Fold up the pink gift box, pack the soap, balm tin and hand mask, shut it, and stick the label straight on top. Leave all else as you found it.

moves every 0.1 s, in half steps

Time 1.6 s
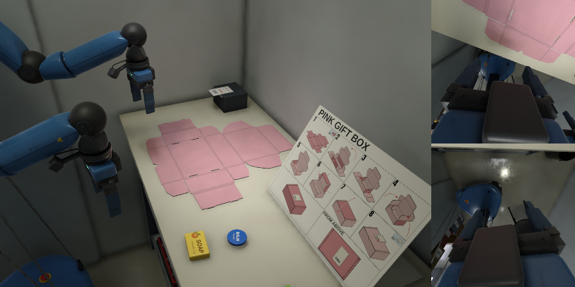C533 R430653421500600500555500416094e354619417 L437641522500600500555500416094e360602514

R500500500500500500460 L500500500500500500460
R508500513500512498460 L488506510500486498460
R521498535501534494460 L471514530501464494460
R528498555501550492465 L457522546501444492500
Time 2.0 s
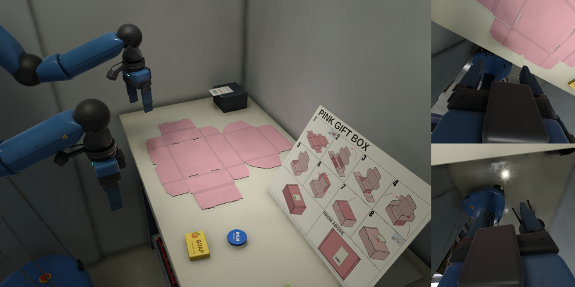C533 R433653426503600500539499408063e355619417 L433643527503600501569499428075e357605515

R531496565503556492500 L446524553501432490468
R530494573505560491500 L438524554500428488500
R527496577507560491500 L434520551500428488500
R523496578511560492500 L433514547500426488500
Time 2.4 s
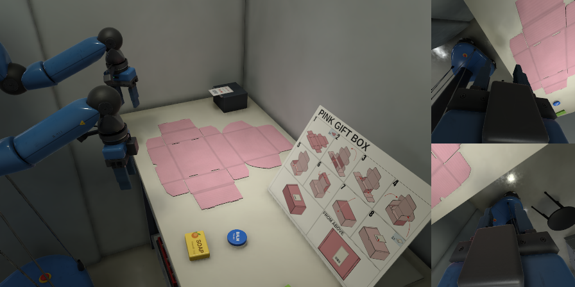C533 R439653442509600501495501400050e362620416 L419648538511599504596491475050e341613516

R518494582513560492500 L429512542500426488500
R512492585515560494500 L428508538498428486500
R507492588517560494500 L426504536496428485500
R501492591517560496500 L429500530496432485500
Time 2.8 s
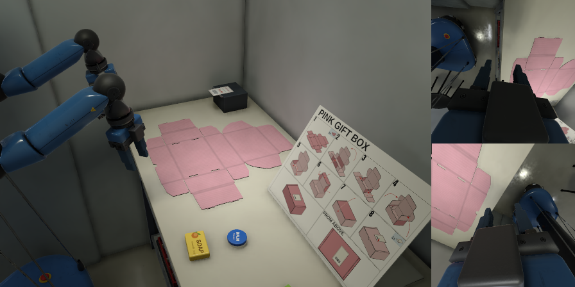C533 R442651461516599506452513413050e367620419 L403649547518598510593480530050e324618514

R495490592518560499500 L434496525496438487500
R489490591520558499500 L453496515497456492500
R485490589522556501500 L481500505
R489492563516540500500
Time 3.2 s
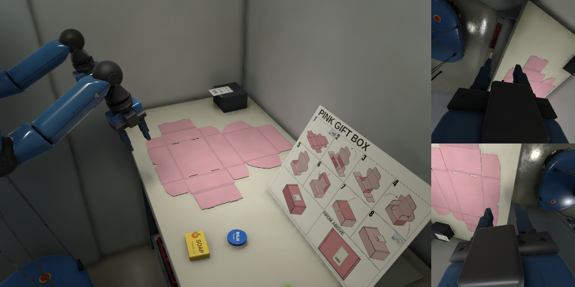C533 R440649479520597511423522440050e372620423 L395649549520597513581476553050e315620512

R496496528508516501500 L502500500500500500500
hold
hold
hold
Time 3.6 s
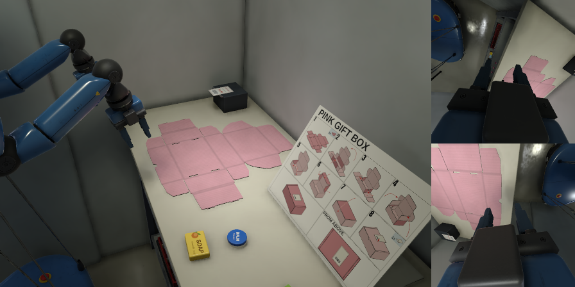C533 R439649483520597513419524447050e372619424 L396649550520597513581476553050e315620512

hold
B499499498
B495494488
B489487473
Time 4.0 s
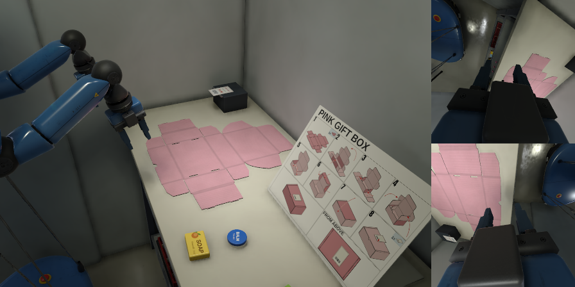C533 R440649478520597512418524449050e372619422 L398649546521597512582476551050e315620510

B485482463
B486483466
B492490480
hold
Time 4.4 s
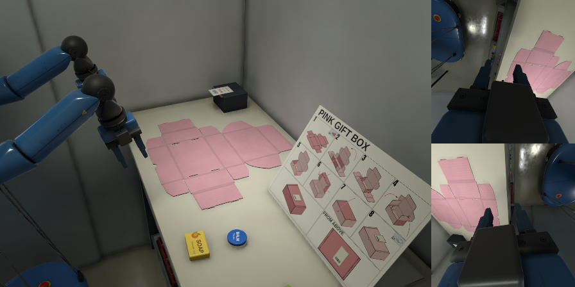C533 R440649458521597512414524456050e367620409 L404648529522597512586475544050e320620502

hold
hold
hold
hold
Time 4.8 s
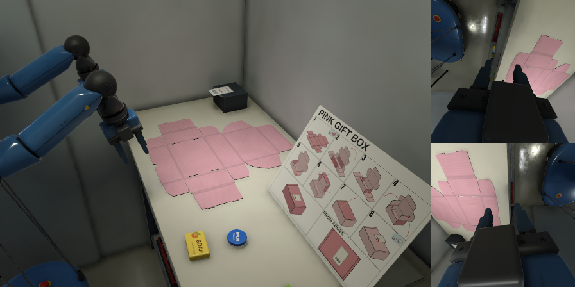C533 R441649462521597511414524455050e368620410 L404649534522597510586476545050e320620503

hold
hold
hold
hold
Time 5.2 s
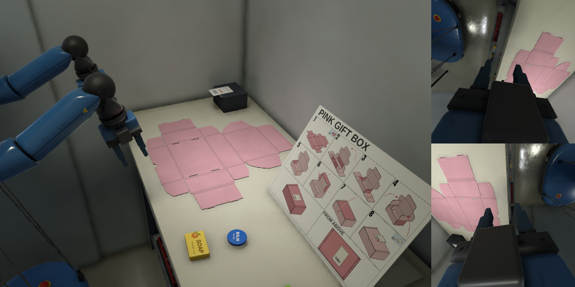C533 R440649459521597512414524456050e368620409 L404648531522597511586476544050e320620502

hold
R500506502e500506500 L500506502e500506500
R500520496e500520500 L500518496e500520500
R500536496e500534500 L500534496e500534500
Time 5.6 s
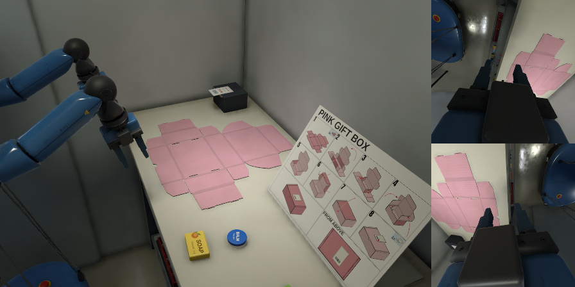C533 R440652461521597511414524455050e368621409 L404652532522597511586476544050e320621503

R500546498e498540498 L500546498e498540500
R500548500e498540498 L500548502e496540500
R500544502e498540498 L500544502e498540500
R498538502e500540500 L500540502e500540500
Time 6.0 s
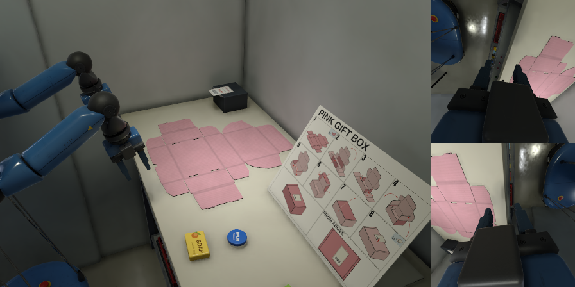C533 R441663461521597511414524455050e367630409 L404663532522597511586476544050e319630502

R498532500e502540502 L500534500e502540500
R500522498e504536502 L500520498e504536502
hold
hold
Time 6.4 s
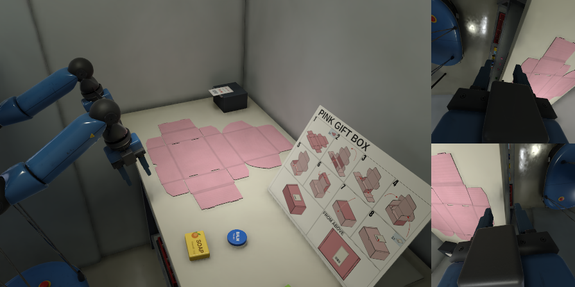C533 R441666460521597511414524455050e368637409 L404666532522597511586476544050e320637502

hold
hold
hold
R525512525500502498460 L513526482505506484500
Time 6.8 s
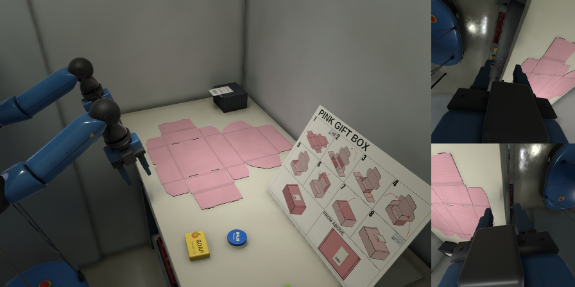C533 R441667461521597511414524456050e368637409 L405667531524596511586474544050e320637502

R552522552502506494460 L525552463509510468500
R565526573502508492460 L524558451510514460500
R571530583502508490500 L516552445510516456500
R571528591504506488462 L506542440508516454500
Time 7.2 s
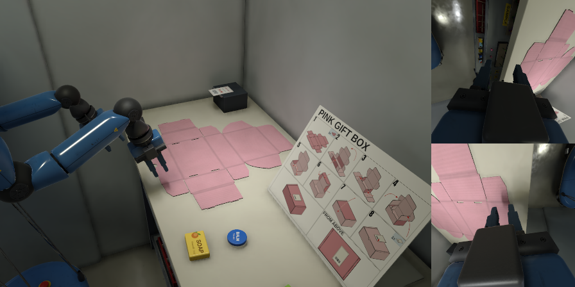C533 R454673475527596511413529460023e378634419 L409678522548587514580450534050e303637498

R568522595504506488500 L496532438506516454500
R564518597506506488500 L482520435504518454500
R558516600506504488500 L476512437502518456500
R548510596506502488500 L488514455499514464500
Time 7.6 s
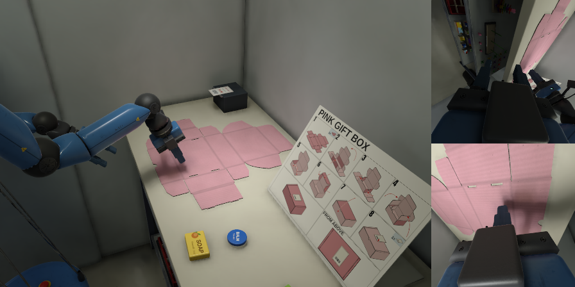C533 R469678499536592513414538465000e390627433 L406684507577563508560423522050e283633498

R539508586506502490500 L505516474497510474500
R522526553 L508512488499506486500
R509544518
R500542502502500498500
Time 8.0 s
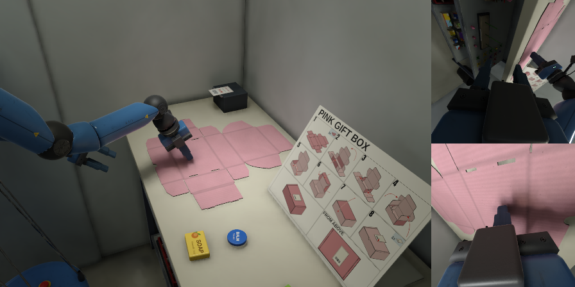C533 R474685508539591515415541467000e396621442 L407686505583556505554418520050e281632498

R494526496
R470512487
R443512478
R429514471
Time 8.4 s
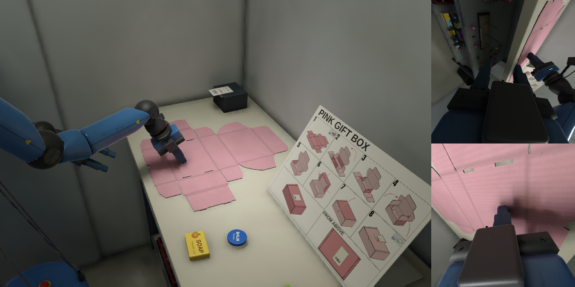C533 R468685506541590516416544467000e391625438 L407685505583556505554418520050e281632498

R427514469
R425514469
R427514467
R427514467
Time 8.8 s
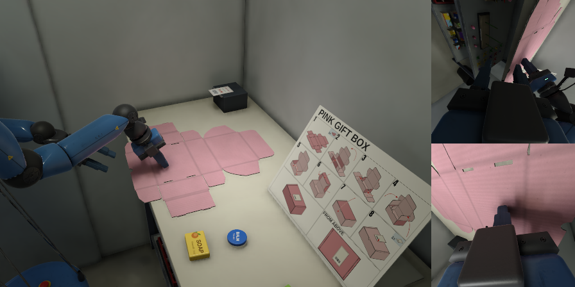C533 R452685500541590516416544467000e380632428 L407685505583556505554418520050e281632498

R431508469
R455482480
R486452487502498506540
R521440469519490523540
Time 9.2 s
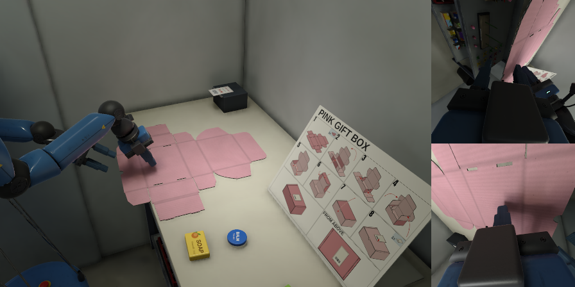C533 R445679496537591519415541467000e374635422 L407685505583556505554418520050e281633498

R544446438539482538540
R555446424548478544540
R553446428546478540540
R532464455529486525540
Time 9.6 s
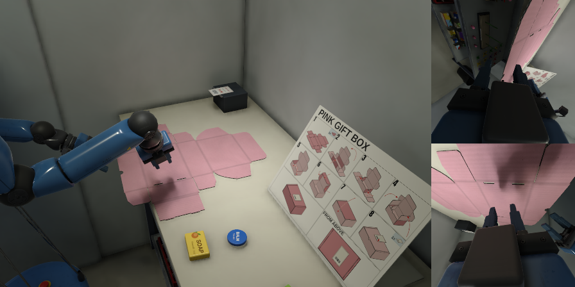C533 R455668481507587550410528465030e382634415 L407685505583556505554418520050e281632498

R509488486510496508530
hold
hold
R498500502500500500500
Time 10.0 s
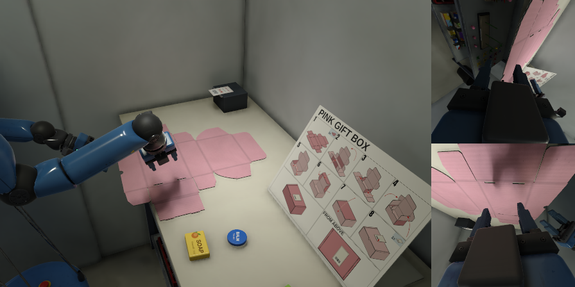C533 R456667480503584553410526465060e384634415 L407685505583556504554418521050e281632498

hold
hold
hold
hold
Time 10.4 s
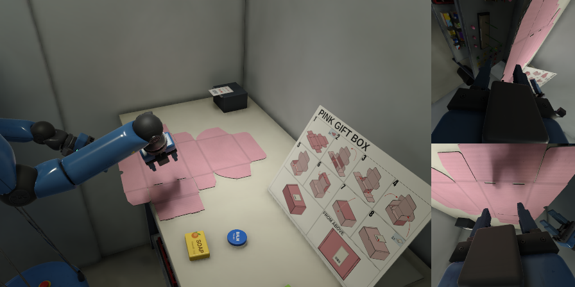C533 R456667480503584554410526465060e384634415 L407685505583556505554418520050e281632498

L522500511500502498500
L543502520500506498500
L553502524500506500500
L549502522500504502460
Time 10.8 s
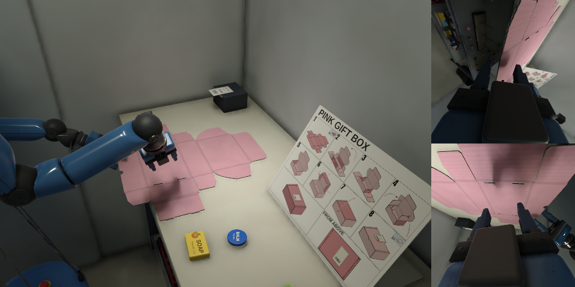C533 R456667480503584554410526465060e384634415 L414686508583555502554418519050e289635496

L530488513500502500460
L506474504500502500460
L496468500
R498498496500500504490 L498468498500500504460
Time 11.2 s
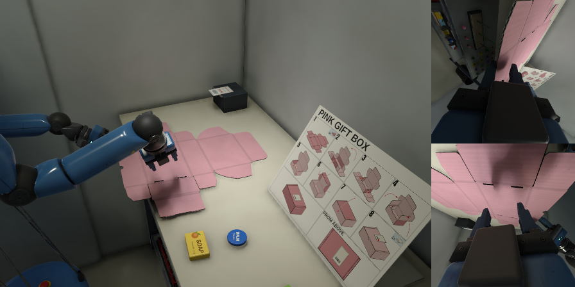C533 R456667480503584554410525465060e384634415 L418681510583556501555418518025e292635496

R505496486503502522500 L508474500491500524468
R511494474508506540500 L518480505484500545500
R517492469512506549500 L524484507482500557500
R517490469514506551500 L518486505480498559500
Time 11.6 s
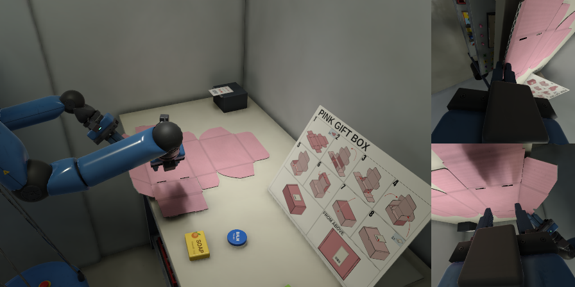C533 R458665474480578560405500469050e393631415 L422676511561579493578443526006e305637498

R515488469514506549500 L480488491482496551500
R511486468516508547500 L441492476486496542500
R509482468518510547500 L423494467487496536500
R511480468520510545500 L427500467489496532500
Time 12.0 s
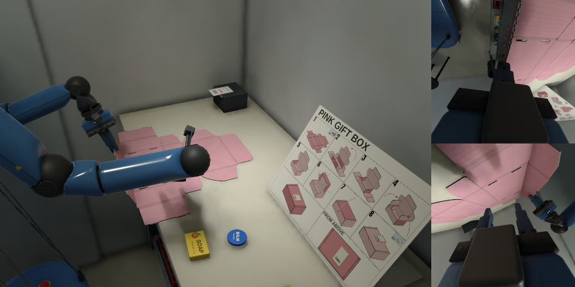C533 R461662467459557571409469473050e405625412 L410674506536592486590471534003e313638500

R517482471524510543500 L455516480493498522500
R521484471524510543500 L482534493
R523486471526512543500 L498544500
R521486473527512539500 L508544504
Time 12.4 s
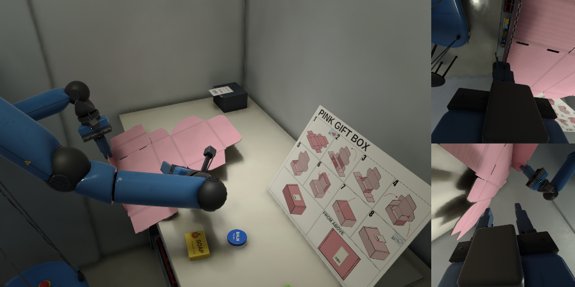C533 R465659461452531582419449472050e417617408 L406679504530594484591477534003e311638500

R511490484515506523500 L514540507
R502496496504502506500 L518536509
L522532511
L524528511
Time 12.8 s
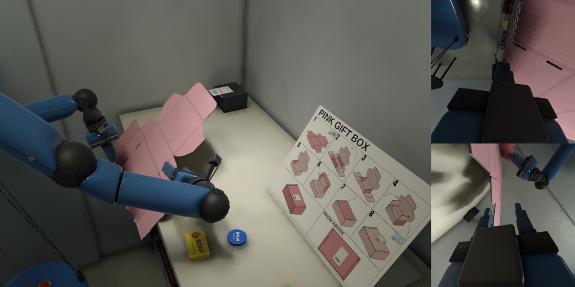C533 R467658459452520586423443470050e422613406 L410687506529594484591477534003e315637500

L516516507
hold
L502500500
L502500500
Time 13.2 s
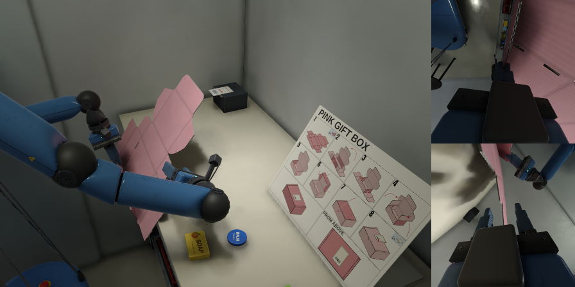C533 R467658459452520586423443471050e422613406 L412689507529594484591478534003e316637501

hold
R500500500
hold
R500500498
R500500498
hold
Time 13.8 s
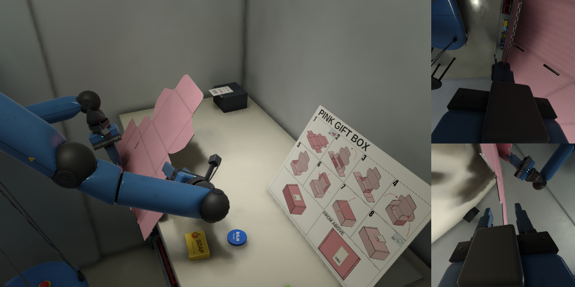C533 R467658459452520586423443471050e422613406 L412689507529594484591478535003e317637501

hold
R487504530
R472508557
R465512567
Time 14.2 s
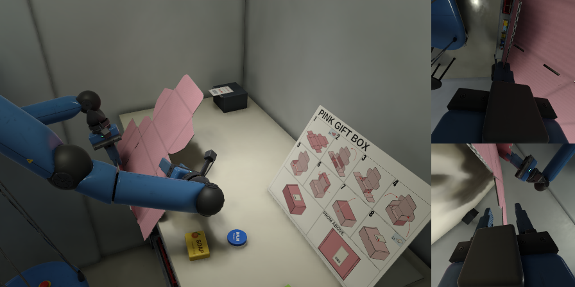C533 R464659465452520585423443470050e418616409 L412689507529594484591478534003e317637501

R465512567
R467510565
R470508559500500500460
R481506537500500500460
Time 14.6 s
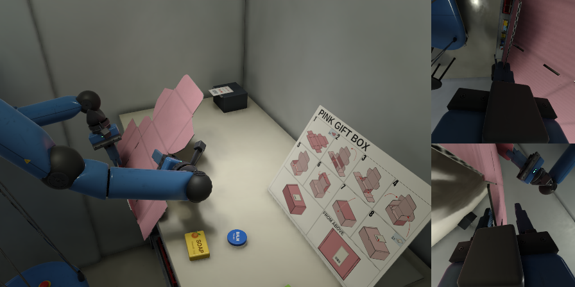C533 R456661480452520585424443470050e411621414 L412689507529594484591478534003e317637501

R491502516502500500460
R498502506
R498502504 L500500500498500500537
R498500506498500500462
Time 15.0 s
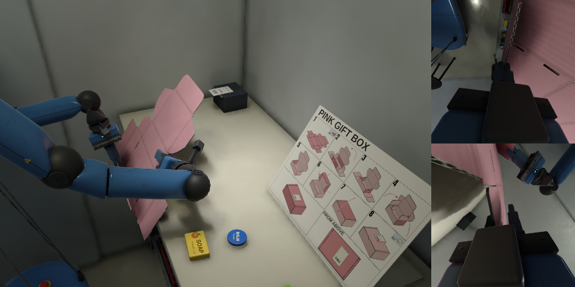C533 R455662482452519585423443470024e411621415 L412689507529594484591478535003e317637501

R498500506 L498494502
L490462508
L477428513500500500527
R502504500504500492500 L469420517504498498500
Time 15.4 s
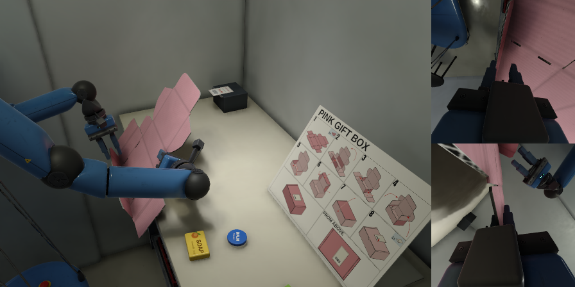C533 R455662483452520586423443470006e410622415 L409678509530594484591477535038e315637501

R506508502507500482500 L465430521506498498500
R510512504507500478500 L461448529512496498500
R510518504509500474500 L459464536520494497500
R510522502511500470500 L457474536522494497500
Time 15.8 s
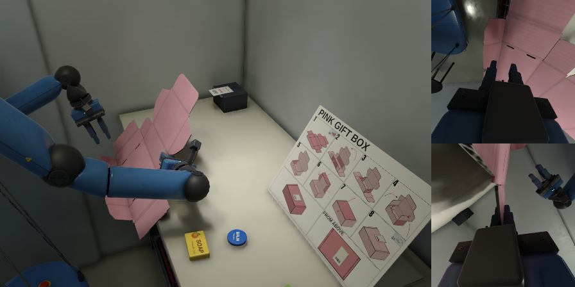C533 R456665483455522587415458467007e411621416 L400668516532594496589471535030e309637499

R508524502513502468500 L457476536524494497500
R504528500513502468500 L456478538524494497500
R500530500511500468500 L461480537522494497500
R498528500509500472500 L477488523514496499500
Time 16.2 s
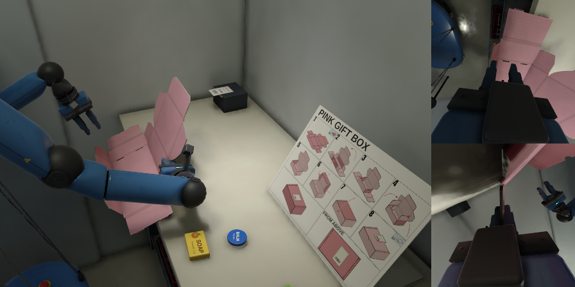C533 R457670483460523589409477465008e411621415 L392664523535593511587464533030e299637496

R496528500507500476500 L494496508
R496530502499500480500 L500500500
R494530504491498484500
R494524504490484488500
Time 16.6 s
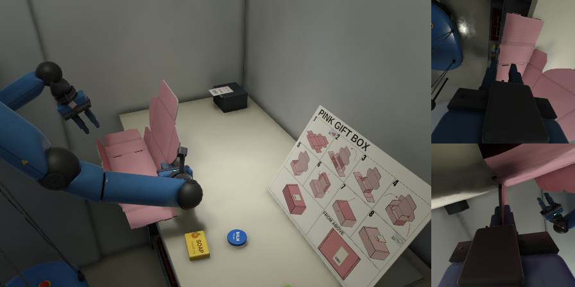C533 R456674484462529588408491463008e408623415 L390663524535593514587463533030e298636496

R490522502492472494500
R492520502496480498500
R496520502496492498500
hold
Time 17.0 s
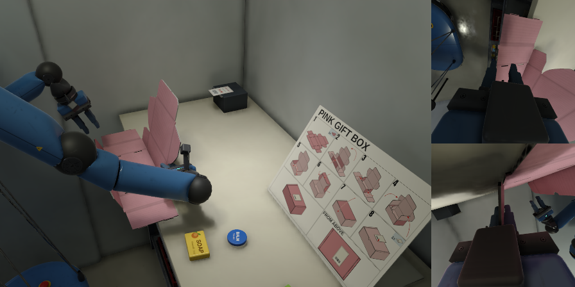C533 R456674484452530582412491452009e418615418 L391663524535593514587463533030e298637496

hold
hold
hold
L506500500
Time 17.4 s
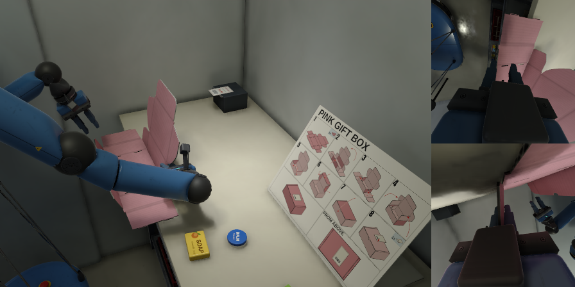C533 R456674483452531582413491452009e418615419 L390663524535593514587463533030e298637496

R494518502
L506502500
hold
hold
hold
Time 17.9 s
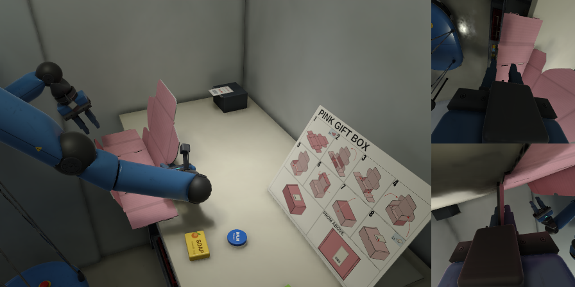C533 R456674484452531582413491452009e418615419 L391663523535593514587463533030e299637496

R492516502502500492500
R490516500505500486500
R488516500505500484500
R490516500505500486500
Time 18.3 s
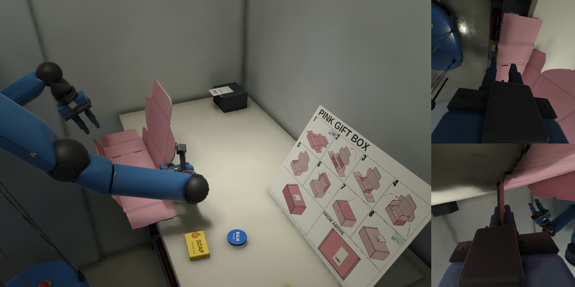C533 R455674483454532583412499452009e413619417 L391663523535593514587463533030e299637496

R492516502
R494516502500500496500
hold
hold
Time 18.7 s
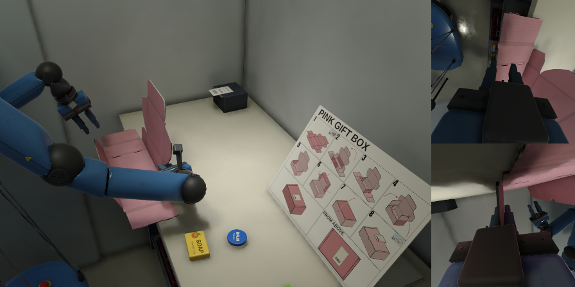C533 R454674483455533583412502452009e411621416 L391663523535593514587463533030e299637496

L502524500500498500500
L504546498500496500500
L504554498498494502500
L504550498498494502470
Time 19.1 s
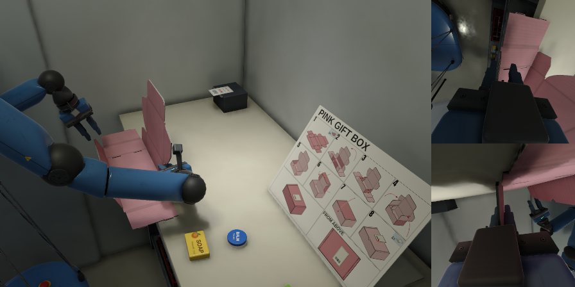C533 R454674483455533583412502452009e411621416 L391671523534593514586463536030e296636496

L504534500
L506516502502502500500
L512504504506514502500
L518498505510532506500
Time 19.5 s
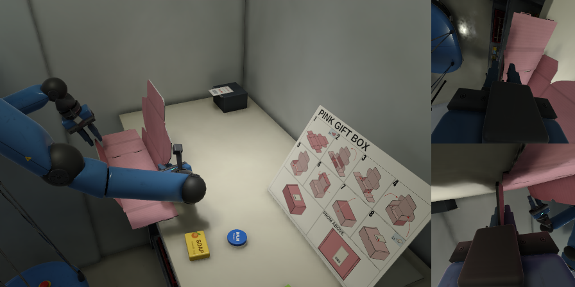C533 R454674483455533583412502452009e411621416 L392675523534593515587463532016e296636496

L534492505517558515500
R498516504 L546488506523582521500
L550488498527592521500
L546490490529592517500
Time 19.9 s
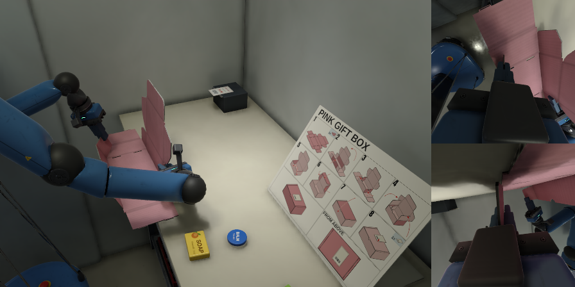C533 R454674483455532583412502452009e411621417 L400673523529595513593475474002e308637499

L541494482528592513500
R496516502500500498500 L537496475528592511500
L529498467530592511500
L523500463528592513500
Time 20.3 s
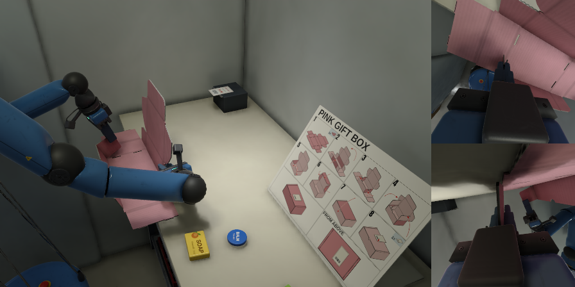C533 R454674483455532583412502452009e411621417 L407671519529595513561491422002e315637500

L518504461528592513500
L510506460528592513500
L500510458527592515500
L492512460527594515500
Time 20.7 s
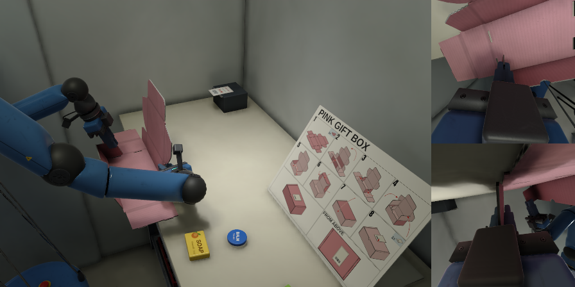C533 R454674483455532583412502452009e411621417 L410671509530594513496515401002e316637500

L483514463527594515500
L479514469524580513528
L490504494508520500500
L505494518488454488500
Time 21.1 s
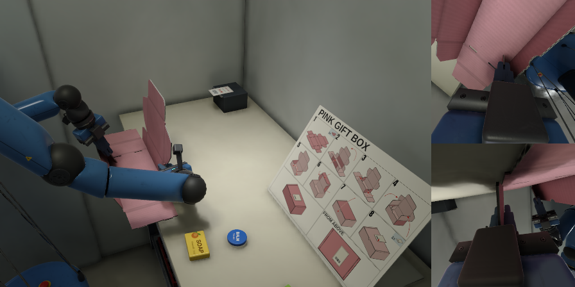C533 R454674483455532583412502452009e411621417 L408673502532594514443531424002e312638500

L509488534475422485500
L505480538472422487500
L495454520484462493500
L486434505496510498500
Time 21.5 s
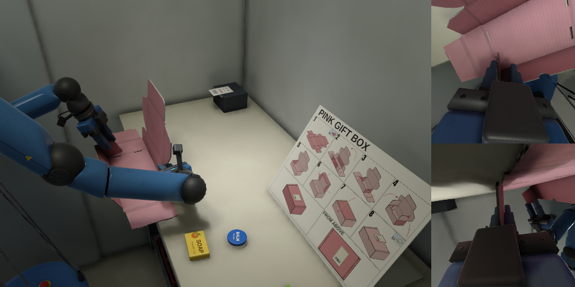C533 R454674483455532583412502452009e411621417 L408667508534593514486520403030e312638500

L501456524496542496500
L522494551490558492500
L533512567486564487500
L535514571487566485500
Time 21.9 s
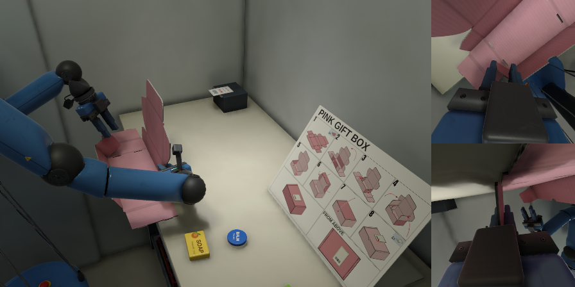C533 R454674483455532583412502452008e411621417 L410662517542591493451516414030e314637501

R500516504 L533514573487566485500
L531514571487566485500
L533512569487566485500
L539510568488562490500
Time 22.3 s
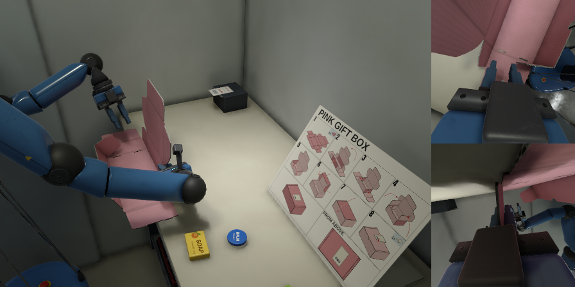C533 R454674483455532583412502452009e411621417 L417665532540583461417516447030e329635512

L560506558488538506500
L576504547487512522500
L557504528493500520500
L524504511
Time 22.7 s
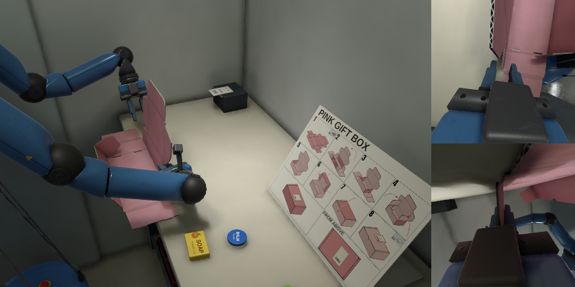C533 R454674483455532583412502452009e411620417 L429665543526582448408504461030e350624527

hold
L500502498500500500500
L502502500
hold
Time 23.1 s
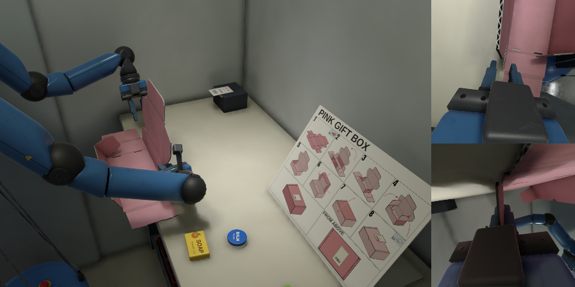C533 R454674483455532583412502452009e411621417 L429665543525582448408504461030e350624527

hold
hold
L504504500
hold
L504504502
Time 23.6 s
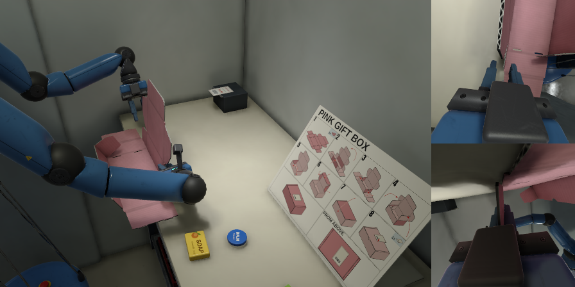C533 R454674483455532583412502452009e411620417 L430665543526582448408504461030e350624527

L504504502
hold
hold
L502520494498500508500
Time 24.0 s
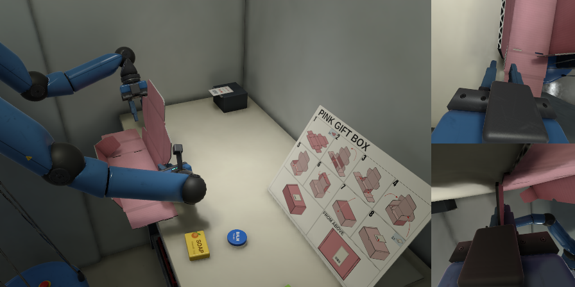C533 R454674483455532583412502452009e411620417 L430666543525582448408503461030e350624527

L502536488493500516500
L505542486491500518500
L504540488493500516470
L504528492495500514500
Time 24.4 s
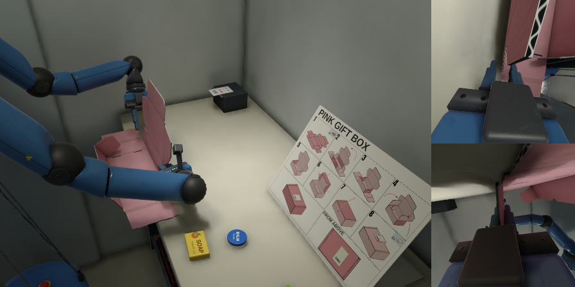C533 R454674483455532583412502452009e411620417 L430674539515581444408490461030e355621529

L502516494496496510500
L498506496500486506500
L492502494504472504500
L484500487506450502500
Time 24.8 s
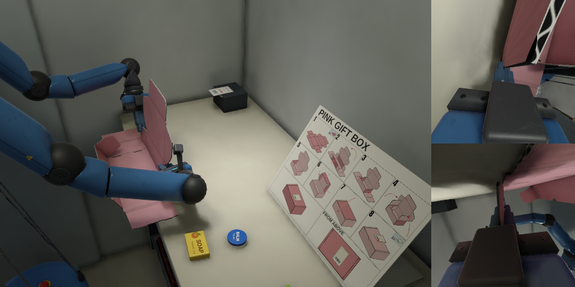C533 R454674483455532583412502452009e411620417 L428675538521582447417487447002e352623527

L479498479508434504500
L479498473510422504500
L481498467512414506500
L485500461512412506500
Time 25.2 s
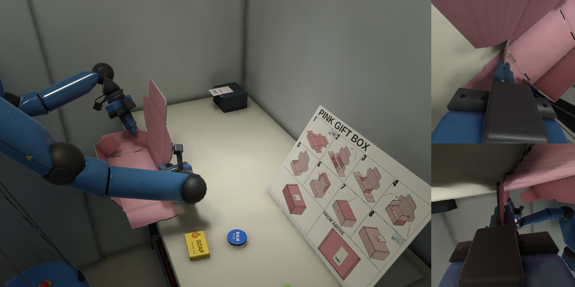C533 R454674483455532583412502452009e411620417 L423674532543587475464491407002e331634511

L494500460510412506500
L500502460510416506500
L505502462510418508500
L511504462508418508500
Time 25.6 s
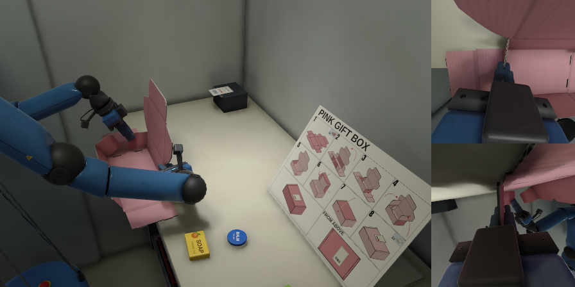C533 R454674483455532583412502452009e412620417 L423674524544589513529500404002e320637502

L517504465508418506500
L523504467508416506500
L531506471508412506500
L535506477508412506500
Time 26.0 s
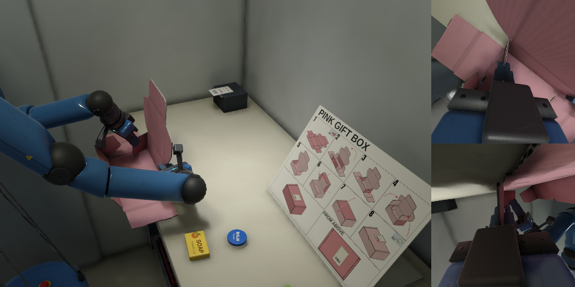C533 R454674483455532583412502452009e412620417 L427674517526588541577507437002e334635498

L537506483508414506500
L532506489508424504528
L508504498500482502500
L482502507490546498500
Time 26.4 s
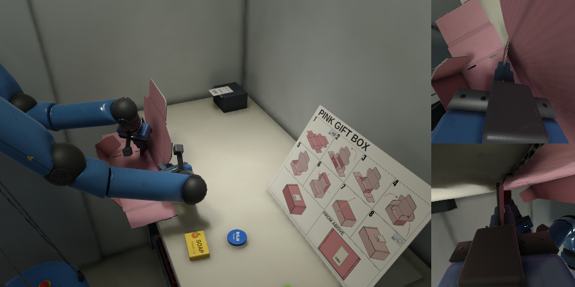C533 R454674483455532583412502452009e411620417 L433674514502585552597512477002e352627494

L469498515488574496500
L471488517490574496540
L478460501494542496540
L481432485494500496540
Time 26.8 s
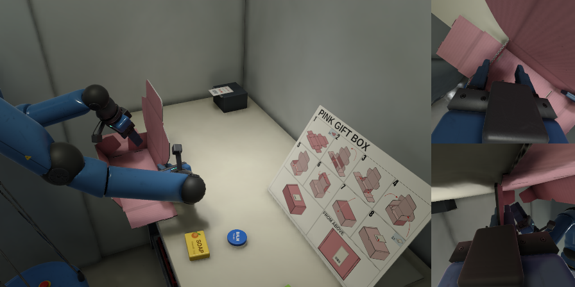C533 R454674483455532583412502452008e411621417 L425667516527588539577505436065e333635498

L468448491484470489534
L454480508475454479500
L443498520469446475500
L441502522467446473500
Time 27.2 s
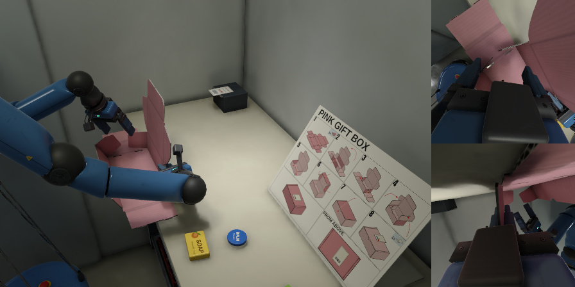C533 R454674483455532583412502452009e411620417 L414662517529591531593481468092e324637499

L443502522467448473500
L443502522467448473500
L443504522469446473500
L443508522471448475500
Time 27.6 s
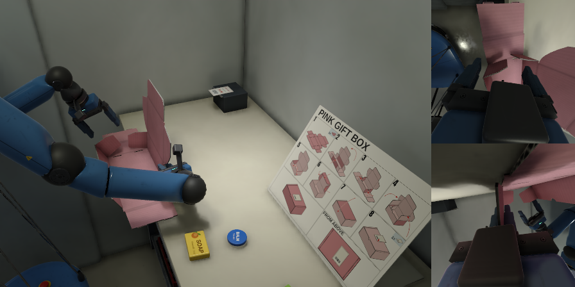C533 R454674483455532583412502452009e411620417 L402662522537590522591460508092e306637499

L441520522479458479500
L435538522491468484500
L433560519504478490500
L433576519514486495500
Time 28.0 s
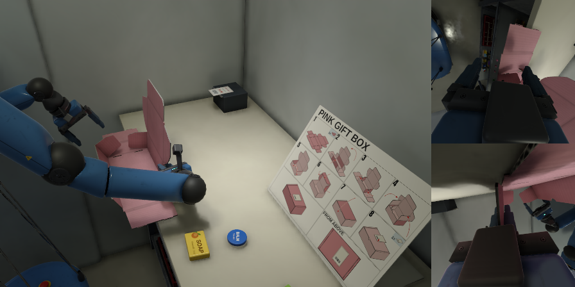C533 R454674483455532583412502452009e411620417 L385673527543586527579449534092e286634494

L449590518516492493500
L471600515516496489500
L491608514515496485500
L506608512513498480500
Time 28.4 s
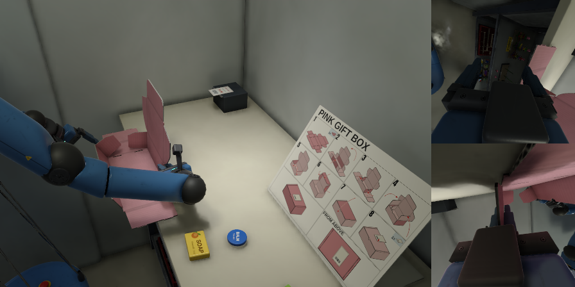C533 R454674483455532583412502452008e411621417 L379695530550578538572438531092e274630492

L508570506
L506524500502500496500
hold
hold
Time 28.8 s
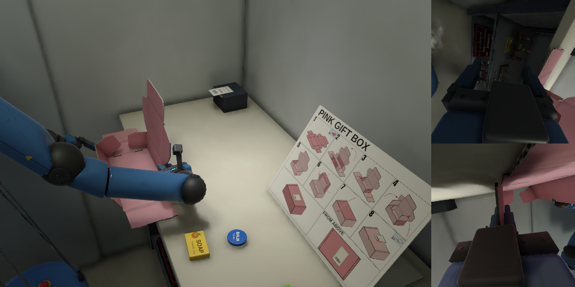C533 R454674483455532583412502452008e411620417 L380701530553574540569434530092e275630493

hold
hold
L506500504
hold
L504500502
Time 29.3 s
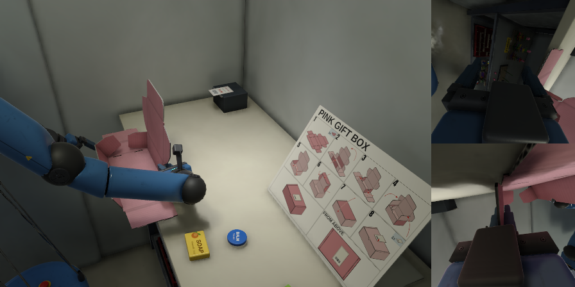C533 R454674483455532583412502452008e411620417 L380701531553575540569434530092e275630493

hold
hold
L543520528509502478500
L576534551514504456500
L556516546507506466500
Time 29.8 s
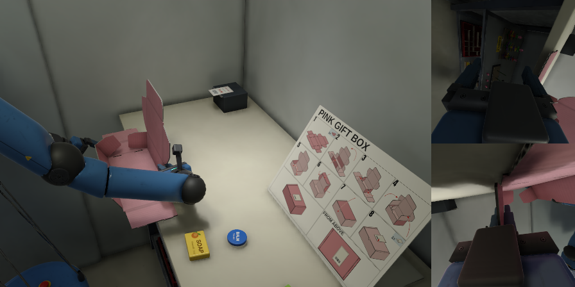C533 R454674483455532583412502452008e411621417 L388704536565563543558422525092e281632491

L523486535500508488500
L503450526496506498500
L497418516494506502500
L500400494490508508500
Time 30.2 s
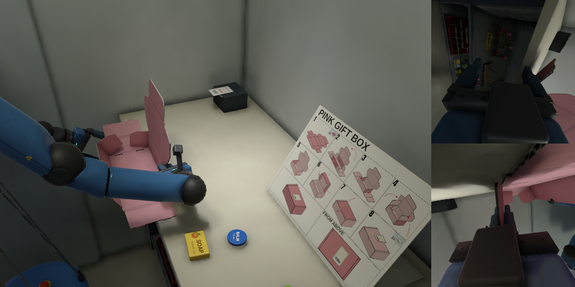C533 R454674483455531584412502452008e411621416 L390694542570560539555420524092e282632485

L511388464488510510500
L519394433486508511500
L521416411482498511500
L526438403480490509500
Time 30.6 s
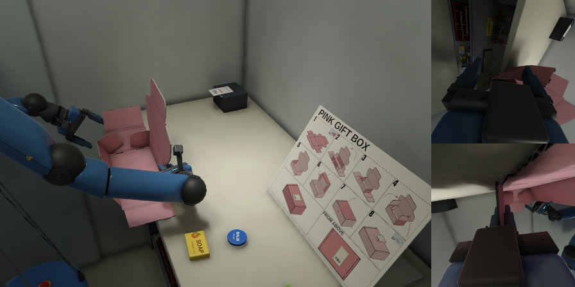C533 R454674483455532584412502452009e411621416 L392672528566569528562428531092e277630490

L532458407480484507500
L543476428482484505500
L563490470490490504500
L574500505
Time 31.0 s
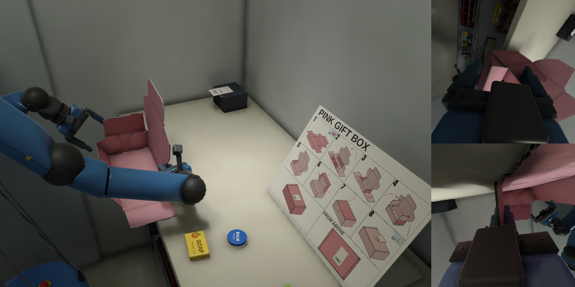C533 R454674483455532583412502452008e411621417 L401665514560575526561435545092e287634500

L562502510500502504500
L544502500502506508500
L533502483504512512500
L529506473503514516500
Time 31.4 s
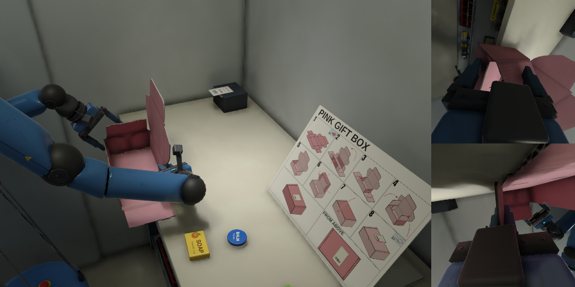C533 R454674483456532584412502452008e411621416 L411665514557578525567438542092e300637500

L527514471501516522500
L525524471499516528500
L521532477493510530500
L517534485489504530500
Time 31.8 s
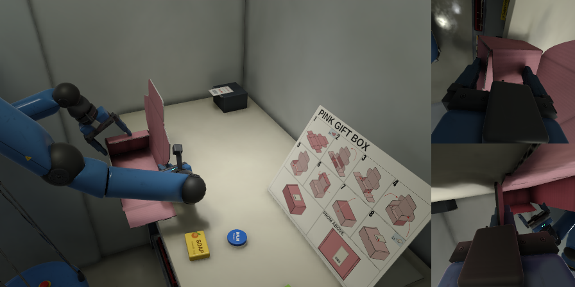C533 R454674483455533583412502452008e411621417 L415669508543588519581452535092e313637500

L512528492489502524500
L500520498495510518500
L472516507511542514500
L453514516526572511500
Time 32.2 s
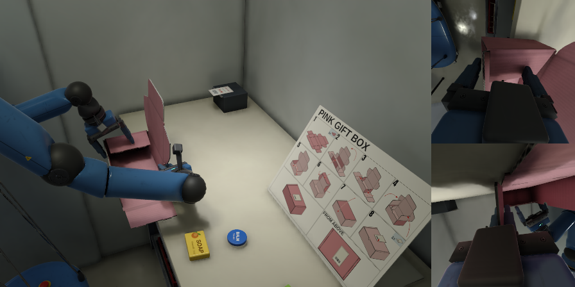C533 R454674483455533583412502452008e411621417 L414673507533594514591465522093e317637500

L461510527534584509500
L487506534538588509479
L521498535540590510500
L543490532540586512464
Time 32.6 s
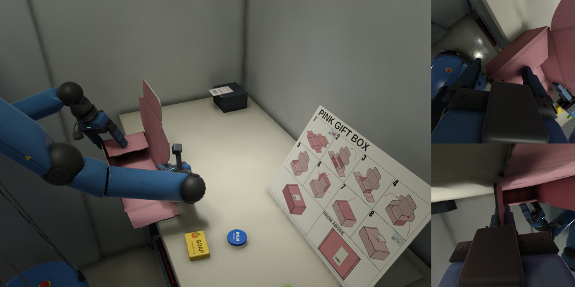C533 R454674483455533583412502452008e411621417 L410673514538591516584474453092e311638500

L543488522539570516500
L536488513537554517500
L532490511537548517500
L528492511533540515500
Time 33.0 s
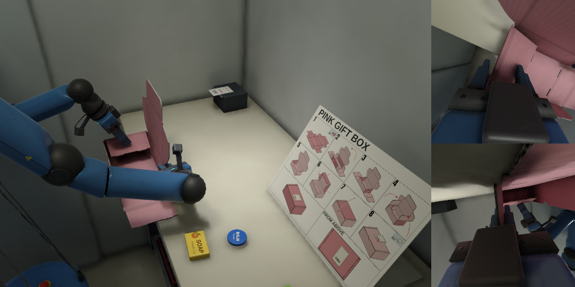C533 R454674483455533583412502452008e411621417 L418670517536590525554502416057e320637500

L518496507518522509500
hold
hold
L512522502471506483493
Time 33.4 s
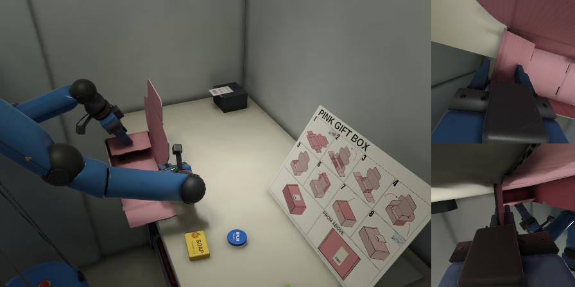C533 R454674483456533583412502452008e411621417 L420669518536589528545510411057e322637500

L520536503443514468489
L518536505461510480500
L514536505494502502482
L510538502506500512500
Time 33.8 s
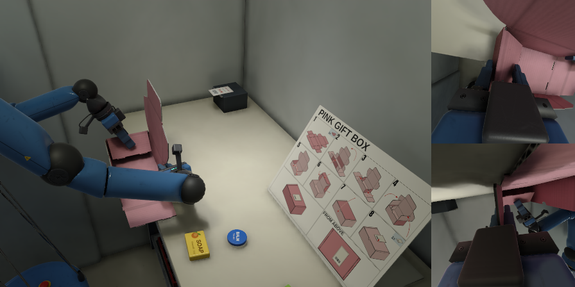C533 R454674483456533583412502452008e411621416 L422676519547588504539483409041e318637501

L508540498506502512490
L506532502512502510500
L504522502518500511490
L500512508516500509490
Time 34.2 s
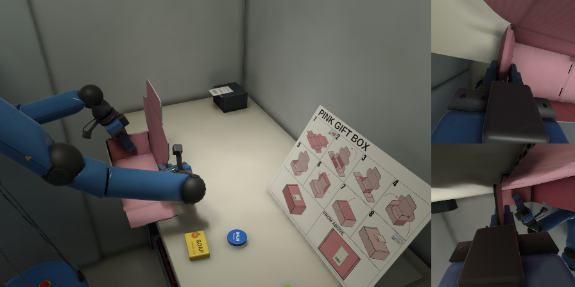C533 R454674483456533583412502452008e411621417 L422680520539591513539496408028e321637501

L498508512508500504490
L498506512504500502490
L498506512506498504490
L500506510506498504490
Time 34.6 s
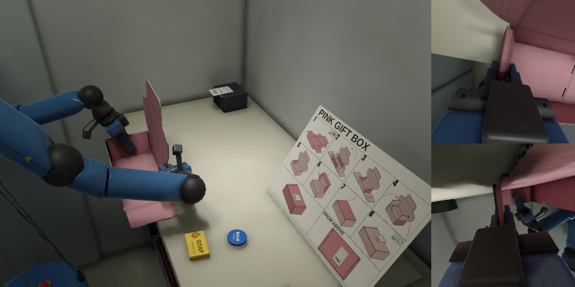C533 R454674483456533583412502452008e411621416 L422680520539591514538497408026e321637501

L500506508506498504490
L500506508506498504490
L500508508506498504490
L500508508506498504490
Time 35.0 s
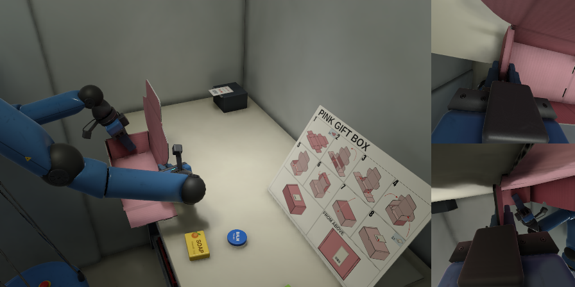C533 R454674483456533583412502452008e411621417 L422680521539591514539497408022e321637501

L500508506506498504490
L500508506
hold
hold
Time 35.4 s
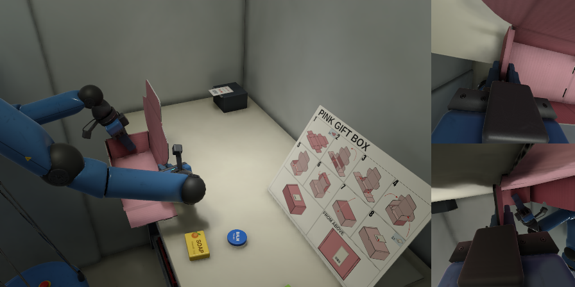C533 R454674483456533583412502452008e411621417 L422680521539591514539497408020e321637501

hold
hold
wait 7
L500504506498498502500
L500500506490498498500
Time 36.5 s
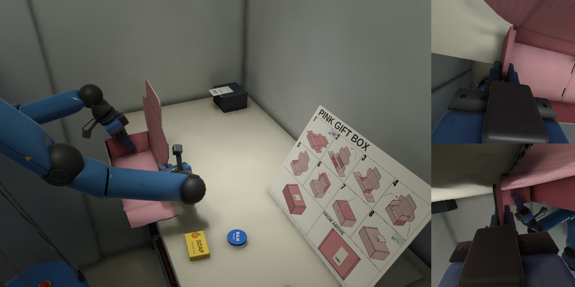C533 R454674483456533583412502452008e411621417 L422680521540591513539496408018e321637501

L502500504488500498491
L502500502490500498492
L502500504492498498492
L502500504498498498492
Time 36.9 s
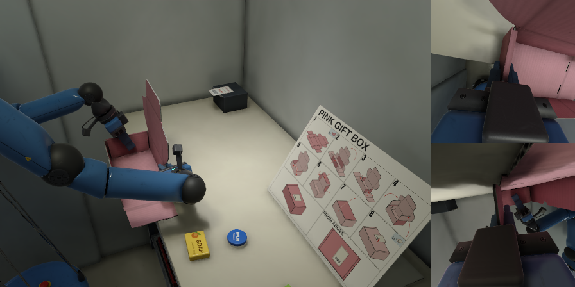C533 R454674483455533583412502452008e411621417 L422680521542591506538489408016e320637502

L502500504506498502500
L502500504510498504500
L504502504512498506500
L504502502514498507500
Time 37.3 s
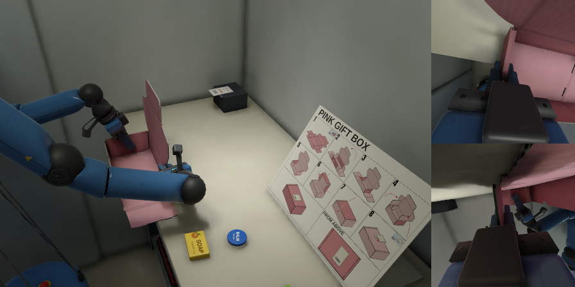C533 R454674483456532584412502452008e411621417 L422680521539591513539497408016e321637501

hold
hold
hold
R504502502500500500500
hold
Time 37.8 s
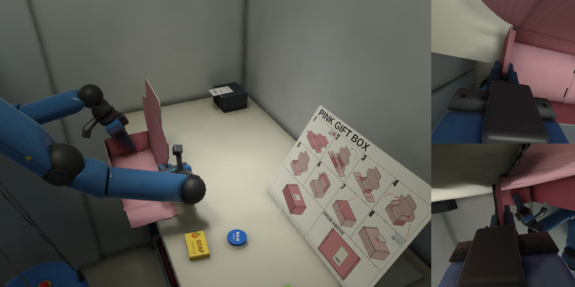C533 R454674483455532584412502452008e411621416 L422680521538591515539499408015e321637501

hold
hold
hold
hold
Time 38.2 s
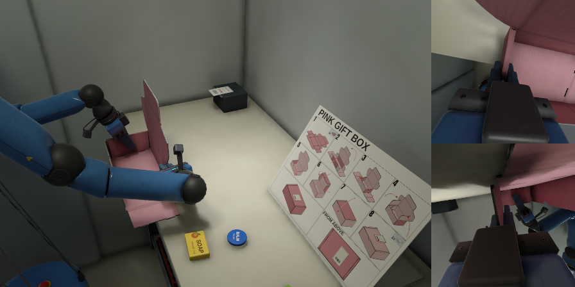C533 R455674483456533584412502453007e411621417 L422680521538591515539499408015e321637501

R502500500500500500500
hold
L500502502
hold
R500500500500500500500
hold
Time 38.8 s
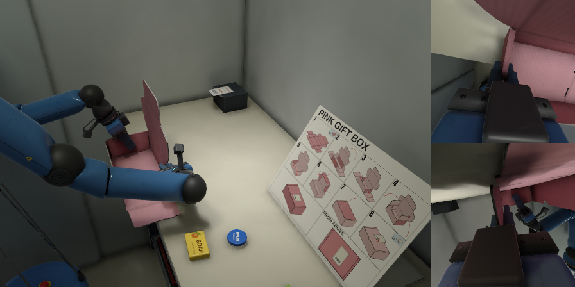C533 R455674483456533583412501453007e411621416 L422680521538591515539499408015e321637501

hold
hold
hold
R500500500500500500523
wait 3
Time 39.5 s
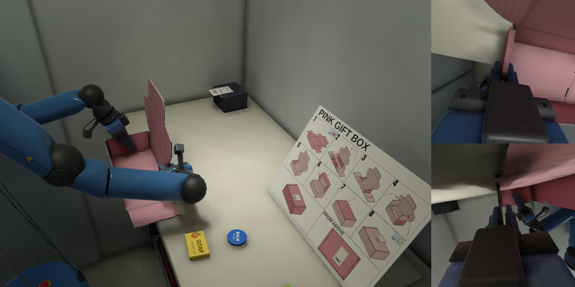C533 R455674483456533584412500453022e411621417 L422680522538591515539499408015e321637501

hold
hold
R511496482496504502500
R532492449486512511500
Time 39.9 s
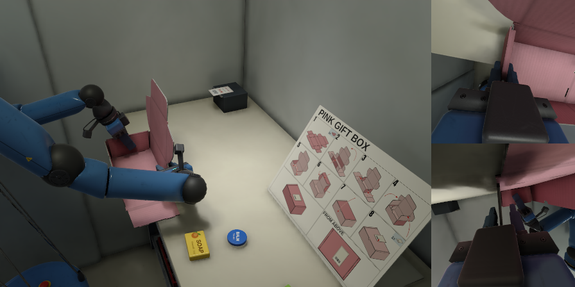C533 R456674482457534584411499454030e410621416 L422680522538591515539499408015e321637501

R547496418476514511470
R552504392468506499500
R553510418471500479500
R557512484484500459500
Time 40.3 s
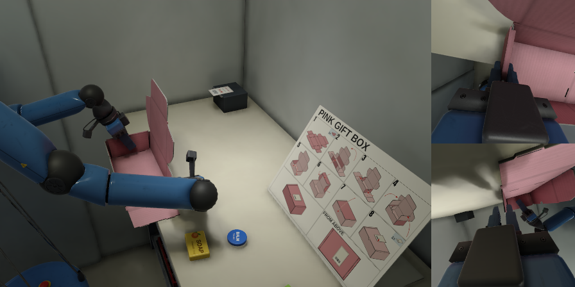C533 R467675463463551578408493461009e413621409 L422680521538591515539499408015e321637501

R533510525494500452500
R489508528496500456500
R457508518493502462500
R448504506492506460500
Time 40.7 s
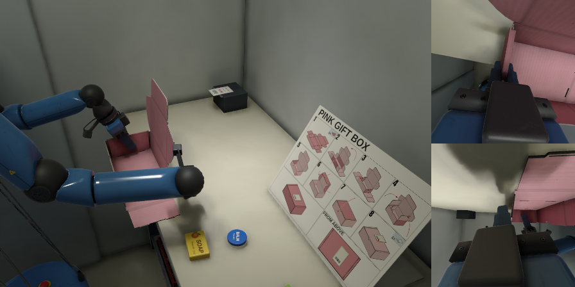C533 R467677467483564574410521461000e399629410 L422680522538591515539499408014e322637501

R444498496490510456500
R440496500486512453500
R438496512484514457500
R443496528481516465500
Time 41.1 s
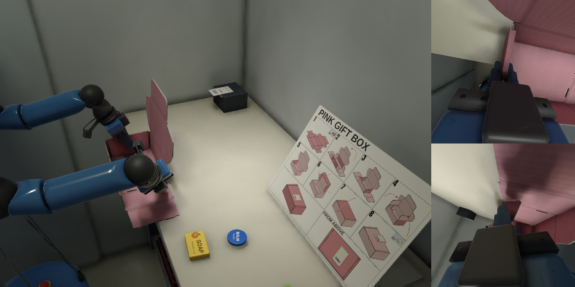C533 R454676468513573567419546465000e370637406 L422680522538591515539499408014e321637501

R452498540479516475500
R466498549481514483500
R484500553482512487500
R500502552484512491500
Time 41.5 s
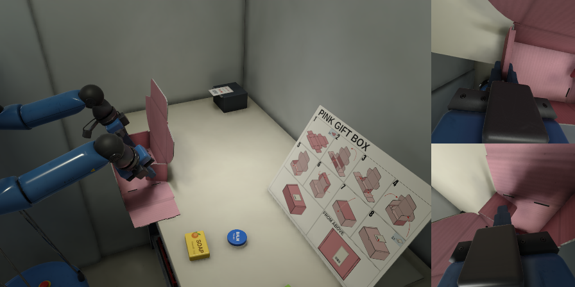C533 R447675476530578554422553466000e361638404 L422680522538591516539500408013e321637501

R510504548486510495500
R514504541488508496500
R513502527492506496500
R488488494492504502540
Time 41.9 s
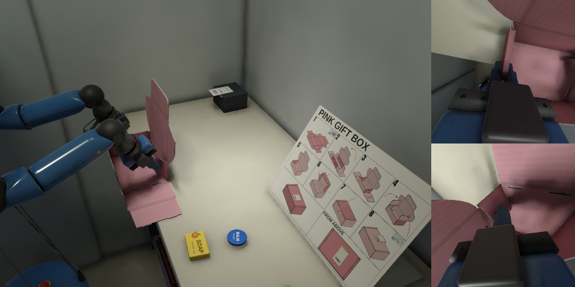C533 R449676486538582543422553467000e367637409 L422680522538591516540500408013e322637501

R450464450488504508500
R427448421484506511540
R429446409483504513540
R433458409485504513540
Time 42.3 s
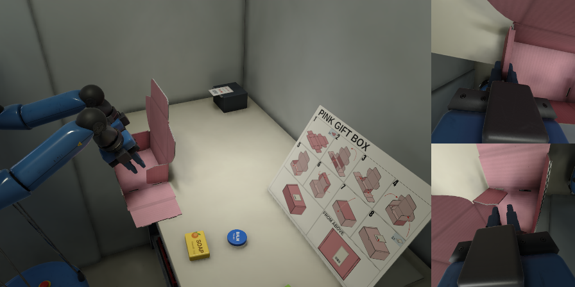C533 R436666472533589532417544464026e359638403 L422680522538591516539500408013e322637501

R433476409488502512539
R429496411492502510500
R425516415496500508500
R437544433
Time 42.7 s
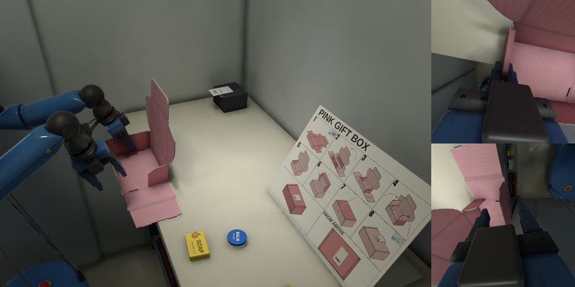C533 R421665453527593526414536463065e344635392 L422680522538591516539500408013e322637501

R457574468498500502500
R488576498498500502500
R527550517
R549522530
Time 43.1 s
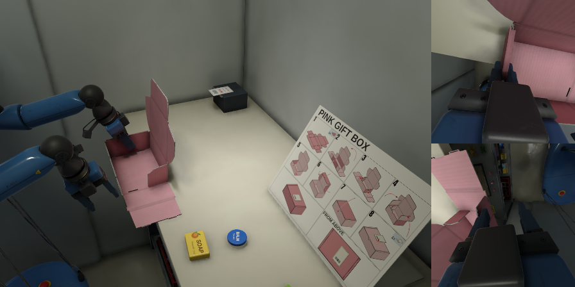C533 R418679450526593526414535463065e339634388 L422680521538591516539500408013e322637501

R549506536
R536500543
R522498553
R508498554500500500460
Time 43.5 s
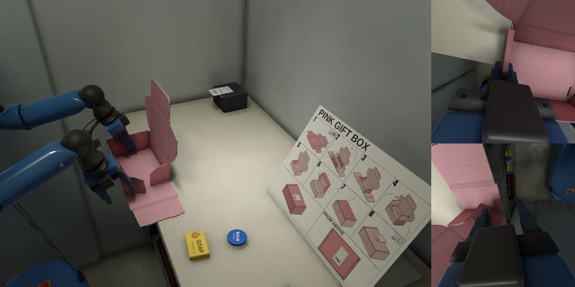C533 R426680460526593525414534463064e349636395 L422680522537591517541500409013e322637501

R498498548500500500460
R488496540500500500460
R483492535500500502460
R481488535500500504470
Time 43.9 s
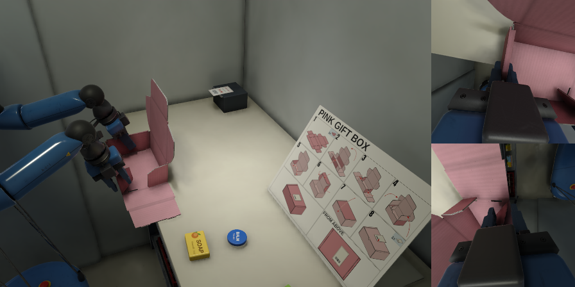C533 R424679469526593525413534463028e354637398 L422680522538591516539500408013e321637501

R481488535500500506500
R483490527
R490494512
R494486502502498498540
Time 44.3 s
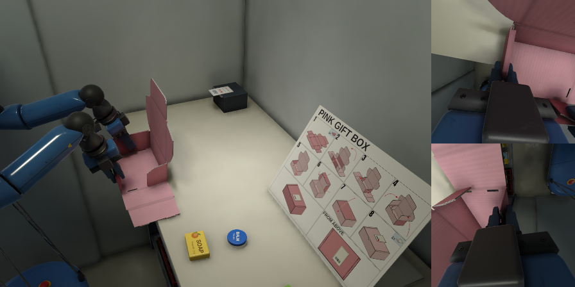C533 R421677474523594524412531463016e357637400 L422680522538591516539500408013e321637501

R492466496502498494540
R492462494504498492540
R496478496504498496540
R498492498502498498540
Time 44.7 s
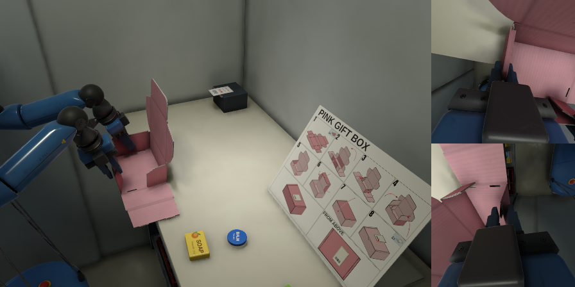C533 R420671473526593525413534463029e356637399 L422680522538591515539499408013e321637501

R500498498500500498531 L502502500502498500493
R500500500500500500500 L502502500500500500493
R502500500 L500502500500500500493
hold
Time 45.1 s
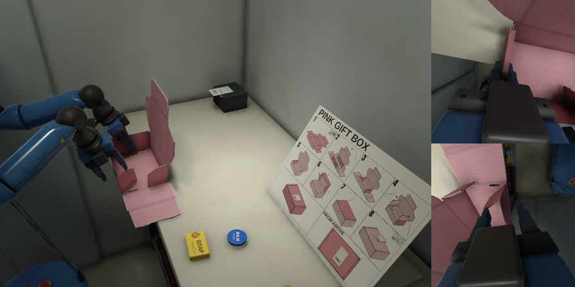C533 R420671473526593525414534463060e356637398 L422680521538591516539500408013e322637501

hold
hold
hold
hold
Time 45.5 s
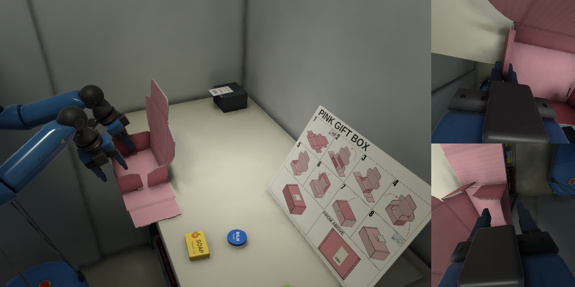C533 R420671473526593525414534463060e356637398 L422680521538591516539500408013e321637501

R500500502
hold
hold
hold
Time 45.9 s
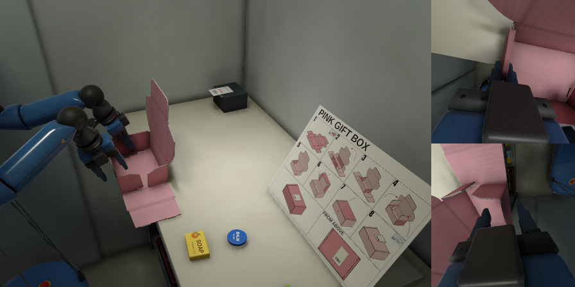C533 R420671473526593525414534463060e356637398 L422680521538591516539500408013e321637501

R501470472502492498500
R504448442502482498500
R515472425504468496500
R527510419504458496500
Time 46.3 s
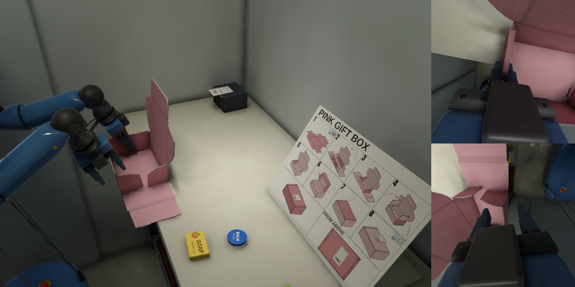C533 R422665460523592532423537449060e350637395 L422680521538591516539500408013e321637501

R533528417504456494500
R535532419506456492500
R533534421508456490500
R533534421509456486500
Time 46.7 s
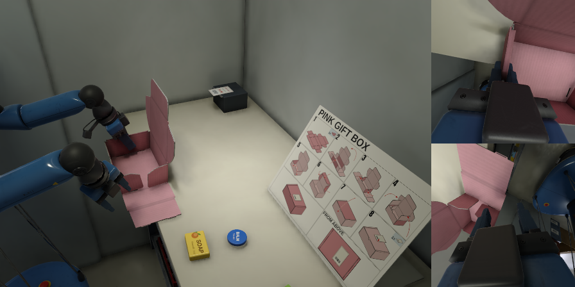C533 R429672442515588544446545429060e344636399 L422680521538591516539500408013e321637501

R533536419509454484500
R533542419509454482500
R535546423511454478500
R535550429511450476500
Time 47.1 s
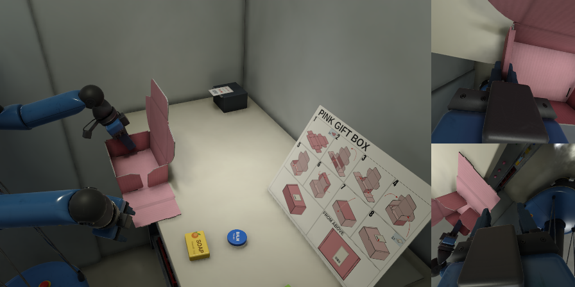C533 R437682425510582557481558420060e350637405 L422680521538591516539500408013e321637501

R538558443513446472500
R539568466517446471500
R536578509515454473500
R530582547513464476500
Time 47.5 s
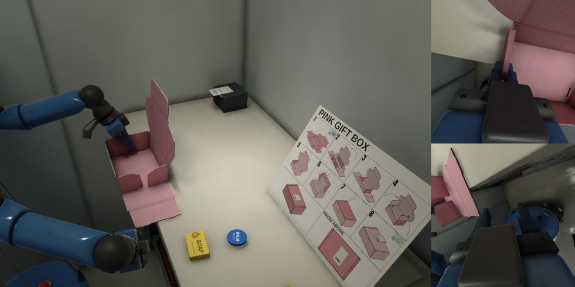C533 R445698422503572569523567429060e366637402 L422680521538591516539500408013e321637501

R516572561507478486500
R504556554
R499532534
hold
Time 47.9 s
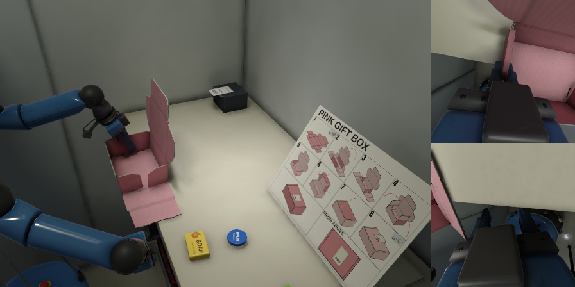C533 R446708431501571570530567432060e372637402 L422680521538591516539500408013e321637501

hold
hold
R500466500
R502432498
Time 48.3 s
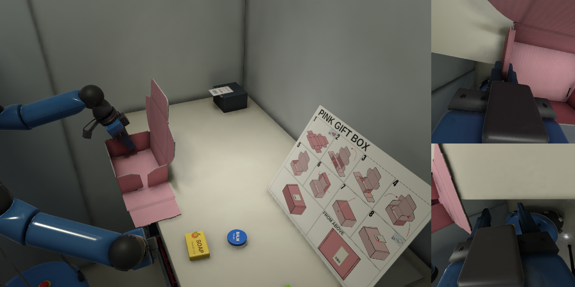C533 R446703431501571570530567432060e371637402 L422680521538591516539500408013e321637501

R502420498
R500418500
R496406512496500498500
R493392528490502494500
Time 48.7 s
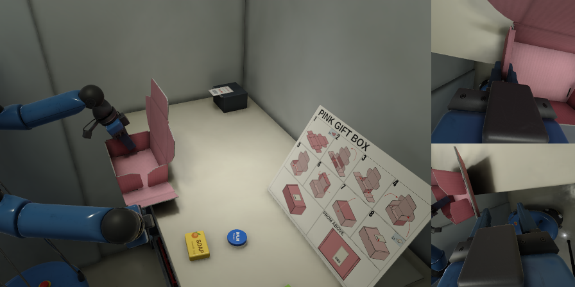C533 R446686431502573569530565430060e366637403 L422680521538591516540500408013e321637501

R486394551486504489500
R483402571485504485500
R483422587479504481500
R484440595475504479500
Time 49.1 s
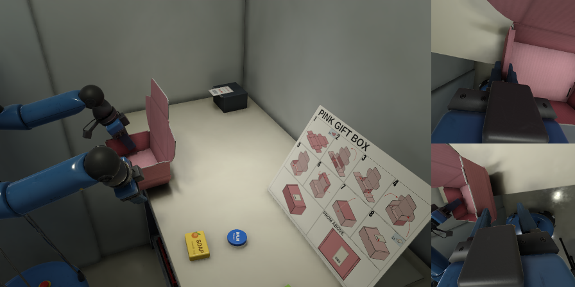C533 R442663448515582555535548419060e359638403 L422680522538591517540500408013e322637501

R484460595471504477500
R486478594469504477500
R491494582469502477500
R497508566469502477500
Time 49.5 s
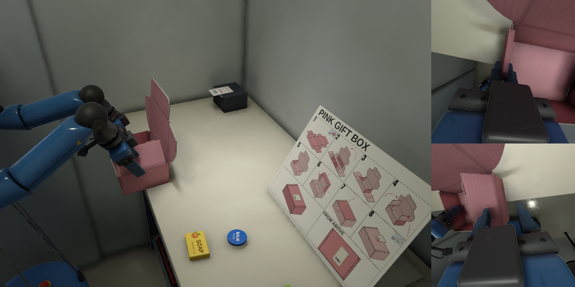C533 R440659467531589533539520410059e361638404 L422680522537591517541500409013e322637501

R500522552469502477500
R504532540471500479500
R509536526473500485500
R513536519482500491490
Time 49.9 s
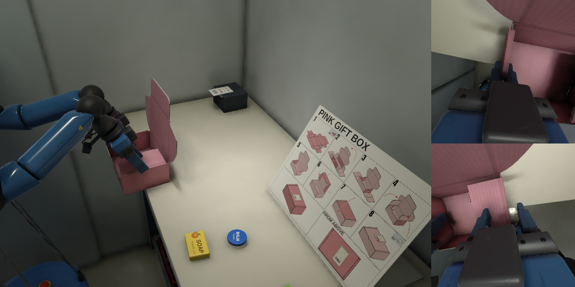C533 R441666475544589514539495408060e365637409 L422680522537591517541500409013e322637501

R516544513520500507500
R514550511553500520486
R510546504537500517500
R510540500502500506486
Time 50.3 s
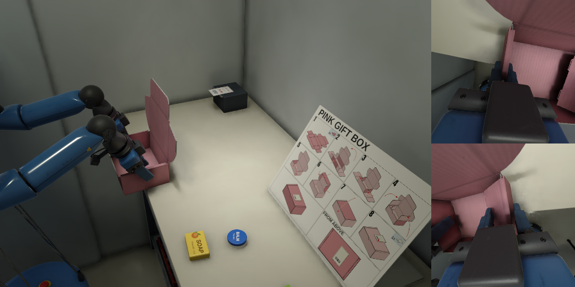C533 R443675477535588533539519410040e363637406 L422680521538591517540500409013e322637501

R506540500488500504500
R502536500488500504492
R502522496482500497500
R502512494478498493468
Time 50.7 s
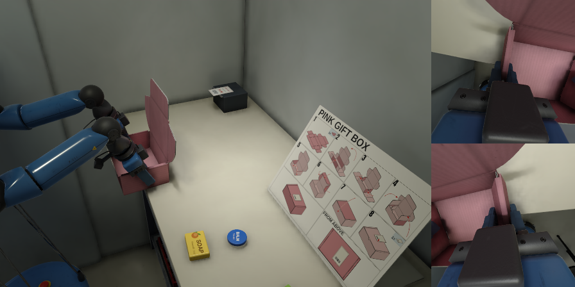C533 R444681477535591524539509408032e366637409 L422680522538591517540500408013e322637501

R504504488484500493500
R507502486492500498500
R506500488500500502500
R504500494508500504500
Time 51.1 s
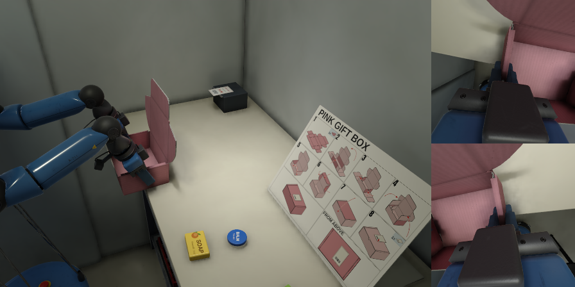C533 R445681474536591519540504408014e366637409 L422680521538591517540500408013e322637501

R502498496512502506500
R502496496512502506500
R502494496500502500500
R502494498486500493500
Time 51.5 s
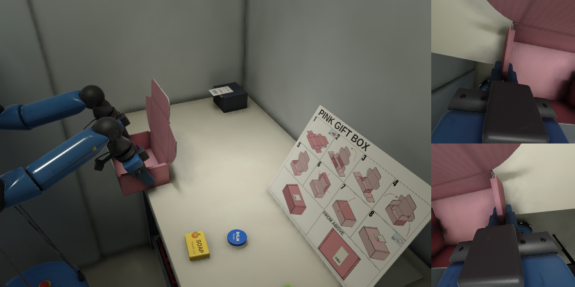C533 R445681474536591519540504408014e365637409 L423680521538591516540500408013e322637501

R502496500488500496500
hold
hold
hold
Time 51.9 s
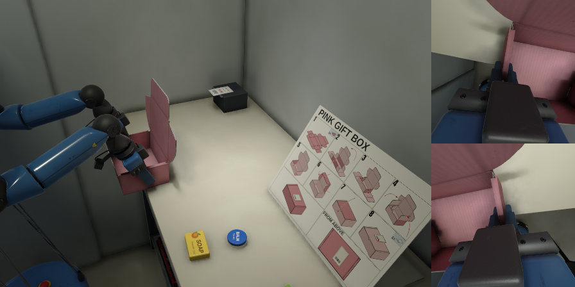C533 R445680474537591516540500408013e366637410 L422680521538591516540500408013e322637501

R534498501502502498507 L536502503502502498507
R568498503502504496500 L572502507502504496500
R582500505502504496500 L586502507502504496500
R584500505502504494500 L588504507504504496500
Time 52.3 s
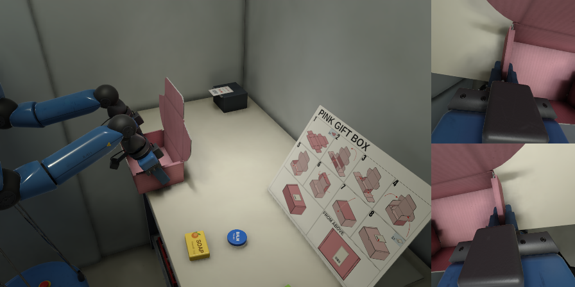C533 R459680475540590517539500408013e373636414 L437680523540590517538500408013e333635502

R582500505502504494500 L586504507502504494500
R580498507502504492500 L584506507502504494507
R578498507504504490500 L586506509502502492500
R572502505504502492507 L580506507502502492500
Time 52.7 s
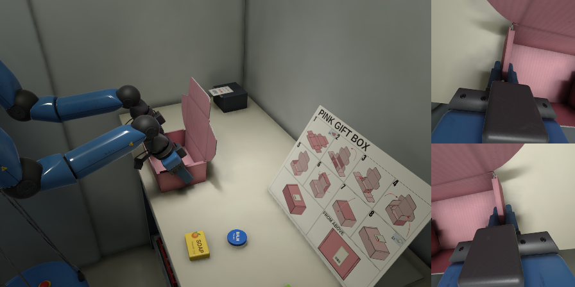C533 R476680476544588517536500407014e384633420 L456680524544588517537500407014e349629504

R544512504504502488500 L548516504504502488500
R514524501505500484500 L516528503507502484500
R498534500504500490500 L498536500
R496544500 L496544500
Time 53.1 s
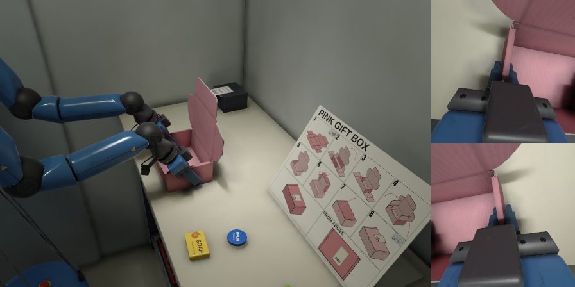C533 R481682476551584520536500407014e385632420 L460682525551584520536500407014e352628504

R496546500 L498548500
R496552498 L498552500500500500507
L498552500
hold
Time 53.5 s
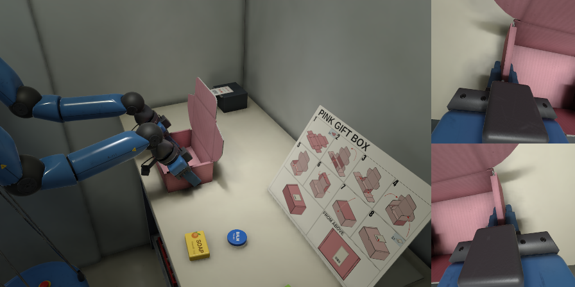C533 R480683476550584519536500407014e386632421 L460683524550585519536500407014e353627505

R498548500
hold
hold
hold
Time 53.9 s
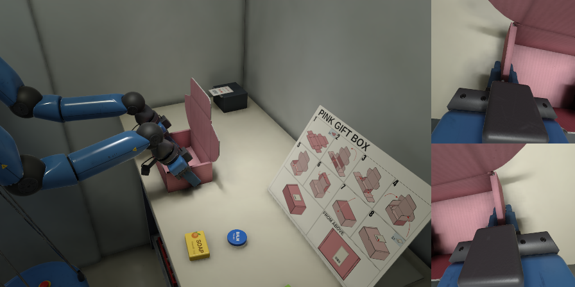C533 R480684476549585519536500407014e386632421 L460684524549585519536500407014e354627505

hold
R500516498500500500526 L502518500502500498526
R500490498500500502500 L502492500500500500500
R502484500502500498500 L506484500500500496500
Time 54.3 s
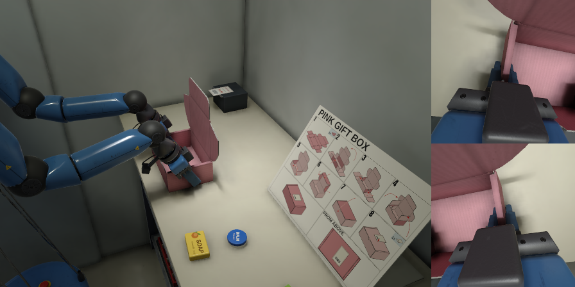C533 R481683476547586518536500407022e386632421 L460683524546587518536500407016e353627504

R498486500
hold
hold
hold
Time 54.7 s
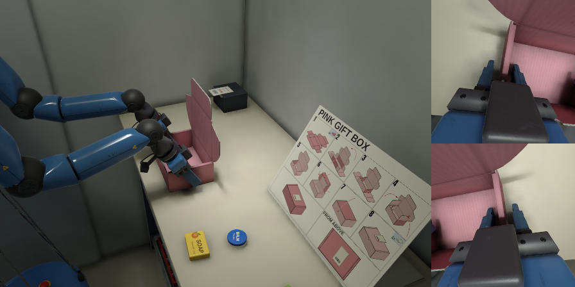C533 R480681476548586519536500407040e385632421 L460681524548586519536500407040e352627504

hold
hold
hold
hold
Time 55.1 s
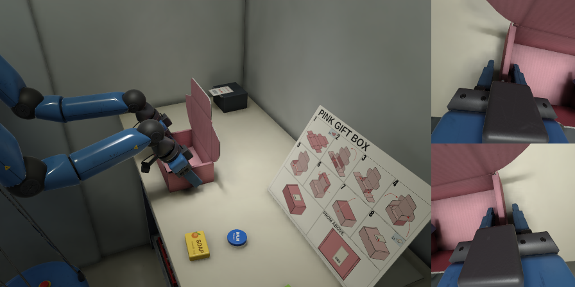C533 R480682476548586519536500407040e385632421 L460682524548586519536500407040e352627504

hold
hold
hold
L496500500
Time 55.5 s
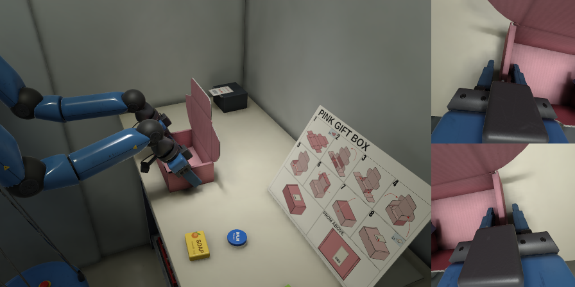C533 R480681476548586519536500407040e385632420 L460682524548586519536500407040e352627504

hold
hold
hold
R496476498498502502500 L496476498500502502500
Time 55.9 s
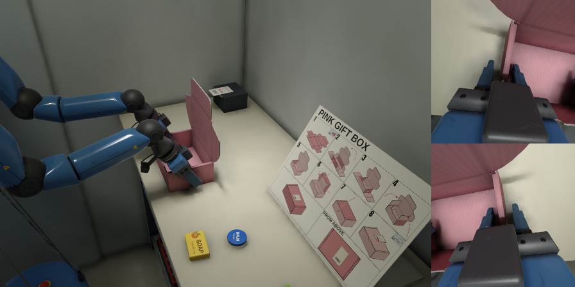C533 R480681476548586518536500407040e385632420 L459681524548586519536500407040e352628504

R494450496498502504500 L492450496498504504500
R488424496498500508500 L486426495498502508500
R484416489498504512500 L480416501496498512500
R499448468501522516500 L471438537494490510500
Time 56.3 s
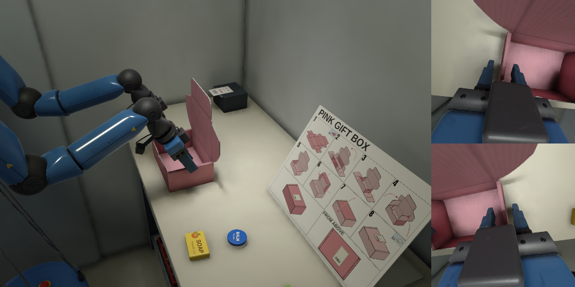C533 R478665474543589516532502405040e387632422 L456665525543589516536500407040e352627505

R516492443507540518500 L459470576492482508500
R525512425511556520500 L450488594492478508500
R523514413511564522500 L444488596492478506500
R520510409511568522500 L438486592492478506500
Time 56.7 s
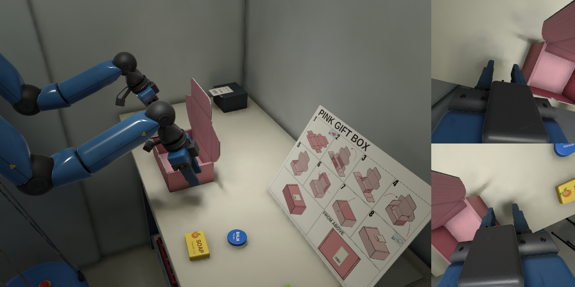C533 R483667456532594507488511401040e392630420 L444661545536592517551496414040e350628511

R516508409511568522500 L437486586492478506500
R512508408509568522500 L437486578492478504500
R507506410509568520538 L443488566492482504500
R503504410507570520500 L466494539496490504500
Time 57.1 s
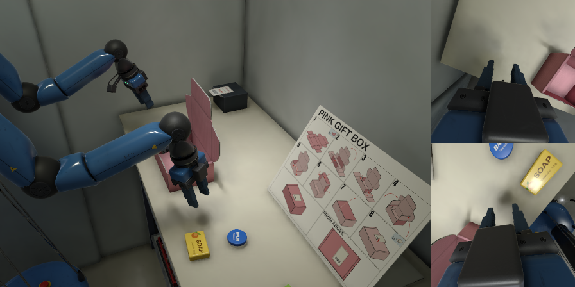C533 R485669436518598501438513423040e398628415 L432659561531594516563492422040e346629517

R499504412507570520500
R497502416505566518500
R495500420503562516500
R493498432503554514500
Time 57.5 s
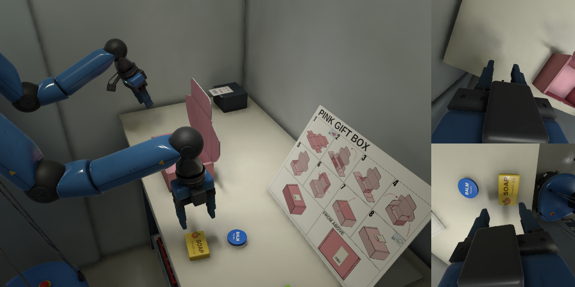C533 R484669420506600500409505458066e403627409 L432659561530594516563493423040e346629518

R492498446502544512500
R495498470500526508500
hold
hold
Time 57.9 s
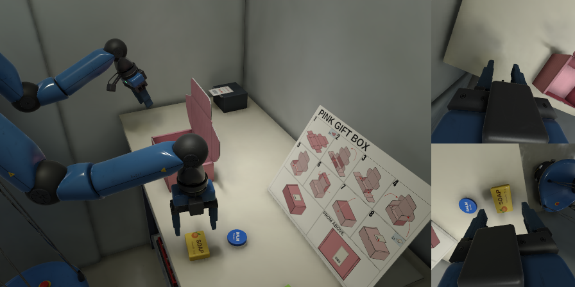C533 R483669412500600500402500478078e405626407 L431659561530594516563493423040e346629517

hold
R500528502
R500558502500498500500
R500568504
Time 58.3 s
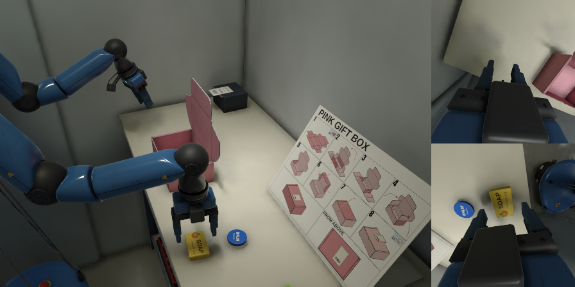C533 R483677413499600500403499478078e404626407 L431659561530594516563493423040e346629517

R502564504500498498470
R500548502
R498528500
R500510500
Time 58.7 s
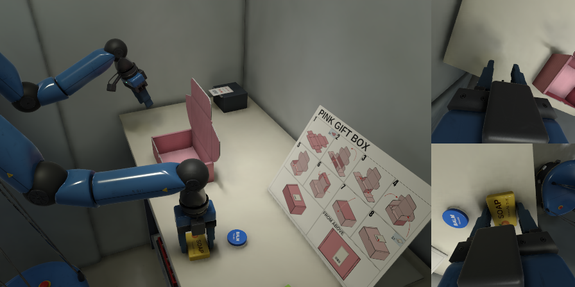C533 R483686413500600500403500477053e403626407 L432659561530594516563493423040e346629517

R500502500
hold
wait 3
R500464500
R498428508500496500500
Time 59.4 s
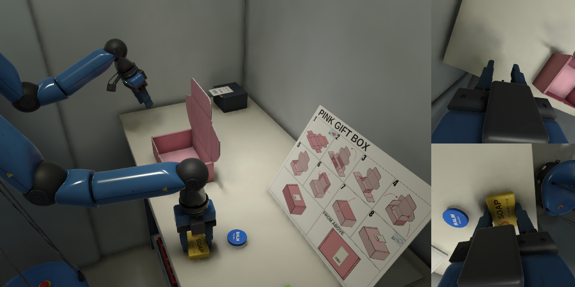C533 R483683413500600500403500477052e403627407 L432659561530594516563493423040e346629517

R490422548504474500500
R478434591506452500500
R471446617506440498500
R471458627506436496500
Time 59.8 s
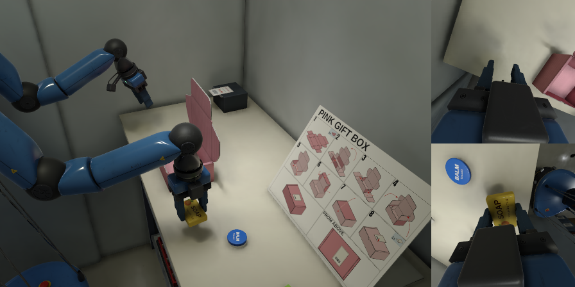C533 R480668430501600503415503448052e402627412 L431659561530594516563493423040e346629517

R469466629506434494500
R467468629504434496500
R465472629502432496500
R463478629500432496500
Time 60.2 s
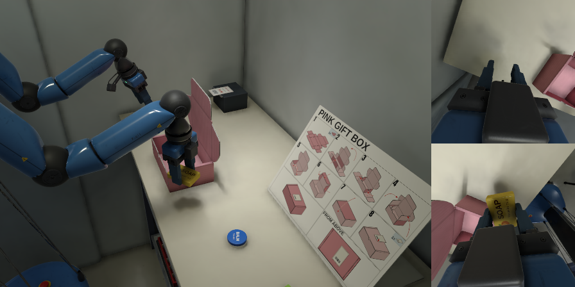C533 R472662459502600507452507413052e402625423 L432659561530594516563493423040e346628518

R461486629498432498500
R459492629496432500500
R459498627494434500500
R459504621494438500500
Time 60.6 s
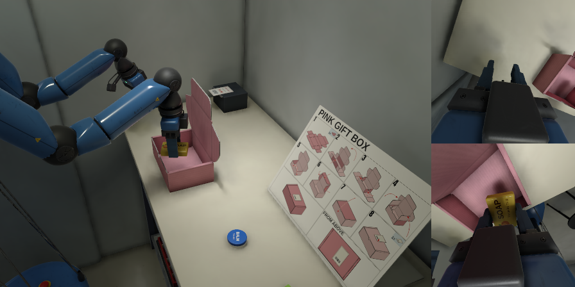C533 R464660488500600503502503400052e403619437 L432659561530594516563493423040e346629517

R462510605496444498500
R469512581496454498500
R482506543498476500500
R495500514
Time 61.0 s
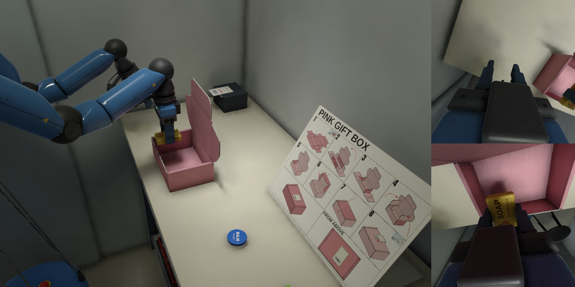C533 R457662506500600499535499406052e402613448 L431659561530594516563493423040e346629517

R500500498502500500500
hold
R500498498
hold
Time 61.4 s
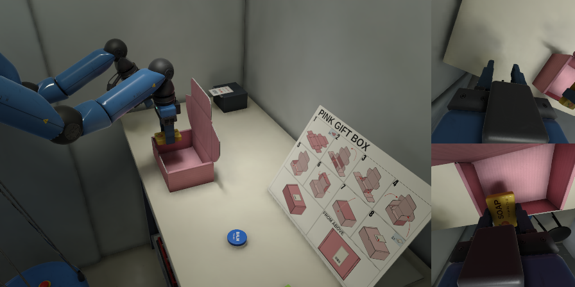C533 R457662506500600500535500406052e402614448 L432659561530594516563493423040e346629517

hold
R506524502
R510548502
R512556502
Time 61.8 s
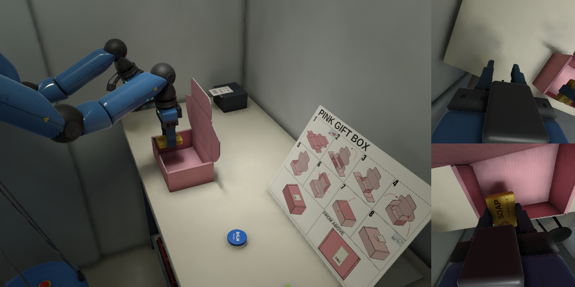C533 R458668506500600500535500406052e403613449 L431659561530594516563493423040e346629517

R512554504
R512554504
R510554504
R508544502
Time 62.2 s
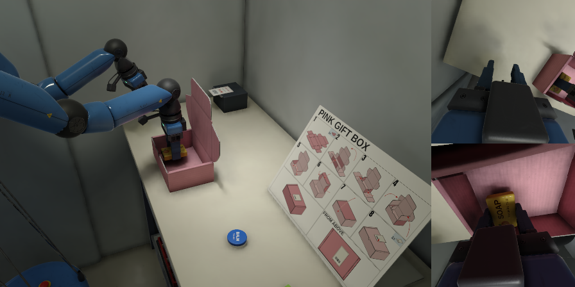C533 R461680507500600500535500406052e406610450 L432659561530594516563493423040e346629517

R506534502500500500512
R506520502
R502508500
hold
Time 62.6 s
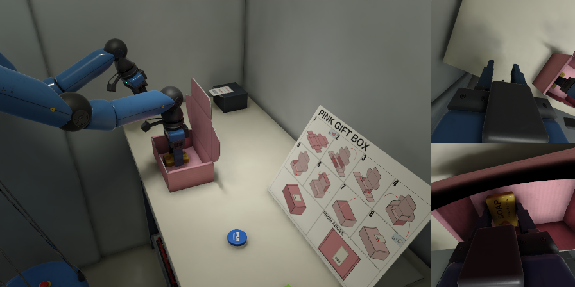C533 R462685507499600500535500406056e408607452 L432659561530594516563493423040e346629517

L498498500
hold
hold
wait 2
R492458498
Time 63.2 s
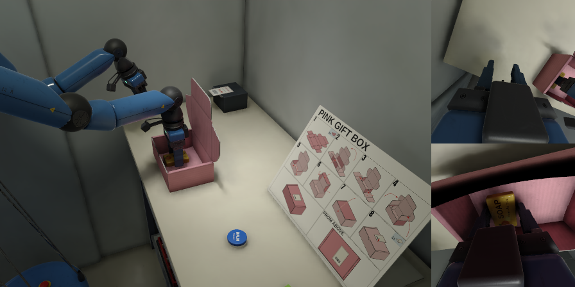C533 R462685507500600500535500406064e408607452 L431659561530594516563493423040e346629517

R484416491
R483396475500502498500
R492394458500508498500
R515426423502516498500
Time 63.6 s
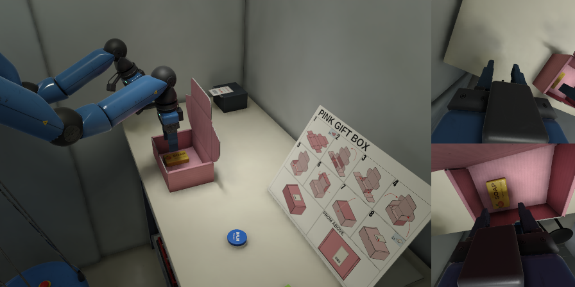C533 R459667504501600501533500406064e402615446 L431659561530594516563493423040e346629518

R538468391506522496500
R549494376508526494500
R551500372506526492514
R553504374504528492500
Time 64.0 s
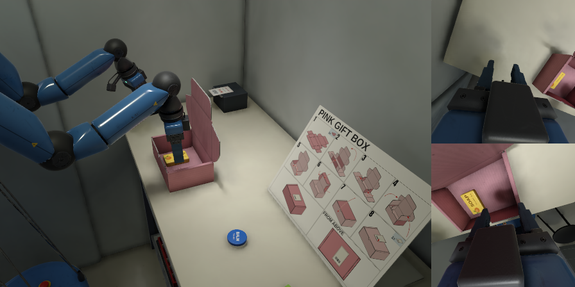C533 R469660477506600506515505401064e401623431 L432659561530594516563493423040e346629518

R555508378504530494500
R561510380502530496500
R567514384500532496500
R574516391498534498500
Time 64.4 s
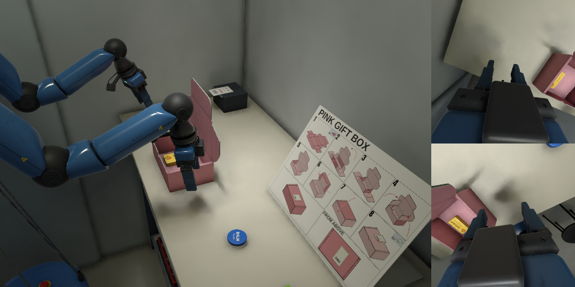C533 R482663450511599506491507401078e403625420 L431658561530594516563493423040e346629518

R580518393496534500500
R584516397494534502500
R584516405492534504500
R577514419492530502500
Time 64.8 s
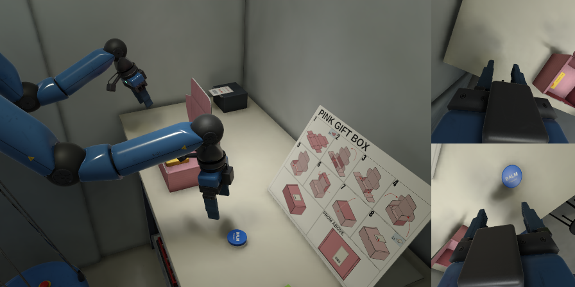C533 R500667427510599500466503406078e416617414 L431659561530594516563493423040e346629518

R565510432494524500500
R538504461496514500500
R512500488
hold
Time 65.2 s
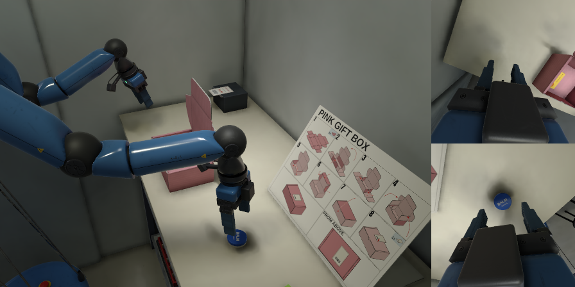C533 R509669418509600496455500411078e425610411 L432659561530594516563493423040e346629517

R498498502
R500502502
R500526500
R502552500
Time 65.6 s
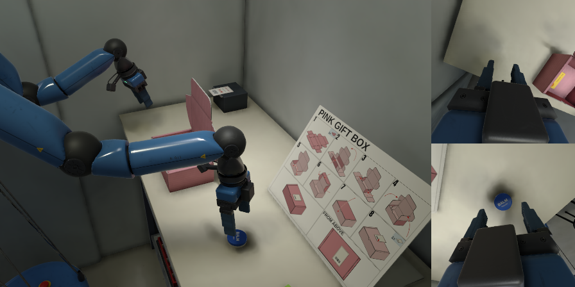C533 R509671418509599495455500411078e424610411 L431659561530594516563493423040e346629517

R502566500
R500564502500500500468
R500546502
R500528500
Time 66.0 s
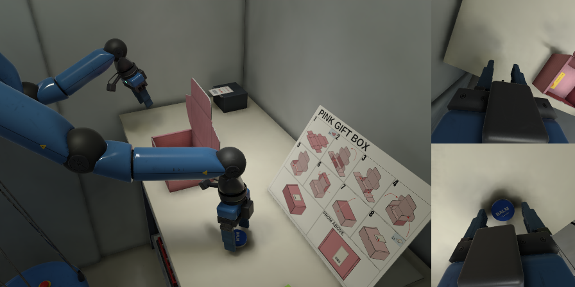C533 R510684418509599495455500411078e427608412 L431659561530594516563493423040e346629517

R500512500
hold
R500498500
hold
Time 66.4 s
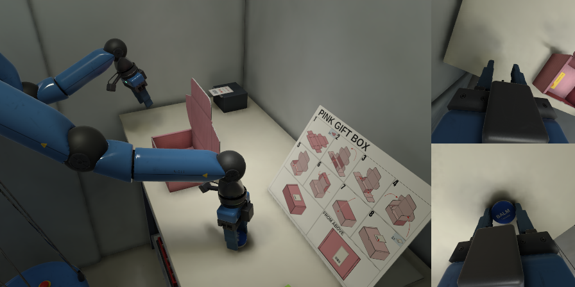C533 R510686418509599495455500411051e427607412 L431659561530594516563493423040e346629517

hold
R500500500
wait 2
R498470500
R494440506
R473432529502492498500
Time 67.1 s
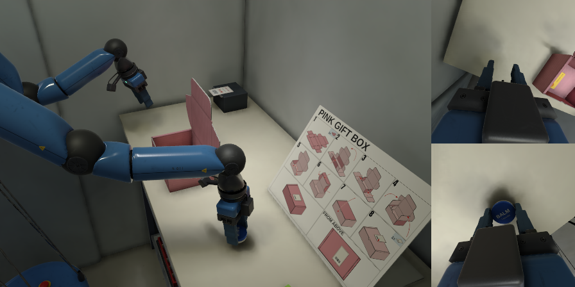C533 R510681418510599495455500411051e425610412 L431659561530594516563493423040e346629517

R448438554504482496500
R427452573504476494500
R419464585504474494500
R420472593504474494500
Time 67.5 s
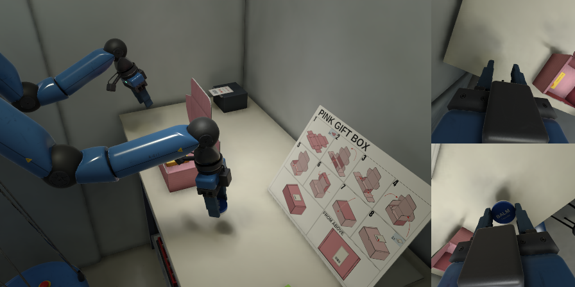C533 R495668433515599500470505405051e410622415 L431659561530594516563493423040e346629517

R424472595504474494500
R430472599502474498500
R438474604500474500500
R446478608496476502500
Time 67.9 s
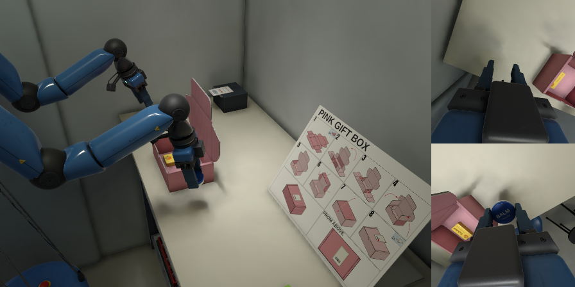C533 R482663452517598504487507401051e400626421 L431658561530594516563493423040e346629518

R452484612496478504500
R458490610496480506500
R464498605494484508500
R470506591494486506500
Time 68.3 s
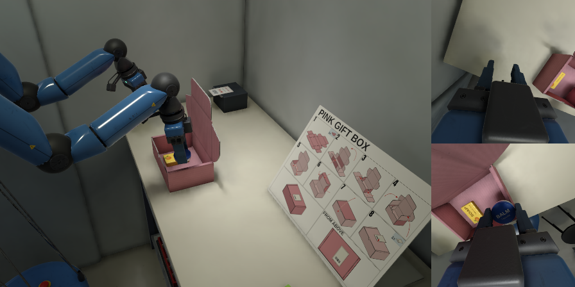C533 R471660479512599502504502400051e401622433 L431659561530594516563493423040e346629517

R477512571496490504500
R486508540500494502500
hold
hold
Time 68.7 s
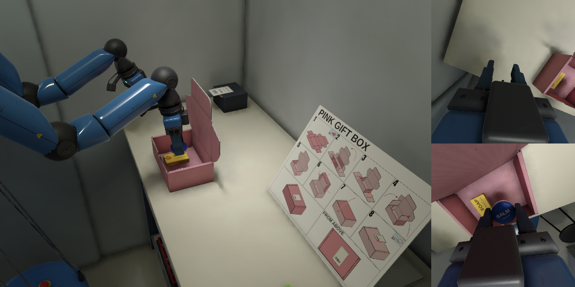C533 R468662490511599501510500400051e401620438 L431659561530594516563493423040e346629517

R500500498
R500504500
R500524500
R500546500
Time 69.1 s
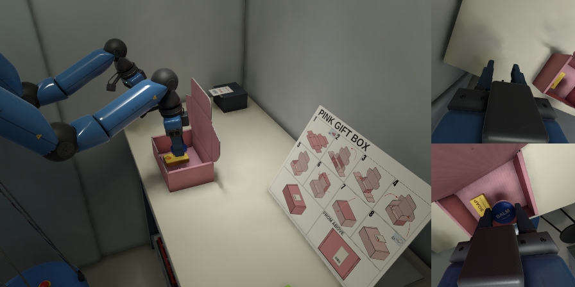C533 R468664489510599501510500400051e401620438 L431659561530594516563493423040e346629517

R500556500
R500554500
R500554500
R500554500
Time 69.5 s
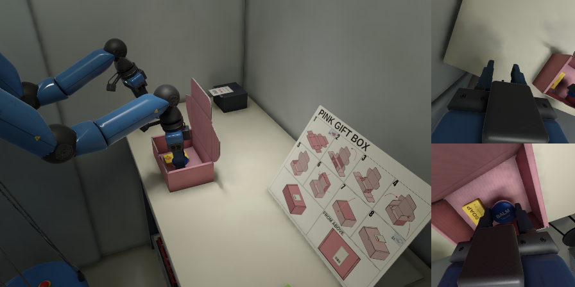C533 R468677489510599501510500400051e400621437 L431659561530594516563493423040e346629517

R500546500
R500534500500500500513
R500520500
hold
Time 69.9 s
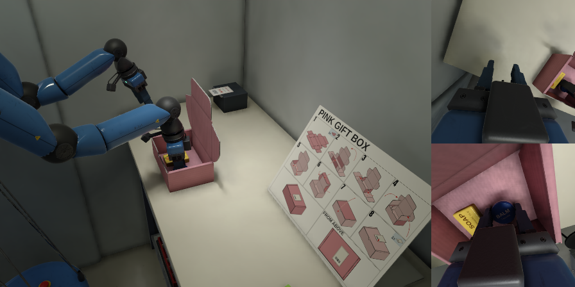C533 R468685489510599501509500400051e401620438 L431659561530594516563493423040e346629517

R498500498
hold
hold
hold
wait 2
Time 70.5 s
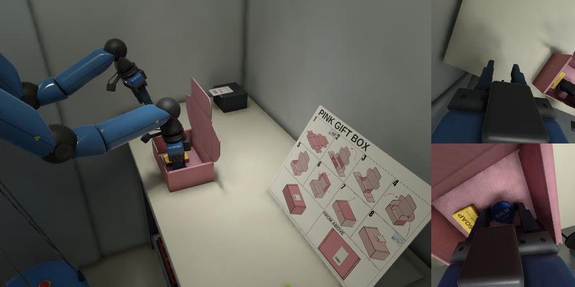C533 R468685489510599501510500400064e400621437 L431659561530594516563493423040e346629517

R500460500 L490462496500500498500
R500418500 L478426489502500496500
R504394492500500498500 L471410485502500496500
R511392476502498496500 L467416483502500496500
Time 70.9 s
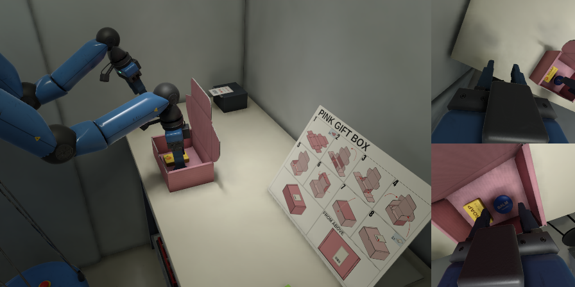C533 R468673489511599501510500400064e400621437 L428648560532593517563492423040e346629517

R530418443506494492500 L478448489
R549452412509490486500 L494484496
R562472396511490484500
R566478394511492484500
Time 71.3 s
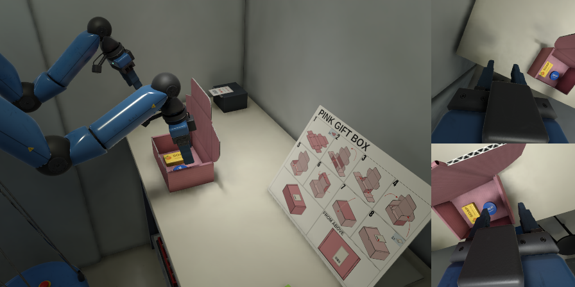C533 R478657472520598509516506401064e401624428 L425639558533593517563492423040e346629517

R568484399507492484500
R570490401503494484500
R576496405499498486500
R580504409496500490500
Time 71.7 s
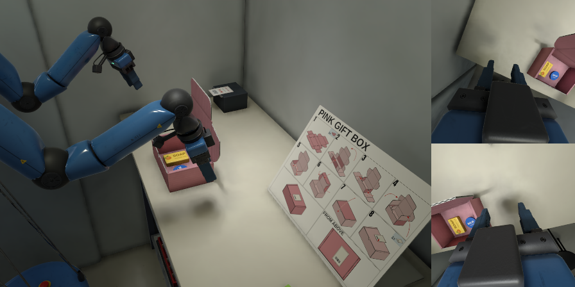C533 R491655452529595513521507402064e404625418 L425639558533593517563492423040e346629517

R579510419492500494500
R571514431488500496500
R542508460
R510502488
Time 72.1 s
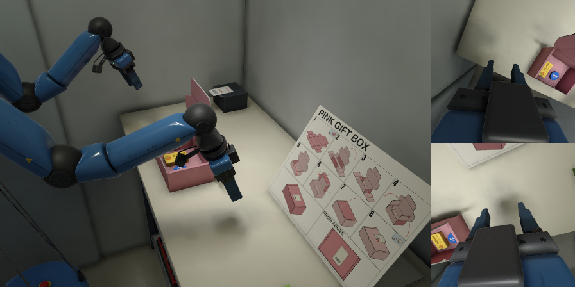C533 R508657435533594508522501402064e412620414 L425639558533593517563492423040e346629517

hold
hold
hold
hold
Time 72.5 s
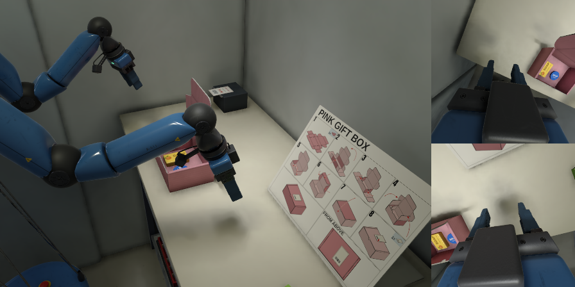C533 R508657435533594508521500402064e412620415 L425639558533593517563492423040e346629517

hold
L502498500
hold
hold
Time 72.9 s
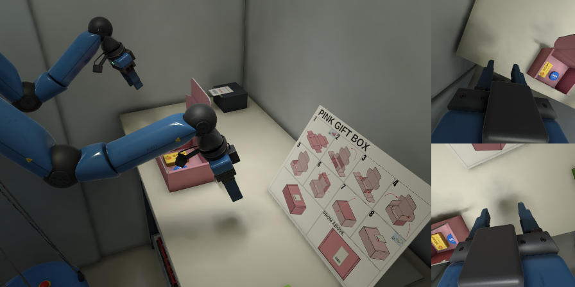C533 R508657435533594508521500402064e412620415 L425639558533593517563492423040e346628518

hold
B501499495
B502496481
B504491463
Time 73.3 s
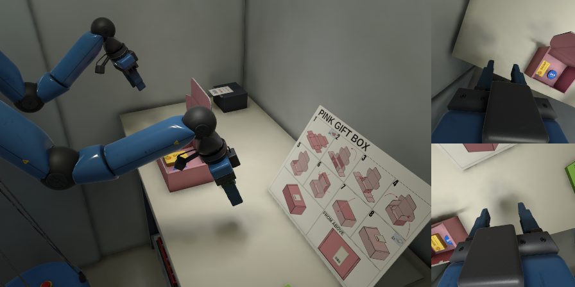C533 R508657428534594506517500402064e412620412 L430639554534593516560491420040e349628516

B506488450
B507487447
L504500494 B506488453
B504492467
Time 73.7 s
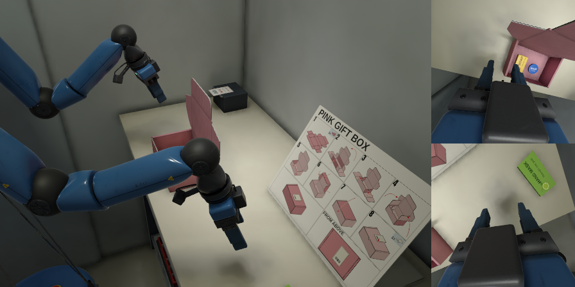C533 R509658394534594501503501400064e411620394 L452639530536593511547492412040e364628507

B501497486
hold
hold
hold
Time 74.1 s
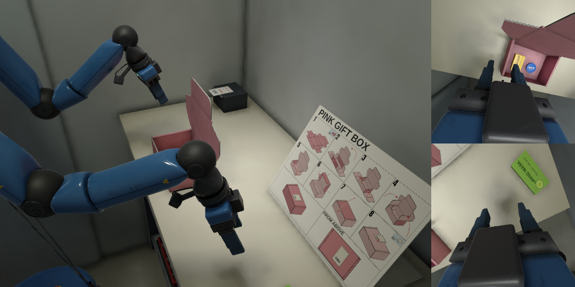C533 R508656393534594501502500400064e410620391 L451639530536593510546492412040e366628505

hold
hold
hold
hold
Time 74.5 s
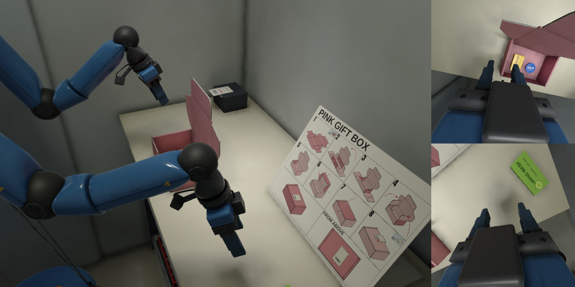C533 R508657392534594501501500400064e410620391 L452639529536593510546492412040e366629505

hold
hold
R500500500 L500500500
R500510498e500510500 L500510498e500510500
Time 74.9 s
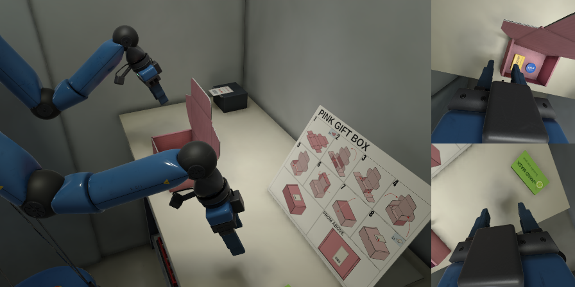C533 R508657393534594501501500400064e410620391 L452639529536593510546492412040e366629505

R500526498e500526500 L500526498e500526500
R500542500e500538500 L500540500e498538500
R500548502e498542500 L500548502e496542499
R500546502e498542500 L500548500e496542499
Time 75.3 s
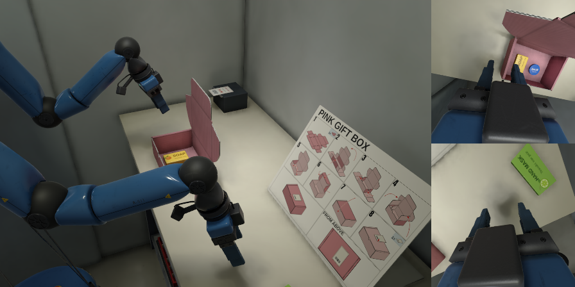C533 R508667392534594501501500400064e410628391 L452649529536593510546492412040e366636505

R500540500e500540500 L500540500e500540500
R500530498e502538500 L500530500e504538501
R500516498e502530500 L500516500e507528503
hold
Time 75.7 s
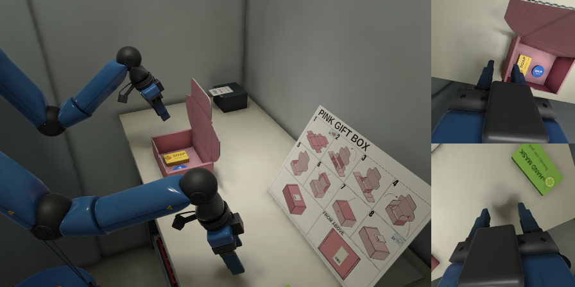C533 R508673392534594501501500400064e410636391 L452655529536593510546492412040e366644505

hold
hold
R498500500
hold
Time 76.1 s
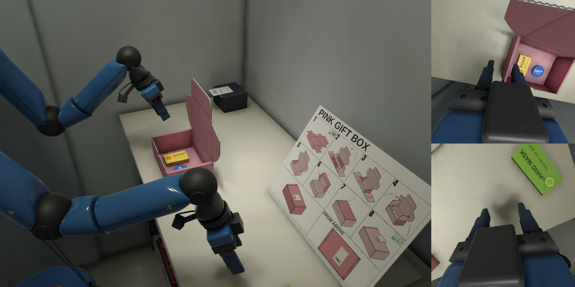C533 R508672392534594501501500400064e410636391 L452654529536593510546492412040e366644505

R519500481502482500500
R547500454506458497500
R561494429507444493500
R565486414508438487520
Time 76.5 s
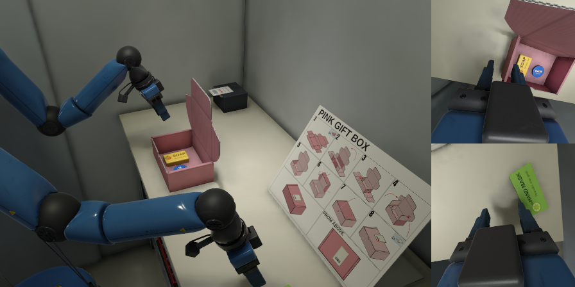C533 R518672381535592516534503406064e418630384 L452655529536593510546492412040e366644505

R556480412507444481500
R543474418504454477500
R523480445503472483500
R509490478
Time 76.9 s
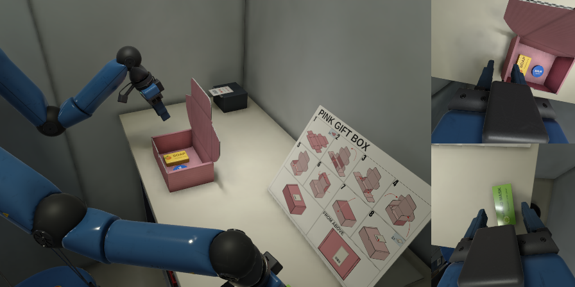C533 R526668366540587530559501419083e426618371 L452654529536593510546492412040e366644505

hold
hold
hold
hold
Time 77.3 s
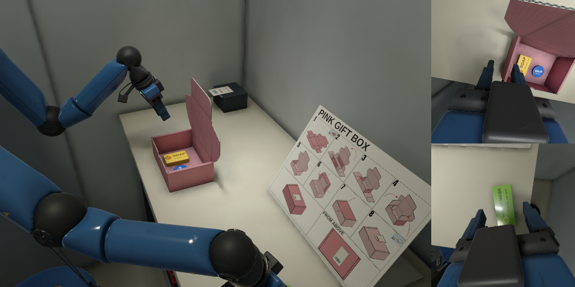C533 R527668367540587530559500419084e426618371 L452655529536593510546492412040e366644505

hold
hold
R503528506
R506556509500502500500
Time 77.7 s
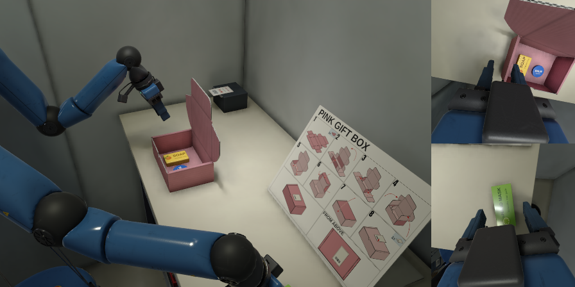C533 R527672367540587530559501419084e426618371 L452654529536593510546492412040e366644505

R508566509500504500500
R508562509500504500470
R505546507
R505526503
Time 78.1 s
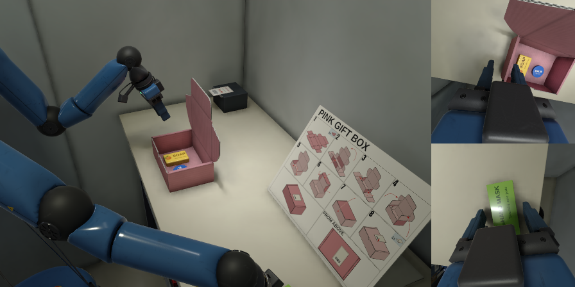C533 R529684369540587529557501418076e429614372 L452654529536593510546492412040e366644505

R502512502
hold
hold
hold
hold
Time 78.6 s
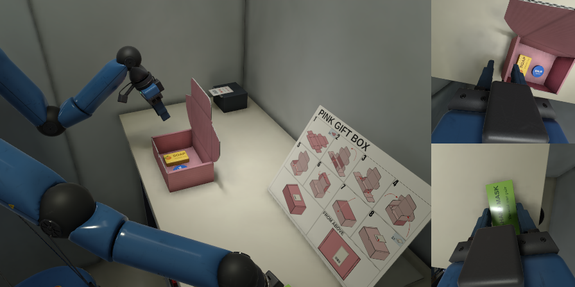C533 R529685369541587529557501418057e430613372 L452654529536593510546492412040e366644505

R495468497
R486438498500498500500
R469434531500488500500
R453446573500476500500
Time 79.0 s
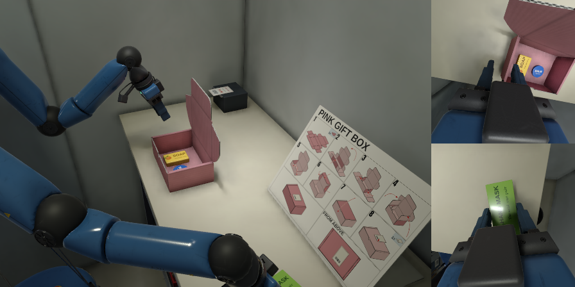C533 R524673373539587531562500422057e425621374 L452654529536593510546492412040e366644505

R445462598500466500500
R443476611500462500500
R440482615500464500500
R440482615502464500500
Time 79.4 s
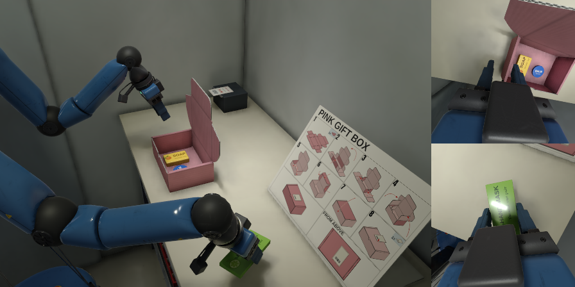C533 R511668397530587539580499440057e417631383 L452655529536593510546492412040e366644505

R439482613502462498500
R439482613502462498500
R440482615502464498500
R440480615501464496500
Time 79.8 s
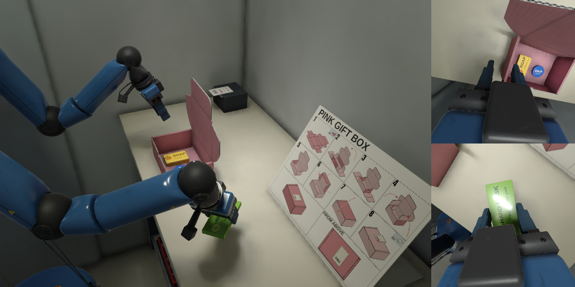C533 R498664422520586547594497465057e411636391 L452654529536593510546492412040e366644505

R438482614501464496500
R437482612502466498500
R439484611502466498500
R441484613500466498500
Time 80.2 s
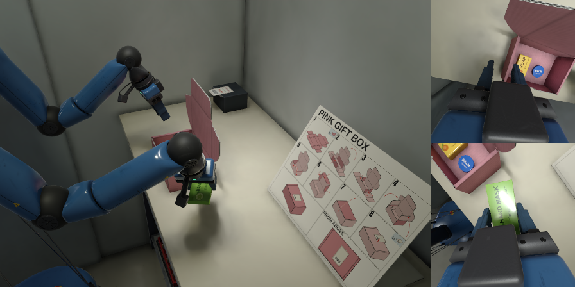C533 R485660447509585551599495491057e406638400 L452654529536593510546492412040e366644505

R442486615500466498500
R446488614500466498500
R450494616500468500500
R452498617500470502500
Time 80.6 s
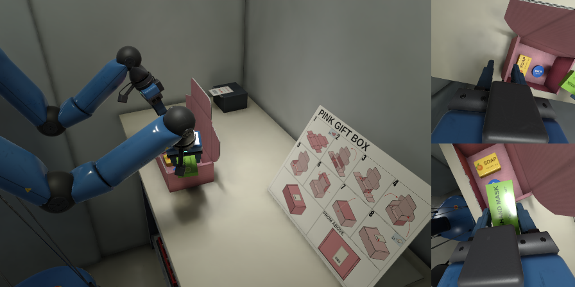C533 R473659473497586551599494516057e406636411 L452654529536593510546492412040e366644505

R458500614499472504500
R465504609497476505500
R473508596497480507500
R478510577497486507500
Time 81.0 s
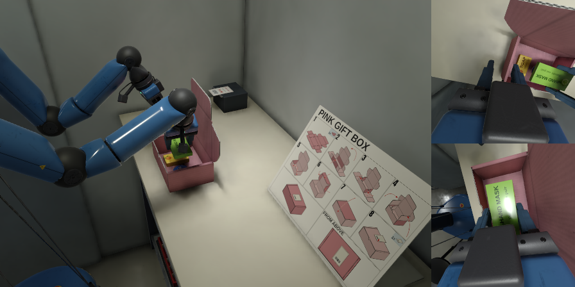C533 R467660494485587548595499532057e410628424 L452655529536593510546492412040e366644505

R489504542498492502500
hold
R502498498
hold
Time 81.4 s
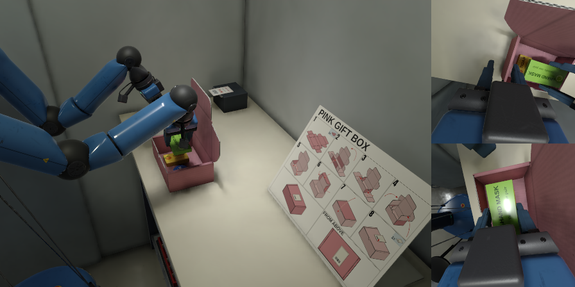C533 R465660499483587546594500535057e411626428 L452654529536593510546492412040e366644505

R500504500
R500528500
R500556500
R500568498
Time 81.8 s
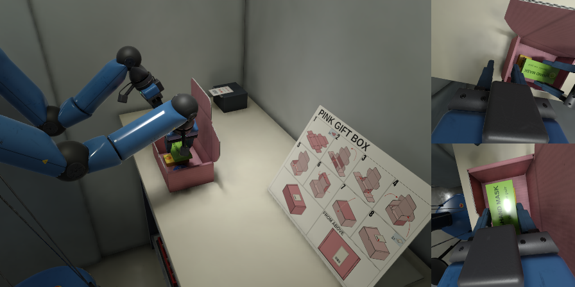C533 R465669500482587546594500535057e410626427 L452655529536593510546492412040e366644505

R500564498
R500548500
R500530500500500500513
R500516500
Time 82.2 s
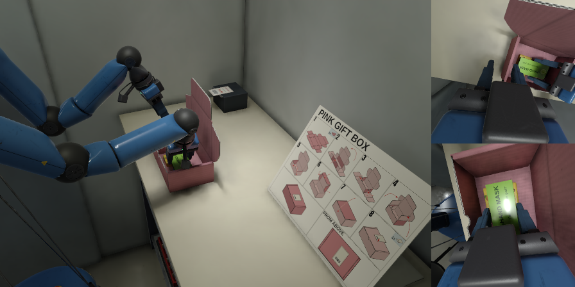C533 R465679499482587546594501535057e410627427 L452654529536593510546492412040e366644505

hold
hold
hold
hold
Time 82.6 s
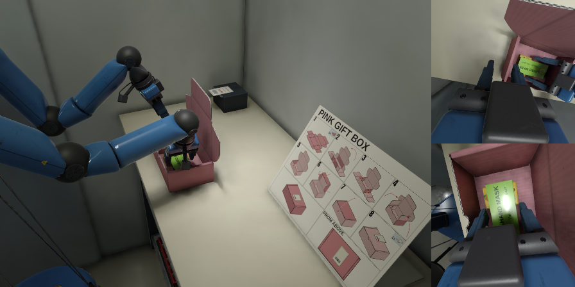C533 R465679499482587546594500535070e410627427 L452654529536593510546492412040e366644505

hold
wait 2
R500458500500500500466 L506492513499522496496
R499412496 L514484526499544492500
R501390480503502495500 L520480537498558488500
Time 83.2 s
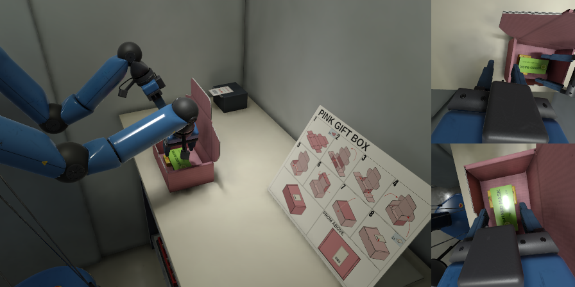C533 R465666499483587547594499535070e410627427 L454652533541591501525490404038e367643508

R505388457509504490500 L523478543499566484500
R513394433512502486500 L525476542501570480500
R523404419513502482500 L527474538500570478500
R535408417513500480500 L524474535500570476500
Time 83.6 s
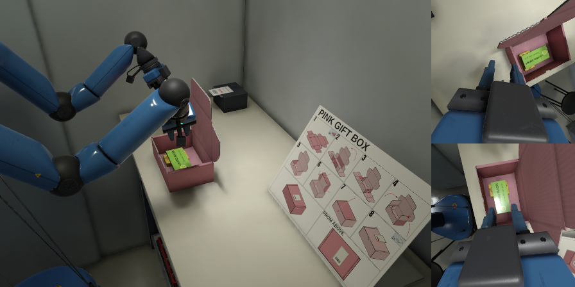C533 R469644484495583555593484532036e409631420 L460647542549584476471490405036e371639519

R552412421511498482500 L524472533498572476500
R576426431508498489500 L523472529498572478500
R594446444501500496500 L522470525499570480500
R593476458491500508500 L519472517498562486500
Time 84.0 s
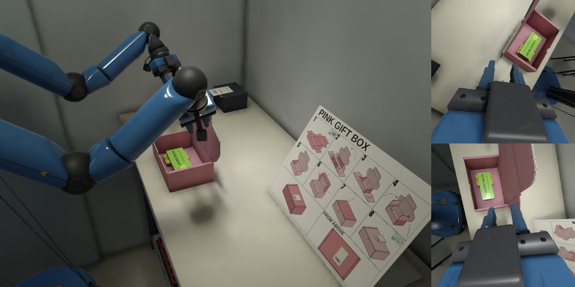C533 R487629470500582558592477532036e420624413 L465641548541576450425497434036e379627532

R582502470483500517500 L516474512498554490500
R562522482477500522500 L513482504499546492500
R537538490477498522500 L511494492497540494500
R513536496483498517500 L508502489500528498500
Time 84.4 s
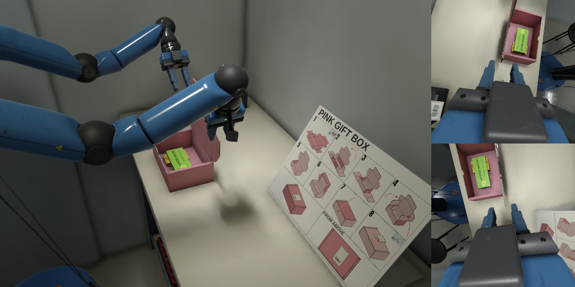C533 R498635466485588544594498535036e433606416 L468638548525573436407500463036e389613539

R502518500491500508500
hold
hold
hold
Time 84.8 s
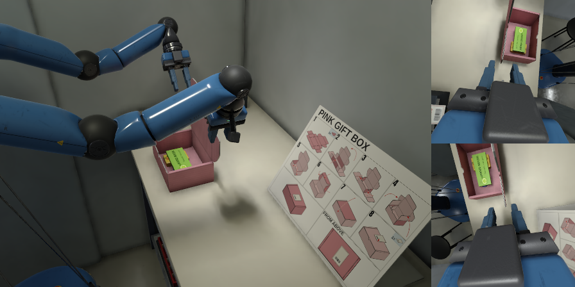C533 R498636466484589542594500535036e434603417 L468638548524573437406500465036e390611539

hold
R498530514500498500494 L509524478498502500494
R494556527500496500486 L516544459498502500486
R492556526 L516546459
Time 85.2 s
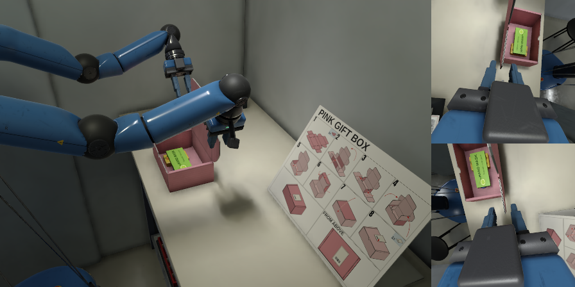C533 R498644470483589542593500537026e433604418 L470645542523573436406499466024e391613537

R495540519500500500466 L511534470502500500469
R496522511 L505518481
R497508505500500498500 L501506492
hold
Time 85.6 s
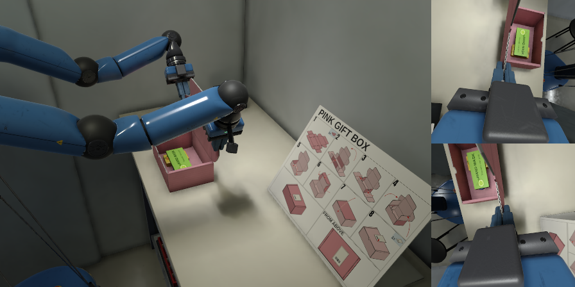C533 R497648471484589542593499537006e433605419 L471648539524573436406500466006e391615534

R497508505500502500500 L503506493498498500500
R490508504500522502500 L496506490500478500500
R480508501498544502500 L488506486500456500500
R472508501498558500500 L480506479500442500500
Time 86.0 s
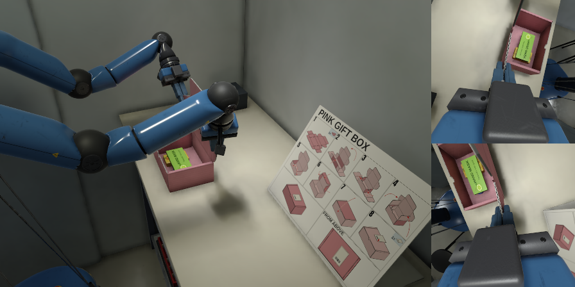C533 R495648471494589545599500515006e428613417 L469648538538573443416501445006e384624531

R466508504500568500500 L480506475500432502500
R463508510500578502500 L483506468498422502500
R462506516498588502500 L486506462498412500500
R463508522498596502500 L489506459500404500500
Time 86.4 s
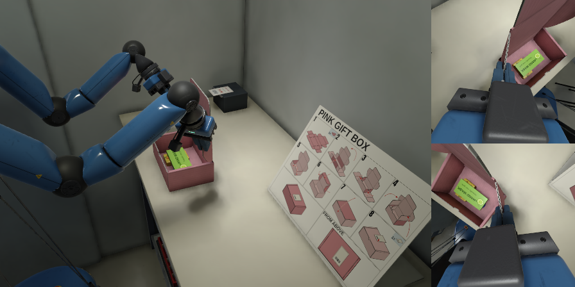C533 R487648472521589540589500454006e413629417 L465648532564573476465500406006e367641516

R468506528500600500500 L495508458500400502500
R470508529505596495500 L497508458499402494500
R470512529510592488500 L497512460501408484500
R469520521517572477500 L491518467505428471500
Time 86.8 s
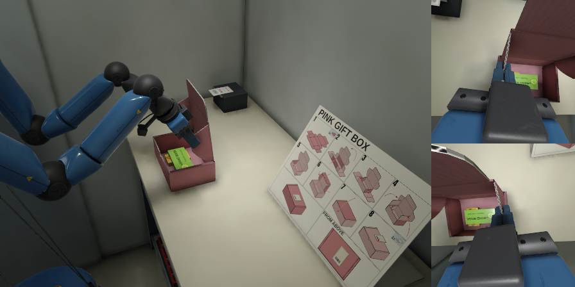C533 R481649478549585520538500407006e399637422 L463649523570567525534500406006e355649500

R470526505520536460500 L480526479511464458500
R470532493521510452500 L473532486518490450500
R472536490520502448500 L474534490520498448500
R478536491519500452500 L478534491519500452500
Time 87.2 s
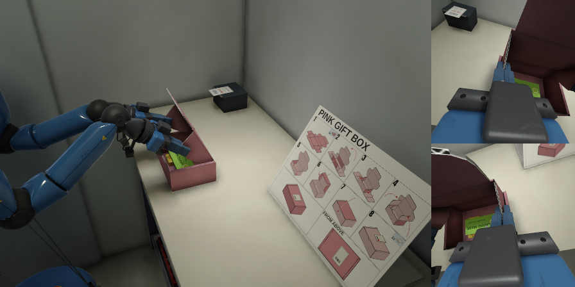C533 R474656476577558525529503404006e378648411 L458656520586533539543497410002e332653495

R485530494516498461500 L485530494514502461500
R489524496513500469500 L491526495513502467500
R491518497509500478500 L495518495509500480500
L497508494503500493500
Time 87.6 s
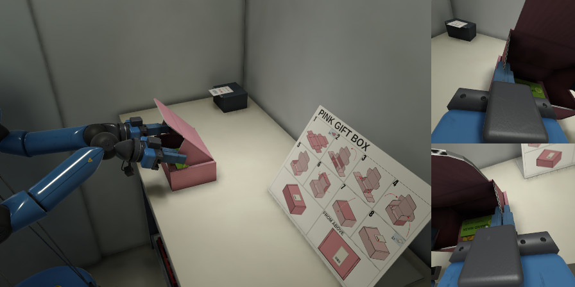C533 R473661476587539530530504405006e367652402 L456661519591513540541495409002e322653495

hold
hold
R498500500500500500514 L500498500502500500500
hold
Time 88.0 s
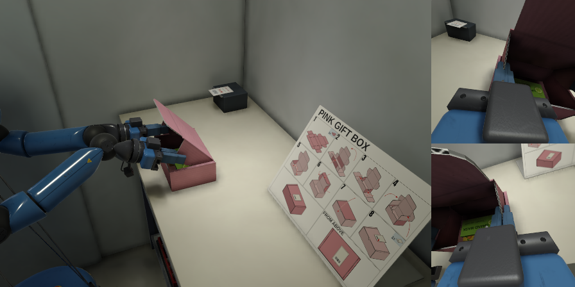C533 R472661476587539530530504405006e367652401 L456661519591512540541495409002e322653495

hold
hold
hold
L500498502
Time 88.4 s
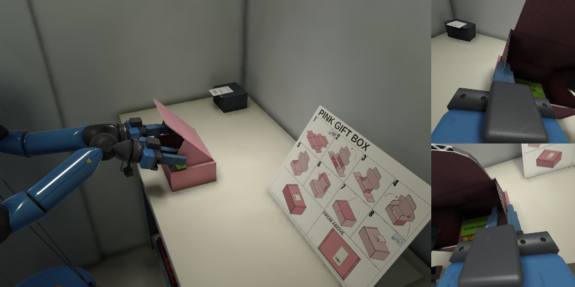C533 R472661476587539530530504405020e367652401 L456661519591512539540496409002e322653495

R500498500500500500537
R481490493
R448474482
R427450475512506512500
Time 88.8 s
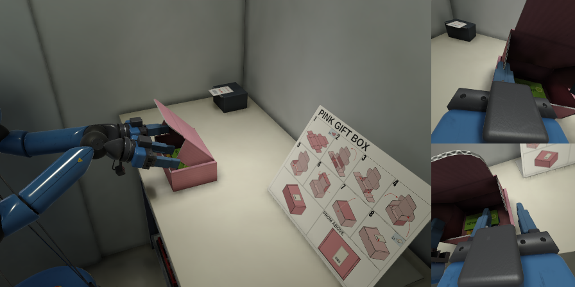C533 R465657473587540530530506405057e364653398 L456661519591512540540496409002e322653495

R422422480529516530500
R428410496541524540500
R442410516548528545500
R463418534552534546500
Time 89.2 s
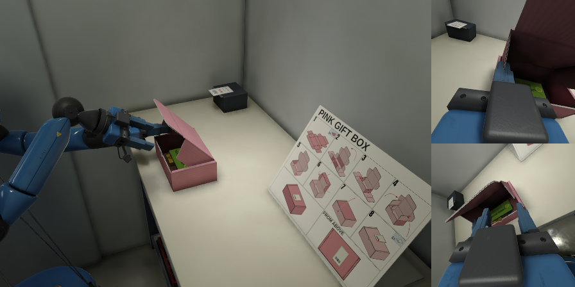C533 R450638474578555530505542410057e365652401 L456660519591512540541496409002e322653495

R479426548550538547500
R497434557546542545500
R511442567543548542500
R522448571539550538500
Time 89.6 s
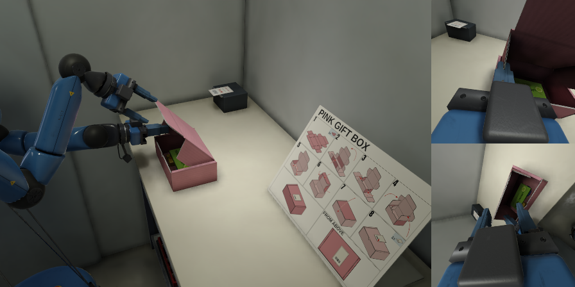C533 R451624487567569527459565435057e379644424 L456660519591513540541496409002e322653495

R530450570536550537500
R533456564532548533500
R529466554527542528500
R518478536517526517500
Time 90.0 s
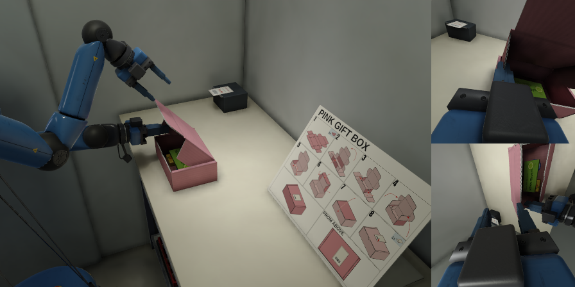C533 R457616500558578522428562469057e392629442 L456661519591513540541496409002e322653495

R508490513507510507500
R502498502
hold
hold
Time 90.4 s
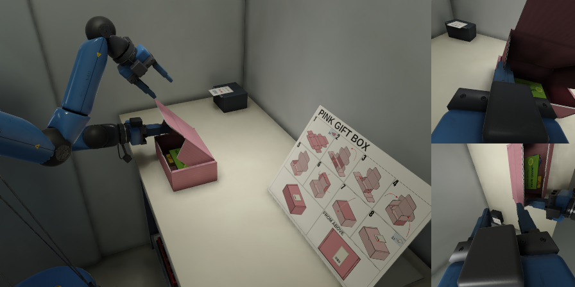C533 R458615501557579522426561472057e393627443 L456661519591512540541496409002e322653495

R511522506499500504500
R531554517494500513500
R529564516494500515500
R507556507
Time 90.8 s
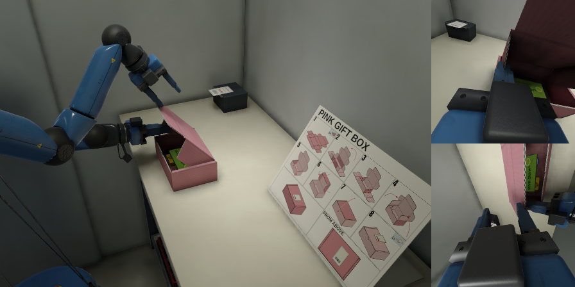C533 R463626504551584519421554470057e396626443 L456661519591513540541496409002e322653495

R487546496
R476538492
R478540491
R485546492
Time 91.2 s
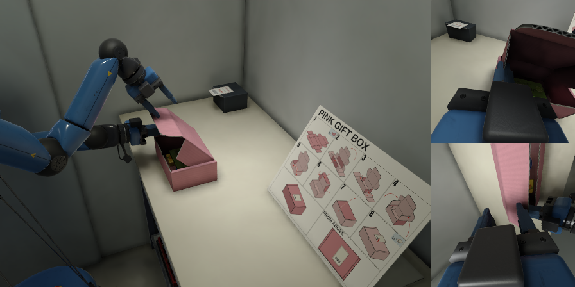C533 R459634502551584520422555470056e392631439 L455661519591512540541496409002e322653495

R493550497
R502550500
R509544503
R513538504
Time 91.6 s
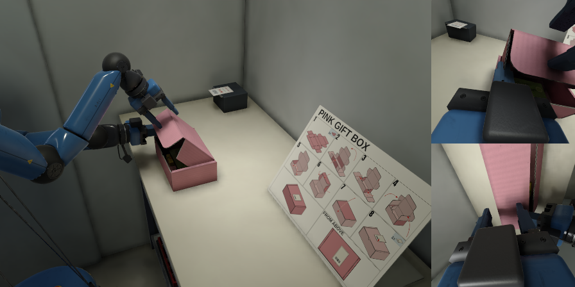C533 R460644503551584520422555470056e389635436 L456661519591512540541496409002e322653495

R506518501
R493492495 L500498500500500500518
R487474494 L500498500
R487466494
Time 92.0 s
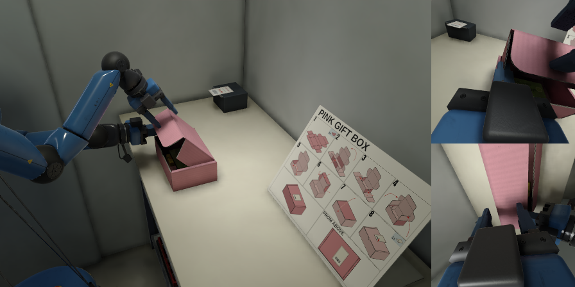C533 R459641502551584520422554470057e389635436 L456661519591512540541496409002e322653495

R491472497
R498486498
L476498488
L437492472500500500480
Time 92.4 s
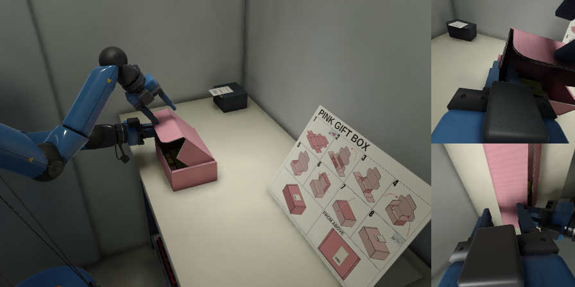C533 R458639502551584520422554470057e390634437 L452660518591512540541496409020e320653495

L438494480499506504500
L475500506499514508500
L502504522499518508500
L508506525499516508500
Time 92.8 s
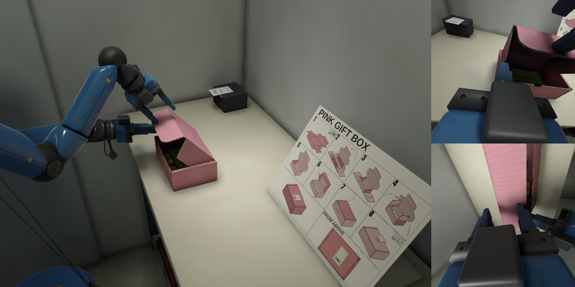C533 R458638502551584520422555470057e390634437 L446660519594518530531497405000e312652494

L506504523501514508500
L504502522502516510500
L504502522500518510500
L506502521499518508500
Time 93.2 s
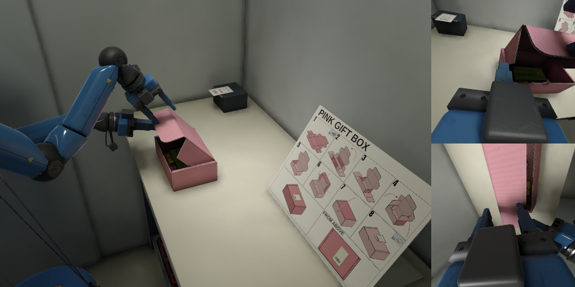C533 R458638502551584520422555470057e390634437 L447661524595524519520499402000e314652491

L525504516501514506500
L550510508
L549508502
L522504500
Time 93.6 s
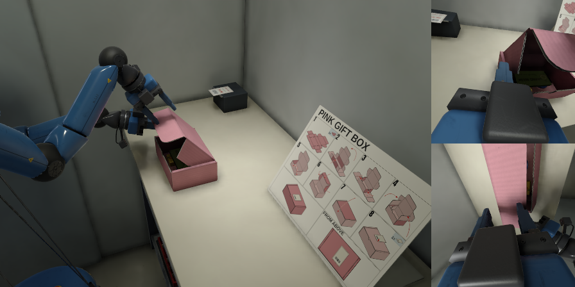C533 R458638502551584520422554470057e390634437 L455662526595526515515500401000e323653493

hold
hold
hold
hold
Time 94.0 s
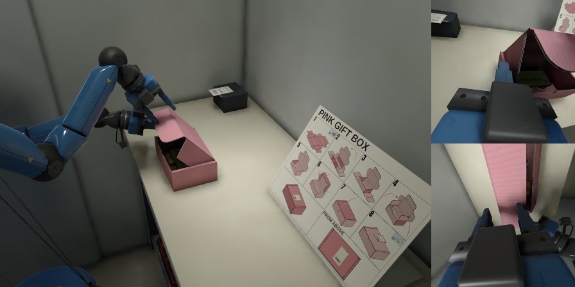C533 R458638502551584520422555470057e390634437 L456662526595526515515500401000e323653493

L505506495
L509516490
R504498501 L505532493
R506498501 L502542498
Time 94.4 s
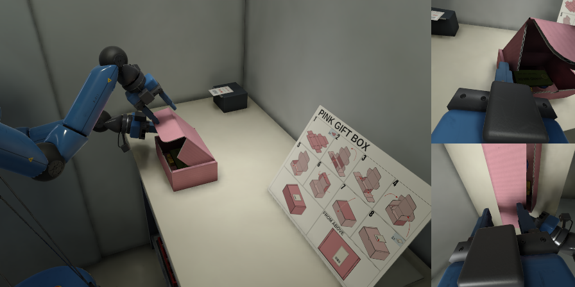C533 R458638502551584520422555470057e390634437 L457665525596524515516500401000e324653494

R509512503500500502500 L498540498
R513532504499500504500
R517540505
R519538505
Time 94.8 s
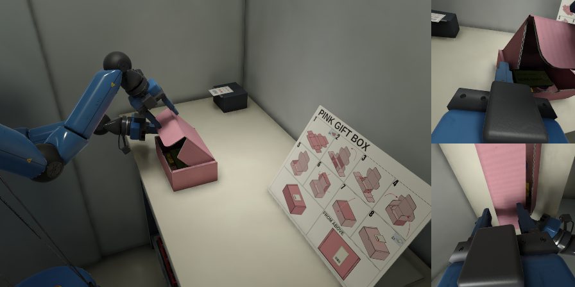C533 R460644503549585519421553470057e390634436 L457666525597521516516500401000e324653494

R517534505
R515532506
R513532504
R511534502
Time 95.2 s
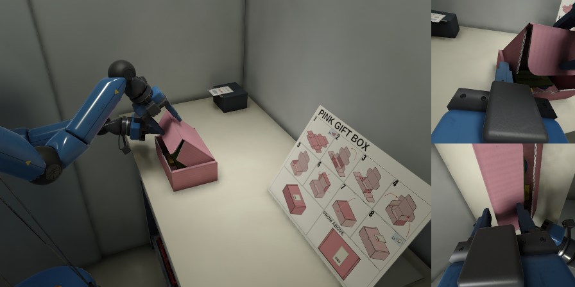C533 R461650503549585519421553470057e390635435 L457666525597521516516499401000e324653494

R506534501
R502534500
R500536500
R498534500
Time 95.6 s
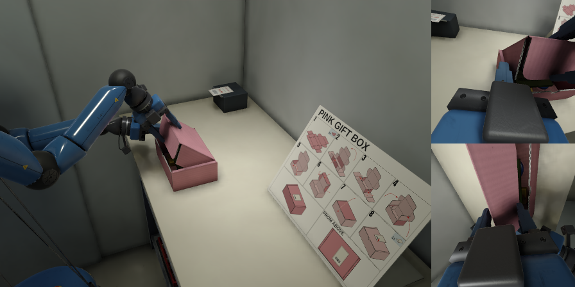C533 R460656502550585519421553470058e388637433 L457665525597521516516500401000e324653494

R494536501
R492534499 L500534500
R485526496 L500514500
R479520493 L496496503
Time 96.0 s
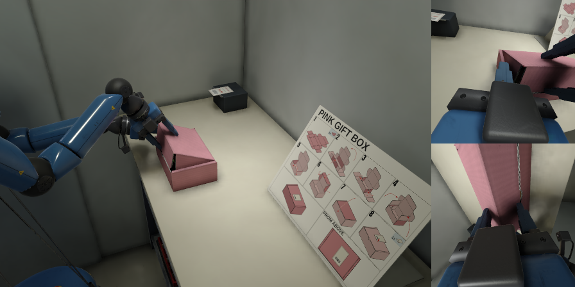C533 R457662501550585519421553470058e385640430 L457665525596523515516499401000e324653494

R470516489 L481488517499502508500
R463516486 L457488537
R470526489 L432498556
R483538495 L424512567496498501522
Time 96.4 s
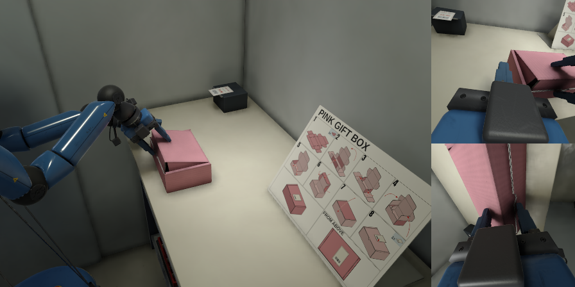C533 R451667499550584519421554470058e381643426 L446664534596526514515499401000e319653491

R491544497 L478520575476490500500
R498542500 L543524578453480500500
R502528502 L574524583441474498500
R502506500500500500460 L577520587435470499500
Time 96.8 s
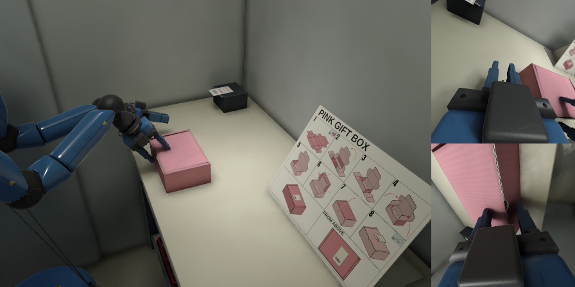C533 R451673499550584519421554470058e379644424 L454669552593530518529464411022e330653496

R500468498498500502460 L571510590435468499500
R505432495499500504460 L568500592437468496500
R529416481497502509500 L564492591438466494500
R557424466492502515500 L560486592438464494500
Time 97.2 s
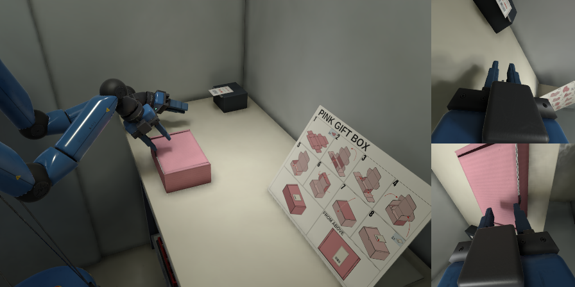C533 R455659496546587517418549470038e383642427 L469669572589538524545427448022e349649510

R579440463493500517460 L556478592440464494500
R593454462494500515469 L551474591442464491500
R590462467494500513500 L544470584446464493500
R576468471496500511500 L534468573454468491500
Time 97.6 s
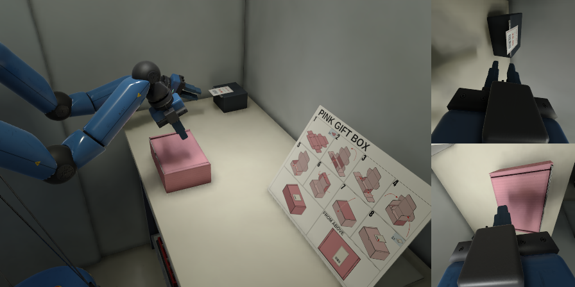C533 R474649488535593513413537467000e399632432 L480663591584544530548412496022e366640523

R561474476497500507500 L524470559462472492500
R548478482499500504500 L515476544471478495500
R527486490 L508484525483488497500
hold
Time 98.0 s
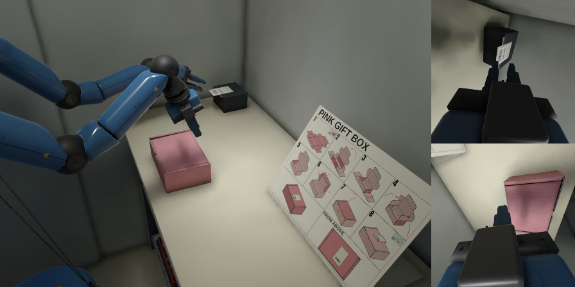C533 R483646485532594512412534467000e408625432 L483659600582547533544412518022e373633530

R500500500500500500500
hold
hold
L512518500505500491500
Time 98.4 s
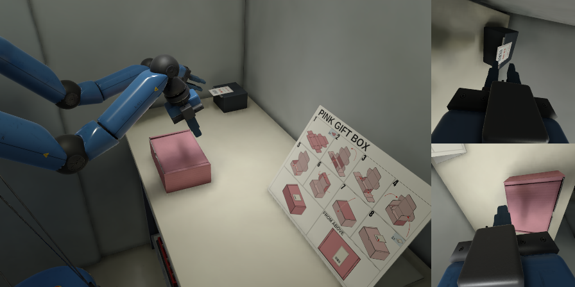C533 R483646485532594512412534467000e408625432 L483659599582547533544412518022e373633530

L523536502508498485500
L525538504507498483500
L528530508506498485500
L528520512
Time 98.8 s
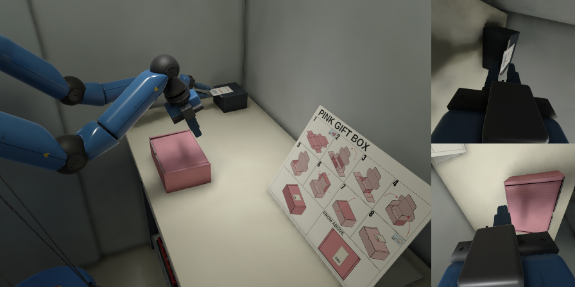C533 R483646485532594512412534467000e408625432 L489667601587535536532406514022e376630532

L528510512502500498478
L520504509
L509502503
L502498500
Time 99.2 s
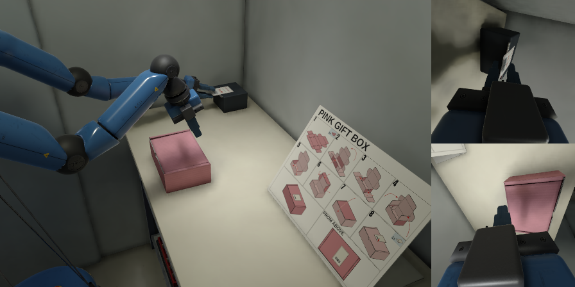C533 R483646485532594512412534467000e408625432 L493668602587534536531406513019e381624535

L500496500
L498492498
L496486499
L489484496
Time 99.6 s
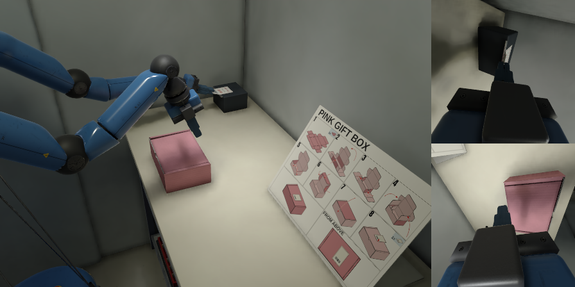C533 R483646485532594512412534467000e408625432 L493666602587534536531406513000e381625534

L487468494
L477458473
L469450448502500498500
L466460414503502495500
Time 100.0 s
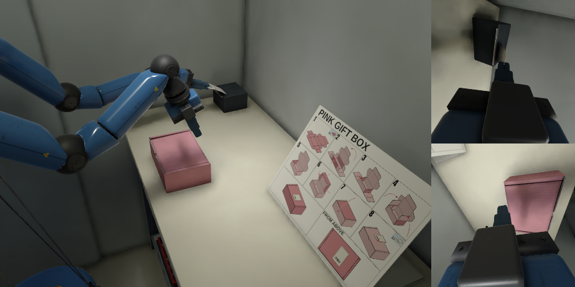C533 R483646485532594512412534467000e408625432 L487657594587533536531406512000e373634528

L469472384505502495500
L468482369
L468486365
L468490365
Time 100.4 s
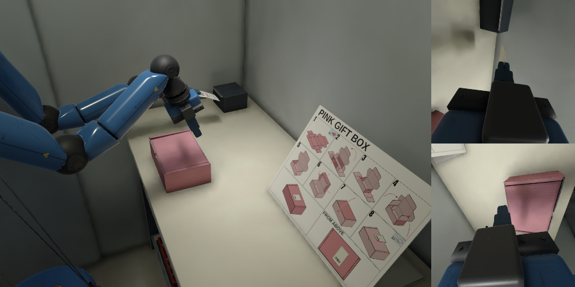C533 R483646485532594512412534467000e408625432 L481653569588531537529405510000e359646511

L466492368
L466494368
L468498365498500500500
L468502365498502500500
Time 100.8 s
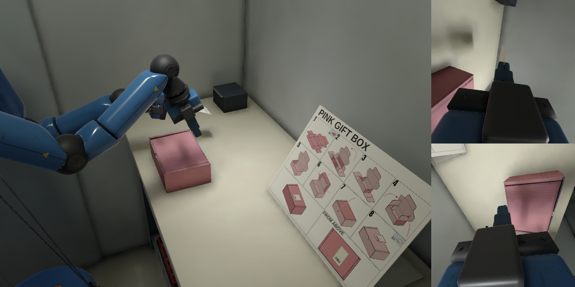C533 R483646485532594512412534467000e408625432 L472652537587531537529405511000e346651499

L468502365
L468506365499504496500
L470510367501504494500
L472516379501506494500
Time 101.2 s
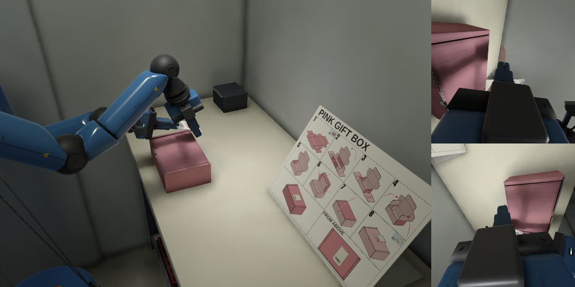C533 R483646485532594512412534467000e408625432 L464653508589528535526404510000e335653495

L476516392501506494500
L482518414501504496500
L487516435503504495500
L494510464
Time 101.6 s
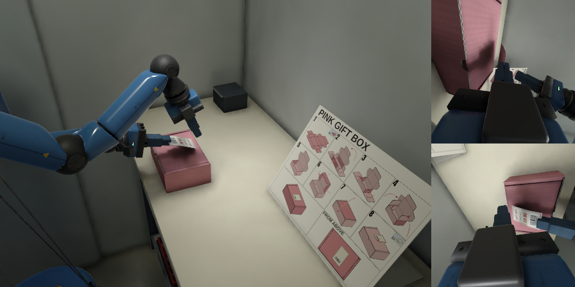C533 R483646485532594512412534467000e408625432 L461656493591524534523403508000e331653494

hold
hold
hold
R482524527499500504500 L495514495
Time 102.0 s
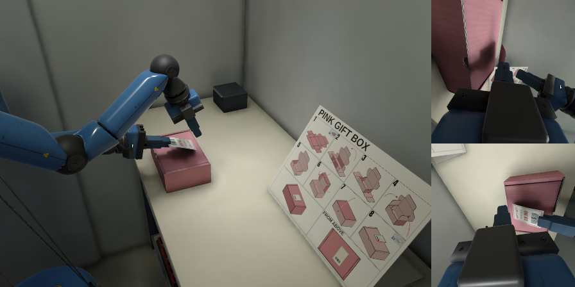C533 R483646485532594512412534467000e408625432 L460656491591524533523403508000e331653494

R468550552497502509500 L492530491
R466556552495502509500 L493530493
R472552541497502507500 L498522498
R483550523 L500512500
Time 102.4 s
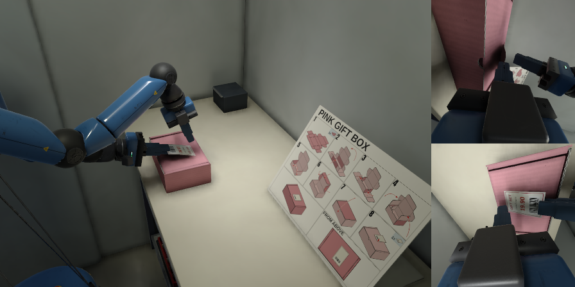C533 R476659496526596509410528468000e406624437 L459662490591524533523403508000e330653494

R495548507
R500542500
R500534500
R500526500500500500500
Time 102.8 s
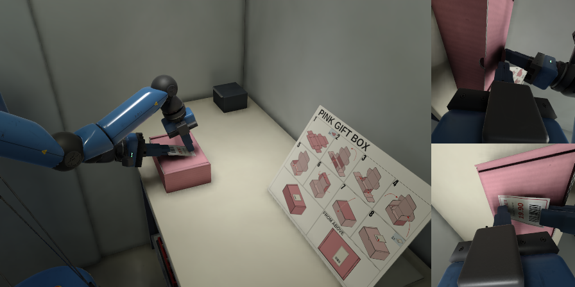C533 R476667496526596510410528468000e404625436 L459663490591524533523403508000e330653494

R500522500 L498500500500500500513
R500518500 L498498500
hold
hold
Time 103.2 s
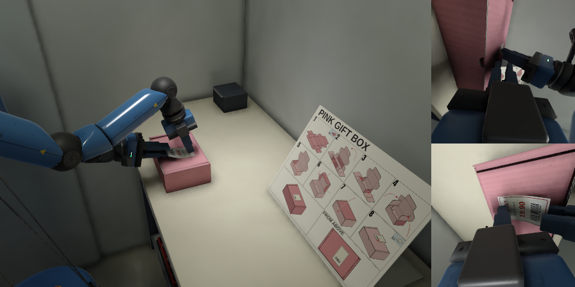C533 R476668497527596510410528468000e404626436 L459662490591524533523403508013e330653494

hold
hold
hold
hold
L505502503
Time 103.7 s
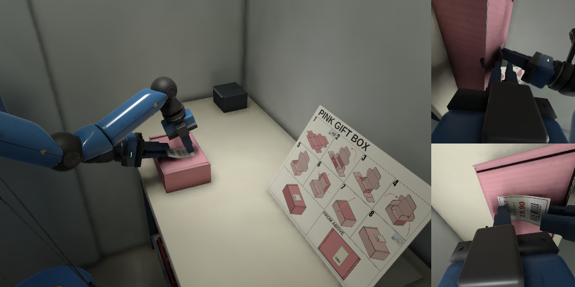C533 R476668497527596510410528468000e404626436 L459662490591524533523403508013e329653494

hold
L504502501
hold
hold
L481494495
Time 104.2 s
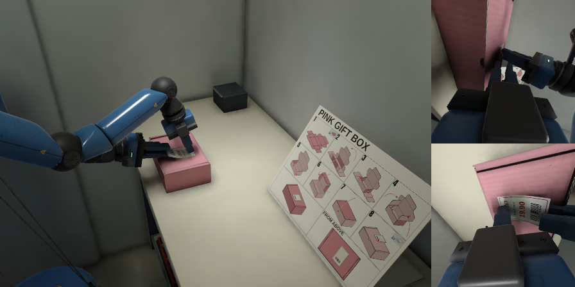C533 R476668497526596510410528468000e404626436 L459662490591524533523403508013e330653494

L459488486
L448490482
L451498484500502500500
L470524491499520504500
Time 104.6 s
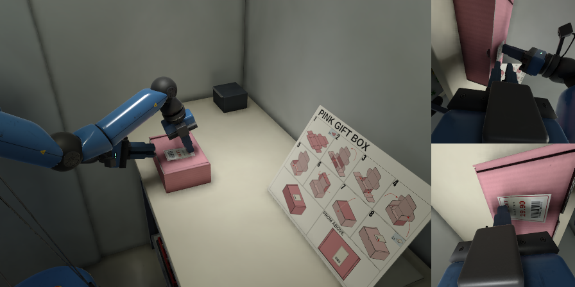C533 R476668497527596510410528468000e404626436 L448661486592525530524403507013e321653498

L490548500499536506500
L497548507499536504500
L499540504499530504500
L498536502499528504500
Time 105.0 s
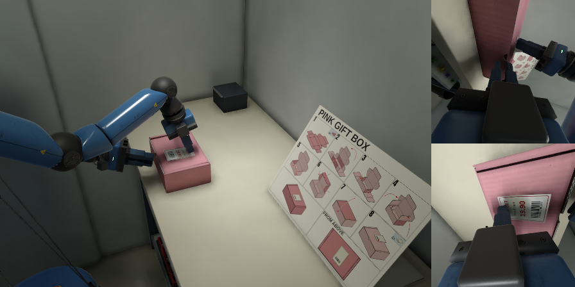C533 R476668497527596510410528468000e404626436 L447670486596528509528404502013e313652498

R495514497 L501528504498520502500
R485512494 L509516507
R474512490 L511506504
R469512487
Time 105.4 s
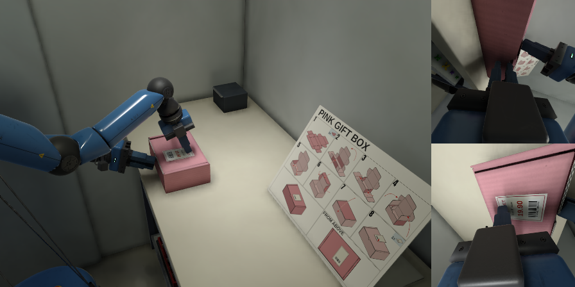C533 R473668496528596510410530468000e402628435 L447674487596529500529404500013e312652497

R463512486
R461512484
R461512484 L506502501
R459514484
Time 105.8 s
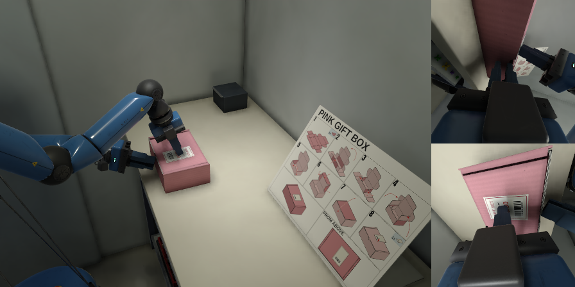C533 R467668493528595510410530468000e397633432 L447674487596529500529404500013e312652497

R459512486
R459512486
R472500488 L491490510500502502540
R491482495 L468470529500502502540
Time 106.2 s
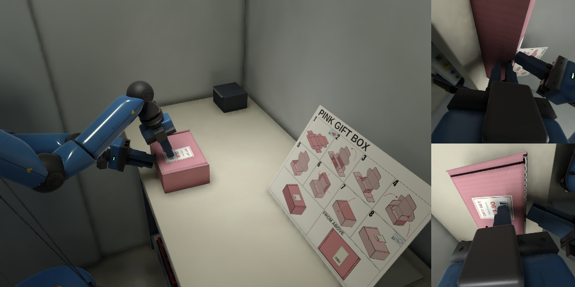C533 R460668491527596510410528467000e393637429 L445672489596529499529404500013e311651497

R523452492500500500540 L455454546500500500540
R555426477501500496540 L454444556500500500540
R573418466503500493540 L459440559500500500540
R579414463503500493540 L463440559500500500540
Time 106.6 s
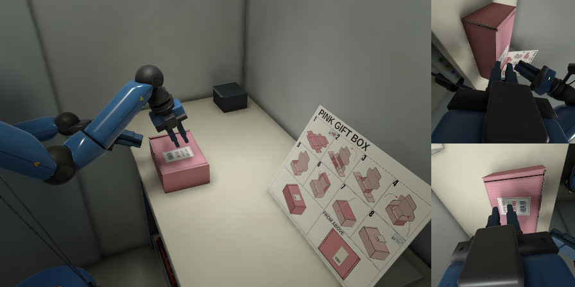C533 R472652486530595511411532468026e400632431 L436660502596529499529404500017e301649492

R562434470503500493540 L473454543500500500540
R530470487501500496540 L487478518500500500540
R506496497500500500540 L497496505500500500540
R498500500500502500532 L500500502502500498540
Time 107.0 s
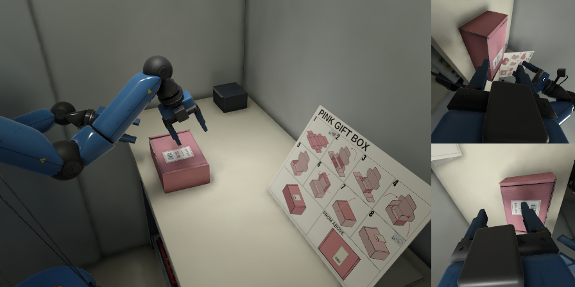C533 R479646483532594512412534468076e406628431 L433655506596530499530404500060e300648488

L500500500502500500534
hold
hold
hold
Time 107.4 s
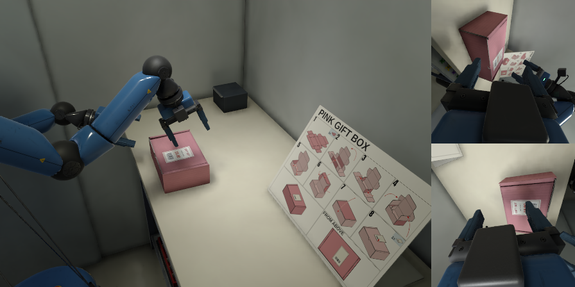C533 R479646483532594512411534469094e405628431 L433655506596530499530404499094e300648488

hold
hold
L498500500
hold
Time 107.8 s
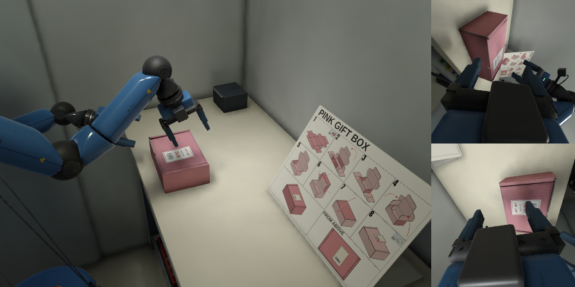C533 R478646483532594512411534469094e405628431 L433655506596530499530404499094e300648488

hold
hold
hold
hold
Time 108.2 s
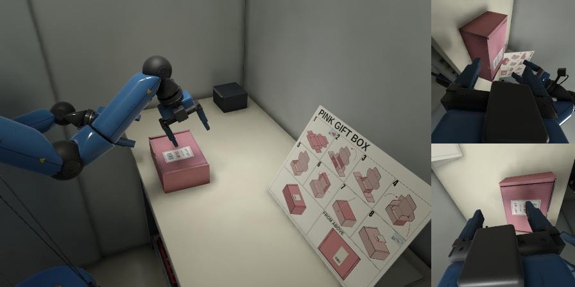C533 R479646483532594512411534469094e405628431 L433655506596529499529404499094e300648488

done
